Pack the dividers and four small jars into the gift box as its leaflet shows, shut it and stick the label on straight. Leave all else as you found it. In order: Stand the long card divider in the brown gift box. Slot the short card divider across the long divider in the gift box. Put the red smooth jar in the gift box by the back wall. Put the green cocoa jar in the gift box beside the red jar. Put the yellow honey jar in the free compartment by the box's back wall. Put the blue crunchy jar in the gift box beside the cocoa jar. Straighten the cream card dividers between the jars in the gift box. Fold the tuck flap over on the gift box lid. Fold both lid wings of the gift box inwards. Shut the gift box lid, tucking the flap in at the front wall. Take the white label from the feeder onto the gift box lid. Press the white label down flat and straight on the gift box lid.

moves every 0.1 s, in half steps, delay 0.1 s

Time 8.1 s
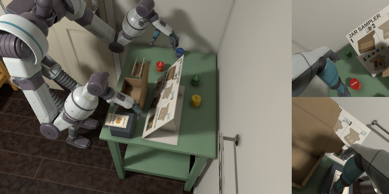C552 R473750424501600501597499476119t521486652i530630654m506630655e370777417 L526725528500600500403500524119t521514652i530370654m506370654e448761577

hold
R501484497
R505462490
R516450470
R530454442
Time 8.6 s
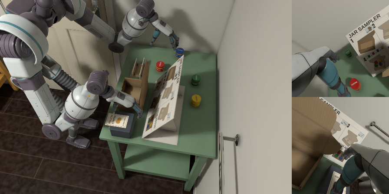C552 R475743421501600500597499476119t521486652i530630654m506630655e377775414 L526725528500600500403500524119t521514652i530370654m506370654e448761577

R540462425
R542468418
R536474426
R528482443
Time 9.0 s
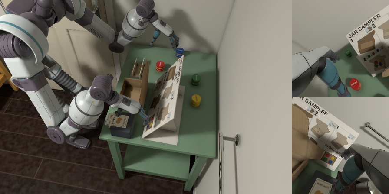C552 R482736406500600501597500476119t521486652i530630654m506630655e385770407 L526725528500600500403500524119t521514652i530370654m506370654e448761577

R517490466
hold
R502498499
hold
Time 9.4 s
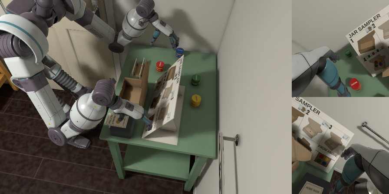C552 R485734400500600500597500476119t521486652i530630654m506630655e388767403 L526725528500600500403500524119t521514652i530370654m506370654e448761577

R500500500
B497498501
B490493502
B481485504
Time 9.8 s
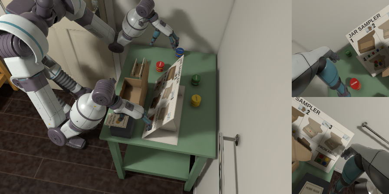C552 R484735400500600500597500477119t521486652i530630654m506630655e387767402 L525725528500600500403499523119t521514652i530370654m506370654e446761576

B473478506
B465472508
B460469510
B458467510
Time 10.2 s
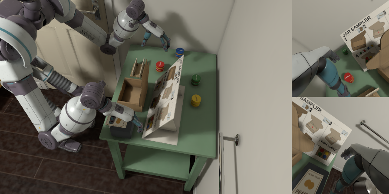C552 R470735395501600500598500479119t521486652i530630654m506630655e373767395 L507725524500600500402500521119t521514652i530370654m506370654e428761571

B459467510
B461469509
B465472509
B471477507
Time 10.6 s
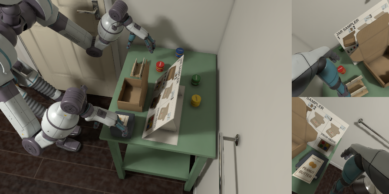C552 R453734389501600500598499482119t521486652i530630654m506630655e356767387 L486724519500600500402500518119t521514652i530370654m506370654e406761564

B479484505
B488492503
hold
hold
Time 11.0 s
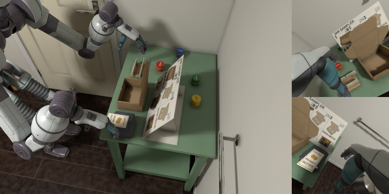C552 R447734387501600501598499483119t521486652i530630654m506630655e350767384 L479724518500600501402500517119t521514652i530370654m506370654e398761562

hold
hold
hold
hold
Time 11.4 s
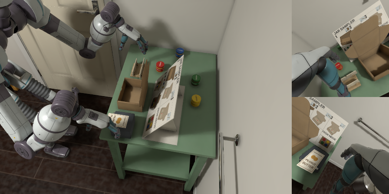C552 R447734388501600500598499483119t521486652i530630654m506630655e351767384 L479725518500600500402500517119t521514652i530370654m506370654e399761562

hold
hold
L509514502t500497501i500503501m500503500
L517528502500500498500t500494501i500506501m500507500
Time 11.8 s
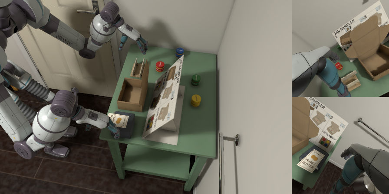C552 R447734388501600500598499483119t521486652i530630654m506630655e351767384 L480726518500600500402500517119t521513652i530371654m506370654e398761562

L519536504499498496500t500491501i500509501m500510500
L520538506t500490500i500510500m500511500
L519540504499498496500t500489500i500510500m500511500
L519540504499498496500t500489500i500510500m500511500
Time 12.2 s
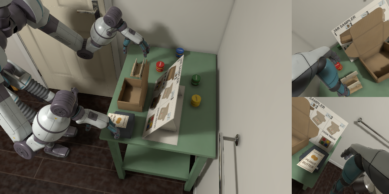C552 R447734388501600500598499483119t521486652i530630654m506630655e350767384 L485734519502600500401502516097t522501653i530384655m506383654e393764563

L519538504499496496500t500489500i500511500m500511500
L517540504499496496500t500489500i500511500m500511500
L517540502499496496500t500489500i500511500m500511500
L517540504t500489500i500510500m500511500
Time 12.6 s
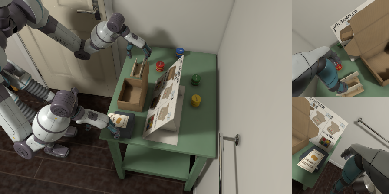C552 R447734388501600500598499483119t521486652i530630654m506630655e350767384 L489742520504600500401504514070t522488653i530397655m506397654e387767564

L515540505500496498500t500490500i500511500m500511500
L514540505499494496500t500491500i500511500m500511500
L511540504t500491500i500511500m500511500
L507536502500496498500t500491500m500511500
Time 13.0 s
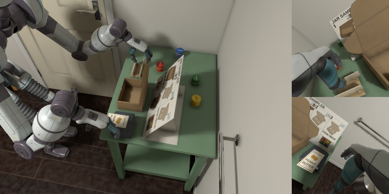C552 R447734388501600500598499483119t521486652i530630654m506630655e350767384 L492751521505600499401506511045t522476653i530411655m506411655e382769564

L502520501t500491500i500506500m500505500
L500508500t500501500i500502500m500501500
Lt500495499i500508499m500503499
Lt499500500i500502500m500502500
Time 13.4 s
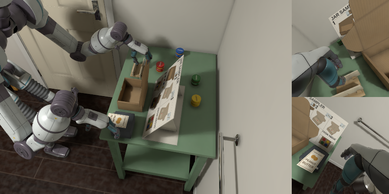C552 R447734388501600500598499483119t521486652i530630654m506630655e350767384 L492754521506600499401506509034t522471653i530417655m506416654e381770564

Lt500496500
L500502500t500497500i500501500m500501500
L500520502t500499500i500499500m499500500
L499538502t500499500i500501500m500501500
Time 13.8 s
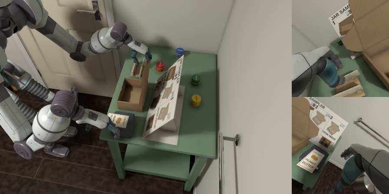C552 R447734388501600500598499483119t521486652i530630654m506630655e350767384 L492756521506600499401506509028t522467653i530419655m506418654e380771564

L499548502i500499500m500499500
L500546500
L500536500
L500524498
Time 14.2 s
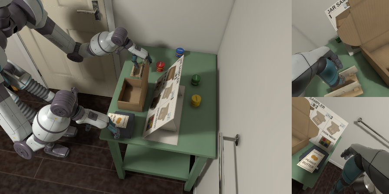C552 R447734388501600500598499483119t521486652i530630654m506630655e350767384 L492765521506600499401506509028t522467653i530418655m506417654e374773565

L500514500500498498500
L500504500
hold
hold
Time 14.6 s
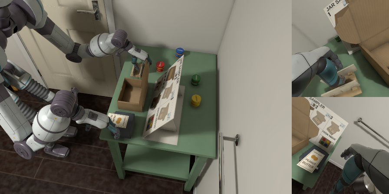C552 R447734388501600500598499483119t521486652i530630654m506630655e350767384 L492767521507600499401507508028t522467653i530418655m506417654e373773564

Lt500499500i500502500m500501500
Lt500495500i500505500m500505500
Li500505500
Lt500496500i500505500m500505500
Lt500496500i500505500m500505500
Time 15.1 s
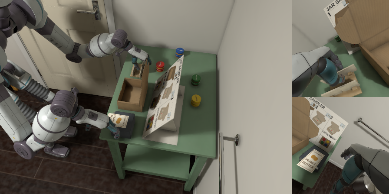C552 R447734388501600500598499483119t521486652i530630654m506630655e350767384 L492767521507600499401507508019t522462653i530423655m506422654e373773564

Lt500496500i500505500m500505500
Li500506500m500505500
Lt500496500i500506500m500505500
Lt499496500i500506500m500505500
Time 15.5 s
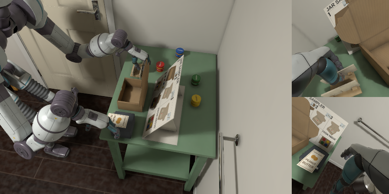C552 R447734388501600500598499483119t521486652i530630654m506630655e350767384 L492767521507600499401507508009t522458653i530430655m506428654e373773564

Lt499496500i500506500m500505500
Lt500496500m500505500
Lt501500500i500502499m500502500
Lt501495498i500504498m500501499
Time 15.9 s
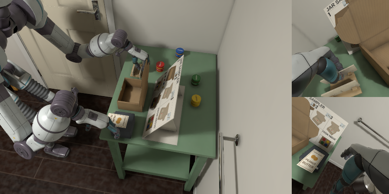C552 R447734388501600500598499483119t521486652i530630654m506630655e350767384 L492767521507600499401507508002t521456654i530434655m506433655e373773564

Lt501489496i500507497m500502498
Lt501485495i500509497m500503498
hold
Lm500504498
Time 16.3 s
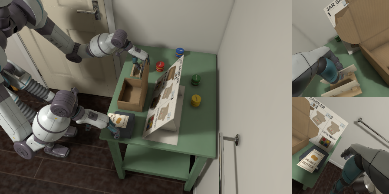C552 R447734388501600500598499483119t521486652i530630654m506630655e350767384 L492767521507600499401507508000t522454653i530435655m506433654e373773564

hold
hold
L500476500
L498450499499502502500
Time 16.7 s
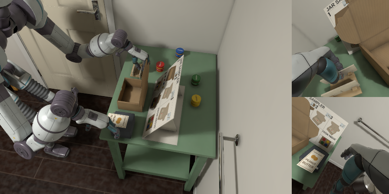C552 R447734388501600500598499483119t521486652i530630654m506630655e350767384 L492765521507600499401507508000t521454653i530435655m505433654e374773564

L490428486499506502500
L481424472500508500500
L470430452502508500500
L462444435500508502500
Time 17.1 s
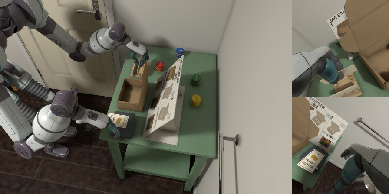C552 R447734388501600500598499483119t521486652i530630654m506630655e350767384 L488750515507600499401507513000t521454653i530435655m505433654e382770562

L459460423
L463474414500504500500
L470486409
L479492404e531490474
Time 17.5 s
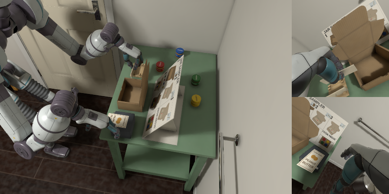C552 R447734388501600500598499483119t521486652i530630654m506630655e351767384 L480743497507600499402507516000t521454653i530435655m505433654e385770552

L487498402499500502500e537484483
L494504405499498502500e542478486
L498510404499496502500e540480476
L501512409498494500500e541478482
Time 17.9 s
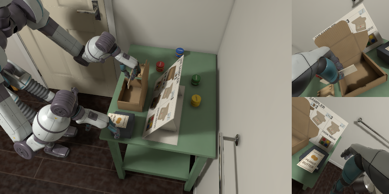C552 R447734388501600500598499483119t521486652i530630654m506630655e351767384 L478744476506600499401506514000t521454653i530435655m505433654e394766548

L503516425498494500500e529484485
L503518452e521488493
L503512477498498500500e511494502
hold
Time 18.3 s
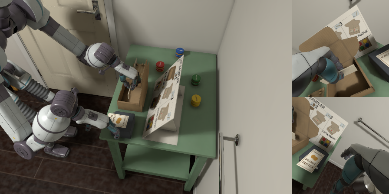C552 R447735388501600500598499483119t521486652i530630654m506630655e351767384 L479747465505600499401505511000t521454653i530435655m505433654e400763546

L500500500
hold
L500500500
hold
L500512500500500498500
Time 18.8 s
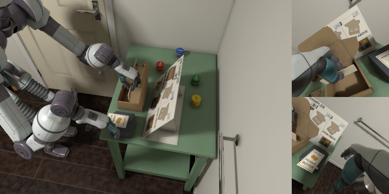C552 R447734388501600500598499483119t521486652i530630654m506630655e351767384 L479747465505600498401506511000t521454653i530435655m505433654e399763546

L500532502501498494500
L502552501500496492500
L502564501499496494500
L500564500
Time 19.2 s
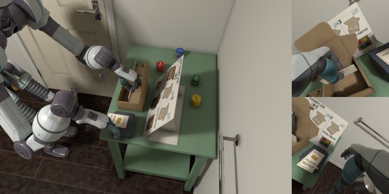C552 R447734388501600500598499483119t521486652i530630654m506630655e350767384 L480755465509600498401510509000t521454653i530435655m505433654e393767549

L500558500500500498500
L500548500e478508518
L500536500e485504516
L498520500
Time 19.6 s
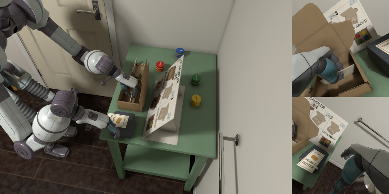C552 R447734388501600500598499483119t521486652i530630654m506630655e350767384 L480767465510599498401510509000t521454653i530435655m505433654e388769553

L500508500
hold
hold
hold
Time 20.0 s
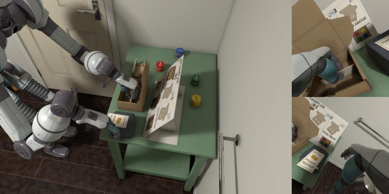C552 R447734388501600500598499483119t521486652i530630654m506630655e350767384 L480769465510599498401510509000t521454653i530436655m505433654e388769553

Lt501494498i499505498m500502499
Lt499500500i500501500m500501500
Lt500501500i500499500m500499500
hold
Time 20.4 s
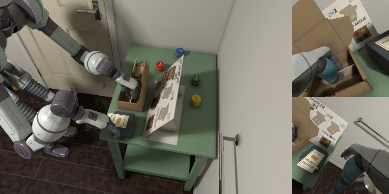C552 R447734388501600500598499483119t521486652i530630654m506630655e350767384 L480769465510599498401511509001t521455653i530435655m505433654e388769553

Lt500501500i500499500m500498500
Li500499500m500498500
Lt500505500i500494500m500495500
Lt500509500i500487499m500491500
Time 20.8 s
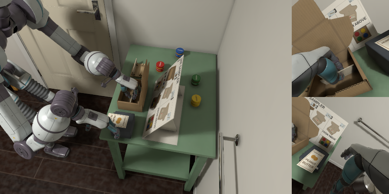C552 R447734388501600500598499483119t521486652i530630654m506630655e350767384 L480769465510599498401510509006t521457653i530433655m505430654e388769553

Li500487500m500491500
Lt500504500i500492500
hold
Lt500499500
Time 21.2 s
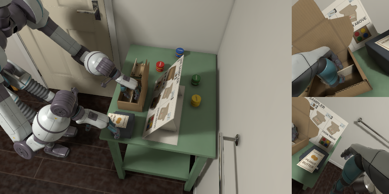C552 R447734388501600500598499483119t521486652i530630654m506630655e350767384 L480769465510599498401510509023t521464653i530421655m505421654e388769553

hold
L500498500
hold
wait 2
L500472500t500503500i499497500m501497500
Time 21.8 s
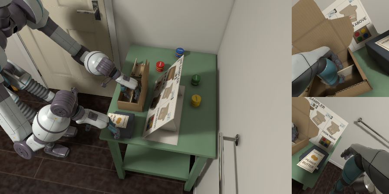C552 R447734388501600500598499483119t521486652i530630654m506630655e350767384 L480768465510599498401510509022t521464653i530421655m505421654e388769553

L499440502
L496420511499500502500
L492420527498502507500i500499500m500499500
L485436559497502511500
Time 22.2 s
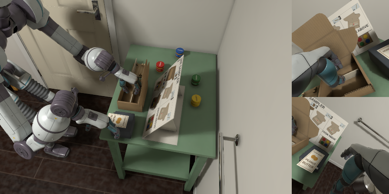C552 R447734388501600500598499483119t521486652i530630654m506630655e350767384 L479755466509600497401510509028t521466653i529418655m506418654e392767551

L478462590497502513500e501492555
L484480607497502513500
L494488611498502511500
L505496608
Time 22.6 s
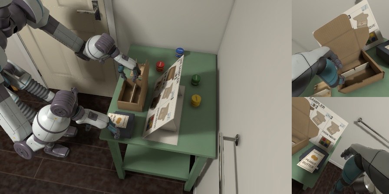C552 R447734388501600500598499483119t521486652i530630654m506630655e351767384 L475747485501600494401502510028t521466653i530418655m506418654e393765560

L513504606502500501500
L517516605505498497500
L516526601506498492500
L508530578506498492500
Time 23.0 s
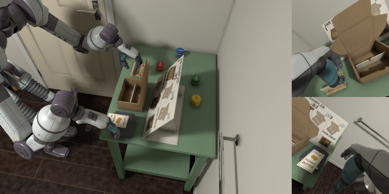C552 R447734388501600501598499483119t521486652i530630654m506630655e350767384 L478749508502600496401502510028t521466653i530418655m506418654e386764576

L502528553504498493500
L500518527503498495500
hold
hold
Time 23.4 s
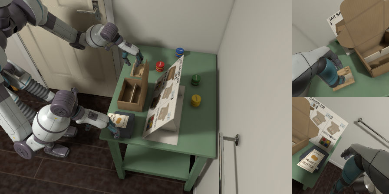C552 R447734388501600500598499483119t521486652i530630654m506630655e351767384 L479754519506600499401506509028t521466653i530418655m506418654e377763587

hold
L499522504500498500500
L498542509
L498552507500498500500
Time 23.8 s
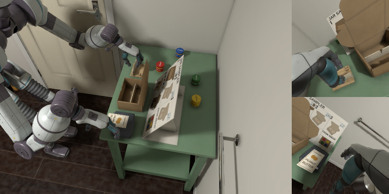C552 R447734388501600500598499483119t521486652i530630654m506630655e351767384 L479757519506600499401506508028t521466653i530418655m506418654e376764587

L500548502e471506509
L500540500
L500526500
L500514500
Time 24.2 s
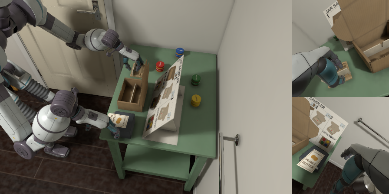C552 R447734388501600500598499483119t521486652i530630654m506630655e350767384 L479767520506600499400506508028t521466653i530418655m506418654e369765588

L500504500
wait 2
Lt500499500i500502500m500501500
Lt500496500i500505500m500504500
hold
Lt500496500i500505500m500504500
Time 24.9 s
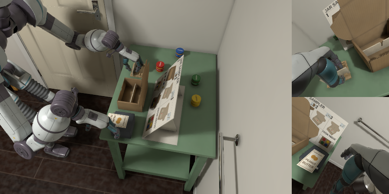C552 R447734388501600500598499483119t521486652i530630654m506630655e350767384 L479767520506600499400506508024t521465653i530421655m506420654e369766588

Lt500497500i500505500m500504500
Lt500497500i500505500m500504500
Lt500497500i500506500m500505500
Lt500497500i500506500m500505500
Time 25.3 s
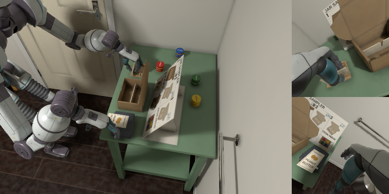C552 R447734388501600500598499483119t521486652i530630654m506630655e350767384 L479767520506600499400506508014t521461653i530427655m506425654e369766588

Lt500497500i500506500m500505500
Lt500496500i500506499m500505500
Lm500505500
Lt500496500i500503500m500505500
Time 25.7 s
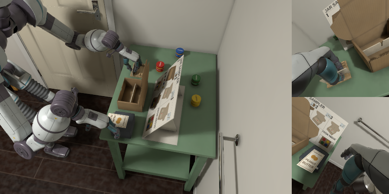C552 R447734388501600500598499483119t521486652i530630654m506630655e350767384 L479767520506600499400506508004t521457653i530434655m506431654e369766588

Lt500501500i501500500m499500500
Lt500495499i500503499m500501499
Lt501490497i500506497m500502498
Lt502486496i499508497m501504498
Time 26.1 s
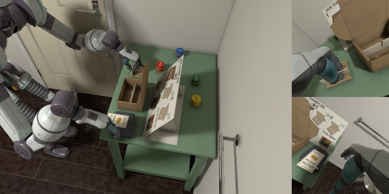C552 R447734388501600500598499483119t521486652i530630654m506630655e350767384 L479767520506600499401506508002t521456653i530435654m506432654e369766588

hold
Li499509497m500505498
Lt501488496
hold
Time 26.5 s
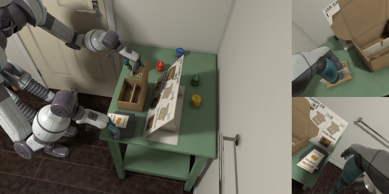C552 R447734388501600500598499483119t521486652i530630654m506630655e350767384 L479767520506600499401506508000t521454653i529435654m506432654e369766588

hold
L500472500
L499442496500502500500
L497428478500510500500
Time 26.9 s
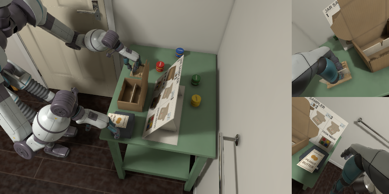C552 R447734388501600500598499483119t521486652i530630654m506630655e350767384 L479763520506600499401507508000t521454653i529436654m505433654e372765588

L494430458500522500500
L487436439500530500500
L483446430500536500500
L481458430500538502500
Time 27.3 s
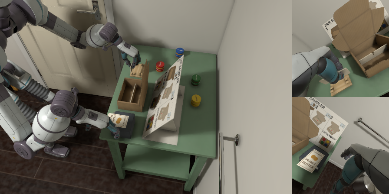C552 R447734388501600500598499483119t521486652i530630654m506630655e350767384 L477750511507600498403507522000t521454653i529436654m505433654e381762586

L480466435499538502500
L480476441498538500500
L483482446498538500500
L486488450498538500500
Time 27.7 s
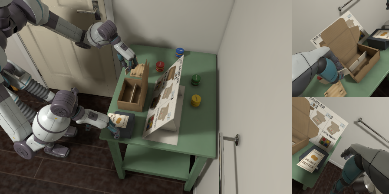C552 R447734388501600500598499483119t521486652i530630654m506630655e350767384 L473742496506600497414506551000t521454653i529436654m505433654e391758582

L488494451498538500500
L492500457499538502500
L495504460499538502500
L497506464498538500500
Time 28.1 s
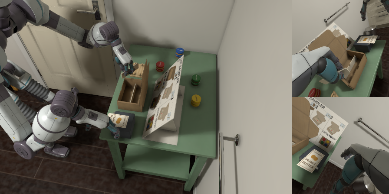C552 R447734388501600500598499483119t521486652i530630654m506630655e350767384 L470741486504600496432506573000t521454653i529436654m505433654e397756580

L500506465498538500500
L501508469498536500500
L501508471498536500500
L500510473498538500500
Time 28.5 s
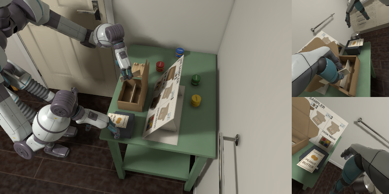C552 R447734388501600500598499483119t521486652i530630654m506630655e350767384 L470742479503600495452506588000t521454653i529436654m505433654e400754579

L503510477498538500500
L503510479499536502500e522492480
L504510481499536502500e522492478
L502512483500538500500e522490480
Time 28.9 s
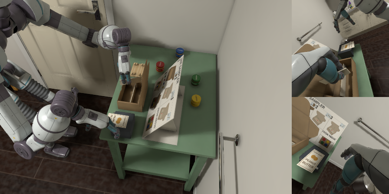C552 R447734388501600500598499483119t521486652i530630654m506630655e350767384 L470744473501600494482506598000t521454653i529436654m505433654e407751574

L503512485500536500500
L502512489500530500500
L501510496500522500500
hold
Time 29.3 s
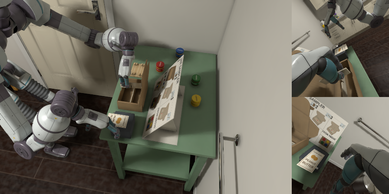C552 R447734388501600500598499483119t521486652i530630654m506630655e350767384 L470747470500600494507506600000t521454653i529436654m505433654e411749571

hold
L500500498
hold
hold
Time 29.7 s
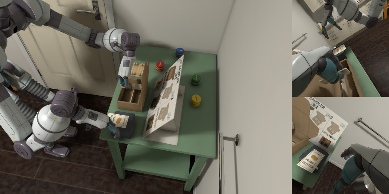C552 R447734388501600500598499483119t521486652i530630654m506630655e350767384 L470747470499600494509506599000t521454653i529436654m505433654e411748571

hold
L506520499500502502500
L510540498
L508548498499500502500
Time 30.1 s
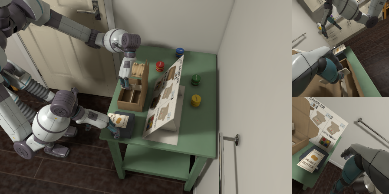C552 R447734388501600500598499483119t521486652i530630654m506630655e350767384 L472752470498600494510506599000t521454653i529436654m505433654e410749571

L504542499
L500524500
L500508500
L500500500
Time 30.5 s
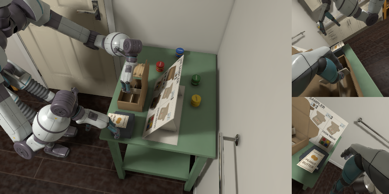C552 R447734388501600500598499483119t521486652i530630654m506630655e350767384 L472757470498600493510507599000t521454653i529436654m505433654e408751571

hold
L500502500
L500506500
L500510500
L500510500
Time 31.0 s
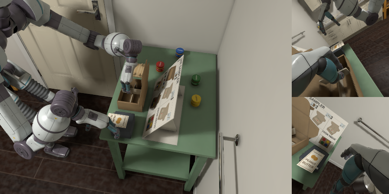C552 R447734388501600500598499483119t521486652i530630654m506630655e350767384 L472758470498600493510507599000t521454653i529436654m505433654e408751571

L500510500
L500510500502500500500
L500512500
L500510500
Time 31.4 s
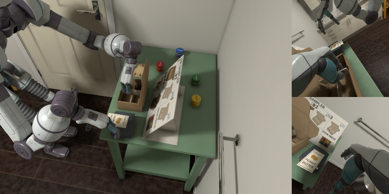C552 R447734388501600500598499483119t521486652i530630654m506630655e350767384 L472761470498600494510506599000t521454653i529436654m505433654e407752571

L500510500
L500510500
L500512500
L500512500
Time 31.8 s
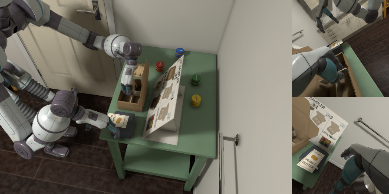C552 R447734388501600500598499483119t521486652i530630654m506630655e350767384 L472763470498600494510506599000t521454653i529436654m505433654e406752571

L500512500
L500512498
L500512498
L500512500
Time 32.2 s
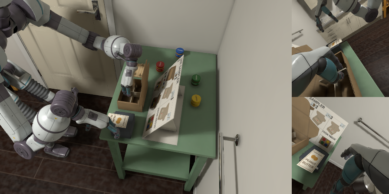C552 R447734388501600500598499483119t521486652i530630654m506630655e350767384 L472766470498600494510506599000t521454653i529436654m505433654e405753571

L500512500
L500512500
L500510500
L500510500
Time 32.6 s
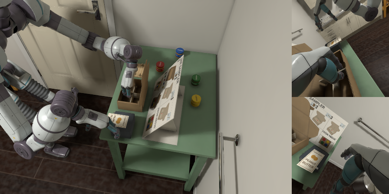C552 R447734388501600500598499483119t521486652i530630654m506630655e350767384 L472768470498600494510506599000t521454653i529436654m505433654e404754571

L500510500
L500512500
L500510500
L500500500
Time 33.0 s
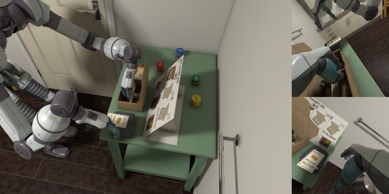C552 R447734388501600500598499483119t521486652i530630654m506630655e350767384 L472769470498600494510506599000t521454653i529436654m505433654e404754572

hold
hold
hold
hold
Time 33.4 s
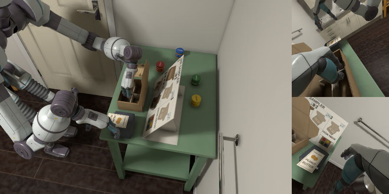C552 R447734388501600500598499483119t521486652i530630654m506630655e350767384 L472769470498600494510506599000t521454653i529436654m505433654e404754571

hold
Lt501492497i500507497m501502499
Lt500498499i500502499m500501499
Lt500501500i500499500m500499500
hold
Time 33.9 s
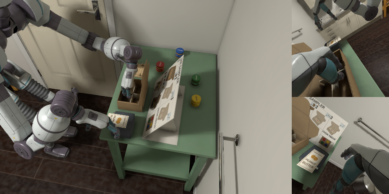C552 R447734388501600500598499483119t521486652i530630654m506630655e350767384 L472769470498600494510506599001t521455653i529435654m506433654e404754571

Li500499500m500499500
Lt500501500i500499500m500499500
Lt500503500i500496500m500496500
Lt500508500i500488501m500492500
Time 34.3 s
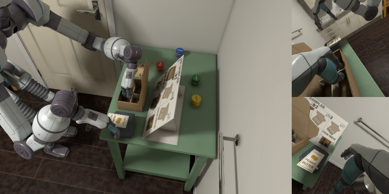C552 R447734388501600500598499483119t521486652i530630654m506630655e350767384 L472769470498600494510506599005t521457653i529433655m506431654e404754572

Lt501509500i500488500m500490500
Lt501506500
Lt500501500
hold
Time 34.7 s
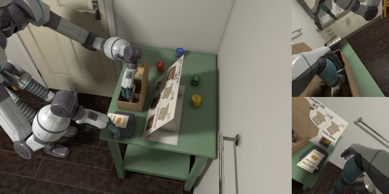C552 R447734388501600500598499483119t521486652i530630654m506630655e350767384 L472769470498600494510506599022t521464653i529421655m505421654e404754572

hold
L500498500
hold
hold
L500496500
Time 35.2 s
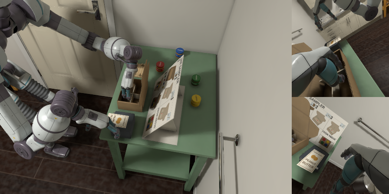C552 R447734388501600500598499483119t521486652i530630654m506630655e350767384 L472769470498600494510506599022t521463653i529421655m505421654e404754572

L500472502
L500444502500498500500
L500426502500496498500
L499428504501492496500
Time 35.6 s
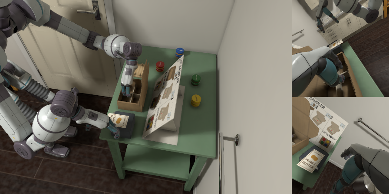C552 R447734388501600500598499483119t521486652i530630654m506630655e350767384 L472759470499600494509506599022t521463653i529421655m506421654e407751572

L499446513500480490500
L497472521499472486500
L495486530498468484500
L497488532496468482500
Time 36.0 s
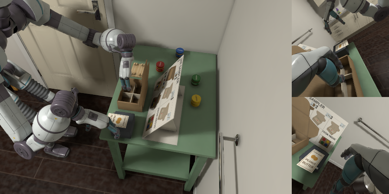C552 R447734388501600500598499483119t521486652i530630654m506630655e350767384 L472751474510599495490506599022t521463653i529421655m506421654e404752578

L497490532496468484500
L500490533496468484500
L502490534496468484500
L503492536496468484500
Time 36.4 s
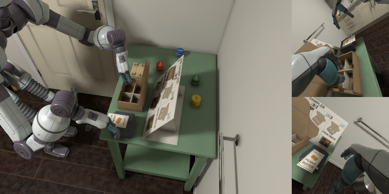C552 R447734388501600500598499483119t521486652i530630654m506630655e350767384 L473748481521598495470511595022t521463653i529421655m506421654e396754584

L505492538496466484500e450522514
L508492541494466485500e449524510
L510490543495466487500
L513492546495466487500
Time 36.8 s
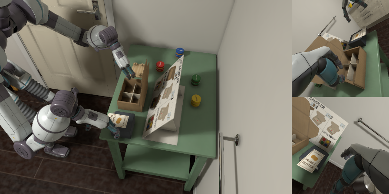C552 R447734388501600500598499483119t521486652i530630654m506630655e350767384 L475746491533594498447520582022t521463653i529421655m506421654e384760588

L516492548495466487500
L518494551495466489500
L524494556496464491500
L530494558496464493500
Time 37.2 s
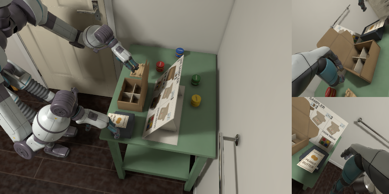C552 R447734388501600500598499483119t521486652i530630654m506630655e351767384 L479744502540591503429529565022t521463653i529421655m506421654e375763588

L542494564497464495500
L552496570498464499500
L564498571501464504500
L578498568504466509500
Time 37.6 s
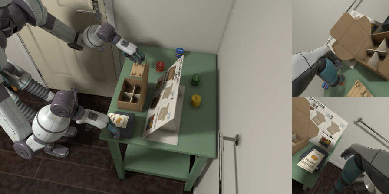C552 R447734388501600500598499483119t521486652i530630654m506630655e350767384 L490743517539591512415531543022t521463653i529421655m506421654e375765585

L590500559508472515500
L598500548511476520500
L603500533516482523500
L600502515519488526500
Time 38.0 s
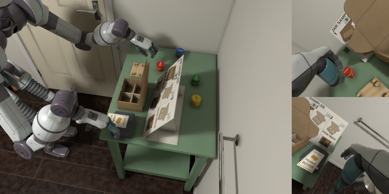C552 R447734388501600500598499483119t521486652i530630654m506630655e351767384 L509743529523594524405516528022t521463653i529421655m506421654e394758579

L581506501516492525500
L556506493512496518500
L527504493506500509500
hold
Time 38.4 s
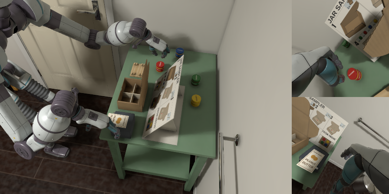C552 R447735388501600500598499483119t521486652i530630654m506630655e351767384 L521744529508594533403500525022t521463653i529421655m506421654e409750572

L500500500
hold
hold
hold
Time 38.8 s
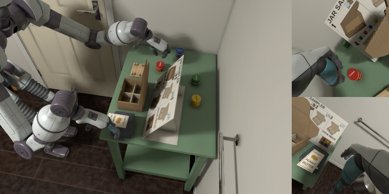C552 R447734388501600500598499483119t521486652i530630654m506630655e350767384 L521744529509594533403500525022t521463653i529421655m506421654e409750572

hold
L500502500
hold
hold
hold
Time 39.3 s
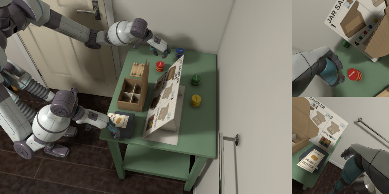C552 R447734388501600500598499483119t521486652i530630654m506630655e350767384 L521744529509594533403500525022t521463653i529421655m506421654e409750572

Lt500501501i500497501m500501500
Lt500512503i499485503m501508495
Lt500526503i496471503m502522472
Lt501540500i494459499m502524452
Lt501539496i494468496m503515449
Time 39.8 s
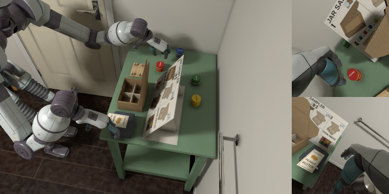C552 R447734388501600500598499483119t521486652i530630654m506630655e350767384 L521744529509594533403500525049t521487656i526392658m507442627e409750572

Li496478495m501504471
Lt500513497m500501489
Lm500499495
hold
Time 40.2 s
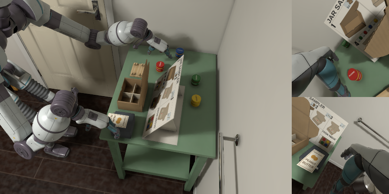C552 R447734388501600500598499483119t521486652i530630654m506630655e350767384 L521744529509594533403500525085t521514652i522370653m508447596e409750572

hold
L504522501t500491501i499503501m500500499
L509544502502500500500t500488502i499507502
L507558502t500486501i500510502
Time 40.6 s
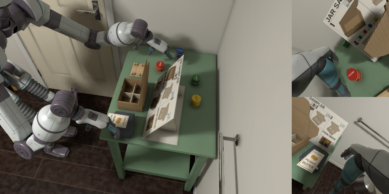C552 R447734388501600500598499483119t521486652i530630654m506630655e350767384 L522749529508594533403500525077t522507653i521373654m508445593e408751572

L505560503t500488500i500511501
L502560501t500489500i500510500
L500554500t500495500i500510500
L500538500t500495500i500510500
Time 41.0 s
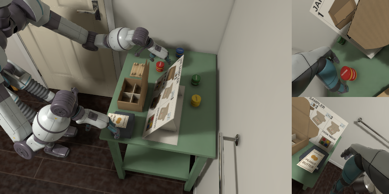C552 R447734388501600500598499483119t521486652i530630654m506630655e351767384 L523761529509594534403500525056t522493653i521387655m508446593e403755572

L500528500t500495500i500501500
L500514500t500486500i500507501m500500497
Lt500499500i500501500m500500499
Lt500501500
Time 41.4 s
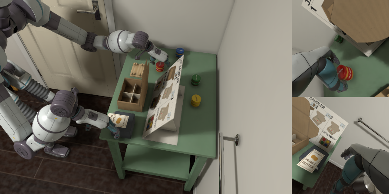C552 R447734388501600500598499483119t521486652i530630654m506630655e351767384 L523765529509594534403500525044t522484653i522394656m508445591e402756572

Li500500499m500500502
Lt500496500i500503500m500500501
Lt500486499i501512500m500500497
Lt499500500i500501500m500501500
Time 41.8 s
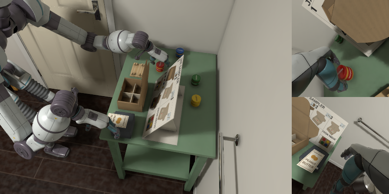C552 R447734388501600500598499483119t521486652i530630654m506630655e350767384 L523765529509594534403500526042t522484653i522398655m508446592e402756572

L499498502t500505500m500500501
hold
hold
hold
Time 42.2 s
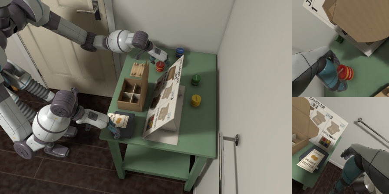C552 R447734388501600500598499483119t521486652i530630654m506630655e350767384 L523765530509594534403500526047t522488653i522396655m508446593e401756572

hold
Lt500496500i500503500
Lt500492500i500507500
Lt500489500i500510500
Lt500489500i500511500
Lt500490500i501511500
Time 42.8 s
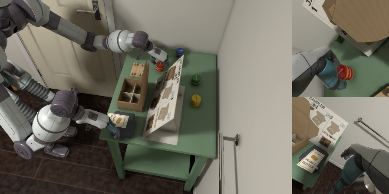C552 R447734388501600500598499483119t521486652i530630654m506630655e350767384 L523765530509594534403500526035t522480653i522404655m508446593e401756572

Lt500491500i500501500
Lt500498499i500505499m500500499
Lt501493498i501510498m500501496
Lt501490497i502516497
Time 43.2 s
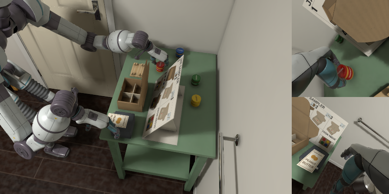C552 R447734388501600500598499483119t521486652i530630654m506630655e350767384 L523765530509594534403500525030t521477653i521407655m509446592e401756572

Lt501488498i502514498m500500496
Lt501486498i502515498m500500496
Li502514498m500500496
Lm500500496
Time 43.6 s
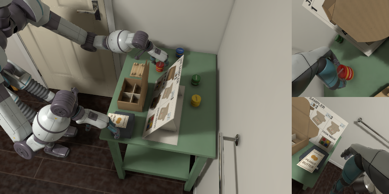C552 R447734388501600500598499483119t521486652i530630654m506630655e351767384 L523765530509594534403500526029t522477653i522408655m509446586e401756572

Lm500500496
hold
L500486498m500500496
L500460498498500500500
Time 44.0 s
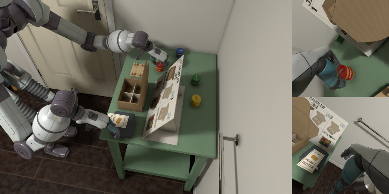C552 R447734388501600500598499483119t521486652i530630654m506630655e351767384 L523765530509594534403500525029t522477653i522408655m509446583e401756572

L483442496498508500500
L451436491500520500500m500499498
L424444485500528500500
L412452478500530502500
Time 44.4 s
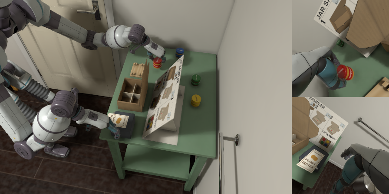C552 R447735388501600500598499483119t521486652i530630654m506630655e350767384 L516753528513594532406501535030t522477653i522408655m509445580e402754575

L411462470500530502500
L413466461499532502500
L418468450499532502500
L426470440499530502500
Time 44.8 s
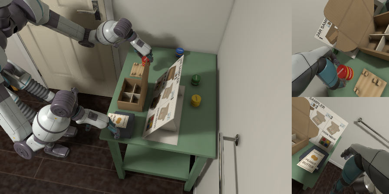C552 R447734388501600500598499483119t521486652i530630654m506630655e350767384 L498745521520594528417501556030t522477653i522408655m509445579e395755582

L438476429499530504500
L451480417501530504500
L469486407500530502500
L487492402499532502500
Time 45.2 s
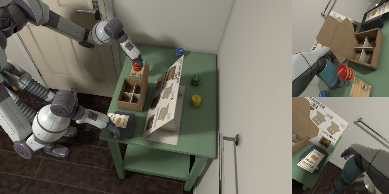C552 R447734388501600500598499483119t521486652i530630654m506630655e351767384 L485739502526594523434500575030t522477653i522408655m509445579e398756579

L505500402499532502500
L520504405498530500500
L526512418498526500500e527496450
L524518439498522500500e516500463
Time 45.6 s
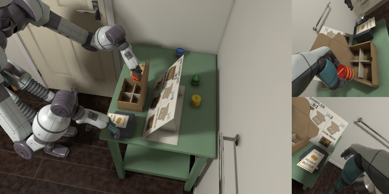C552 R447734388501600500598499483119t521486652i530630654m506630655e350767384 L489740482530594517451499587030t522477653i522408655m509445579e406754568

L516514463498514500500
L507508486498506500500
hold
hold
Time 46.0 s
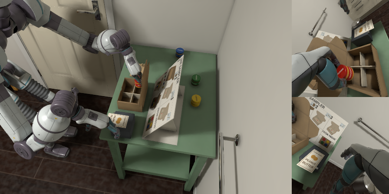C552 R447734388501600500598499483119t521486652i530630654m506630655e350767384 L491742477530594515457499590030t522477653i522408655m509445579e407754565

hold
L504522499500502498500
L506548499500504498500
L504566499
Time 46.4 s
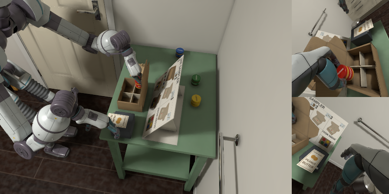C552 R447734388501600500598499483119t521486652i530630654m506630655e350767384 L491748477531594514458500591030t522477653i522408655m509445579e404755566

L502566500
L500560498
L500548498
L500536500
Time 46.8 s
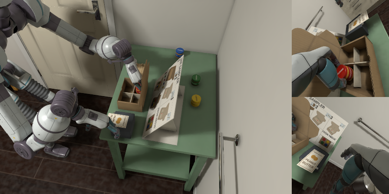C552 R447734388501600500598499483119t521486652i530630654m506630655e350767384 L492761477531594514459500591030t522477653i522408655m509445579e399759568

L500526500
L500514500
hold
hold
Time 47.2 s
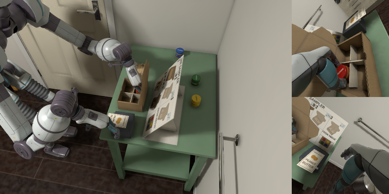C552 R447734388501600500598499483119t521486652i530630654m506630655e350767384 L492764477531594514459500591030t522477653i522408655m509445579e397760568

hold
Lt501493499i501507499
Lt500501500i500501500
Li500499500
hold
Lt500501500i500499500
Li500499500
Li500498500
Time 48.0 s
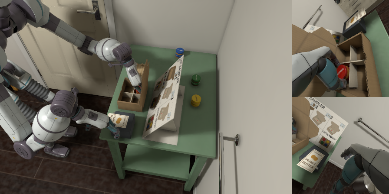C552 R447734388501600500598499483119t521486652i530630654m506630655e350767384 L492764477531594514459500591033t522479653i522407655m509445579e397760568

Lt500501500
hold
Li499498500
hold
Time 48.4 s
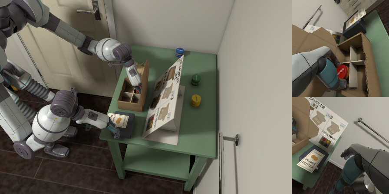C552 R447734388501600500598499483119t521486652i530630654m506630655e350767384 L492764477531594514459500591033t522480653i522406655m509445579e397760568

hold
L500470500
L497440505498500500500t500502500
L489426523492494502500t499500500
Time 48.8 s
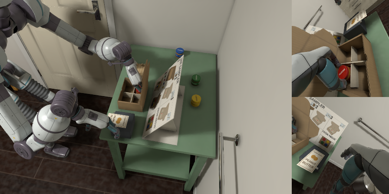C552 R447734388501600500598499483119t521486652i530630654m506630655e350767384 L492758477532594514459501591035t522480653i521405655m509445579e399758568

L476432547485488506500m500501503e489500521
L471446575478482509500t500499500m500500507e464510537
L471460595474480512500m500500507e451512551
L484470607475478514500m500500508e450508555
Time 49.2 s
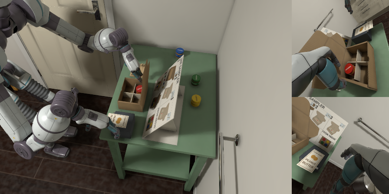C552 R447734388501600501598499483119t521486652i530630654m506630655e350767384 L486746488526596504450510586034t521480653i521405655m509446583e396759573

L503474608477478514500m500500507e458504549
L531482602477478516500m500500506e477496534
L555490592477478516500e496492519
L580494575479478515500e521488501
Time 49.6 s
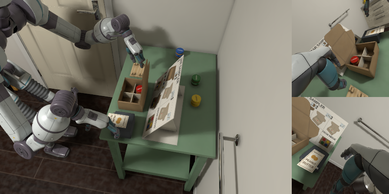C552 R447734388501600500598499483119t521486652i530630654m506630655e350767384 L491741512515598487433520572034t521480653i521404655m509446592e387759584

L596500559481480515500e538486487
L606502540483480514500e551480473
L609506527483478514500e558478466
L610508515485478514500e562476460
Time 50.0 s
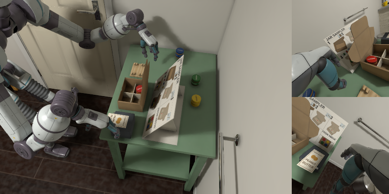C552 R447734388501600500598499483119t521486652i530630654m506630655e350767384 L512741522506596474421520558034t521480653i521404655m509446592e398755579

L611510508487478513500e565472455
L613508502486478512500
L612510496488478511500
L611512490491478513500
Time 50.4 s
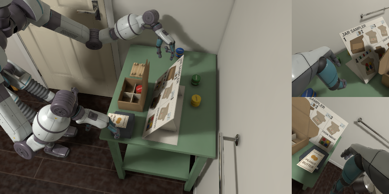C552 R447734388501600500598499483119t521486652i530630654m506630655e351767384 L536743522500593464411516543034t521480653i521404655m509446592e413747569

L612512486491478513500
L611512484491476513500
L611512482493476512500
L610512480495476512500
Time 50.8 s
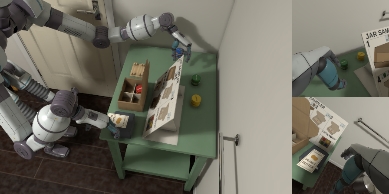C552 R447734388501600500598499483119t521486652i530630654m506630655e351767384 L556745520495590457405509529034t521480653i521404655m509446592e425737561

L608512478496476511500
L587514477500480508500
L562512483501484504500
L533510492
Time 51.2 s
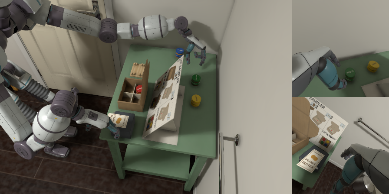C552 R447735388501600500598499483119t521486652i530630654m506630655e351767384 L578748514493587452401500514034t521480653i521404655m509446592e443712548

L512502499
L502500500504498499500
hold
hold
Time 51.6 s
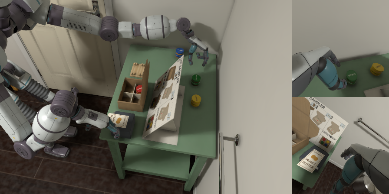C552 R447734388501600500598499483119t521486652i530630654m506630655e351767384 L579749514494588453401500512034t521480653i521404655m509446592e444710547

hold
hold
L499518488t500504500i500496500
L498536474500500498500t500507500i500493500
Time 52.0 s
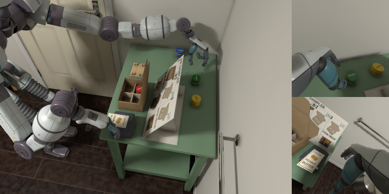C552 R447734388501600500598499483119t521486652i530630654m506630655e351767384 L579750514494588453401500512035t521480653i521404655m509446592e443711547

L497548464t500509500i500492500
L497550462
L495548464i500497500
L496542468t500501500
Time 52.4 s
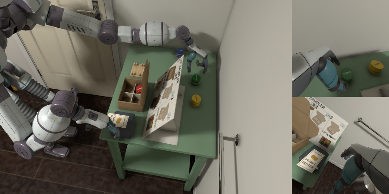C552 R447734388501600500598499483119t521486652i530630654m506630655e351767384 L578761506495588453401500512047t522489653i521396655m509445592e442714542

L498530474
L498520484
L498510492
hold
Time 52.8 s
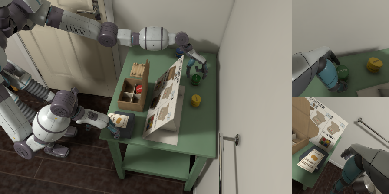C552 R447734388501600500598499483119t521486652i530630654m506630655e351767384 L578765502495588453401501512048t521489653i521395655m509445592e442715540

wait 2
Lt500496500i500503500
Lt500492500i500507500
Lt500489500i500510500
Lt500488500i501511500
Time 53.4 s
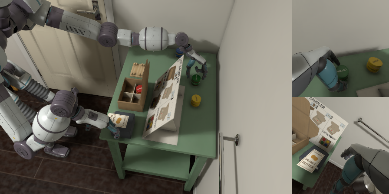C552 R447734388501600500598499483119t521486652i530630654m506630655e351767384 L578765502495588453401501512043t521486653i521398655m509445592e442715540

Lt500490500i501511500
Lt500491500i500501500
Lt500499499i500504499
Lt501494498i501509498m500500496
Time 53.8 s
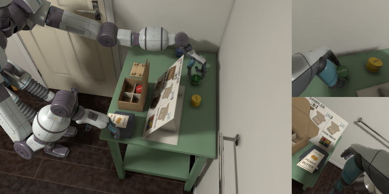C552 R447734388501600500598499483119t521486652i530630654m506630655e351767384 L578765502495588453401501512030t521476654i522406655m509445592e442715540

Lt501491498i502516498
Li502513498m500500496
Lt501487498i502514498m500500496
Lt501486498m500500496
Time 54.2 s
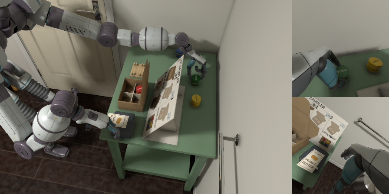C552 R447734388501600500598499483119t521486652i530630654m506630655e351767384 L578765502495588453401501512030t521477653i522408654m509445588e442715540

Lt501485498m500500496
Lm500500496
hold
L500492500t501486498i502514498m500500496
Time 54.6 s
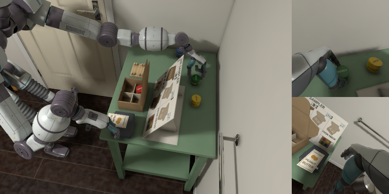C552 R447734388501600500598499483119t521486652i530630654m506630655e351767384 L578765502495588453401501512029t521477653i522408654m509445583e442715540

L500480500
L500470500500500502500
L498468500m500499498
L500474500
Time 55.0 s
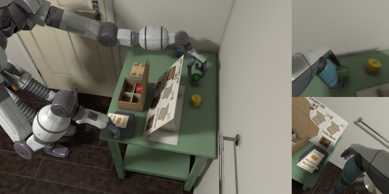C552 R447734388501600500598499483119t521486652i530630654m506630655e351767384 L578762501494588453401500512029t521476653i522408655m509445580e442715540

hold
hold
hold
B496501500
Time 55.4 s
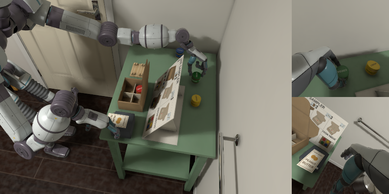C552 R447734388501600500598499483119t521486652i530630654m506630655e351767384 L578759501494588454401500512030t521476653i522408655m509444578e442715541

B485504500
L497496503 B470508500
B457511500
B449513500
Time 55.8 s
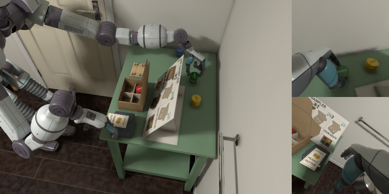C552 R440735391500600501598500483119t521486652i530630654m506630655e340767389 L571760505493588454401499512030t521476653i522408655m509444578e432715545

B448514500
B453513500
B465509500
B480505500
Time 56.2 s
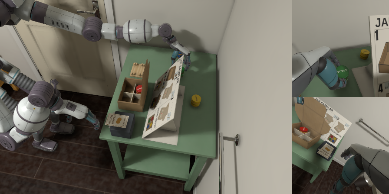C552 R418734401501600500598499483119t521486652i530630654m506630655e321767398 L549758515494588453401500512030t521477653i522408655m509444578e412715554

hold
hold
hold
L500500500
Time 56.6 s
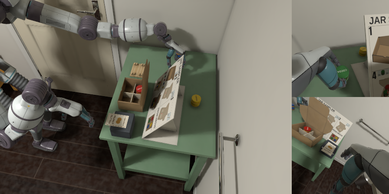C552 R417735402501600500598499483119t521486652i530630654m506630655e320767398 L547759516494588453401500512030t521477653i522408655m509444578e411715555

hold
hold
hold
hold
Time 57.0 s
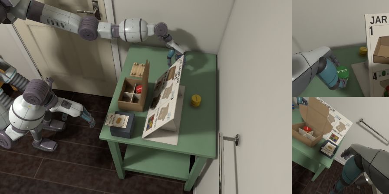C552 R416734402501600500598499483119t521486652i530630654m506630655e320767399 L547759516494588453401500512030t521477653i522408655m509444578e411715555

hold
hold
L482478502500506500500
L464462505500512500500
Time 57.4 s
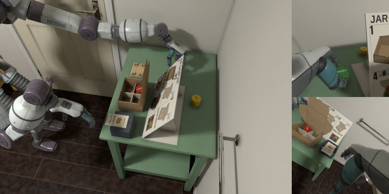C552 R417734402501600500598499483119t521486652i530630654m506630655e320767399 L547759516494588453401500512030t521477653i522408655m509444578e411715555

L440456508500520500500t502486498
L419456507500524500500
L408458504498526500500
L405462500499528502500
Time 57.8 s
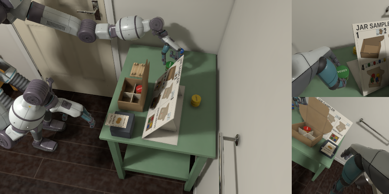C552 R417734402501600500598499483119t521486652i530630654m506630655e320767399 L533749517489589456404501526030t522476653i522408655m509444578e403729563

L404466496499530502500
L404470492499530502500
L405472488499530504500
L405472480499530504500
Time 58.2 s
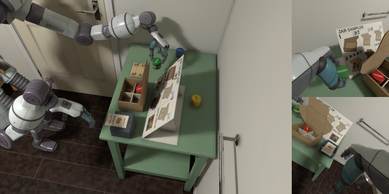C552 R417734402501600500598499483119t521486652i530630654m506630655e320767399 L512742517480589459411501545030t522476653i522408655m509444578e395738568

L407476471499530504500
L409480462499532504500
L414484451499532502500
L422488439499532502500
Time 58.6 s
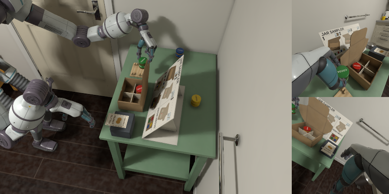C552 R416734402501600500598499483119t521486652i530630654m506630655e320767399 L492737510472589464423501563030t522476653i522408655m509444578e390743569

L433496426499532504500
L445502415499532502500
L461512406499532502500e514490466
L476518407499532502500e525478474
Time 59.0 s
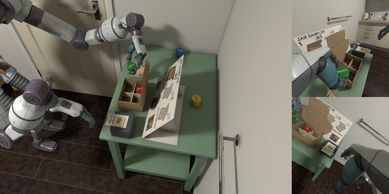C552 R416734402501600500598499483119t521486652i530630654m506630655e320767399 L478737494464589471439501579030t522476653i522408655m509444578e391744562

L489524427500526502500e523478476
L498526449500518500500e517482484
L500516473498510500500e509488496
hold
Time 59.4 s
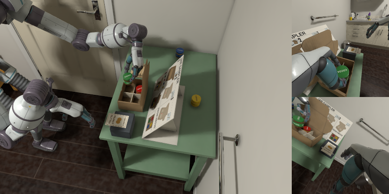C552 R417734402501600500598499483119t521486652i530630654m506630655e320767398 L476742480459589479453499589030t522476653i522408655m509444578e395740559

hold
hold
L506522501
L508548500
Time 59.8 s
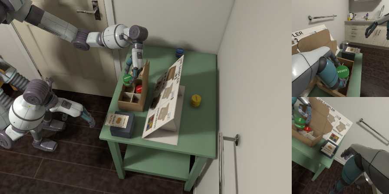C552 R416734402501600500598499483119t521486652i530630654m506630655e320767399 L476743480458588478454500589030t522476653i522408655m509444578e395740559

L506566499
L504568499
L500560500
L500546500
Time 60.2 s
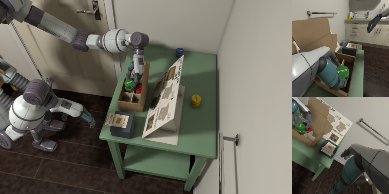C552 R417734402501600500598499483119t521486652i530630654m506630655e320767399 L477757480458588478454500589030t522476653i522408655m509444578e391744559

L500534500
L498526500
L499520502
hold
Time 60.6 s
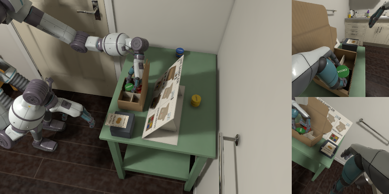C552 R416734402501600500598499483119t521486652i530630654m506630655e320767399 L477763479458588478454500589029t523476653i522408655m509444578e390745559

hold
L502500500
hold
hold
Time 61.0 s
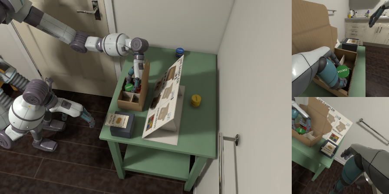C552 R416734402501600500598499483119t521486652i530630654m506630655e320767399 L477763479458588478454500589030t523476653i522408655m509444578e390745559

hold
L500500500
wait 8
L500502500t500493499i501508499
L500506502t500499500i500501500
L499508502t500501500i500499500
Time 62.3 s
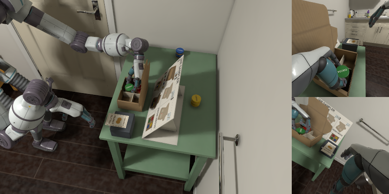C552 R416734402501600500598499483119t521486652i530630654m506630655e320767399 L477763479459588478454500589030t523477653i522408655m509444578e390745559

hold
Lt500501500i500499500
Lt500502500i500498500
Li499498500
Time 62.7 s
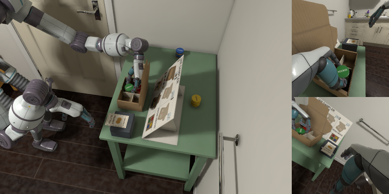C552 R416734402501600500598499483119t521486652i530630654m506630655e320767399 L477763479459588478454500589031t524478653i523407655m509444578e390745559

Lt499503500
Li499497500
L500506502i499497500
Lt498503499
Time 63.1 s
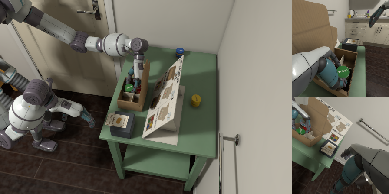C552 R416734402501600500598499483119t521486652i530630654m506630655e320767399 L477763479458588478454500589032t524478653i523406654m509444578e390745559

Lt498504499
Li498497500
Lt498505500i498496501
Lt498505500
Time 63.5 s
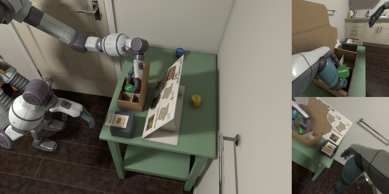C552 R416734402501600500598499483119t521486652i530630654m506630655e320767399 L477763479459588478454500589032t524478653i522406654m509444578e390745559

L500502500500500500500
Lt498505500
Li499497500
hold
L500500500
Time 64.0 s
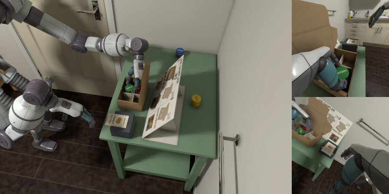C552 R416734402501600500598499483119t521486652i530630654m506630655e320767399 L477763479459588478454501589035t523480653i521405655m509444578e390745559

Li500497500
hold
Lt498502501i500498500
L500500500i500499500
hold
Lt499500500i501500500
hold
Lt500500499i501499499
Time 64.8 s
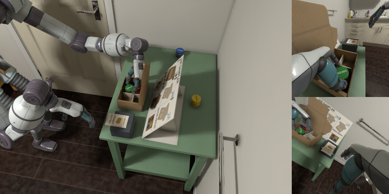C552 R416734402501600500598499483119t521486652i530630654m506630655e320767399 L477763479459588478454500589037t522482654i522404655m509444578e390745558

Li500500499
hold
Li500501501
Li500500501
hold
Lt500501500
hold
R493500496e489498488 L500484502
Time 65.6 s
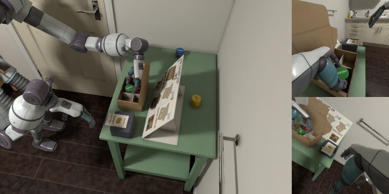C552 R416734402501600500598499483119t521486652i530630654m506630655e320767399 L477763479459588478454500589036t523481653i522404655m509444578e390745558

R483500488e477496475 L501464506
R477500483e470494468 L499448515500496498500m500501504
R475500483e469492466 L495448524500490498500t499499501m500502508
R476500485e469492466 L495466540499480494500i499500500m500502509
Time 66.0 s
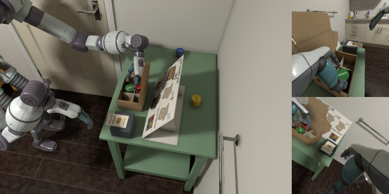C552 R413734400501600500598499483119t521486652i530630654m506630655e314766392 L477755481460589477452501588037t523482653i522404655m509445580e391744561

R478500487e468492469 L496492559496472493500t499499500m500501509
R478498485e468490469 L494508571494468493500m500499506
R478498485e468488469 L496512579494468493500m500499504
R478500485e466488469 L498516585494468493500m500499502
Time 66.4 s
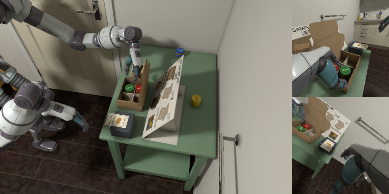C552 R408734396501600500598499483119t521486652i530630654m506630655e307764385 L476753494471590467435506575035t522481653i521404655m509446591e379753573

R478502485e466488469 L500516593494470493500m500500502
R476502485e466488469 L504518596495476497500
R478498485e466488471 L510520594494480499500
R487500491e477490481 L513516579494488499500
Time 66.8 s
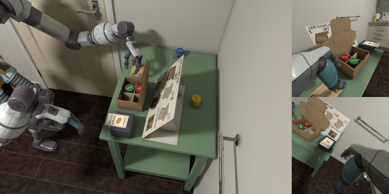C552 R403734394501600500598499483119t521486652i530630654m506630655e301762380 L477756511481589459422511562035t522481653i521404655m509446593e370758582

R495502495 L512514559496494501500
L508508533
R502500500 L503504512
hold
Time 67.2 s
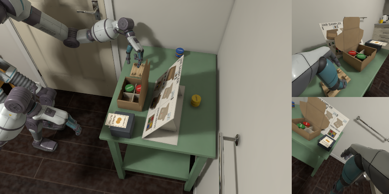C552 R402734392501600500598499483119t521486652i530630654m506630655e298760378 L479759524483588455418513556035t522481653i521404655m509446593e366758587

hold
hold
B504500500
B513500500
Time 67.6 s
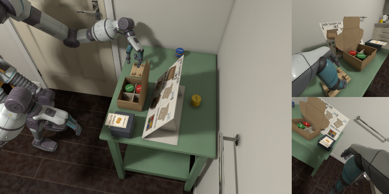C552 R402734392501600500598499483119t521486652i530630654m506630655e299760378 L479759524483588455418513556035t522481653i521404655m509446593e367758587

B525499500
B536499500
B545498500
B553498500
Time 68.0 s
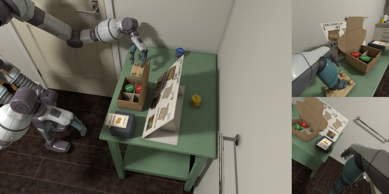C552 R413734390501600500598499483119t521486652i530630654m506630655e313760375 L491758522484588455418513556035t522481653i521404655m509446593e381759584

B559498500
B564498500
B566498500
R502502500 B566498500
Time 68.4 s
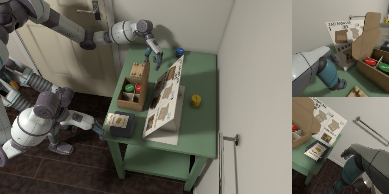C552 R439734384501600500598499483119t521486652i530630654m506630655e339760369 L517758516484588455418513556035t522481653i521404655m509446593e407758578

B565498500
B561498500
B556498500
B549499500
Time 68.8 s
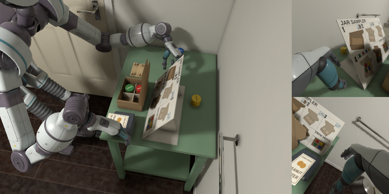C552 R463735379500600500598500483119t521486652i530630654m506630655e360760365 L541759511483588455418513556035t522481653i521404655m509446593e428758574

B541499500
B531499499
L496496501 B520499500
B509500500
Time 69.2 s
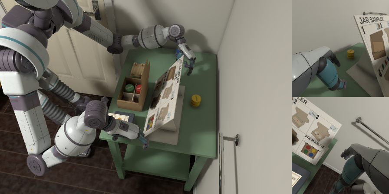C552 R483735375500600500598500483119t521486652i530630654m506630655e380760360 L561759506483588455418513556035t522481653i521404655m509446593e448758570

hold
hold
hold
L502502500500498500500
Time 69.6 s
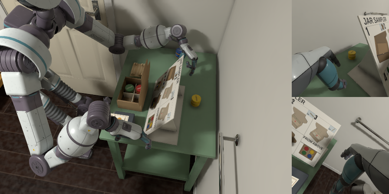C552 R483734375501600500598499483119t521486652i530630654m506630655e380760360 L561758507483588455418513556035t522481653i521404655m509446593e448758570

hold
hold
hold
hold
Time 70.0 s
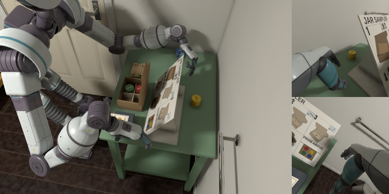C552 R483734375501600500598500483119t521486652i530630654m506630655e380760360 L561759506484588455418513556035t522481653i521404655m509446593e448759570

hold
L519488485497508505500t500501500i500499500
L538476470494516510500t500504500i500496500
L552476450495522514500t500507500i500492500
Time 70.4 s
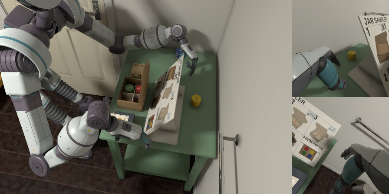C552 R483734375501600500598499483119t521486652i530630654m506630655e380760360 L564757504480587454420512559036t522481653i521403655m509446593e455755567

L555486437496522517500t500507500
L552496426496522519500
L545504423496522519500
L532506428496518515500
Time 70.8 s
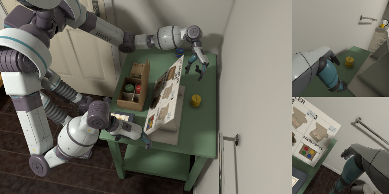C552 R483734375500600500598500483119t521486652i530630654m506630655e380760360 L574755490460581457430504572047t521488653i521396655m509446593e475740553

L519504442497512513500
L507504468
hold
hold
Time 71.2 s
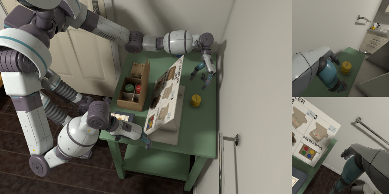C552 R483734375500600500598500483119t521486652i530630654m506630655e380760360 L577755480450576459436500577047t521488653i521396655m509446593e480734546

L500500502500500500500
L500502500
hold
hold
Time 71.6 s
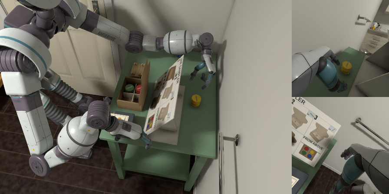C552 R483734375501600500598500483119t521486652i530630654m506630655e380760360 L577755480450576459436500577047t521488653i521396655m509446593e480734546

hold
L504502481
L506504457
L505506443
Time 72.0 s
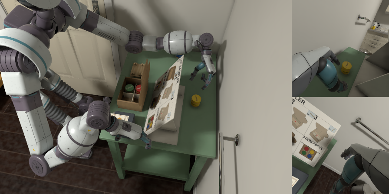C552 R483734375501600500598499483119t521486652i530630654m506630655e380760360 L577755479450576458436500577047t521488653i521396655m509446593e481734545

L505508443501500498500
L503512446
L498518451
L489530464
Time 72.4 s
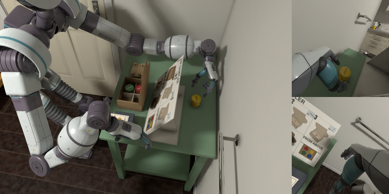C552 R483734375501600500598500483119t521486652i530630654m506630655e380760360 L578758465451577459436500577047t521488653i521396655m509446593e482733536

L483538473
L484532485
L487522491
hold
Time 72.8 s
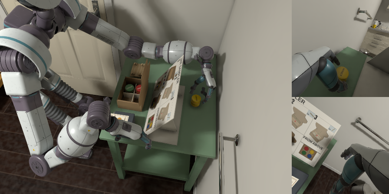C552 R483734375501600500598500483119t521486652i530630654m506630655e380760360 L575765460451577459436500577047t521488653i521396655m509446593e479737534

L498504499
hold
hold
Lt500494500i500502500
Lt500491500i500506500
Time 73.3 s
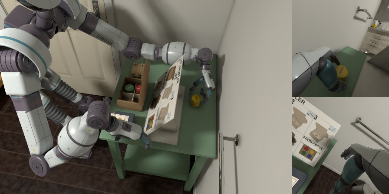C552 R483734375501600500598500483119t521486652i530630654m506630655e380760360 L574766460451577459436500577046t521488653i521396655m509446593e479738534

Lt500488500i500509500
Lt500488500i501511500
Lt500490500i501511500
Lt500503500i500502500
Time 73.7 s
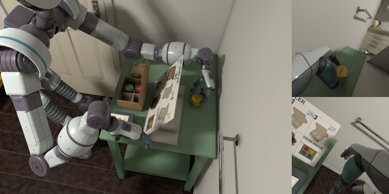C552 R483734375501600500598500483119t521486652i530630654m506630655e380760360 L575766460451577459436500577031t521477653i521405655m509446593e479738534

Lt500498499i500506499m500500498
Lt501492498i501511498m500501496
Lt501487498i502513498
Lm500500496
Lt501485498i502514498m500500496
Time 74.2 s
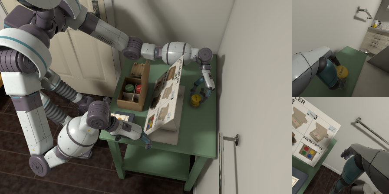C552 R483734375501600500598500483119t521486652i530630654m506630655e380760360 L574766460451577459436500577030t521477653i522407655m509447589e479738534

Lm500500496
Lm500500496
Lm500500496
hold
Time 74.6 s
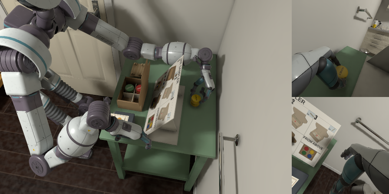C552 R483734375501600500598500483119t521486652i530630654m506630655e380760360 L574766460451577459436500577029t521476653i522407655m509446584e479738534

L502488508m500500496
L506470523
L511460547
L513466573m500498498
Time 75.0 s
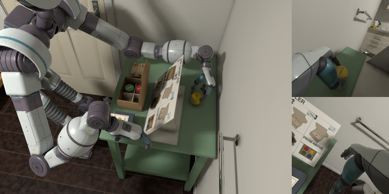C552 R483734375501600500598500483119t521486652i530630654m506630655e380760360 L576761465451577459436500577029t521476653i522407655m509446580e480736537

L515476587
L516482593
L512486584500494502500
L503488573500482502500
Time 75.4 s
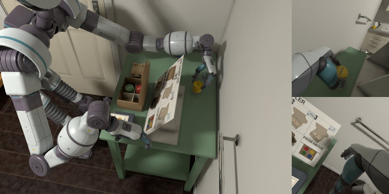C552 R483734375501600500598499483119t521486652i530630654m506630655e380760360 L579757482451577459435500576030t521476653i522407655m509444579e481734544

L493490563500474500500
L483490558500468500500
L478488555500466500500
L474488556500466500500
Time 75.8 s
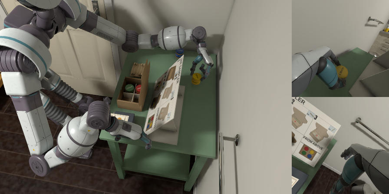C552 R483734375501600500598499483119t521486652i530630654m506630655e380760360 L577754497463577448419500559030t521476653i522407655m509444579e469745558

L472488556498466500500
L470488555498466500500
L466486555500466502500
L464486554500466502500
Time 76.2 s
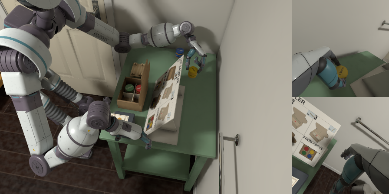C552 R483734375501600500598499483119t521486652i530630654m506630655e380760360 L571751508478577440406500535030t521476653i522407655m509444579e455754568

L462486554500466500500
L458484555498466500500
L453484554498466500500
L452482555500466500500e432530516
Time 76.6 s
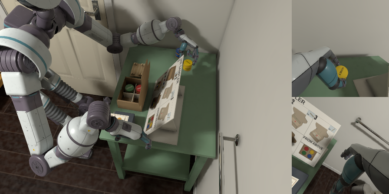C552 R483734375501600500598499483119t521486652i530630654m506630655e380760360 L563748521495577436400500509030t521476653i522407655m509444579e439762575

L447480552500466502500
L442480549500468502500
L442480541500470500500
L450482531500476500500
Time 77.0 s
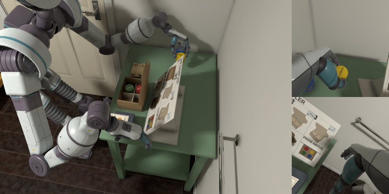C552 R483734375501600500598499483119t521486652i530630654m506630655e380760360 L551744531511576436401501484030t521476653i522407655m509444579e424768577

L467488516500484502500t503486498
L486496503
L498500499
hold
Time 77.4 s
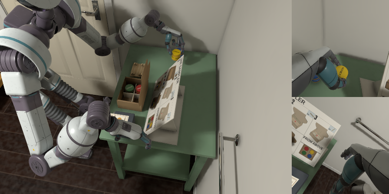C552 R483734375501600500598500483119t521486652i530630654m506630655e380760360 L547742534515577438403500476030t522476653i522407655m509444579e420769577

hold
B498499500
B491494500
B482488500
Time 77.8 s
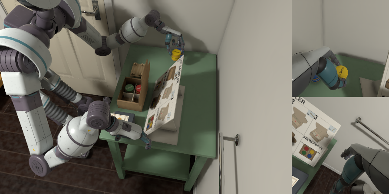C552 R483735375500600500598500483119t521486652i530630654m506630655e378760360 L546743533515577437403500477030t522476653i522407655m509444579e419769577

B472482500
B464476500
B457472500
B452469500
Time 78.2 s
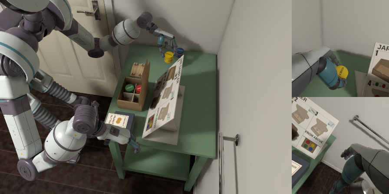C552 R469734369500600500598500483119t521486652i530630654m506630655e368760355 L532742527515577437403500477030t522476653i522407655m509444579e408769572

B449466500
B447465501
B447465501
B449467500
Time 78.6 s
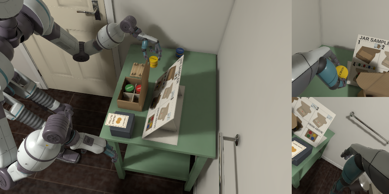C552 R441734357501600500599500483119t521486652i530630654m506630655e337760342 L504742516515577438403500477030t522476653i522407655m509444579e377769559

B453469500
B459472500
B465477500
B473483500
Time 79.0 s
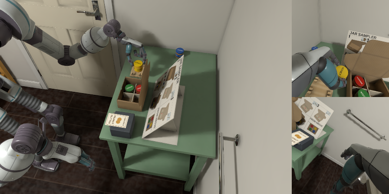C552 R420734348501600500599499483119t521486652i530630654m506630655e317760334 L483742507515577438403500476030t522476653i522407655m509444579e357769550

B482488500
B491494500
Lt500486498
hold
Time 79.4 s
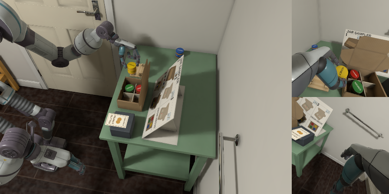C552 R414734346501600500599499483119t521486652i530630654m506630655e311760331 L478742504515577438403500476030t522476653i522407655m509444579e351769548

hold
hold
hold
hold
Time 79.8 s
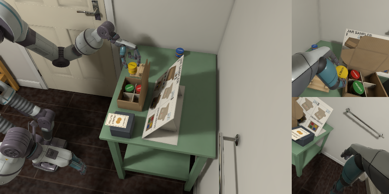C552 R415734346501600500599499483119t521486652i530630654m506630655e311760331 L478742505515577438403500477030t521476653i522407655m509444579e352769548

hold
hold
hold
L498488482500492500500
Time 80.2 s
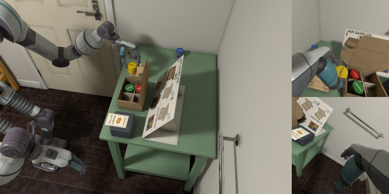C552 R415734346501600500599500483119t521486652i530630654m506630655e311760331 L478742505515577438403500477030t521476653i522407655m509444579e351769548

L497478460500484500500
L494474433500476500500
L491478418500470500500
L493488411500468500500
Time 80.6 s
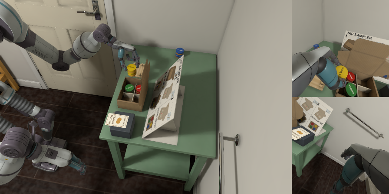C552 R415734346500600500599500483119t521486652i530630654m506630655e311760331 L477738492525576441408500461030t521476653i522407655m509444579e353772537

L498498408500466500500t503486498
L509508407500466500500e518508436
L519512407502468500500e532494472
L526516411502468500500e543486473
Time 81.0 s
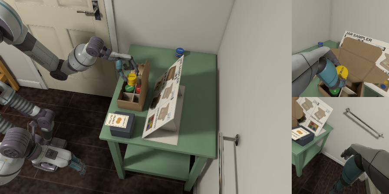C552 R415734346500600500599500483119t521486652i530630654m506630655e311760331 L480739473539577449421500439030t522476653i522407655m509444579e357774523

L529516417500470500500e552482475
L527516434500476500500e551480490
L520516456500482500500e541482500
L511510479e523488503
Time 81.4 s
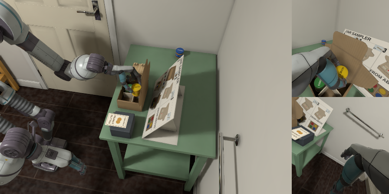C552 R415735346500600500599500483119t521486652i530630654m506630655e311760331 L486743459549576458434500425030t522476653i522407655m509444579e367771520

L502502493e509494502
hold
hold
L499524502500500502500
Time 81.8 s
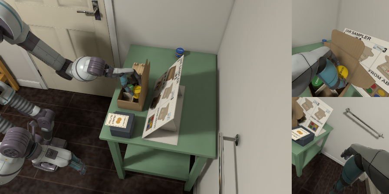C552 R415734346501600500599500483119t521486652i530630654m506630655e311760331 L486743458549576458435500424030t522476653i522407655m509444579e368770520

L499550504
L499564502e466514512
L499566502e466512514
L498558500e469512509
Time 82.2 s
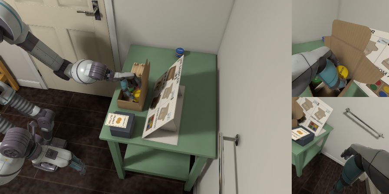C552 R415734346501600500599500483119t521486652i530630654m506630655e311760331 L486754458548577458435500424030t522476653i522407655m509444579e364772521

L498548500e475508506
L500536500e482506504
L498526500t500486498e486504503
L498514500e492502502
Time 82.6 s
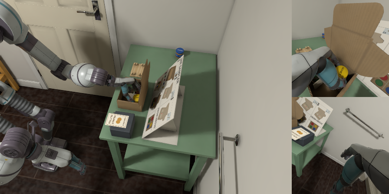C552 R415734346501600500599500483119t521486652i530630654m506630655e311760331 L486764459548577458435500424030t522476653i522407655m509444579e357774523

Le498500500
hold
hold
Lt501493499i501507499
Lt501500500i500501500
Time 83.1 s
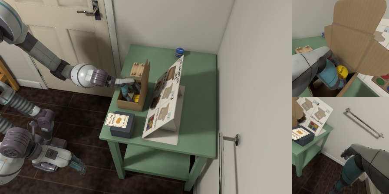C552 R415734346501600500599500483119t521486652i530630654m506630655e311760331 L486765459548577458435500424030t521476653i522407655m509444579e357774523

Lt500501500i500499500
hold
Lt500501500i500499500
Lt500502500
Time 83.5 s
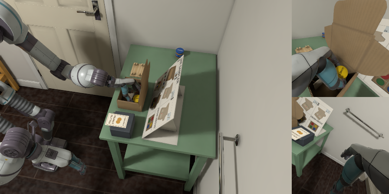C552 R415734346501600500599500483119t521486652i530630654m506630655e311760331 L486765459548577458435500424033t521478653i521405655m509444579e357774523

Li500499500
L500498498
Lt501503500
hold
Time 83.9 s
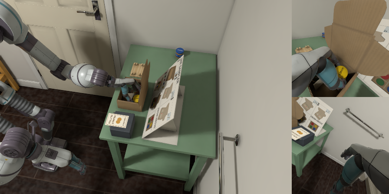C552 R415734346501600500599500483119t521486652i530630654m506630655e311760331 L486765459548577458435500424034t521478653i521404655m509444579e357774523

hold
Li500501500
L500490500
L500464500t501503500
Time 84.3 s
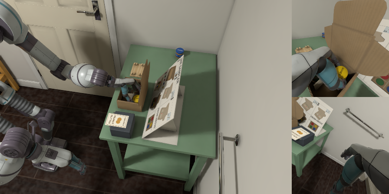C552 R415734346501600500599500483119t521486652i530630654m506630655e311760331 L486764459548577458434500424034t521479653i521404655m509444579e357774523

L498442507500498502500e528490497
L492434527503496503500t501502500e531486509
L486440555504496507500m500501504
L487458581507496511500t500499500m500500507
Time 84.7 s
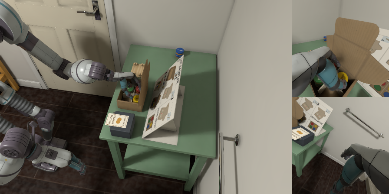C552 R415734346501600500599500483119t521486652i530630654m506630655e311760331 L484751465548578460436500423036t522481653i521404655m509444579e363772525

L492476596510498514500m500499508e515482552
L502484602510498514500t499498500m500500508e516478560
L514486603510500514500m500501506e518474559
L524492601510502514500m500501505e522472556
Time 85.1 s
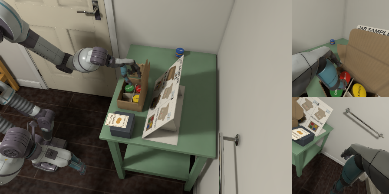C552 R415734346501600500599499483119t521486652i530630654m506630655e311760331 L483747484541584465438498422035t522480653i521404655m509445588e365769533

L534492599509502512500m500501503e525468554
L543494595509502512500m500500502e529466551
L553496592509504512500e532462548
L558498589511506510500e533460544
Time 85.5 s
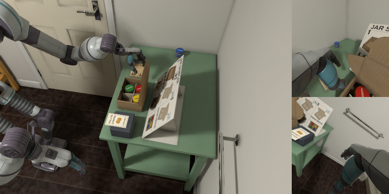C552 R415734346501600500599499483119t521486652i530630654m506630655e311760331 L491746505532590470436497423034t521480653i521404655m509446592e370762545

L563500584511508510500e536460541
L569502580511510510500e539458536
L572502577510512508500e540454531
L575500574510512508500
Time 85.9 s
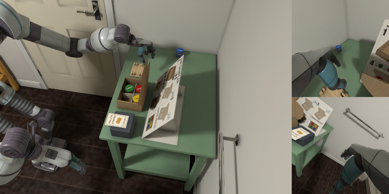C552 R415734346501600500599499483119t521486652i530630654m506630655e311760331 L505746523522594475431497428034t521480653i521404655m509445592e378753554

L577502574510514508500
L579504572510514506500
L578506570512516505500
L580506569512518505500
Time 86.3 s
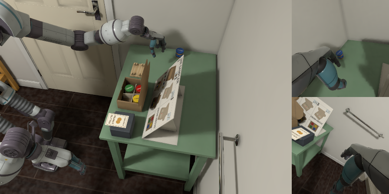C552 R415734346501600500599499483119t521486652i530630654m506630655e311760331 L523747541512598481423497437034t521479653i521404655m509445592e391739559

L580504569511520504500
L580504569513520503500
L573504563513520503500
L559504550513518501500
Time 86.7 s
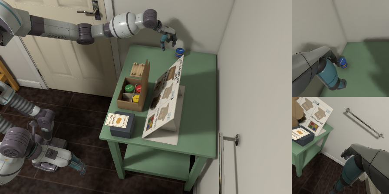C552 R415734346501600500599499483119t521486652i530630654m506630655e311760331 L540748557504599488414497449034t521479653i521404655m509445592e403725558

L541506533508512498500
L520504514
hold
hold
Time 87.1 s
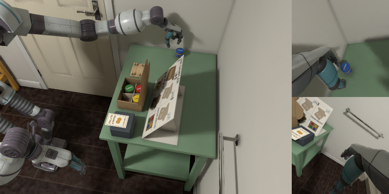C552 R415734346501600500599500483119t521486652i530630654m506630655e311760331 L545749561503600491411499454034t521479653i521404655m509445592e407721557

L500500500502500500500
hold
hold
L515510503t500503500i500497500
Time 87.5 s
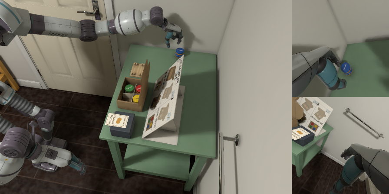C552 R415734346501600500599500483119t521486652i530630654m506630655e311760331 L545749561504600492411500454034t521479653i521404655m509445592e407721557

L532520505t500506500i500494500
L541524507t500509500i500491500
L543526508502502500500
L539530507
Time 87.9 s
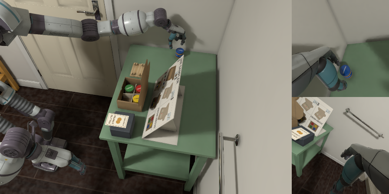C552 R415734346501600500599500483119t521486652i530630654m506630655e311760331 L553754563503600492411499454046t521487653i521396655m509445592e413715551

L530534505501500498500
L517540502
L506542501
L500536502
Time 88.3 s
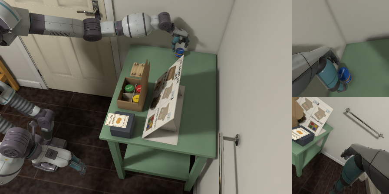C552 R415734346501600500599500483119t521486652i530630654m506630655e311760331 L557761564503600492411499455048t521488653i521395655m509445593e417712547

L500526500
L500512500
L500504498
hold
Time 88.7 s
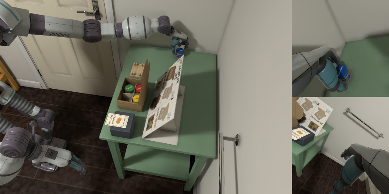C552 R415734346501600500599500483119t521486652i530630654m506630655e311760331 L557765564504600492411500454048t521488653i521395655m509445593e416714546

hold
Lt500496500i500501500
Lt500493500i500505500
Lt500490500i500508500
Lt500489500i500510500
Lt500490500i501511500
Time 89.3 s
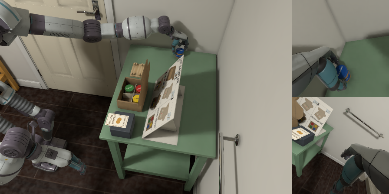C552 R415734346501600500599500483119t521486652i530630654m506630655e311760331 L557765564504600492411500454037t521481653i521401655m509445593e416714546

Lt500491500i501511500
Lt500500499i500502500
Lt501495499i501507499m500500497
Lt501489498i501512498m500501496
Lt501488498
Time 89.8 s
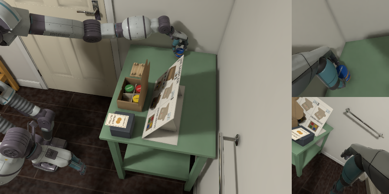C552 R415734346501600500599500483119t521486652i530630654m506630655e311760331 L557765564504600492411500454031t521477653i522407655m509445591e416714546

L500500500t501485498i502515498m500500496
Lt501485498m500500496
Lm500500496
Lm500500496
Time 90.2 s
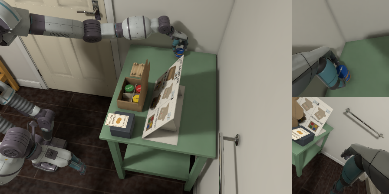C552 R415734346501600500599500483119t521486652i530630654m506630655e311760331 L557765564504600492411500454029t521476653i522407655m509446585e416714546

hold
L500496498i502515497m500500496
L494476491
L484454483500504500500m500499497
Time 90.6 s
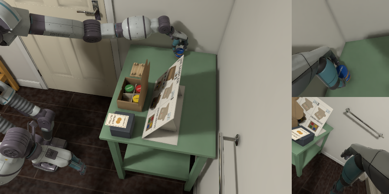C552 R415734346500600500599500483119t521486652i530630654m506630655e311760331 L556764563504600492411500454029t521477653i522408655m509446581e415715547

L456444471500514500500e461532544
L431448459500524502500e442546559
L417456454499530502500
L416462450499530502500
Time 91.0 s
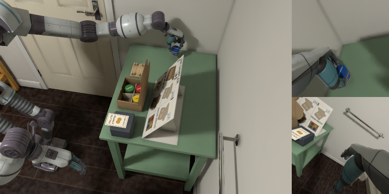C552 R415734346501600500599500483119t521486652i530630654m506630655e311760331 L544752555503600493405501468030t521477653i522408655m509445579e405724558

L416466448499530502500
L415468446497530503500
L417470446497532503500
L417474444497532503500
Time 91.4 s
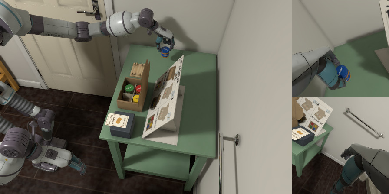C552 R415734346501600500599500483119t521486652i530630654m506630655e311760331 L528746545502600493401501487030t521477653i522408655m509445579e395729565

L418476441497530503500
L420478439499530504500
L421478437499532504500
L422480432499532502500
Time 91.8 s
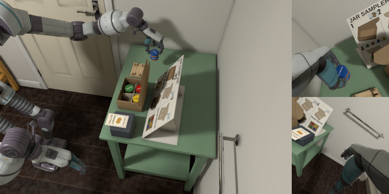C552 R415734346501600500599500483119t521486652i530630654m506630655e311760331 L508741530500600493401501512030t521477653i522408655m509445579e384734573

L426482429499532502500
L427486427497532503500
L432488424497530503500
L435490419499530502500
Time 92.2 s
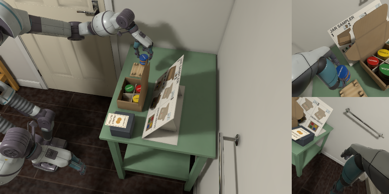C552 R415734346501600500599500483119t521486652i530630654m506630655e311760331 L493738514498600492406501534030t521477653i522408655m509445579e380736575

L440492414499532502500
L446496412499532502500
L451500409499532502500
L455500406499532502500
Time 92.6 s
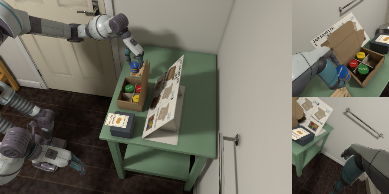C552 R415734346500600500599500483119t521486652i530630654m506630655e311760331 L481737496496600493417500555030t521477653i522408655m509445579e381738572

L460504403499532502500
L466508401499532502500
L474514401499532502500
L482516406498532500500
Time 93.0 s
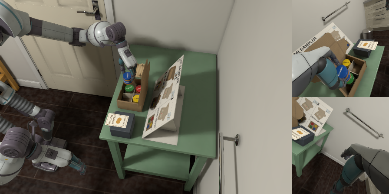C552 R415734346500600500599500483119t521486652i530630654m506630655e311760331 L473739474494600495432499573030t521477653i522408655m509445579e387741563

L488520423498526500500
L493518444498518500500
L495512472
L498502492
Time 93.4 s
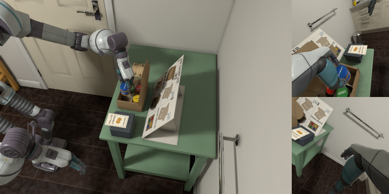C552 R415734346500600500599500483119t521486652i530630654m506630655e311760331 L471743462493600496443500582030t521477653i522408655m509445579e390742555

hold
hold
L499522496500502500500
L499548494
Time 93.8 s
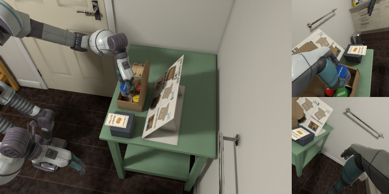C552 R415734346501600500599499483119t521486652i530630654m506630655e311760331 L471744462493600495444500583030t521477653i522408655m509445579e389743555

L499564496
L500566498
L500558500
L498546500
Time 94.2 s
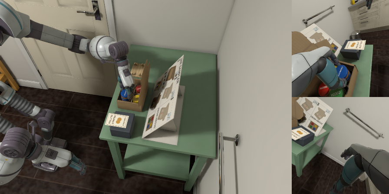C552 R415734346501600500599500483119t521486652i530630654m506630655e311760331 L471758461492600495444500583030t521477653i522408655m509445579e384748555

L500534500
L498526500
L500512500
hold
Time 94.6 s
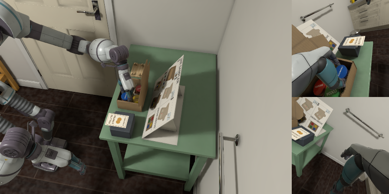C552 R415734346501600500599499483119t521486652i530630654m506630655e311760331 L471763461493600496444500583030t521477653i522408655m509445579e383749555

L500512500
Lt503485498m500499499
L502500500500500500500
hold
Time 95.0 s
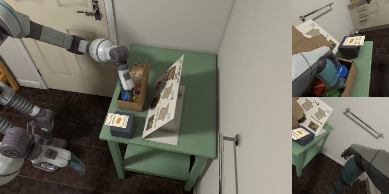C552 R415734346501600500599500483119t521486652i530630654m506630655e311760331 L471763461492600497444498583030t522477653i522408655m509444579e384748555

hold
hold
hold
L500498500500500500500
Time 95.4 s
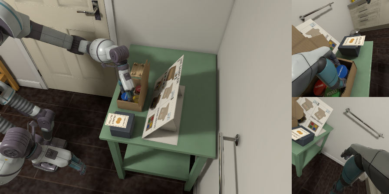C552 R415734346501600500599499483119t521486652i530630654m506630655e311760331 L471763461492600496444499583030t523477653i522408655m509444579e383748555

hold
hold
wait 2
L500502500t500491499i501508499
L498508500498500499500t500499500i500501500
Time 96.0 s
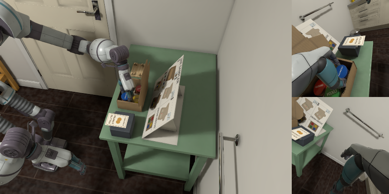C552 R415734346501600500599500483119t521486652i530630654m506630655e311760331 L471763461492600497444498583031t523477653i522408655m509444579e383748555

L498510500t500501500i500499500
L498512500
Lt501502500i500500499
Lt501502500i500500499
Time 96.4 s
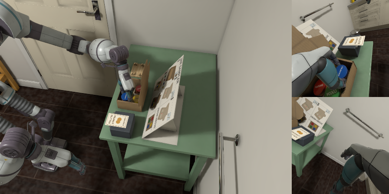C552 R414734346501600500599499483119t521486652i530630654m506630655e311760331 L471763461493600496444499583032t522477653i522405655m509444579e383748555

Lt501503500
Li500500501
Lt501504501i500500501
hold
hold
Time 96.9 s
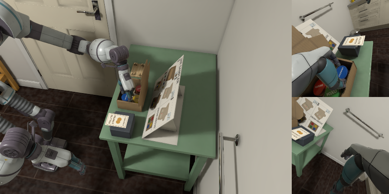C552 R415734346501600500599499483119t521486652i530630654m506630655e311760331 L471763461492600497444499583033t522478653i522404655m509444579e383748555

Lt502504501
hold
L502502500500500500500t502505500
hold
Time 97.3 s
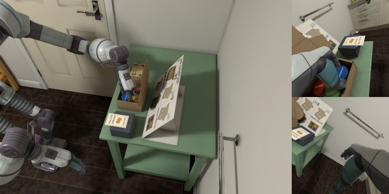C552 R415734346501600500599499483119t521486652i530630654m506630655e311760331 L471763461492600497444498583035t522479654i522404655m509444579e384748555

L500502500
Li500501500
hold
L500500500500500500500t501501500
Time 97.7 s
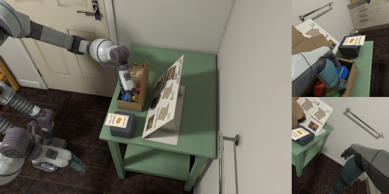C552 R415734346501600500599500483119t521486652i530630654m506630655e311760331 L471763461492600497444498583037t523481653i522405655m509444579e383748555

hold
hold
Lt501500500
Lt501501500i500499500
hold
Lt500502500
Li500499500
Lt500501500
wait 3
Ri498500500m500484500
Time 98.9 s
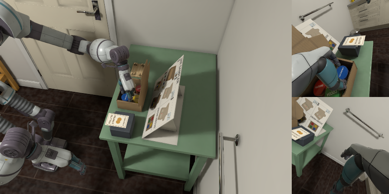C552 R415734346501600500599500483119t521486652i530630654m506630655e311760331 L471763461492600497444498583038t523482653i522404655m509444579e384748555

Ri495500500m500452488
Ri493500499m502431459
Ri494500499m503443442
Rm503472452
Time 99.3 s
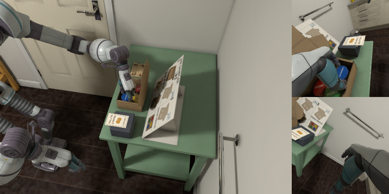C552 R415734346501600500599500483089t521486652i523629653m507561618e311760331 L471763461492600497444498583038t523482653i522404655m509444579e384748555

hold
Rm500499493 Lt499500500
hold
hold
hold
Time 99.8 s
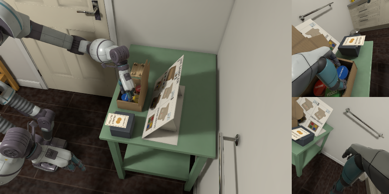C552 R415734346501600500599500483086t521486652i522629653m508554593e311760331 L471763461492600497444498583038t522482653i522404655m509444579e384748555

R508492508496492499500t500503501i499490502e500480473 L499478502498500499500t499499500i500501500m500502514
R517484519493482498500t500506501i499486502e504462450 L495452503496498499500t499496500i500505500
R525482529491474498500t500509501i500485501e518462457 L494426508494494499500t500492499i501508499m500501508
R534486537489468498500t500511500i500488500 L495412512490488502500t500498500i500500499m500499504
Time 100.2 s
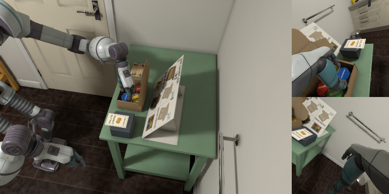C552 R418732349501600496600498494073t522492653i521616655m508554593e313754324 L470754461493600494443501582031t521479653i522408655m509446591e385747556

R539488542489466496500t500511500i500489500 L503400520484480502500i500497500
R537490545489466496500t500511500i500489500 L507404527478476503500
R537490545489466496500t500511500i500489500 L512404534476474502500
R537490545489466496500t500511500i500489500 L520406539475474500500
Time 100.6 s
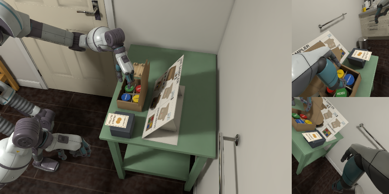C552 R425730357505599488598497517055t522504653i521604654m508554593e320751322 L471735465494598480431510572033t521478653i522405655m509445593e385745559

R537492545489466496500t499511500i500489500 L527412543475476500500
R537492545489466496500t500511500i500495500 L535418545473476500500
R537492545489468496500t500511500i500496500 L549426548473478500500e503500497
R537492545489468496500t500510500i500497500 L559436550473478500500e506502490
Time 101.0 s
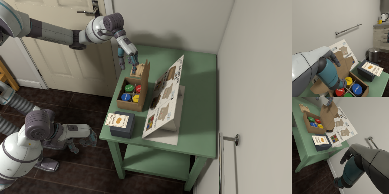C552 R435728368512597480590498544035t521519653i522593654m508554593e332746321 L479713475500591459419524553033t521479653i522405655m509445593e385743561

R537494545489466496500t500503500i501492500m500500499 L570450551471480499500e507504486
R537494545489466496500t500498500i500499500 L575464548471480499500
R535496545489466496500t501500500i500500501 L566486536477484497500
R535494543489466496500t500502500i500499500 L551500523483488498500
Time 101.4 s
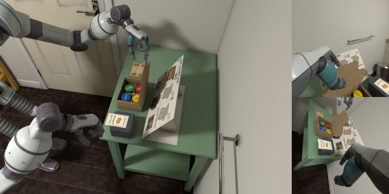C552 R443726377520595474576502565030t521521653i522590655m508554592e342743323 L495705484507581442413533536033t521479653i522405655m509445593e387744558

R537494543489466496500t501513498i502488498m500500498 L527506510
R537494545489466496500t500503500i500500499m500500501e546488520 L507502502498498499500
R535496545489468496500m500500501
R535496545489468496500t499496501
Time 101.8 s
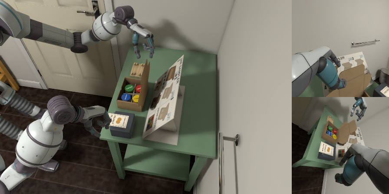C552 R451725387529592472557507582023t522528653i523587654m509554593e353740327 L498705486509579439412535532033t521479653i522405655m509445593e387745556

R537496545489466496500i499503501
R537496545489466498500
R537496545489466496500 L502502500
R537496545489466496500
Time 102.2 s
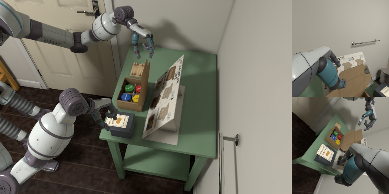C552 R460724397538588472535514593027t521526653i522591655m509554593e363735330 L498705486509579439412535532033t521479653i522405655m509445593e387745556

R539496544489468496500
R539496544489468496500
R539498544489466496500
R539498544489466496500
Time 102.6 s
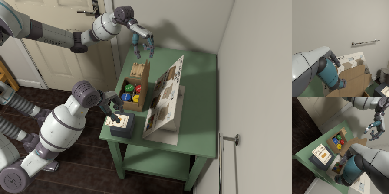C552 R469723407547585475511523597027t521526653i522591655m509554593e373730336 L498705486509579439412535532033t521479653i522405655m509445593e387745556

R539500544487468497500
R539500544487468497500
R541500544489466496500
R541500544489466496500
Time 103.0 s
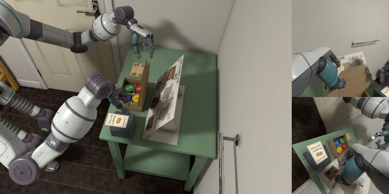C552 R477723415554582479491531595027t521526653i522591655m509554593e380726341 L498705486509579439412535532033t521479653i522405655m509445593e387745556

R541504542487468497500
R540504540487468497500
R533506533491474496500
R523506525493482498500
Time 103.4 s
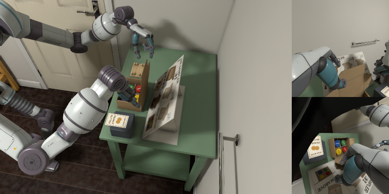C552 R487724425560578486468541586027t521526653i522591655m509554593e390718350 L498705486509579439412535532033t521479653i522405655m509445593e387745556

R511504512496490499500
hold
R500500500
hold
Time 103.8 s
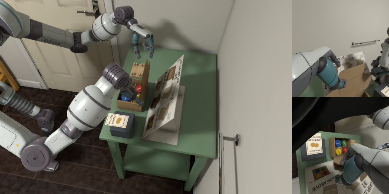C552 R488725427561578487464542583027t521526653i522590655m509554593e392717351 L498705485509579439412535532033t521479653i522405655m509445593e387745556

L500500500
hold
L486498503t500504500i500497500
L464496511503502497500t500507500i500493500
L441504512505504497500t500510500i500490500
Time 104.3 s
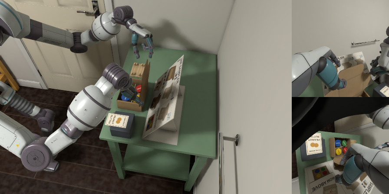C552 R489725427561578487464542583027t521526653i522590655m509554593e392717351 L495705486509579440412535533037t521482653i522402655m509445593e385745558

L427518505506506499500t500511500i500490500
L428538492508508500500e451524518
L441554483509508502500
L452566479510506506500
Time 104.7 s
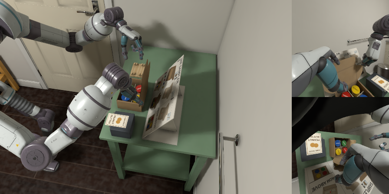C552 R488725427561578487464542583027t521526653i522590655m509554593e392717351 L480712486508582444414534538053t521492653i522393655m509445593e374750563

L461574476512506507500
L470576476514506507500
L476578475514506509500
L479578474513504511500e486512495
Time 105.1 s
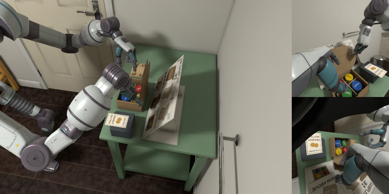C552 R488725427561578487464542583027t521526653i522590655m509554593e392717351 L473729481501588452414525545053t521492653i522392655m509445593e367753564

L482580476515504513500e492512492
L484580475516506515500
L485580473518506516500
L488574476518504514500
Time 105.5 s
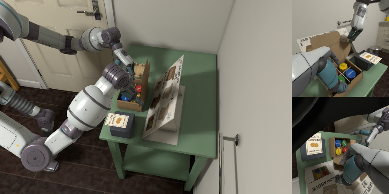C552 R488725427561578487464542583027t521526653i522590655m509554593e392717351 L468747476490592463414510550053t521492653i522392655m509445593e367755562

L491562481515504513500
L495542489511502510500
L497518497
L500502500500500502500
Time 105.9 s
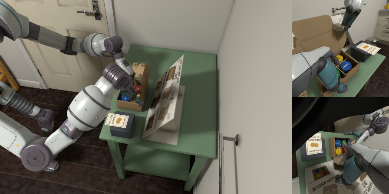C552 R489725427561578487464542583027t521526653i522590655m509554593e392717351 L467757473483594471414500552053t521492653i522392655m509445593e368755561

hold
L500500500
L498508500
L495522503
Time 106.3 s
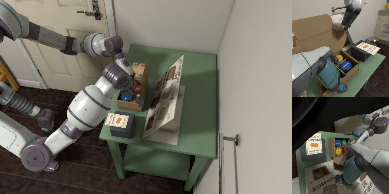C552 R488725427561578487464542583027t521526653i522590655m509554593e392717351 L467757474482594471414500552053t521492653i522392655m509445593e368755561

L493530504
L494528501
L498520500
L500514500500502500500
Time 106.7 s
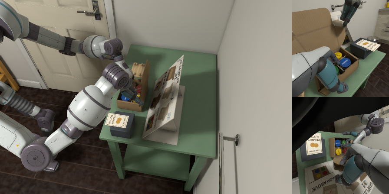C552 R488725427561578487464542583027t521526653i522590655m509554593e392717351 L466763474482594470414500552053t521492653i522392655m509445593e365757562

L500510500
L500506502
L501504506i500499500
L502502508
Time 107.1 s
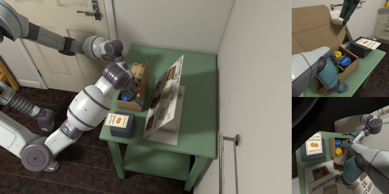C552 R488725427561578487464542583027t521526653i522590655m509554593e392717351 L466764475482594471415500553053t521492653i522392655m509445593e365757562

L501500506
Li499500500
hold
hold
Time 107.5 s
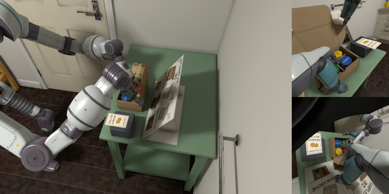C552 R488725427561578487464542583027t521526653i522590655m509554593e392717351 L466764475482594471415500553054t521493653i521392655m509445593e365756562

hold
L501502504
L499502506
hold
hold
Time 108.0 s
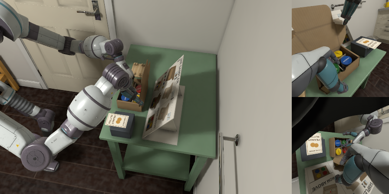C552 R488725427561578487464542583027t521526653i522590655m509554593e392717351 L466764476482594470415500553054t521493653i521391655m509445593e364756563

Li499501500
hold
Li499502500
hold
L502498501t500498500i500502500
L502476500t500495500i500505500
L500450498t500491500i500508500
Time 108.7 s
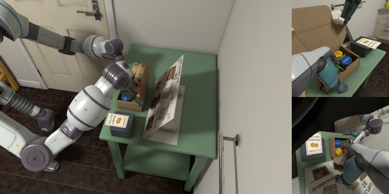C552 R488725427561578487464542583027t521526653i522590655m509554593e392718351 L466763476482594471415500553053t521492653i521392655m509445593e364756563

L498428500500498498500t500489500i500510500e524486498
L501420504499496496500t500497500i500503500
L506418507499494496500t501489499i502511499m500500497
L514418509497494495500t500501500i500502500m500501500
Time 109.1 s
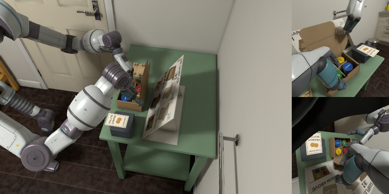C552 R488725427561578487464542583027t521526653i522590655m509554593e392717351 L467746477485594469413503550038t522482653i521402655m509445592e371752563

L519418512494494493500t500501500i500501500m500500501
L522420513492494494500t499501500i499498500
L524422515490494494500t500499500
L528422514490494492500
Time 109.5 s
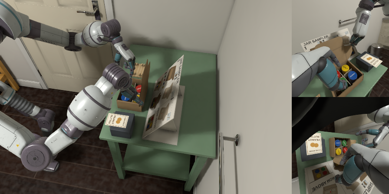C552 R488725427561578487464542583027t521526653i522590655m509554593e392717351 L472728479492593464411510545036t521481653i521404654m509445593e377748564

L534426514487494491500e528488489
L541430517487494491500e527490485
L549438517486494491500
L558444517483494490500
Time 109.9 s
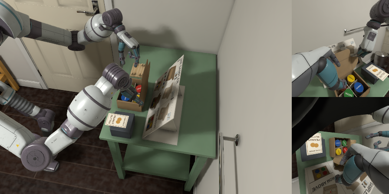C552 R488725427562578487464542583027t521526653i522590655m509554593e392717351 L481712482499589455411520540035t521480653i521404654m509445593e383745561

L565454513481496490500
L569462512481496490500
L562478510483494490500
L551494506486494491500
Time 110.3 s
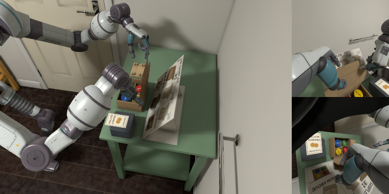C552 R488725427561578487464542583027t521526653i522590655m509554593e392717351 L495703485507582443411531534035t521480653i521404654m509445593e389743556

L528500504
hold
L500500500
hold
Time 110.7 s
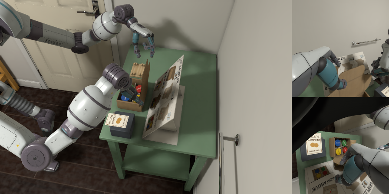C552 R488725427561578487464542583027t521526653i522590655m509554593e392717351 L499703485509580441411534532035t521480653i521404654m509445593e389744555

L496500501t500499500i500501500
L480498511506496499500t500495500i501505500
L460498522512492497500t500492500i501508500
L442510522518488496500t500489500i501511500
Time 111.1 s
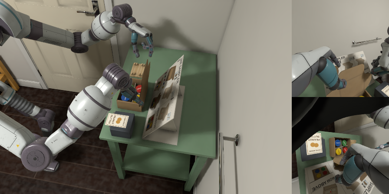C552 R489725427561578487464542583027t521526653i522590655m509554593e392717351 L495703487512582445411534530029t522476653i522408654m509445593e386744558

L433530514520488497500t500490500i501511500e448520531
L442550506518488500500t500498500i500502500e448524523
L457564500519488502500t500495499i501506499m500500498e451524518
L469574499519488504500t500501500i500500501m499500500
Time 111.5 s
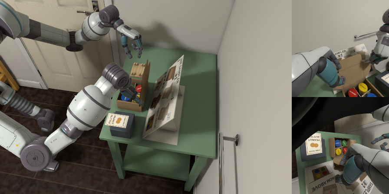C552 R488725427561578487464542583027t521526653i522590655m509554593e392717351 L482713490518589458408531526018t522469653i523416654m509445593e375749564

L481576496518488506500t500497500i500503500
L490578494517490510500t500498501i500501501m500500501
L499578494517490512500t500498500i500503500
L506580492517490512500t501489497i502513497m500500497
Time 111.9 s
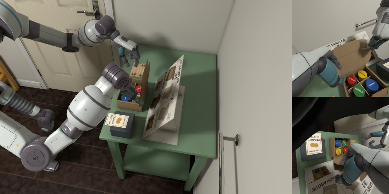C552 R488725427561578487464542583027t521526653i522590655m509554593e392717351 L480730490515595472405522521013t522466653i523419655m509445593e370752564

L510580489518492514500t500499500i500501500m500501500
L516578488518492516500t499500500
L518576490517494519500m500500502
L515566492514496517500
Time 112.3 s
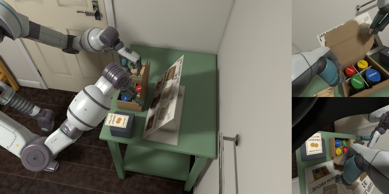C552 R488725427561578487464542583027t521526653i522590655m509554593e392717351 L482748488504599485402507518010t521464653i523421655m509446593e373753560

L511548495511496512500
L503526497506498507500
hold
hold
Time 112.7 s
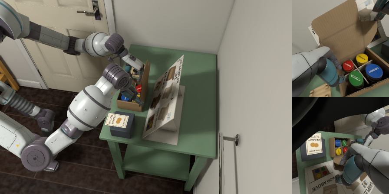C552 R488725427561578487464542583027t521526653i522590655m509554593e392717351 L483755488498599489401500516011t521464653i523420655m508446593e375753558

L500500500
L500504500500498500500
L499522504500494500500
L496540509500490500500
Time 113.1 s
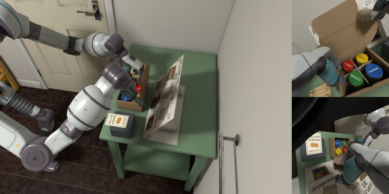C552 R488725427561578487464542583027t521526653i522590655m509554593e392717351 L483756488499599490401500514011t521464653i523420655m508446593e374753558

L496546507
L499540502
L500530500
L500526502
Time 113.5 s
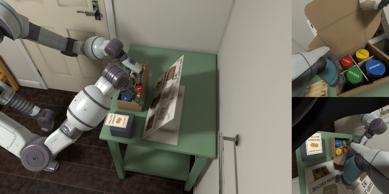C552 R488725427561578487464542583027t521526653i522590655m509554593e392717351 L483765488499599489401500512011t521464653i523420655m508446593e370756558

L501514504500498500500t500500501i499499500
hold
Li499498500
hold
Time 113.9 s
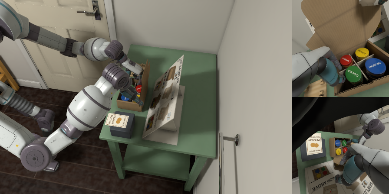C552 R488725427561578487464542583027t521526653i522590655m509554593e392717351 L483766489500599490401501511011t522464654i523420655m508445593e369756558

hold
L502506500t500496499i500501500
L503506497t499493499i500504500
hold
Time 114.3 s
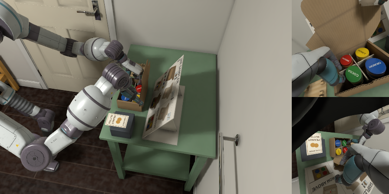C552 R488725427561578487464542583027t521526653i522590655m509554593e392717351 L483766489500599490401501511007t522462653i524422655m509446592e369757558

L501506498i500504500
Lt500497500i501505500
Lt500497500i501505500
Lt500497500i501505500
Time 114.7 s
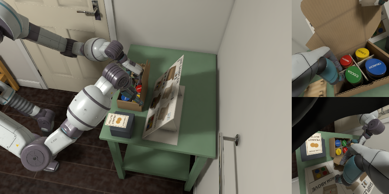C552 R488725427561578487464542583027t521526653i522590655m509554593e392717351 L483766488500599490401501511000t522457653i524427655m509446592e369757557

Lt499496500i500505500
Lt499496500i500505500
Lt499496500i500505500
Lt500495500i501504500
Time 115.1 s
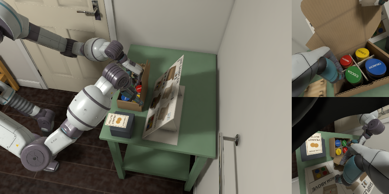C552 R488725427561578487464542583027t521526653i522590655m509554593e392717351 L483766488500599490401501510000t522454653i524432655m509446592e369757557

Lt500497499i501503499m500499500
L501504498504502501500t500494498i501507497m500500498
L501500498511502502500t501490496i502511495m500500496
L500498498509500502500t501489496i502512495
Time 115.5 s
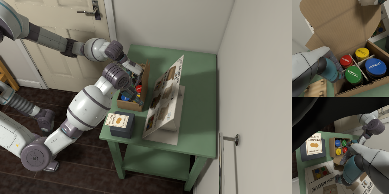C552 R488725427561578487464542583027t521526653i522590655m509554593e392717351 L483766488500600493401501511000t522453653i525433655m509446590e370756557

Lt501489496i502512496m500500496
Lm500500496
Lm500500496
Lm500500496
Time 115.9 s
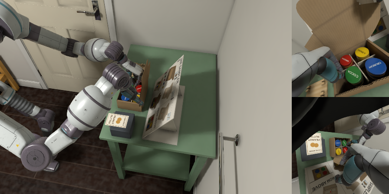C552 R488725427561578487464542583027t521526653i522590655m509554593e392717351 L483765488499600495401500511000t522452653i525433655m509445585e371756557

hold
Lm500500496
L501502498
L503502495m500500496
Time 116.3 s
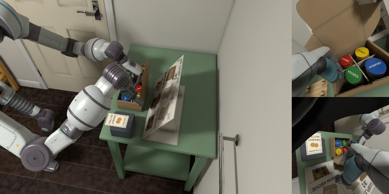C552 R488725427561578487464542583027t521526653i522590655m509554593e392717351 L483765488499600495401500511000t522452653i525433655m509445581e371756557

L503502495
L503500495
hold
hold
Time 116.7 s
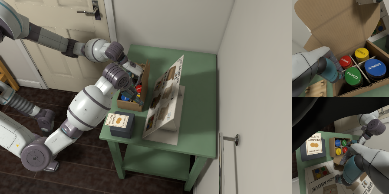C552 R488725427561578487464542583027t521526653i522590655m509554593e392717351 L484765487499600495401500511000t522453653i525434655m509445579e372756556

Lt501490497i502510496m500499500
Lt501496499i501505499
Lt500501500i500499500m500501500
Lm500501500
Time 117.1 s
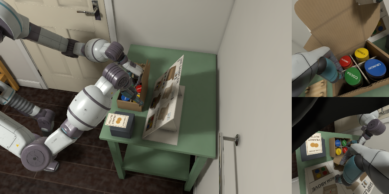C552 R488725427561578487464542583027t521526653i522590655m509554593e392717351 L484765487499600495401500511000t522453653i525433655m509445579e372756556

Lt500501500
Li500499500
Lt500502500i499498500
Lt500505500i499493500m500500502
Lt500506500i499491500m500500506
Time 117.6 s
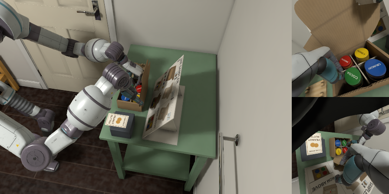C552 R488725427561578487464542583027t521526653i522590655m509554593e392717351 L484765487499600495401500511000t521456653i524431655m509446579e372756556

Lt500504500i499491500m500500507
Lt500501500i499494500m500500513
L502502500t500499500i499496500m500499511
Lm499497510
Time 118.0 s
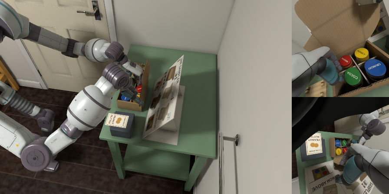C552 R488725427561578487464542583027t521526653i522590655m509554593e392717351 L484765487499600495401500511005t521460653i523422655m509446592e372756556

Li500499500m499498508
Li500501500
L500502500t500503500i499498500
L500488500t500506500i499496500m500499503
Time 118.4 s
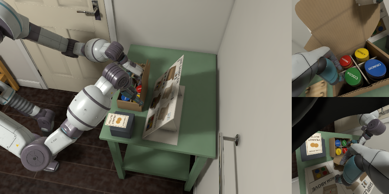C552 R488725427562578487464542583027t521526653i522590655m509554593e392717351 L484765487500600495401500511006t521460653i523421655m508445597e372756556

L502466500i499497500
L500448498i500499500m500500499
L492444494498498500500m500501498
L477458483496490499500m500501497
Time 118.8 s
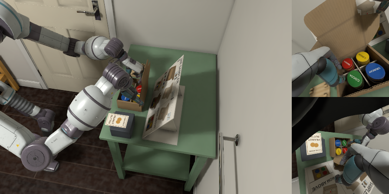C552 R489725427561578487464542583027t521526653i522590655m509554593e392717351 L483756487500600494401500510013t521465653i523419655m508444598e376754555

L464478472492482500500m500501497
L455494466490478500500m500501497
L452498462490478500500m500501497
L452500462490476500500m500500497
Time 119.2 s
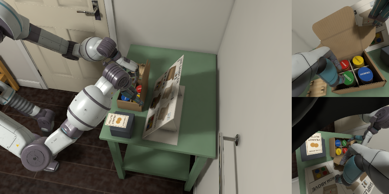C552 R488725427561578487464542583027t521526653i522590655m509554593e392717351 L474753479502599487400501495012t521465653i523419655m508446595e372759550

L454500462489476498500
L452502462489478498500
L452502464490478500500
L460516470492482502500
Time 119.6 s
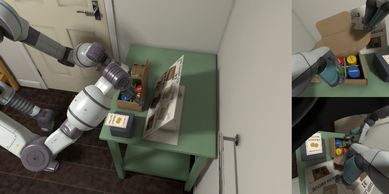C552 R488725427561578487464542583027t521526653i522590655m509554593e392717351 L464753471506598479403501477012t521465653i523419655m508445593e365766542

L474534479496488501500
L487544489498494500500
L497542495
L500534498
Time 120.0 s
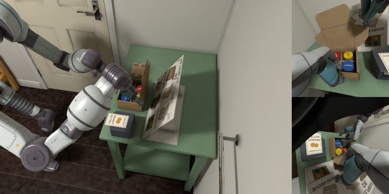C552 R488725427561578487464542583027t521526653i522590655m509554593e392717351 L461761468507597477404500472012t521465653i523419655m508445593e358770539

L500524500
L499514504
L500506508
L500502510
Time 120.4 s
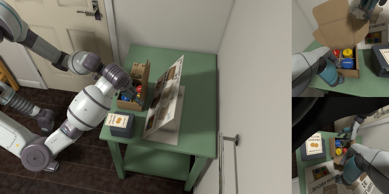C552 R488725427561578487464542583027t521526653i522590655m509554593e392717351 L461764469507597477404500472012t521465653i523419655m508445593e356770540

L502500510e501496512
L501500506
hold
hold
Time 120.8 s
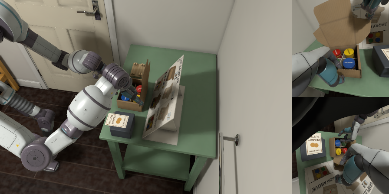C552 R488725427561578487464542583027t521526653i522590655m509554593e392717351 L461764470507597477404500472012t521465653i523419655m508445593e356770542

L500478500t500498500i500502500
L500454500t501499500i500501500
L507444504502502500500t501493498i501507498m500501498
L515452511506506501500t501484496i502516496m500501496
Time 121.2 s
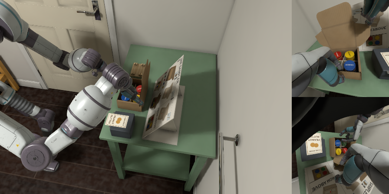C552 R488725427561578487464542583027t521526653i522590655m509554593e392717351 L461756470507597477404501472009t522463653i524421654m508445593e360768541

L532468523511514502500t500499500i500502500m500500501
L545488532515522503500t500499500i500500501m500500501
L550498535517524502500t501493498i501506498m500500498
L550500535519524502500t500504501i500497501m500500501
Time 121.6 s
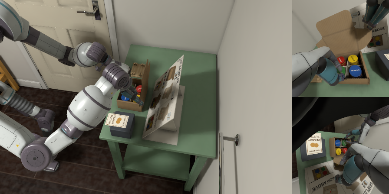C552 R488725427561578487464542583027t521526653i522590655m509554593e392717351 L470752477503599487401501486000t522456651i524428653m508446592e370762546

L550498535519524502500t500497500i500503499m500500499
L547500534517524502500t499508503i499491503m500500503
L547506534517524502500
L542516531515520501500
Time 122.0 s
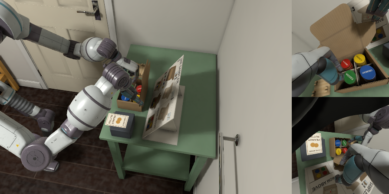C552 R488725427561578487464542583027t521526653i522590655m509554593e392717351 L479752484500600499400500502001t522457652i524426654m508446592e376756552

L527534520508512500500
L510550508i499500500e483504514
L500546500500502498500
L498532500
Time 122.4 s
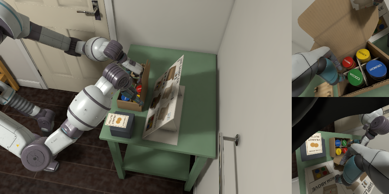C552 R488725427561578487464542583027t521526653i522590655m509554593e392717351 L484761488500600505401499510005t521461653i523423655m508446593e376753556

L500524500
L500520500
hold
hold
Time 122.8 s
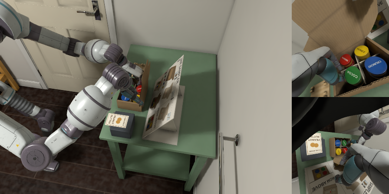C552 R488725427561578487464542583027t521526653i522590655m509554593e392717351 L484765488500600505401500510005t521461653i523423655m508446593e374754556

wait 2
Lt500497500i500503500
Lt500494500i501506500
Li501506500
Lt500495500i501506500
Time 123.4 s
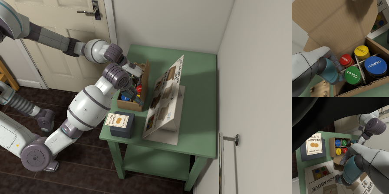C552 R488725427561578487464542583027t521526653i522590655m509554593e392717351 L484765488501600505401500510000t522457654i524427655m508446593e374754556

Lt500495500i501506500
Lt500495500i501506500
Lt499495500i500504500
Lt500496498i500505498m500500499
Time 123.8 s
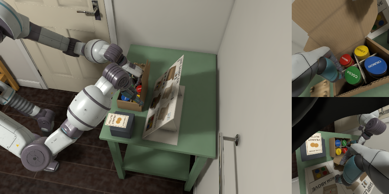C552 R488725427561578487464542583027t521526653i522590655m509554593e392717351 L484765488501600505401500510000t522453654i525432656m508446593e374754556

L500502500t501492496i502510496m500500496
Lt501488495i502512495
Lt502486495i502509496m500500496
Lt501486496i501507497m500500496
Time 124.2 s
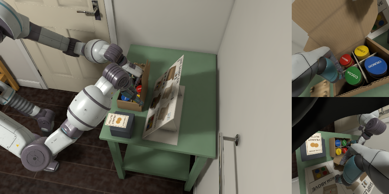C552 R488725427561578487464542583027t521526653i522590655m509554593e392717351 L484765488501600505401500510000t522455654i525436655m508446590e374754556

Li501507497m500500496
Li501507497m500500496
L500500502i501507497m500500496
L501500506
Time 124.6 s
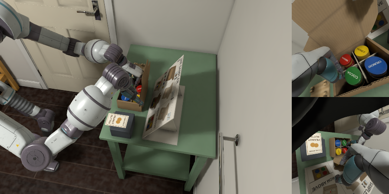C552 R488725427561578487464542583027t521526653i522590655m509554593e392717351 L484765488501600505401500510000t522455654i525436655m508446585e374754556

L503502505i501507497m501500496
hold
hold
Lm500499498
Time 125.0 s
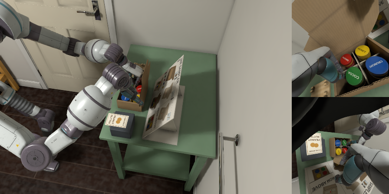C552 R488725427561578487464542583027t521526653i522590655m509554593e392717351 L484765489501600505401500510000t521455654i525436655m509445580e374754556

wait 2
L502500501
L504500501
L506500501
L506500499
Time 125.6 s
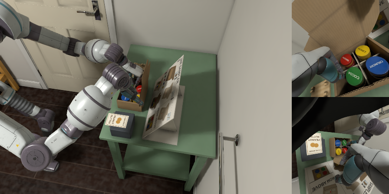C552 R488725427561578487464542583027t521526653i522590655m509554593e392717351 L484765489500600505401500510000t521455654i525436655m509445579e375754556

hold
hold
Lt502485495i501506497
hold
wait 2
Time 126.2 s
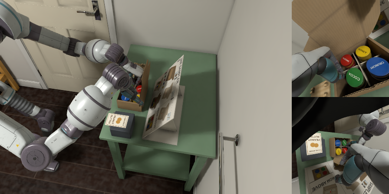C552 R488725427561578487464542583027t521526653i522590655m509554593e392717351 L485765488501600505401500510000t521455654i525436655m509445579e375754556

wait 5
L500500502500498500500
hold
hold
L502500500
hold
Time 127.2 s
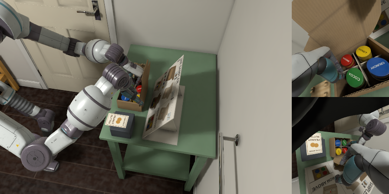C552 R488725427561578487464542583027t521526653i522590655m509554593e392717351 L485765489501600505400500509000t522455654i525436655m509445579e375754556

hold
hold
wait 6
L500500500500498500500t503485495i501505497
hold
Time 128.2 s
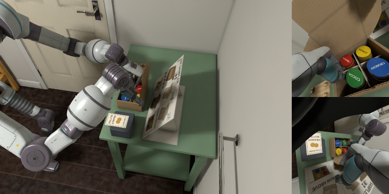C552 R488725427561578487464542583027t521526653i522590655m509554593e392717351 L485765488500600505400500509000t522455654i525436655m509445579e375754556

hold
hold
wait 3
L502500501
hold
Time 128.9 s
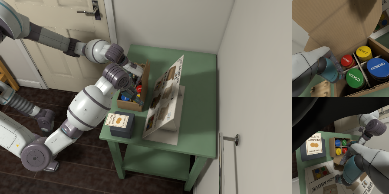C552 R488725427561578487464542583027t521526653i522590655m509554593e392717351 L485765489500600505400500509000t522455653i525436655m509445579e375754555

hold
hold
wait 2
L500500500500498500500
hold
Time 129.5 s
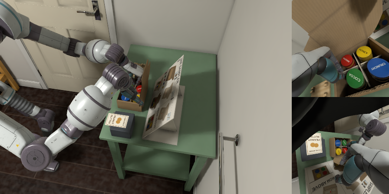C552 R488725427561578487464542583027t521526653i522590655m509554593e392717351 L485765489500600505400500508000t522455653i525436655m509445579e375754555

hold
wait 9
L502500500
Lt504484495i501505498
L500500500500498500500
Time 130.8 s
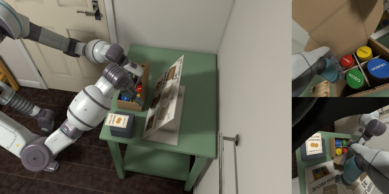C552 R488725427561578487464542583027t521526653i522590655m509554593e392717351 L486765488500600505400500508000t522455653i525436655m509445579e376754555

hold
hold
hold
hold
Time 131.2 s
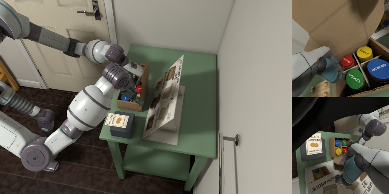C552 R488725427561578487464542583027t521526653i522590655m509554593e392717351 L486765488500600505400500507000t522455653i525436655m509445579e376754555

hold
hold
hold
L502500500
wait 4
L500500502500498500500
hold
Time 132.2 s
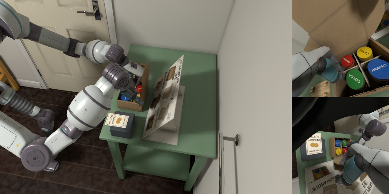C552 R488725427561578487464542583027t521526653i522590655m509554593e392717351 L486765488500600505400500507000t522455654i525436655m509445579e376754555

L500502500
hold
hold
L498500500
L498500499
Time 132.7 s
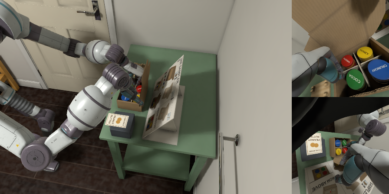C552 R488725427561578487464542583027t521526653i522590655m509554593e392717351 L486765489500600505400500506000t522455654i525436655m509445579e376754555

hold
hold
hold
hold
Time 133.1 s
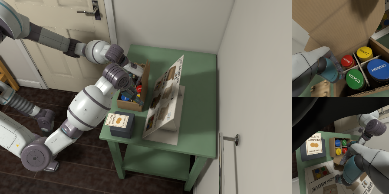C552 R488725427561578487464542583027t521526653i522590655m509554593e392717351 L486765488500600505400500506000t522455654i525436655m509445579e376754554

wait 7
Lt502492498i500502499
Lt500499500i500499500
Lt500501500
Li500498501
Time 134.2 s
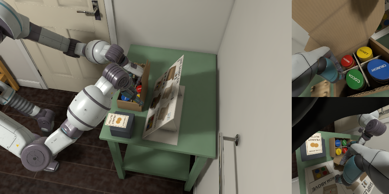C552 R488725427561578487464542583027t521526653i522590655m509554593e392717351 L486765488500600505400500506000t522456654i525436655m509445579e376754554

Lt501500500
Li499496501
Lt501504499i499493501m500500501
Lt500507499i498488500m500501506
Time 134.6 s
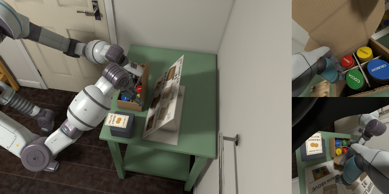C552 R488725427561578487464542583027t521526653i522590655m509554593e392717351 L486765488500600505400500506000t522458654i525435655m509445579e376754554

Lt500508499i498484500m500500507
Lt499503500i498488500m500500507
Lt500499500i500497499
Lt500496500m499500503
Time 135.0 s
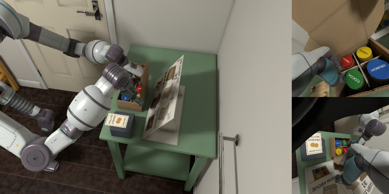C552 R488725427561578487464542583027t521526653i522590655m509554593e392717351 L485765488500600505400500506010t522464653i524422655m509445586e376754554

Lt500496500i500503499m499500503
Lt500497500
Lt500497500m500500503
Li500502500
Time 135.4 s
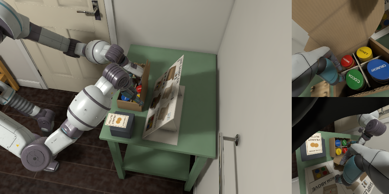C552 R488725427561578487464542583027t521526653i522590655m509554593e392717351 L486765488500600505400500506004t522459653i524425655m508445591e376754554

Lm500500502
Lm500500502
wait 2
L500494502500498500500t500504500i499496500
L500486502t499507500i498491500
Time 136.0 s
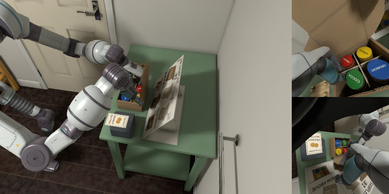C552 R488725427561578487464542583027t521526653i522590655m509554593e392717351 L486765488500600505400500506003t522459653i524426655m508445593e376754554

L500478502t499511500i497486500
L500472502t500511500i497483500
L500458502i497485500
L498444500498500500500i498489500
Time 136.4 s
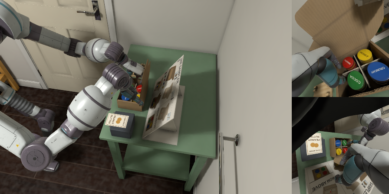C552 R488725427561578487464542583027t521526653i522590655m509554593e392717351 L485759488500600505400500505023t521471653i522410655m508445593e378753554

L486432501492506500500
L472428503484510502500i499500500
L466424504478512501500i501506500
L467424500475514500500i501507500
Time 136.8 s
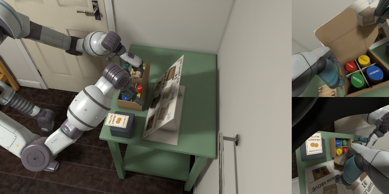C552 R488725427561578487464542583027t521526653i522590655m509554593e392717351 L481745489500600497401500510027t521472653i521405655m508445593e379751556

L471424499475514498500i501506500
L477420499475514498500
L487418499475512498500
L498418499474512496500
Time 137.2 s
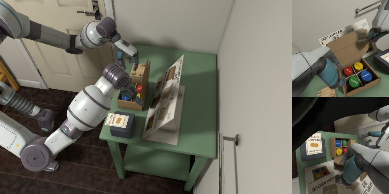C552 R488725427561578487464542583027t521526653i522590655m509554593e392717351 L476726487501597476402506521024t522473653i522411655m508445593e379750558

L510420500474512494500
L525424502475512492500
L542432502475512492500
L556446501475512490500
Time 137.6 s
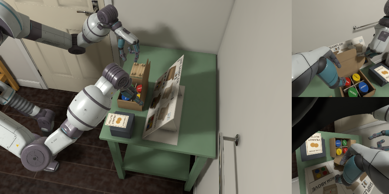C552 R488725427561578487464542583027t521526653i522590655m509554593e392717351 L481709487504591459405516528024t522473653i522411655m508445593e385747556

L568460500476510487500
L571474497476510485500
L563492495478508487500
L550506496485506489500
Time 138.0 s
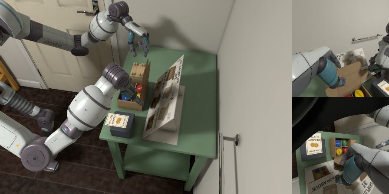C552 R488725427561578487464542583027t521526653i522590655m509554593e392717351 L495703486507582444410530531024t522473653i522411655m508445593e390746549

L528508497492504492500
hold
hold
hold
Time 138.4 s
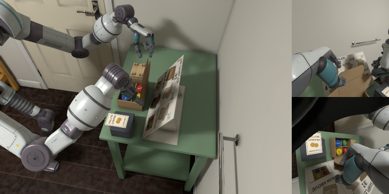C552 R488725427561578487464542583027t521526653i522590655m509554593e392717351 L499704485509580441412534532024t522473653i522411655m508445593e390747548

L508514490t500499500i500502500
L516528480t500496500i500505500
L515532476498500500500
L511528479t500495500i501505500
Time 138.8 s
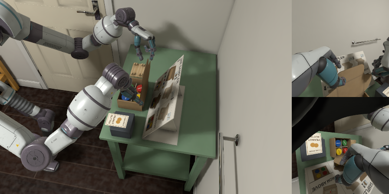C552 R488725427561578487464542583027t521526653i522590655m509554593e392717351 L501708482509580440412534532019t522470653i523415655m508445593e389749545

L506524482t500496500
L503520485t500498499i500503499
L502514489t500491498i501510498m500500497
Lt500499500i500501500m500501500
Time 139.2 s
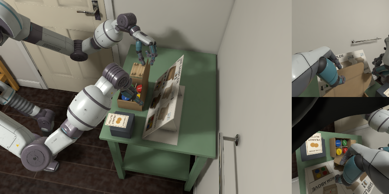C552 R488725427561578487464542583027t521526653i522590655m509554593e392717351 L502712479509579440412534532012t522465652i523420654m508445592e388750543

Lt500496499i500504499m500500499
Lt499504501i499495501m500500502
Lt500502501i500498501
Lt500499501i500500501
Lt500496500i500503500
Lt500495500i500505500
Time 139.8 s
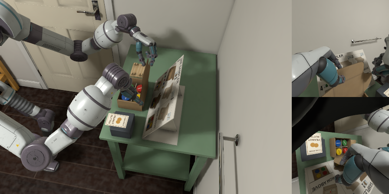C552 R488725427561578487464542583027t521526653i522590655m509554593e392717351 L502713478509579440412534532010t522464653i524421655m508446593e388751543

Lt499495500i500504500
Lt500496500i501504500
Lt500496500i501505500
Lt500496500
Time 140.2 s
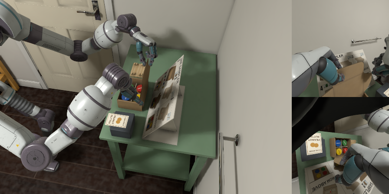C552 R488725427561578487464542583027t521526653i522590655m509554593e392717351 L502713478509579440412534532002t521459653i524426655m508445593e388751543

Lt500496500i500504500
Lt500496500i500504500
Lt500495500i500504500
Lt500500499i501505500
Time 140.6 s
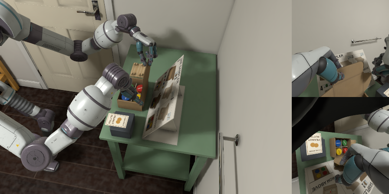C552 R488725427561578487464542583027t521526653i522590655m509554593e392717351 L502713478509579440412534532000t521455653i524430655m508445593e388751543

Lt500497499i500503499
Lt501491497i502509497m500500497
Lt501484495i502513494m500501496
Lt502483494i503514494
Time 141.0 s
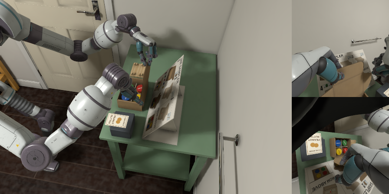C552 R488725427561578487464542583027t521526653i522590655m509554593e392717351 L502713478509579440411534532000t522454653i525433655m508445592e388751543

Lt501483494i502515494m500500496
Lm500500496
Lm500500496
Lm500500496
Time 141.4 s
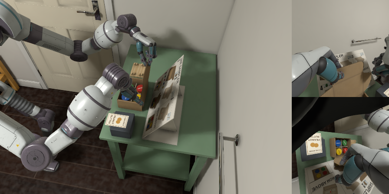C552 R488725427561578487464542583027t521526653i522590655m509554593e392717351 L502713478509579440411534532000t522453653i525433654m508446586e388751543

hold
L498498500500500498500m500500496
L495498503495500487500e481520490
L491498504488500476500m500500497
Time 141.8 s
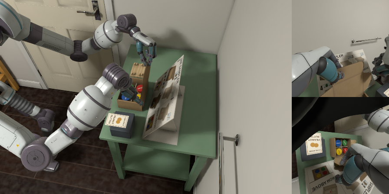C552 R489725427561578487464542583027t521526653i522590655m509554593e392717351 L502713478510579440412535531000t522453653i525433654m509446582e387752542

L487500505485500471500t501484495m500499498
L485500506484500469500
L485504508482500467500i503515494m500498498
L483506506482502467500
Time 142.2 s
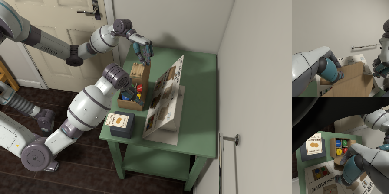C552 R488725427561578487464542583027t521526653i522590655m509554593e392717351 L500713479526568432422557526000t522453653i525432655m509445580e375762538

L482508504482502467500
L483508506482502467500
L483510506482504469500e457532459
L483510506484504469500
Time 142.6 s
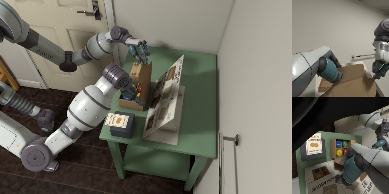C552 R488725427561578487464542583027t521526653i522590655m509554593e392717351 L497714480540552424438576519000t522453653i525431655m509444578e365769532

L484512504484504467500
L486516503482506467500e472520461
L486518503484506469500e478514476
L484522504485506471500e481512480
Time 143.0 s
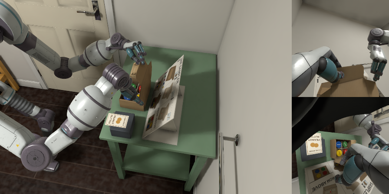C552 R488725427561578487464542583027t521526653i522590655m509554593e392717351 L494716481547533418458590512000t522452653i525431655m509444578e358774525

L484526504489506478500e483510481
L486530503492504485500e485506489
L490532502495504487500t501487495i502517493e485504499
L494536501495504489500e489504507
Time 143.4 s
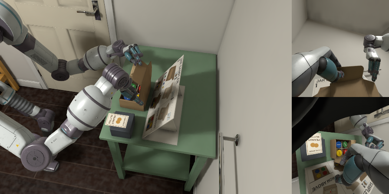C552 R488724427562578487464542583027t521526653i522590655m509554593e392717351 L490720482550519415473596506000t522450652i525431655m509444578e354775523

L498538500498504490500e493502504
L500536500498502490500e496502499
L502530500498502490500e500500500
L504526499499502494500e501500504
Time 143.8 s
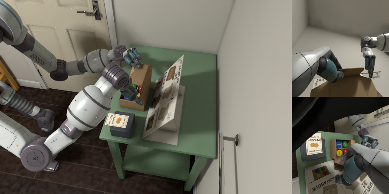C552 R488725427561578487464542583027t521526653i522590655m509554593e392718351 L489726482550513414481598503000t521450652i525433654m509444578e353776523

Le501498506
L502510500502500500500
hold
hold
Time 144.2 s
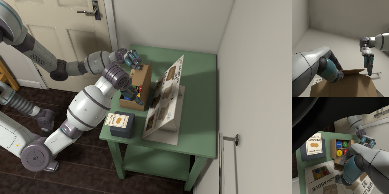C552 R488725427561578487464542583027t521526653i522590655m509554593e392717351 L490728481551511414484599503000t520451652i525433654m509444578e353776523

hold
L499492502503502512500t503490497i502511497
L497476505505500521500t501497499i501504499
L495466512511498528500t500501500i500499500
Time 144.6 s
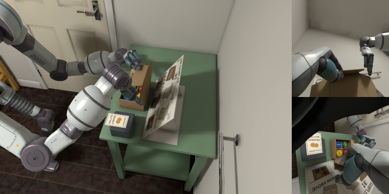C552 R488725427561578487464542583027t521526653i522590655m509554593e392717351 L490726482550514414479598504000t521451653i525433654m509444578e352775528

L491460521514496534500
L488454528515496536500
L487452530516496533500t500501500i500499500e500438644
L487452532514500525500t500503500i500497500e509434623
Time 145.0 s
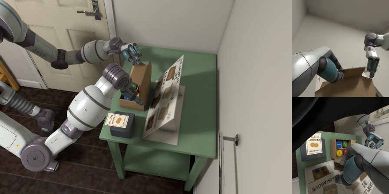C552 R488725427561578487464542583027t521526653i522590655m509554593e392717351 L488718487546534418456589512000t520453653i525431654m509444578e351766556

L489458529514506515500t500508500i499492500m500502503
L493476524512516499500t500511500i498488500m500500505
L496492519509526486500t501513500i498487500m500501506
L498502517507528478500t501513500i498487500m500503506
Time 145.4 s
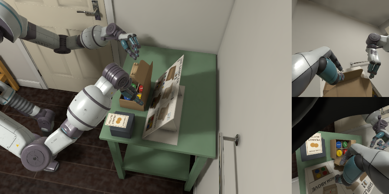C552 R488725427562578487464542583027t521526653i522590655m509554593e392718351 L485712493538545419452584524008t520461653i524422654m509445582e355758566

L498502517507528476500t501511500i499490500m500501508
L498504517508528475500
L497506515510528475500m500498505
L498508517510526473500m500500503
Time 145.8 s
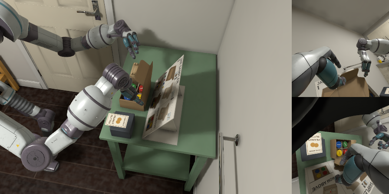C552 R488725427561578487464542583027t521526653i522590655m509554593e392717351 L484712496530543415474590536025t521474653i522410654m509446590e364758561

L498508517510526473500m500500502
L498508517510524473500
L498508517512522472500
L498508517512522472500
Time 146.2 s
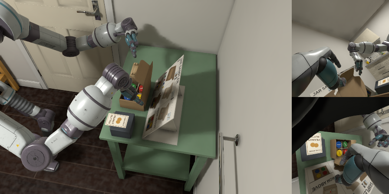C552 R488725427561578487464542583027t521526653i522590655m509554593e392717351 L483713500524543413500589545026t521474653i522410654m509446592e372754559

L500508516514520472500
L502512516515520470500
L502512518515518470500
L506512517515516470500
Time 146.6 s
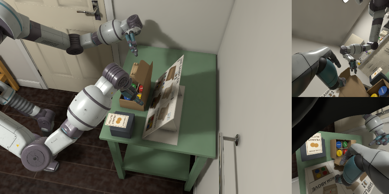C552 R488725427561578487464542583027t521526653i522590655m509554593e392717351 L483716504522546414527582551026t521474653i522410654m509446592e380748560

L510512514517514469500e532466513
L513510511518512471500
L515508511518512471500
L516510506520510471500
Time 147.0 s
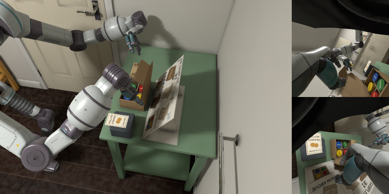C552 R488725427561578487464542583027t521526653i522590655m509554593e392717351 L486718507525551418549567556026t521474653i522410654m509446592e386742561

L518508506522508470500
L519508504524506472500
L521506503526504471500
L521504501526502473500
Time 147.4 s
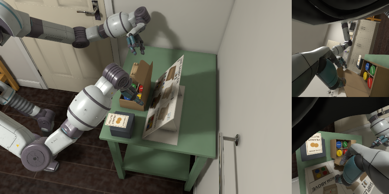C552 R488725427561578487464542583027t521526653i522590655m509554593e392717351 L490720509532557425565544562026t521474653i522410654m509446592e391736563

L520504499527502475500
L522504497529500477500
L522504497529500477500
L520504497530500478500
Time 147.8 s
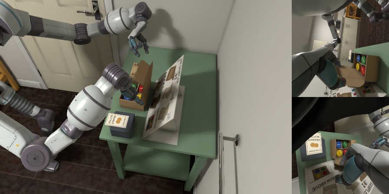C552 R488725427561578487464542583027t521526653i522590655m509554593e392717351 L495722509542563435572521567026t521474653i522410654m509446592e393733565

L521502495533498482500
L521502495533496484500
L519502493534496486500
L519504493536496487500
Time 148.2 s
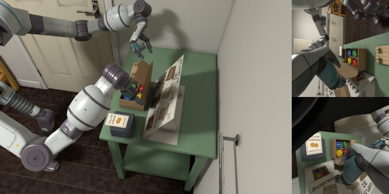C552 R488725427561578487464542583027t521526653i522590655m509554593e392717351 L500723509553571454572491569026t521474653i522410654m509446592e396726567

L520502491536494489500
L520504491535494492500
L518504490534494494500
L512504491530496495500
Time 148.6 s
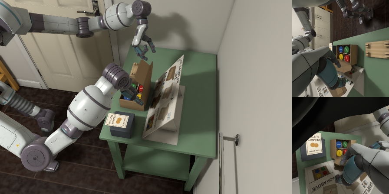C552 R488725427561578487464542583027t521526653i522590655m509554593e392717351 L505724508560576476568468566026t521474653i522410654m509446592e401721567

L508502492522496497500
L503502495512498499500
hold
hold
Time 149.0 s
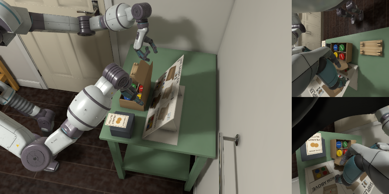C552 R488725427561578487464542583027t521526653i522590655m509554593e392717351 L507725507562578488566457562026t521474653i522410654m509446592e403719566

hold
R501512514 L504514491
R505524528500502500500 L508528482498502500500
R506532534 L507536478499504502500
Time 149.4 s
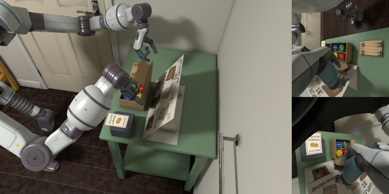C552 R488726429561578487464542583027t521526653i522590655m509554593e392719353 L507727506562578487566458562026t521474653i522410654m509446592e403720564

R506530532500502500500 L506532480
R504530526 L499530480
R503528522 L495526481
R503526520 L495524481
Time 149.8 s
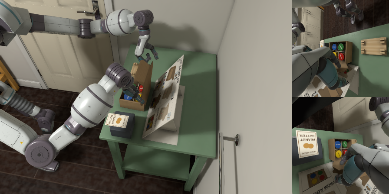C552 R490733435561578486465542584027t521526653i522590655m509554593e393721357 L508734501561578486567459561026t521474653i522410654m509446592e403723562

R502524518 L496522482
R502516510 L498516490
hold
hold
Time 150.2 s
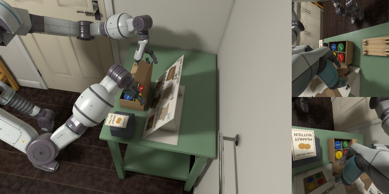C552 R490737438561578486466542584027t521526653i522590655m509554593e392723359 L507738498561578486567459561026t521474653i522410654m509446592e402724561

hold
R495500503506506499500t500503500i500497500 L494500499496496499500
R489502505510512498500t500506500i501494500 L485502499492490500500t500496500i500503500
R483504508514518497500t500501500i501494500 L482504500488484503500
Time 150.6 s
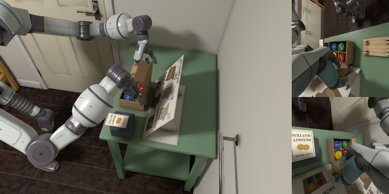C552 R490737438561578486468540586025t521526653i522589655m509554593e392723358 L506738498561578486566460564026t521474653i522410654m509446592e401725562

R482502510515520494500i501494500 L482502500484480504500i500503500
R482506512517522494500i501494500 L477502497482478504500t500497500i500503500
R481504517519522495500i500494500e468544506 L476504493481476505500t500502500i500503500
R482504521519524495500i500494500 L475504490478476503500i500503500
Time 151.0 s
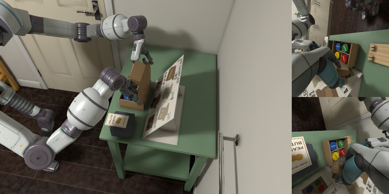C552 R485738441561578486486528595022t521525653i523581655m509554593e385733358 L501738498561578487554471579021t522472653i523414654m509446592e394732565

R483504523519526495500i500494500 L476502487478476503500i500503500
R485502524521528493500i501494500 L478502485479474505500t500500501i500503500
R490500525521528493500i501494500 L479500482479472505500t500499500i500503500
R494500526521526495500i501494500 L483500479479474505500t500498500i500504500
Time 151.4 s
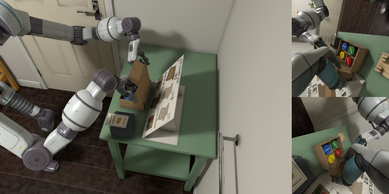C552 R482738446561578486506513599020t521524653i524574655m509554593e379742361 L496738495561578486537487592027t521479654i523417654m509446592e386739566

R496500528521526495500i501494500 L486500477478474503500
R498502527519526493500i501494500 L490500474478474503500t500497500i501504501
R502502524519526493500t501504499i500498499e481526517 L492502475481476505500i500504501
R505500521517524494500t501509499i500495498m500500499e488512503 L493500479482478504500i500505500
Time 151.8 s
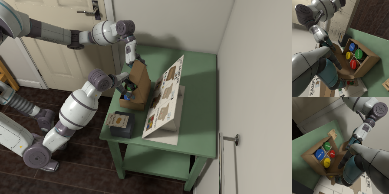C552 R482738451561578486526497597016t521525653i525567655m508554593e374748366 L494738490561578486519503598024t521479653i523421655m509446592e379746563

R505500519515520494500t501513498i501492496m500499496e491510506 L497500478484480502500i501507500
R505502519513518495500t502516497i502489495e494506501 L500500482486482501500i501507500
R506502517511514495500m500500496e499498494 L501502485488486503500i501506500
R506500509507508496500t502511498i501494498m500500496e500496492 L500502492492492502500i501507500
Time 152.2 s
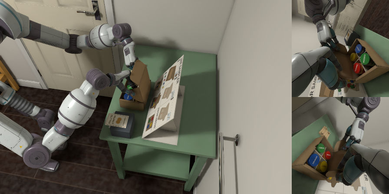C552 R483737454561578485539487591000t522536651i527557650m509554589e373749366 L493738487561578486506513599021t521479654i524429656m509446593e376751559

Rt501508499m500500496 L499502496t501495500i501504500
Rm500500496 Lt501491499i501505498m500500499
Rt501509498i501495499m500500496 Lt502486498i501509496m500500496
Ri501494499m500500496 Lt502483497i501509495
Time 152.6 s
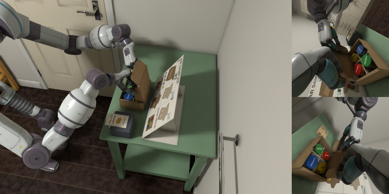C552 R483737455562578486540485591000t521537652i527556651m509554584e373749365 L493738486561578486504515599011t521474653i526440654m509446591e375752559

Rt501509498m500500496 Lm500500496
Rt502510498i501493498m500501497 Lt501486498i501505498m500500496
Rt502511498i501493497 Lt501488498i501504499m500500496
Ri501492497m500502498 Li501506499m500500496
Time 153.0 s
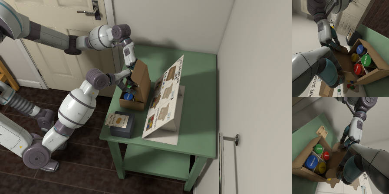C552 R483737455562577486540485591000t521537652i527556652m509554580e373749365 L493738486561578486504515599000t522464652i527445651m509445587e375752559

Rt503514497i502491496 Lt500490498i501507497m500500496
Lt501489498i501507497m500500496
Lt500486497i501508496m500500496
Lt501486497m500499497
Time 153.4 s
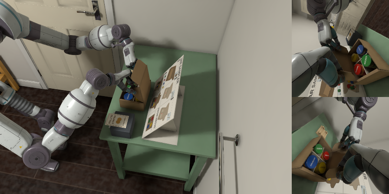C552 R483737455562577486540485591000t521538652i529555652m509556578e373749365 L493738486561578486504515599000t522464653i527446651m509445581e375752559

Lm500499498
hold
R498506507497498497500 L499502494501500494500
R493508512494494491500 L491504490501504485500
R485514514492494485500 L486510491499504480500
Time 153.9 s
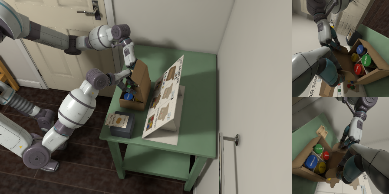C552 R483737455563576485539485591000t521537653i529555652m509556578e372749365 L493738486564576486505514599000t522463653i527445652m509444579e373753559

R480516513493498479500 L481514498494502477500
R478520509494498475500 L478516503493502473500
R478522509493498473500t503514497i499490495 L478518503493502469500
R477526508493498471500 L476520504492500467500
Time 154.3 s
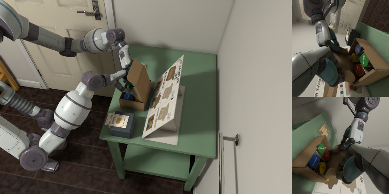C552 R480740457575564483535484592000t521537653i529556652m509556578e364755363 L489741486576563483509516598000t522463653i527445652m509444579e360760560

R475528508493498471500 L477524506494500466500
R477528506493500471500 L477526506498502466500
R479528505493500469500 L479526507502504465500e431524494
R480528503493498471500 L481526509504506466500e439520494
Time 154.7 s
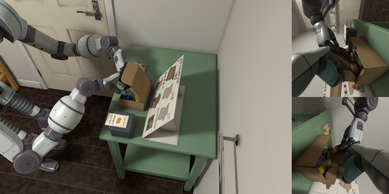C552 R476744457586546480531481593000t521537653i526556652m509556578e351763364 L485745487589542480515516598000t522463653i527445652m509444579e344766559

R482528502493498473500 L485526508505504468500
R486526501494500477500 L487522505505502470500
R486524501493500481500t505513497i502490496 L489520505504502474500
R490516502495500487500 L495514503502502483500
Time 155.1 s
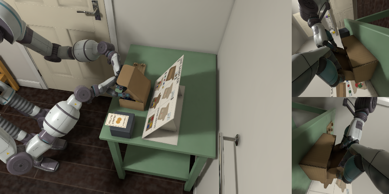C552 R473748457593529479528480594000t520538653i526556652m509556578e340769365 L482749488595522478520509598000t523463653i527445652m509444579e334769558

hold
L500500500
Lt499488497i502510496
hold
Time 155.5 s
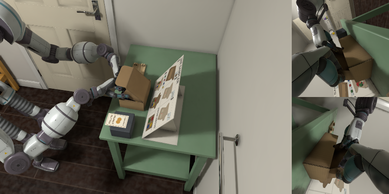C552 R472749457595524478527480594000t521537653i528555652m509556578e338770366 L482751489596517478521507597000t523463653i527445652m509444579e333769557

R500500500
hold
hold
hold
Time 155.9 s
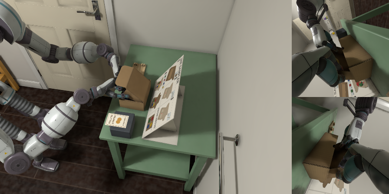C552 R472749457595524478527480594000t521537653i528555652m509556578e339770366 L482750489596517478521507597000t523464653i529447652m509444579e333769557

hold
R500500500
hold
hold
Rt505514497
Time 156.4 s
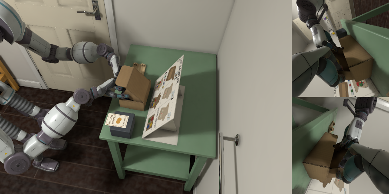C552 R472748457594524478527480594000t521537653i528555652m509556578e339770366 L482750489596517478521507597000t523464653i529447652m509444579e333769557

Rt503509498i500494497 Lt500486496i499508496
R499504502t501502500i500499500
R499506502t500499500i500501500
Ri500502501
R499504502t501501499i500503501
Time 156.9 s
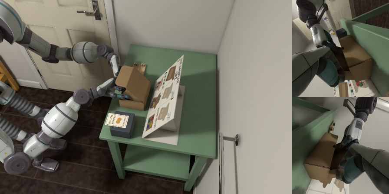C552 R472749457595524478527480594001t520534654i528554651m509556578e338770366 L482750489596517478521507597000t523464653i527446652m509444579e333769557

Rt501501499
Rt502499499i500505502
Rt502496500i498515504m500499505
Rt502492500i497523503m500498509
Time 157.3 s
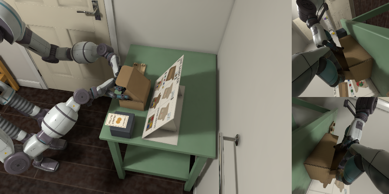C552 R472749457594525478527480594006t521531653i527558653m509556579e338771366 L482750489596517478521507597000t522464653i527446652m509444579e333769557

Rt501491500i496522503m500499510
Ri497518501m500499509
Rt500498500i498509499m500500506
Rt500503500m500500503
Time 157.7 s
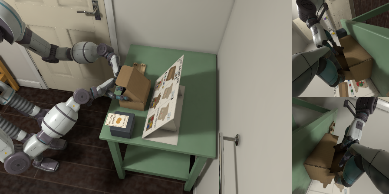C552 R472749458594525478527480594025t522523653i524581656m509554591e338771366 L482750489596517478521507597000t522464653i527446652m509444579e333769557

Rt499505500m500500502
Rm500500501
Rt500504500
hold
Rt500504500
hold
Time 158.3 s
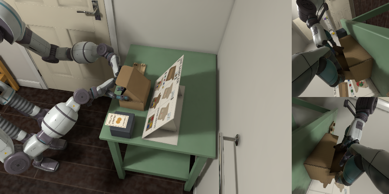C552 R472749457594525478527480594020t521528653i523582655m509554593e338771366 L482750489596517478521507597000t522464653i527446652m509444579e333769557

R492498502t500501500i500499500
R468492506t500503500
R445486503500498502500t501510498i501492498m500500498
R433486479500498508500t501520495i502483495m500499496
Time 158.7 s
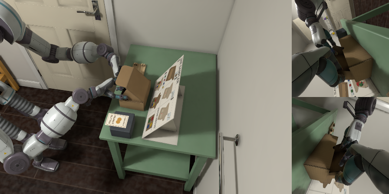C552 R467748458594525479527480594018t521529653i523581655m509554593e335771365 L482750489596517478521507597000t522464653i527446652m509444579e333769557

R434490448502498516500t502528492i504475491
R446496422502498526500t502522493i503480493m500500496
R466488418502498533500t499487504i498515505m500500499
R487466444502496534500t499489504i497515505m500501504
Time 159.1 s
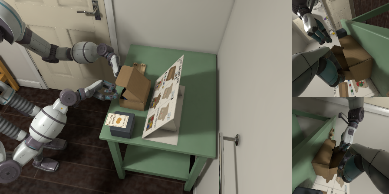C552 R454747446590538481527483595000t522549649i526564650m509554588e332764346 L482750489596517478521507597000t522464653i527446652m509444579e333769557

R500444475503496538500m500500503
R507430496502496541500m500500503
R510426508501496539500m500500502
R512424516503496538500
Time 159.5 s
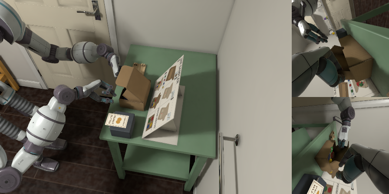C552 R453736442578561485527489596008t521538653i523578654m509554591e352752341 L482750489596517478521507597000t522464653i527446652m509444579e333769557

R515432529503496538500m500501501
R520452559503496536500
R523472587501498531500
R524490601500498525500
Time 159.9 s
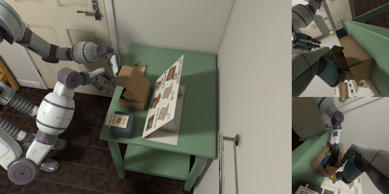C552 R455725452560579488526495596009t521538653i523579654m509554593e374742354 L482750489596517478521507598000t522464653i527446652m509444579e333769557

R521504598500498518500
R516512576501498514500
R508520550
R503526522501500504500
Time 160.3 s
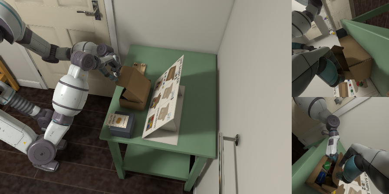C552 R459727471549586488525499597009t521538653i523579654m509555593e384740369 L482750489596517478521507597000t522464653i527446652m509444579e333769557

R499530504
R500518498502500500500
hold
R500500500
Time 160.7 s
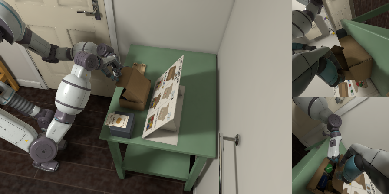C552 R459731472548587489525498597009t521538653i523579655m509555593e382742369 L482750489596517478521507597000t522464653i527446652m509444579e333769557

hold
Lt500492498i501506497
Lt500498500i500501500
L500500498t500501500i500499500
Ri500499501
Lt500500499i500499500
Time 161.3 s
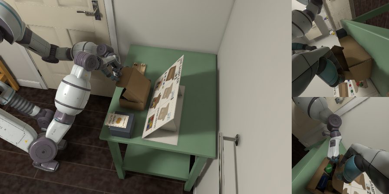C552 R459731472549587489525498597009t521538653i523579655m509555593e382742369 L482750489596517478521507597001t522466653i527445652m509444579e333770557

Lt500500499
Lt500503499i499496501
Lt500506500i498488502m500501505
Lt500509500i497481502m500502509
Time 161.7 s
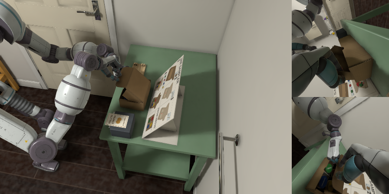C552 R459731472549587489525498597008t521538653i523578656m509555593e382742369 L482750489596517478521507597005t521469652i526442652m509444579e333770557

Ri500500499 Lt500508501i497479502m500502509
Lt500503500i498484501m500500504
Ri500501499 Lt500498501m500500503
Ri500501500 Lt500496500m500500503
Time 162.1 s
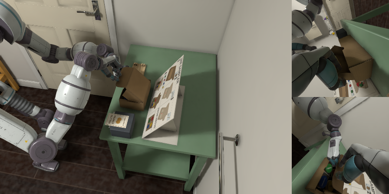C552 R459731472549587489525498597008t521538653i523578655m509555593e382742369 L482750489596517478521507597022t521477653i523422654m509446588e333770557

Lt500496500m500500503
Lt500497500m500500503
Lt500497500m500499502
Lt500497500
Lt500497500
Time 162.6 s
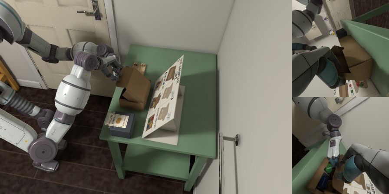C552 R459731472549587489525498597009t521538653i523578655m509555593e382742369 L482750489596517478521507597018t522470653i523418654m509446592e333770557

L492500502i500501500
L467502510t499495500i500504500
Ri500501501 L449504527500498502500t500496499i500502499
L453504554500496510500t501488497i502510497m500500497
L475504576501494520500t502478494i503520494m500501496
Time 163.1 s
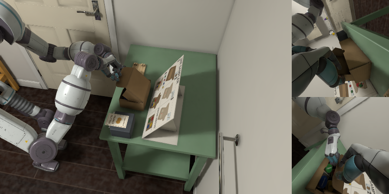C552 R459731472549587489525498597009t521538653i523579655m509555593e382742369 L474751493596519479520507598012t521466653i523421654m509446593e324768563

L504502587501492529500t502475492i504524492
Ri500499499 L525496580500492533500t499508503i498490503m500500503e533464552
L533484552498490535500t499511504
L534474521499490537500t499511504i498487504m500500503
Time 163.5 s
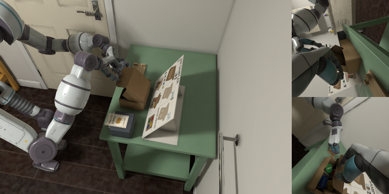C552 R459731472549587489525498597009t521538653i524579655m509555593e382742369 L475752509592536483514510598000t522451649i525434651m509447589e326762572

L533466502501490537500m500500501
L534464498501490537500
L536464496501488537500
R500504500 L536464496499488537500e591464503
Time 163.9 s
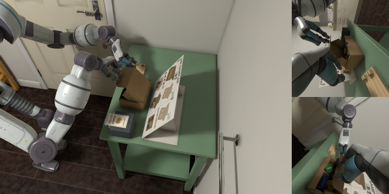C552 R459731472549587489525498597009t521538653i523578655m509555593e382742369 L482745511578562491501513599008t521463653i523421655m509446593e348752579

R500510500499500496500 L534464496499490537500e592464497
R500516500499500494500 L536464496498490535500
R500520500498500492500 L536464496500490535500
R502522500498498492500 L537466491501490537500
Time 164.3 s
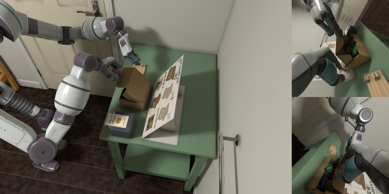C552 R459734472551585488525498597009t521538653i523578654m509555593e380743368 L489739511559581496489513599008t521463653i524421655m509446593e367743577

R502524500498498492500i499501501 L534472478499490537500
R503526497498500490500 L531482456498490535500
R506528499497500488500 L524494428500490535500
R508528498497500486500 L519502407500490533500
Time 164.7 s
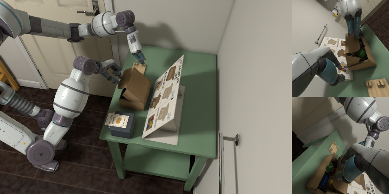C552 R460739472557581487525498597009t521538653i523578655m509555593e377746366 L495734504535594499479509597008t521463653i524421655m509446593e386736569

R508526498497500486500 L516508395499492531500
R507524496497500486500 L513512392499492531500e565496412
R509520496497500486500 L511516392501490529500
R510520498497498486500 L502522405500492525500
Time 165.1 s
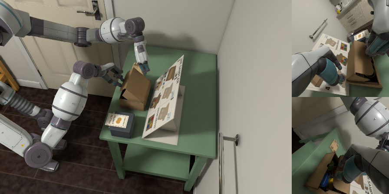C552 R461743472565575485525498597009t521538653i523578655m509555593e373749365 L497736481510599500470503595008t521463653i524421655m509446593e401734551

R508516498497498488500i500501499 L485528444500496516500
R506514499498500490500 L471530482499498506500
R506510501498500492500i500500499 L480518501
Rt500499500i500501500 L493506504498500500500
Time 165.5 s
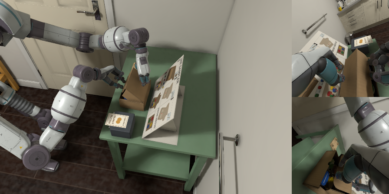C552 R463746471571569484524498597009t521538653i523579655m509555593e370751363 L493742471500600501467499594008t521462653i524421655m509446593e401737547

R504504499500500498500t500503499i500497499m500500499
Rt501508498i501492498m500500496
Rt501513497i502488497
Rt501513497i502488497m500500496 L500500500
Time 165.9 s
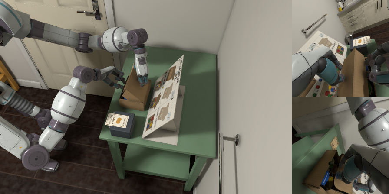C552 R464747471572568484524498597003t522541652i524574653m509555591e370751363 L493742471500600500467500595008t521462653i524421655m509446593e401737547

R502500500t500508498i501493498m500500496
Rt498489503i498510503m500500503
R502502500t498485504m500499505
R496510501t498483504m500499505 L499504502t501501500
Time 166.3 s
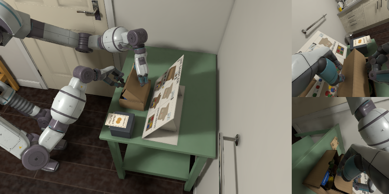C552 R464747471572568484524498597000t522546651i524572653m509554589e370751363 L493742471500600500467500595008t521462653i524421655m509446593e401737547

R492518502t499487503m500500502 L495508503500498498500
R494522499 L486516503
R498524499 L482522504
R500524500t499499500 L482522504
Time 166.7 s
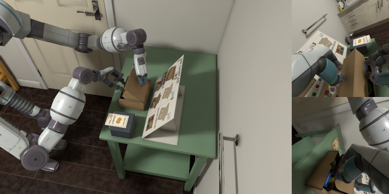C552 R462750471572568484524498597014t522532655i523578655m509554593e367753363 L491744472501600500467500594007t520461653i524421655m509446593e398739548

R500520500t498501499 L484522504t503503501
R500512500t498503499 L486520503
Rt497503498 L488518501
R502502500t497504499 L490514500t505505501
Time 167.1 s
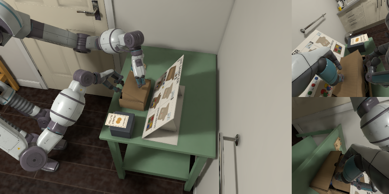C552 R462754471572568484524498597013t523533654i523578655m509554593e366754363 L489747472501600500467500594006t519460652i524421655m509446593e395741550

Rt496504499 L492512502
Rt496504499 Lt505506502
hold
Rt496503499 Lt506506502
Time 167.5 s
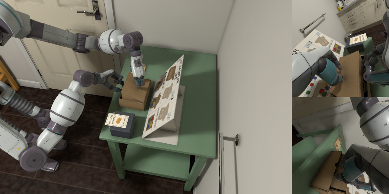C552 R462754471571568484524498597010t523536653i523578655m509554593e366754363 L488748473501600500467500594006t520460652i524421655m509446593e395741550

Rt496503499 Lt506507502
R500498500t496500500i500504500 Lt506508502i500499500
R489496498491496498500t496499500
R477496497483492498500t496498500 L496506499t505508501
R465496492474488496500t500497500 Lt505508501
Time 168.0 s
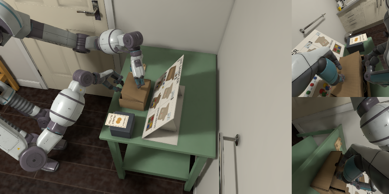C552 R460754471572567482523502597011t519537653i523581655m509554593e367753362 L488748473501600500467500594008t522462653i524421655m509446593e395741550

R461494485470488495500t501498500 L496508501
R460496479468486495500t503499500 L495508503t502504501
R462498472468486497500 L489512505t501503501
R466500469468486497500 L482514504t500502501
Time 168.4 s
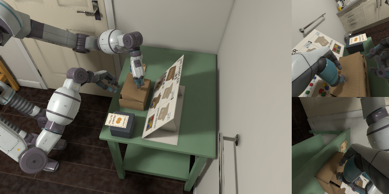C552 R452753467577559476513522597013t520535653i523582655m509554593e370748356 L487749473501600500467500594013t525467654i524420655m509446593e394742551

R469502466467486498500 L479514505t499501500
R473506463467488498500 L479514505t499500500
R474506461468488495500 L481516505t499500500
R476508460468488495500 L481516505t499499500
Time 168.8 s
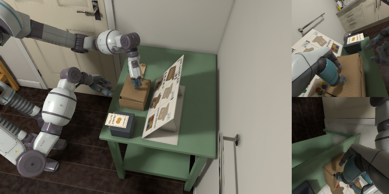C552 R445753459582549471505545589013t521535653i523582655m509554593e371742349 L483751474501600500466500594012t523466654i524420655m509446593e390744553

R480506460466486496500 L481516505t499499500
R482508457467486498500 L482518504
R482510457468488497500 L488516503t500499500
R483510457468488495500 L492514502
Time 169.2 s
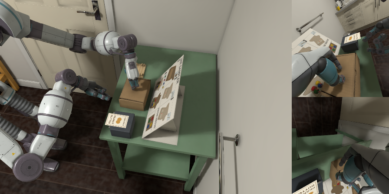C552 R441754450587538470498565576013t521535653i523582655m509554593e372736342 L479755475501600500467500594011t521464654i524420655m509446593e386746555

R484510459468488495500e508468471 L492512502
R486510458468488497500e506466472 L494510501
R488510458467488498500 L496512501t500499499
R487510456466486496500 Li500501500
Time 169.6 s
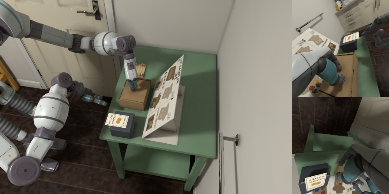C552 R438756441592528471494581558013t521535653i523582655m509554593e373729335 L478756475501600500466501594010t521464654i523420655m509446593e385746556

R487512456468486495500
R491512455468488495500
R492512457468488495500 Li500501501
R492510457468488495500
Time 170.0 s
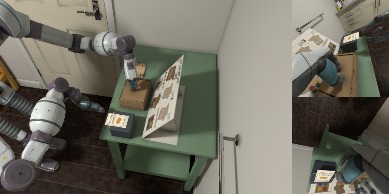C552 R435758431595517475493593535013t521535653i523582655m509554593e371724329 L478756475501600499466501594009t521463653i523420655m509446593e385747556

R494508458468488497500
R499508463475490498500
R504506474483494498500
R503504487489496498500
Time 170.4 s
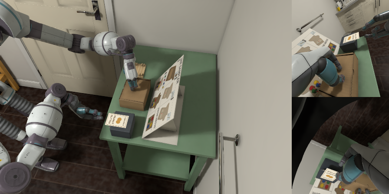C552 R434759423598509481493599515013t521535653i523582655m509554593e370720324 L478756475502600499466502594009t521463653i523421655m509446593e385747556

hold
Li500500499
hold
hold
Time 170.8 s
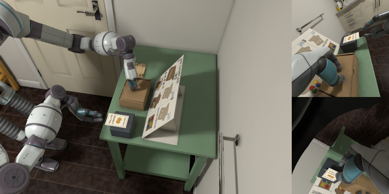C552 R435759422598508482494599512013t521535653i523582655m509554593e370719324 L478756475501600499466501594009t521463653i523420655m509446593e385747556

hold
R516502496 L503486503503502503500
R529502493 L512464507505502503500
R533502492 L535458516507504502500
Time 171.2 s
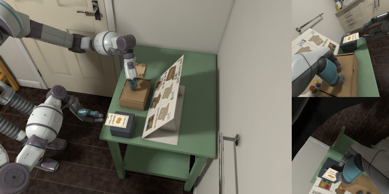C552 R438760422598508482494599511013t521535653i523582655m509554593e370719324 L479752476500600500467500594009t521463653i523421654m509446593e387744556

R530502495 L551468525509506502500
R530502495 L561474531509506502500
R528502495 L561478533509506504500
R516502496 L556482530509506502500
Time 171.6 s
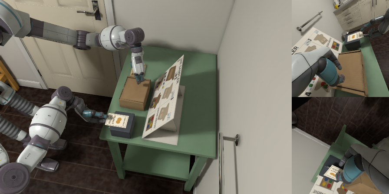C552 R444760421598508482494599511013t521535653i523582655m509554593e371718324 L489747481499600506471494595009t521463653i523421654m509446593e395738554

L547484524506506501500
L526490512
L509496504502500500500
L500500500
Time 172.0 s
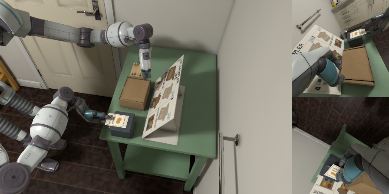C552 R445760420598508482494599512013t521535653i523582655m509554593e371717324 L497744486497600510474490596009t521463653i523421654m509446593e403730552

hold
Rt500501500i500499500
Rt500504500i500496500
hold
Rt500504500i500496500
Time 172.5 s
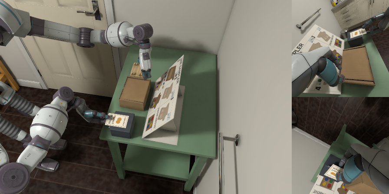C552 R445760420598508482494599512010t521537653i523580655m509554593e371717324 L497744486498599510474490596009t521463653i523421654m509446593e403731552

Rt500503500i500496500
Rt500503500i500496500
Rt500503500i501495500
Rt500503500i501495500
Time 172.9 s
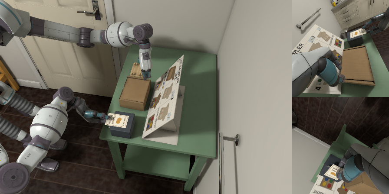C552 R445760420598508482494599512004t522541653i524575655m509554593e371717324 L497744486498599510474490596009t521463653i523421654m509446593e403731552

Rt500503500i501495500
Rt500503500i501495500
Rt499503500i500495500
Rt499503500i500495500
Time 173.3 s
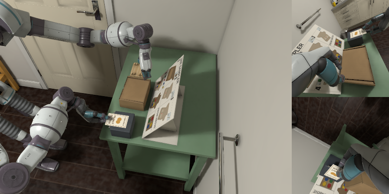C552 R445760420598508482494599512000t522544653i525569655m509554593e371717324 L497744486498599510474490596009t521463653i523421654m509446593e403731552

Rt500504500
Rt500504500
Rt501500500
Rt501503499i501495498m500500499
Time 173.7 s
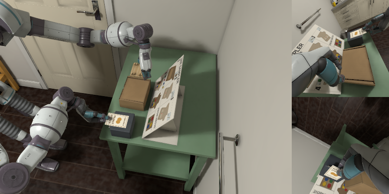C552 R445760420598508482494599512000t521548653i525566655m509554593e371717324 L497744486498599510474490596009t521463653i523421654m509446593e403731552

Rt501507498i502490497m500500496
Rt501511496i502488496
Rm500500496
R500496500502500500500t501511496i502489496m500500496e503492497
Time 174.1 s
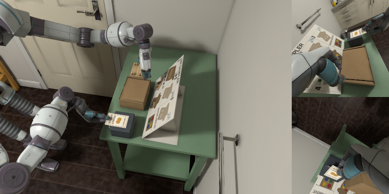C552 R445760420598508482494599512000t521548653i525564655m509554589e371717324 L497744486498599510474490596009t521463653i523421654m509446593e403731552

R500472500505500497500m500500496
R503446503511500495500m500500496
R509432519516502498500m500500496
R517430537515502503500
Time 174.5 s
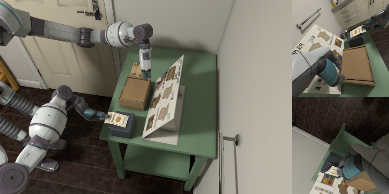C552 R445753421598507482496598518000t521548652i526563655m509554584e373714322 L497744486498599510474490596009t521463653i523421654m509446593e403731552

R530450559511502510500m500500496
R540470573508502515500
R542482580506502517500
R542486580505500519500m500501498e564490579
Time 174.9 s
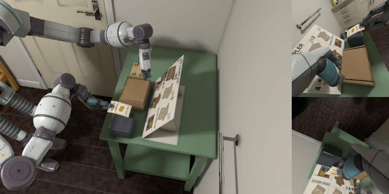C552 R452743434597517482488596525000t521548652i526563655m509554580e385713335 L497744486498599510474490596009t521463653i523421654m509446593e403731552

R542486580503500520500e560486580
R542488580503500520500e555488584
R542488580505502519500
R540488581505500521500
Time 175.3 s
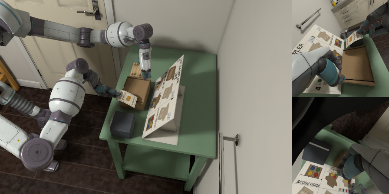C552 R461741452593531482474593527000t521548652i526563655m509555579e397710353 L497744486498599510474490596009t521463653i523421654m509446593e403731552

R542486580505500521500
R541492577505500519500
R534510566504500516500
R527528551503500512500
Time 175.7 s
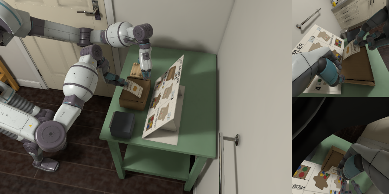C552 R469740469587546483461587530000t521548652i526563655m509555578e404708371 L497744486498599510474490596009t521463653i523421654m509446593e403731552

R513540528
R500540508
R492536500502498500500
R491528498
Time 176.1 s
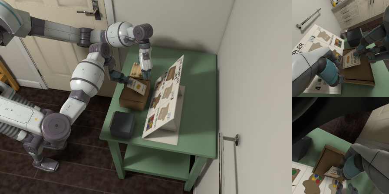C552 R471748474585549483457585531000t521548652i526563655m509555578e404712375 L497744486498599510474490596009t521463653i523421654m509446593e403731552

R494518499500500500500
hold
R500500502t502511497
hold
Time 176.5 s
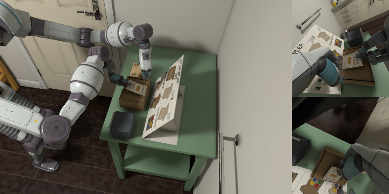C552 R470752474585549483457585531000t521548652i526563655m509555578e403713375 L497744486498599510474490596009t521463653i523421654m509446593e403731552

L499502496500502500500
R497500503500502500500 L499508478500510500500
R495500505500504500500 L498514459500520500500
L499522451502522500500
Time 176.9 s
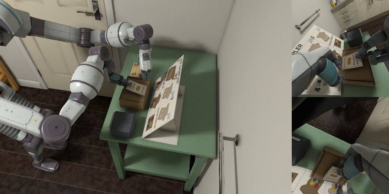C552 R470751475585549482457585532000t521549653i526564655m509555578e403713376 L497745483498600510479490597009t521463653i523421654m509446593e405731549

L498528455502520500500
R500500500 L497534472500514500500
L498536490
L500528500
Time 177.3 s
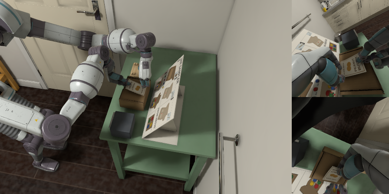C552 R470751475585550481458585532000t521549653i526564655m509555578e403713376 L496752475499599511491489599009t521463653i523421654m509446593e406732544

L500518500
L500510502i500499501
hold
L499510504
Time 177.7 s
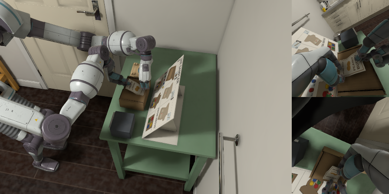C552 R470751475585549481458585532000t522549653i526564655m509555578e403713376 L496754475500599510491490599008t521463653i524422654m509446593e405733544

L499510506
Li499497501
L501512504
Rt503510496i501489496
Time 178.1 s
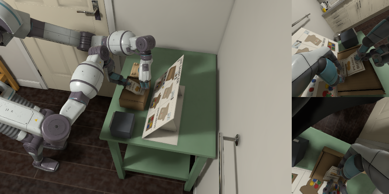C552 R470751475585550481458585532000t522549653i526564655m509555578e403713376 L496754475500600510491490599009t521463653i523422655m509446593e405733545

Li499497500
Rt503508497i501492497
R498500500t501503499i501497499
R498500499t500500501i501501500 Li499497501
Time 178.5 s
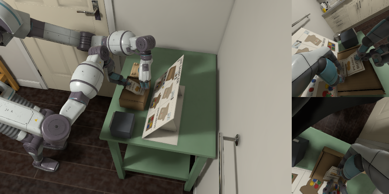C552 R470751475585550481458585532000t522548652i525564655m509555578e403713376 L496754475500600509491491599009t521463653i523421654m509446593e405733545

R497500497t500499500i500501500 Li499497501
R499500496 Li499497501
R499500496t500498500i500500499
R497500497t500496500i500501499 Li499497501
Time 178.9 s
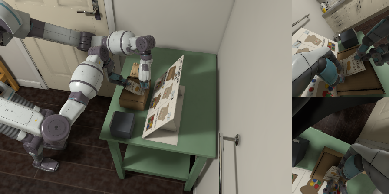C552 R469751475585549482458585532000t522548653i525567656m509555578e403713375 L496754475500600509491491599009t521463653i523421655m509446593e405733545

R482500500t500493501i500507499m500499504
R465500506t500490500i499511498m500500507
R453498511t500493500i498510498m500500507 Li499495501
R450494514i498508498m500500508
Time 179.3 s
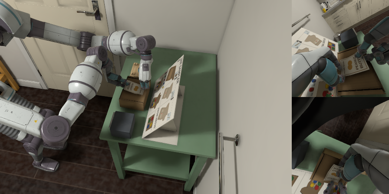C552 R465752475585549481458585532006t521540653i525577654m509555583e402714375 L497754475500600510491490599008t521463653i523422655m509446593e405733545

R451490512t500499500m500500503
R449484512i499502500m500500503
R444472513i499500501m500500503
R442466516i499498501 Li499495501
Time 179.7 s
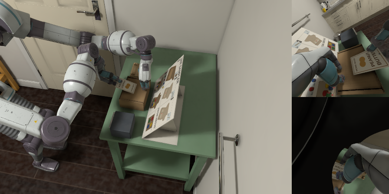C552 R453748477585549482458585532012t521537653i523583653m509555589e402715376 L496754475500600510491490599009t521463653i523421655m509446593e405733545

R448468515
R459474510i500497501m500500502e512476507
R479486505i500497501e513474503
Ri500497500
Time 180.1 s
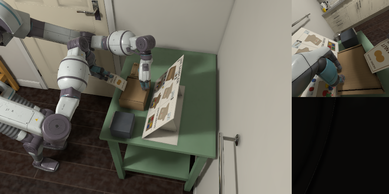C552 R442741480585549482458585532010t521537653i523581655m509555592e404712377 L496754475500600510491490599009t521463653i523421655m509446593e405733545

Ri500497500
Li499495501
R502500500
hold
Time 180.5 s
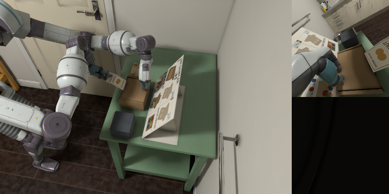C552 R442741480585549481458585532009t521537653i523578655m509555593e404712377 L496754475500600510491490599009t521463653i523421655m509446593e405733545

Rt500502500i500499500 L499500502
R502502501t500504500 L499480504502498501500
R503500503 L501462514502492500500
R501500504t500504500 L503456530500484500500i500502499
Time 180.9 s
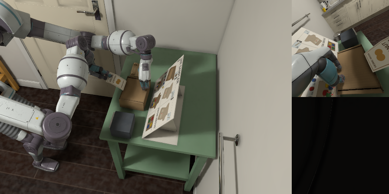C552 R443742480585550481458585532006t522540653i523577655m509555593e404712378 L496752476499599510490489599011t521463653i523417656m509446593e405732546

R499500504t500504500 L500464541500480500500i500504499
R499500504 L500474541500480500500
R501500504t500504500 L501484531500484500500i500502500
Rt500503500 L501494514i500501500
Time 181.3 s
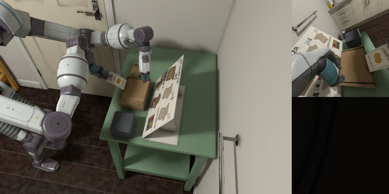C552 R443741481585549481458585532002t522544653i523577655m509555593e404712378 L497744485498599510476490596009t521463653i523420655m509446593e403731552

Rt500503500
Rt500503500
Rt500503500
Rt500503500 L500500500
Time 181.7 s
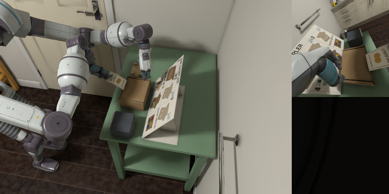C552 R443741481585550481458585532000t522548653i523577655m509555593e405712379 L497744485498599510474490596009t521463653i523420655m509446593e403731552

Rt499503500
Rt500500499i501497499
Rt500503498i501494498m500500498
Rt501506498i502491498m500499496
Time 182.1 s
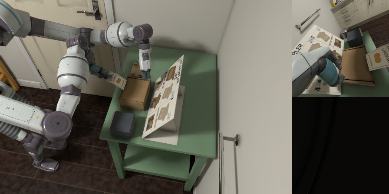C552 R443741481585550481458585532000t522550652i524574654m509555592e405712379 L497744485498599510474490596009t521463653i523420655m509446593e403731552

Ri501492498
Rt500504499m500500496
R512496497t500503499i500497499m500500496
R531488491m500500496
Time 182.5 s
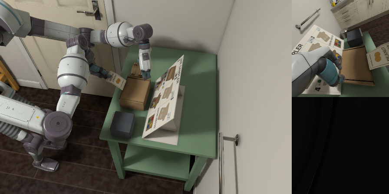C552 R444741481585549481458585532000t522553652i525570653m509554587e405711378 L497744485498599510474490596009t521463653i523420655m509446593e403731552

R548484484m500500496
R557488480i500496499m500500496
R561494479t500504499m500500496
R561498479500502500500i501496499m500500496
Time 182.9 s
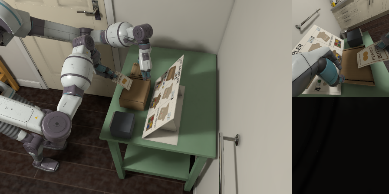C552 R455739477585550481458585532000t522553652i524570654m509554582e406708376 L497744485498599510474490596009t521463653i523420655m509446593e403731552

R561500479i501495499m500501497
R561500481t501505498
R554512483m500501499
R538532487m500501499
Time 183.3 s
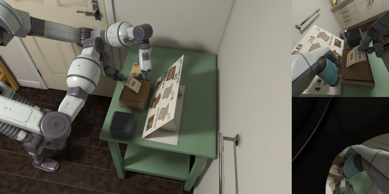C552 R468740473584550480458585532000t522553652i525570654m509555579e406706374 L497744485498599510474490596009t521463653i523420655m509446593e403731552

R521544493t500506498
R504540499
R494534501
R490532500
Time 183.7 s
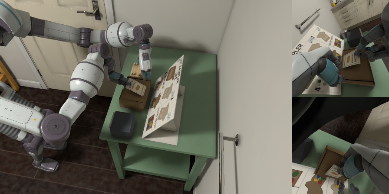C552 R471748472584550480458585532000t522553652i525570654m509556578e404710374 L497744485498599510474490596009t521463653i523420655m509446593e403731552

R494522501
R496510501
hold
hold
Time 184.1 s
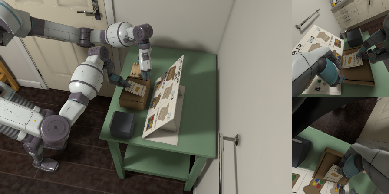C552 R470751472585550480458585532000t522553652i525570654m509556578e404711374 L497744485498599510474490596009t521463653i523420655m509446593e403731552

hold
R502500500500496500500 L495506481500508500500
R502500501500494500500 L489512464500516502500
L487516454500518502500
R500500498500498500500 L489520455500518500500
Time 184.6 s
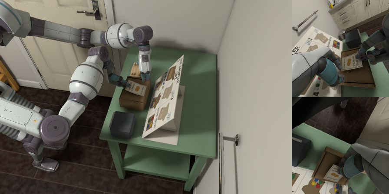C552 R470751473585549482457585531000t522553652i525570654m509556578e404711373 L495745481498599510480489597009t521463653i523420655m509446593e404731549

L492528467500514500500
L495532481500508500500
L498522492500504500500
Rt501505498
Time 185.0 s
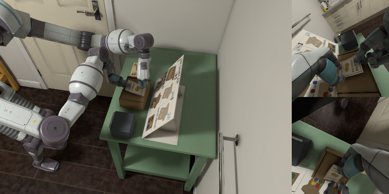C552 R470751473585549483457585531000t522553652i525570654m509556578e404711373 L494752474499599511491489599009t521463653i523420655m509446593e405733545

hold
hold
Rt501505499 L499506502
L499512502
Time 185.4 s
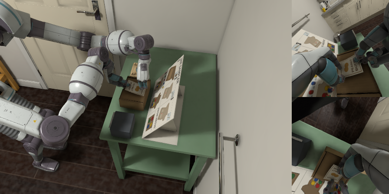C552 R470751473585549483457585531000t522553652i525570654m509556578e404711373 L494752474499599511491489599009t521463653i523420655m509446593e404733545

L500516502498500500500
Ri501494498 L500514500
Rt501506498 L500510500
L499508502
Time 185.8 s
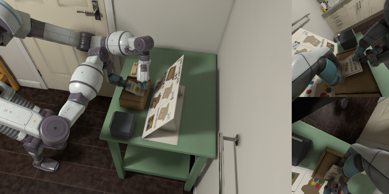C552 R470751473585549483457585531000t522553652i525570654m509556578e404711373 L494754474499600510491490599009t521463653i523421655m509446593e404734545

L499508504
L499510506
L499512506
hold
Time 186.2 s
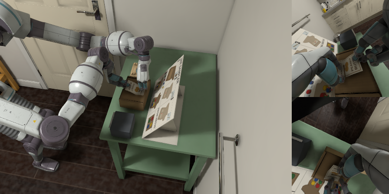C552 R470751473585549483457585531000t522553652i525570654m509556578e403711373 L494754474499600509491491599009t521463653i523420655m509446593e403735546

hold
R501502504500502500500
R501502506500506500500
R502500508500506500500
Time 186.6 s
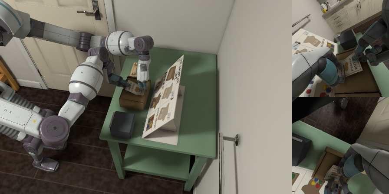C552 R470751473585549482457585532000t522553652i525570654m509556578e404711374 L494754474499600509491491599009t521463653i523420655m509446593e403735546

R504500507500506500500
hold
hold
hold
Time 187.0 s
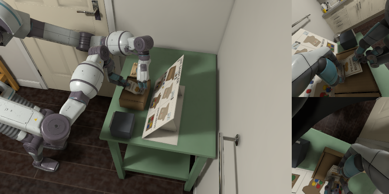C552 R470751474584549479459585533000t522553652i525570654m509556578e404711375 L493754475499600509491491599009t521463653i523420655m509446593e403735546

hold
hold
R502502501
R504502501
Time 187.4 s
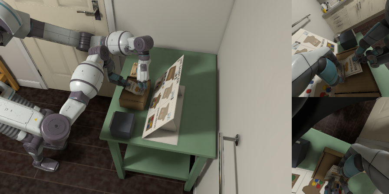C552 R470751474584549479459585533000t522553652i525570654m509556578e404711375 L493754474499600509491491599009t521463653i523421655m509446593e403735546

hold
R502502501
hold
Rt501504499i500496499
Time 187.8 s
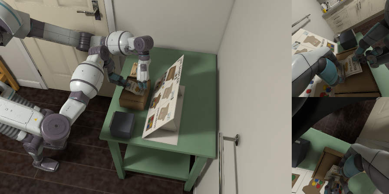C552 R470751474584549479459585533000t522553652i525570654m509556578e404711375 L494754474499600509491491599009t521463653i523421655m509446593e403735546

Rt500501500i500499500
Rt500499500i500501500
hold
Rt500499500i500501500
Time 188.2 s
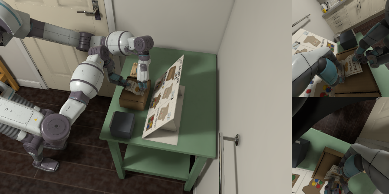C552 R470751474584549479459585533000t522552652i525570654m509556578e404711375 L494754474499600509491491599009t521463653i523421655m509446593e403735546

Rt500499500i500502500
Rt500497500i499504500
Rt500491500i499508500m500499504
Rt500490501i498509501m500498508
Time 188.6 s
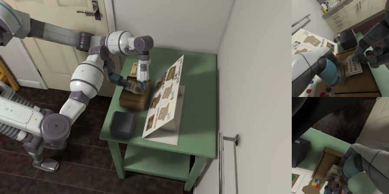C552 R470751474584549479459585533000t522550652i525573654m509556578e404711376 L494755475499600509491491599009t521463653i523421655m509446593e403735546

Rt500491501i498509501m500499509
Ri498507501m500500504
Rt500497500m500500503
R502502501m499500503
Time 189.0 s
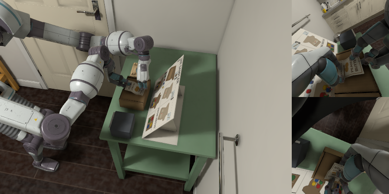C552 R470751474584549479459585533008t522541653i523583655m509555587e404711375 L494755474499600509491491599009t521463653i523421655m509446593e403735546

R504502501 Li500499501
Ri499500500m500500503
Ri500499500m500500503
Ri500498500
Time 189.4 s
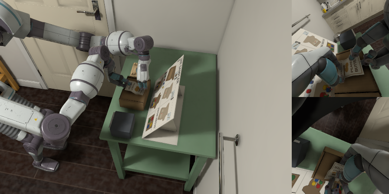C552 R470751474584549479459585533009t522540653i523584655m509554590e404711376 L494754475499600509491491599009t521463653i523422655m509446593e403735546

Ri500498500m500500502
Ri500498500 Li499498500
Ri500498499
hold
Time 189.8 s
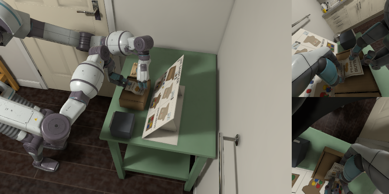C552 R470751474584549479459585533008t522540653i523582655m509554593e404711376 L493754475499600509491491599009t521463653i523422655m509446593e403735546

Ri500498499
R501502498i500498500 Li499498500
R501502496
R501502494 L501514504
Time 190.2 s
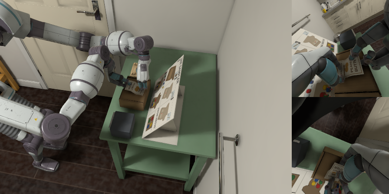C552 R470751474584549479459585533007t522540653i523580655m509554593e404711375 L493755475499600509491491599009t521463653i523421655m509446593e403735546

L499514504i499497501
Ri500499500 L499516506
hold
R502502500 L501518506
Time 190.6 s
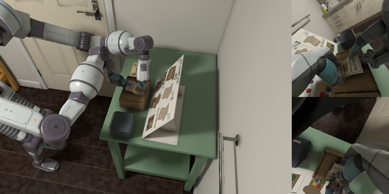C552 R470751473584549479459585533007t522540653i523580655m509554593e404711375 L493754475499600509491491599009t521463653i523420655m509446593e403735546

L501520506i500498501
R496502501
R490502502
R492502502i500499500 Li499499500
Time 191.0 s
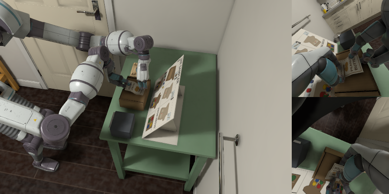C552 R469751473584549479459585533007t522540653i523580655m509554593e404712375 L493754475499600508491492599009t521463653i523420655m509446593e403735546

hold
Ri500499500
Ri500498500
Li500500501
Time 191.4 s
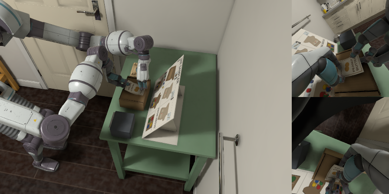C552 R468751473584549479459585533007t522540653i523579655m509554593e404712375 L493755475499600508491492599009t521463653i523420655m509446593e403735546

hold
Ri500499500
R495502503
R479502507
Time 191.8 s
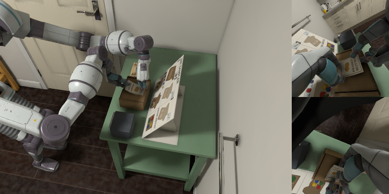C552 R468751473584549479459585533006t522540653i523577655m509554593e404712375 L493754475499600508491492599009t521463653i523420655m509446593e403735546

R467502510 Li500500499
R463500509
R460494512
R454484513 L501516504
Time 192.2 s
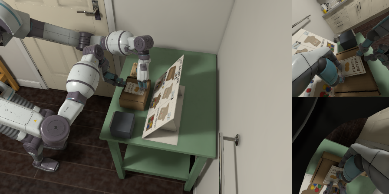C552 R460751475585549479459585533006t522540653i523577655m509554593e403713375 L493755475499600508491492599009t521463653i523420654m509446593e403735546

R448476515 L500514502
R444470515 L500514500
R448468515 L500512500
R459472510e510482506 Li499500501
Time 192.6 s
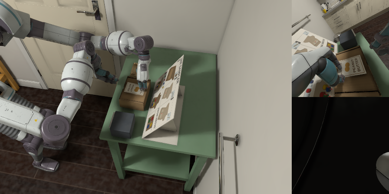C552 R448745478585549480459585533006t522540653i523577655m509554593e403713377 L493755475499600508491491599009t521463653i523421654m509446593e403735546

R475482506e511474502 L500510502
R490494502e506482501
hold
L500512502
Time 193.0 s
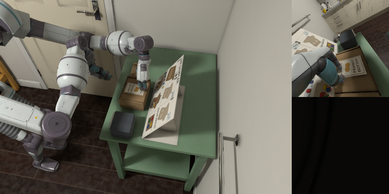C552 R443741479585549479459585533006t522540653i523577655m509554593e405709377 L493754475499600509491491599009t521463653i523421655m509446593e403734546

hold
L496512499
L487512497
L480512493i499498501
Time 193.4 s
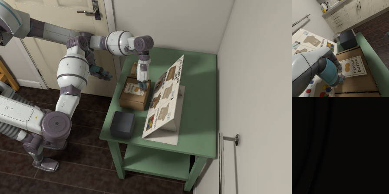C552 R443742479584549479458585533006t522540653i523577655m509554593e405709377 L493755474499600509491491599008t521463653i523422655m509446593e402735546

L477512491
R500500500 L482512492i499496501
Li499495501
Li499494501
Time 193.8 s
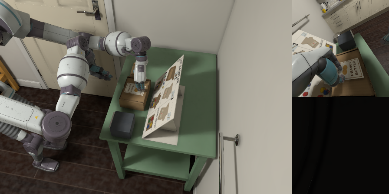C552 R443741479584549479458585533006t522540653i523577655m509554593e405709377 L490755473499600509491491599007t521463653i524424655m509446593e401736547

Li499493501
Li498492501
L489512496
L475512490i498491501
L464512488
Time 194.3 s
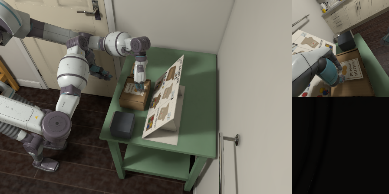C552 R443741479584549479458585533006t522540653i523577655m509554593e405709377 L488755473499600509490491599008t521463653i523422654m509446593e400737547

L460514495
L457514502i499494501
L458512506
L459512508i499497501
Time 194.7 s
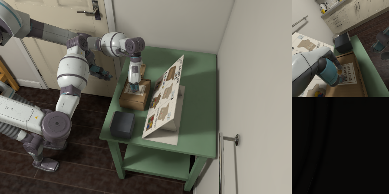C552 R443741479584549479458585533006t522540653i523577655m509554593e405709377 L481755472500600509490491599010t521463653i523418655m509446593e396739550

L459512508
L464512515i499500501
L477512524i500501501
L489510533i500503500
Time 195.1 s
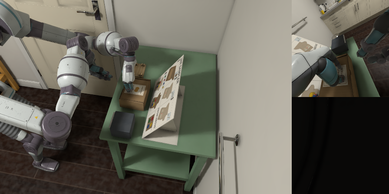C552 R443741479584549479458585533006t522540653i523577655m509554593e405709377 L473755474500600509490491599012t521463653i522415656m509446593e390741556

L499512539i500506499
L511510536i501507499
L521510528i501507499
L530508515i500506499
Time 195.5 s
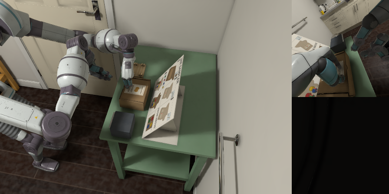C552 R443741479584549479458585533006t522540653i523577655m509554593e405709377 L474755481499600509491491599010t521463653i523418656m509446593e390740559

L538508503i500504499
L540510495
L541510492
L541510492i499495501
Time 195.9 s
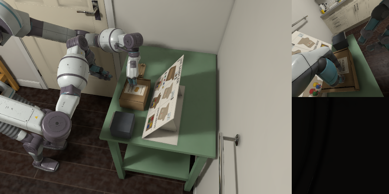C552 R443741479584549479459585533006t522540653i523577655m509554593e405709377 L481755481498600509491491599006t521463653i524427654m509446593e395738555

L539510493i499493501
L539512493i498491502
L541512490i498489502
L541512490i497488503
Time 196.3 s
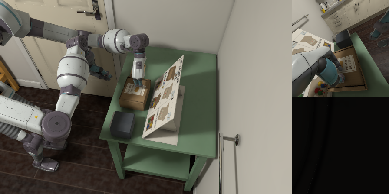C552 R443741479584549479459585533006t522540653i523577655m509554593e405709377 L489755480498600509491491599005t521463653i525428653m509446593e400735550

L541514492i497486503
L532514494i497486503
L518516496i497485503
Li497484503
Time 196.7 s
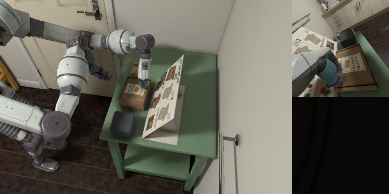C552 R443741479584549479459585533006t522540653i523577655m509554593e405709377 L496755478498600509491491599006t521463653i524426653m509446593e404733546

Li497483504
Li497483504
Rt500496500i500504500 L504504499t500505501i496477503
Rt500492500i499507500 L502484500t500508501i495472502
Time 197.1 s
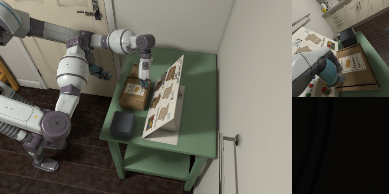C552 R443741479584549479459585533006t522540653i523577655m509554593e405710377 L496755478499600509491491599008t521463653i524424654m509446593e404732547

Rt500489500i499510500 L497460503t500511500i496472499
Rt500488500i499511500 L485434514t500512500i498490498
Rt500489500i499511500 L472424527i501505499
L462432540i501511500
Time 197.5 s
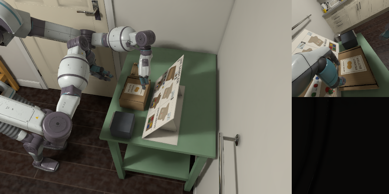C552 R444742479584550479458585533024t522527653i523588655m509554593e405709377 L494744480499600510491490599034t521475653i520395655m509446593e405729550

Ri499504500 L460442547i501509500
L458446549
L463452544e486484544
L469462534e489472550
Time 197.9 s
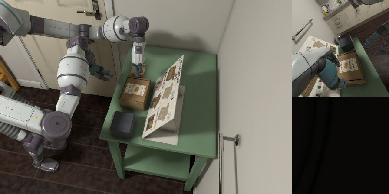C552 R443742479584550479458585533032t521522653i522594655m509554593e405710377 L485731490500600510491490599032t521478653i521405655m509446593e401726560

L478476522e493472541
Le497482521
hold
L502500500
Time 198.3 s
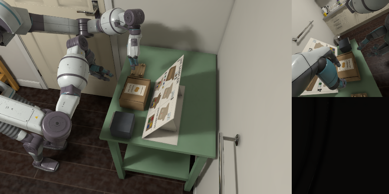C552 R443741479584549479458585533032t521522653i522594655m509554593e405710377 L482727494499599510491490599032t521478653i521405655m509446593e400723566

hold
hold
hold
R498498500
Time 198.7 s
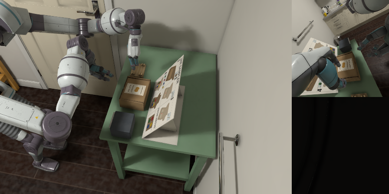C552 R443742479584549479458585533032t521522653i522594655m509554593e405710377 L482727494499600510491490599032t521478653i521405655m509446593e400723566

hold
R498500500
hold
hold
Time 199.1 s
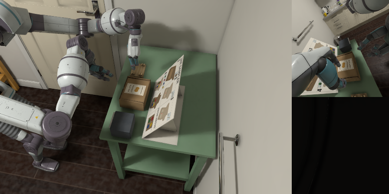C552 R443741479584549479458585533032t521522653i522594655m509554593e405710377 L482727494499600510491490599032t521478653i521405655m509446593e400723566

hold
hold
hold
hold
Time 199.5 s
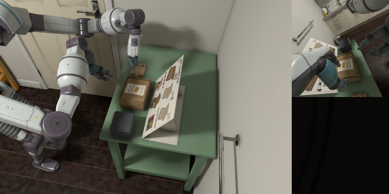C552 R443741479584549479458585533032t521522653i522594655m509554593e405710377 L482727494499600510491490599032t521478653i521405655m509446593e400723566

hold
hold
hold
hold
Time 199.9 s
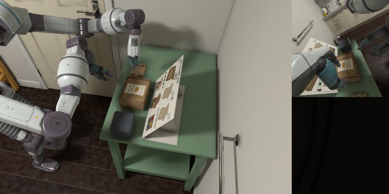C552 R443741479584549479458585533032t521522653i522594655m509554593e405710377 L482727494499600510491490599032t521478653i521405655m509446593e400723566

done
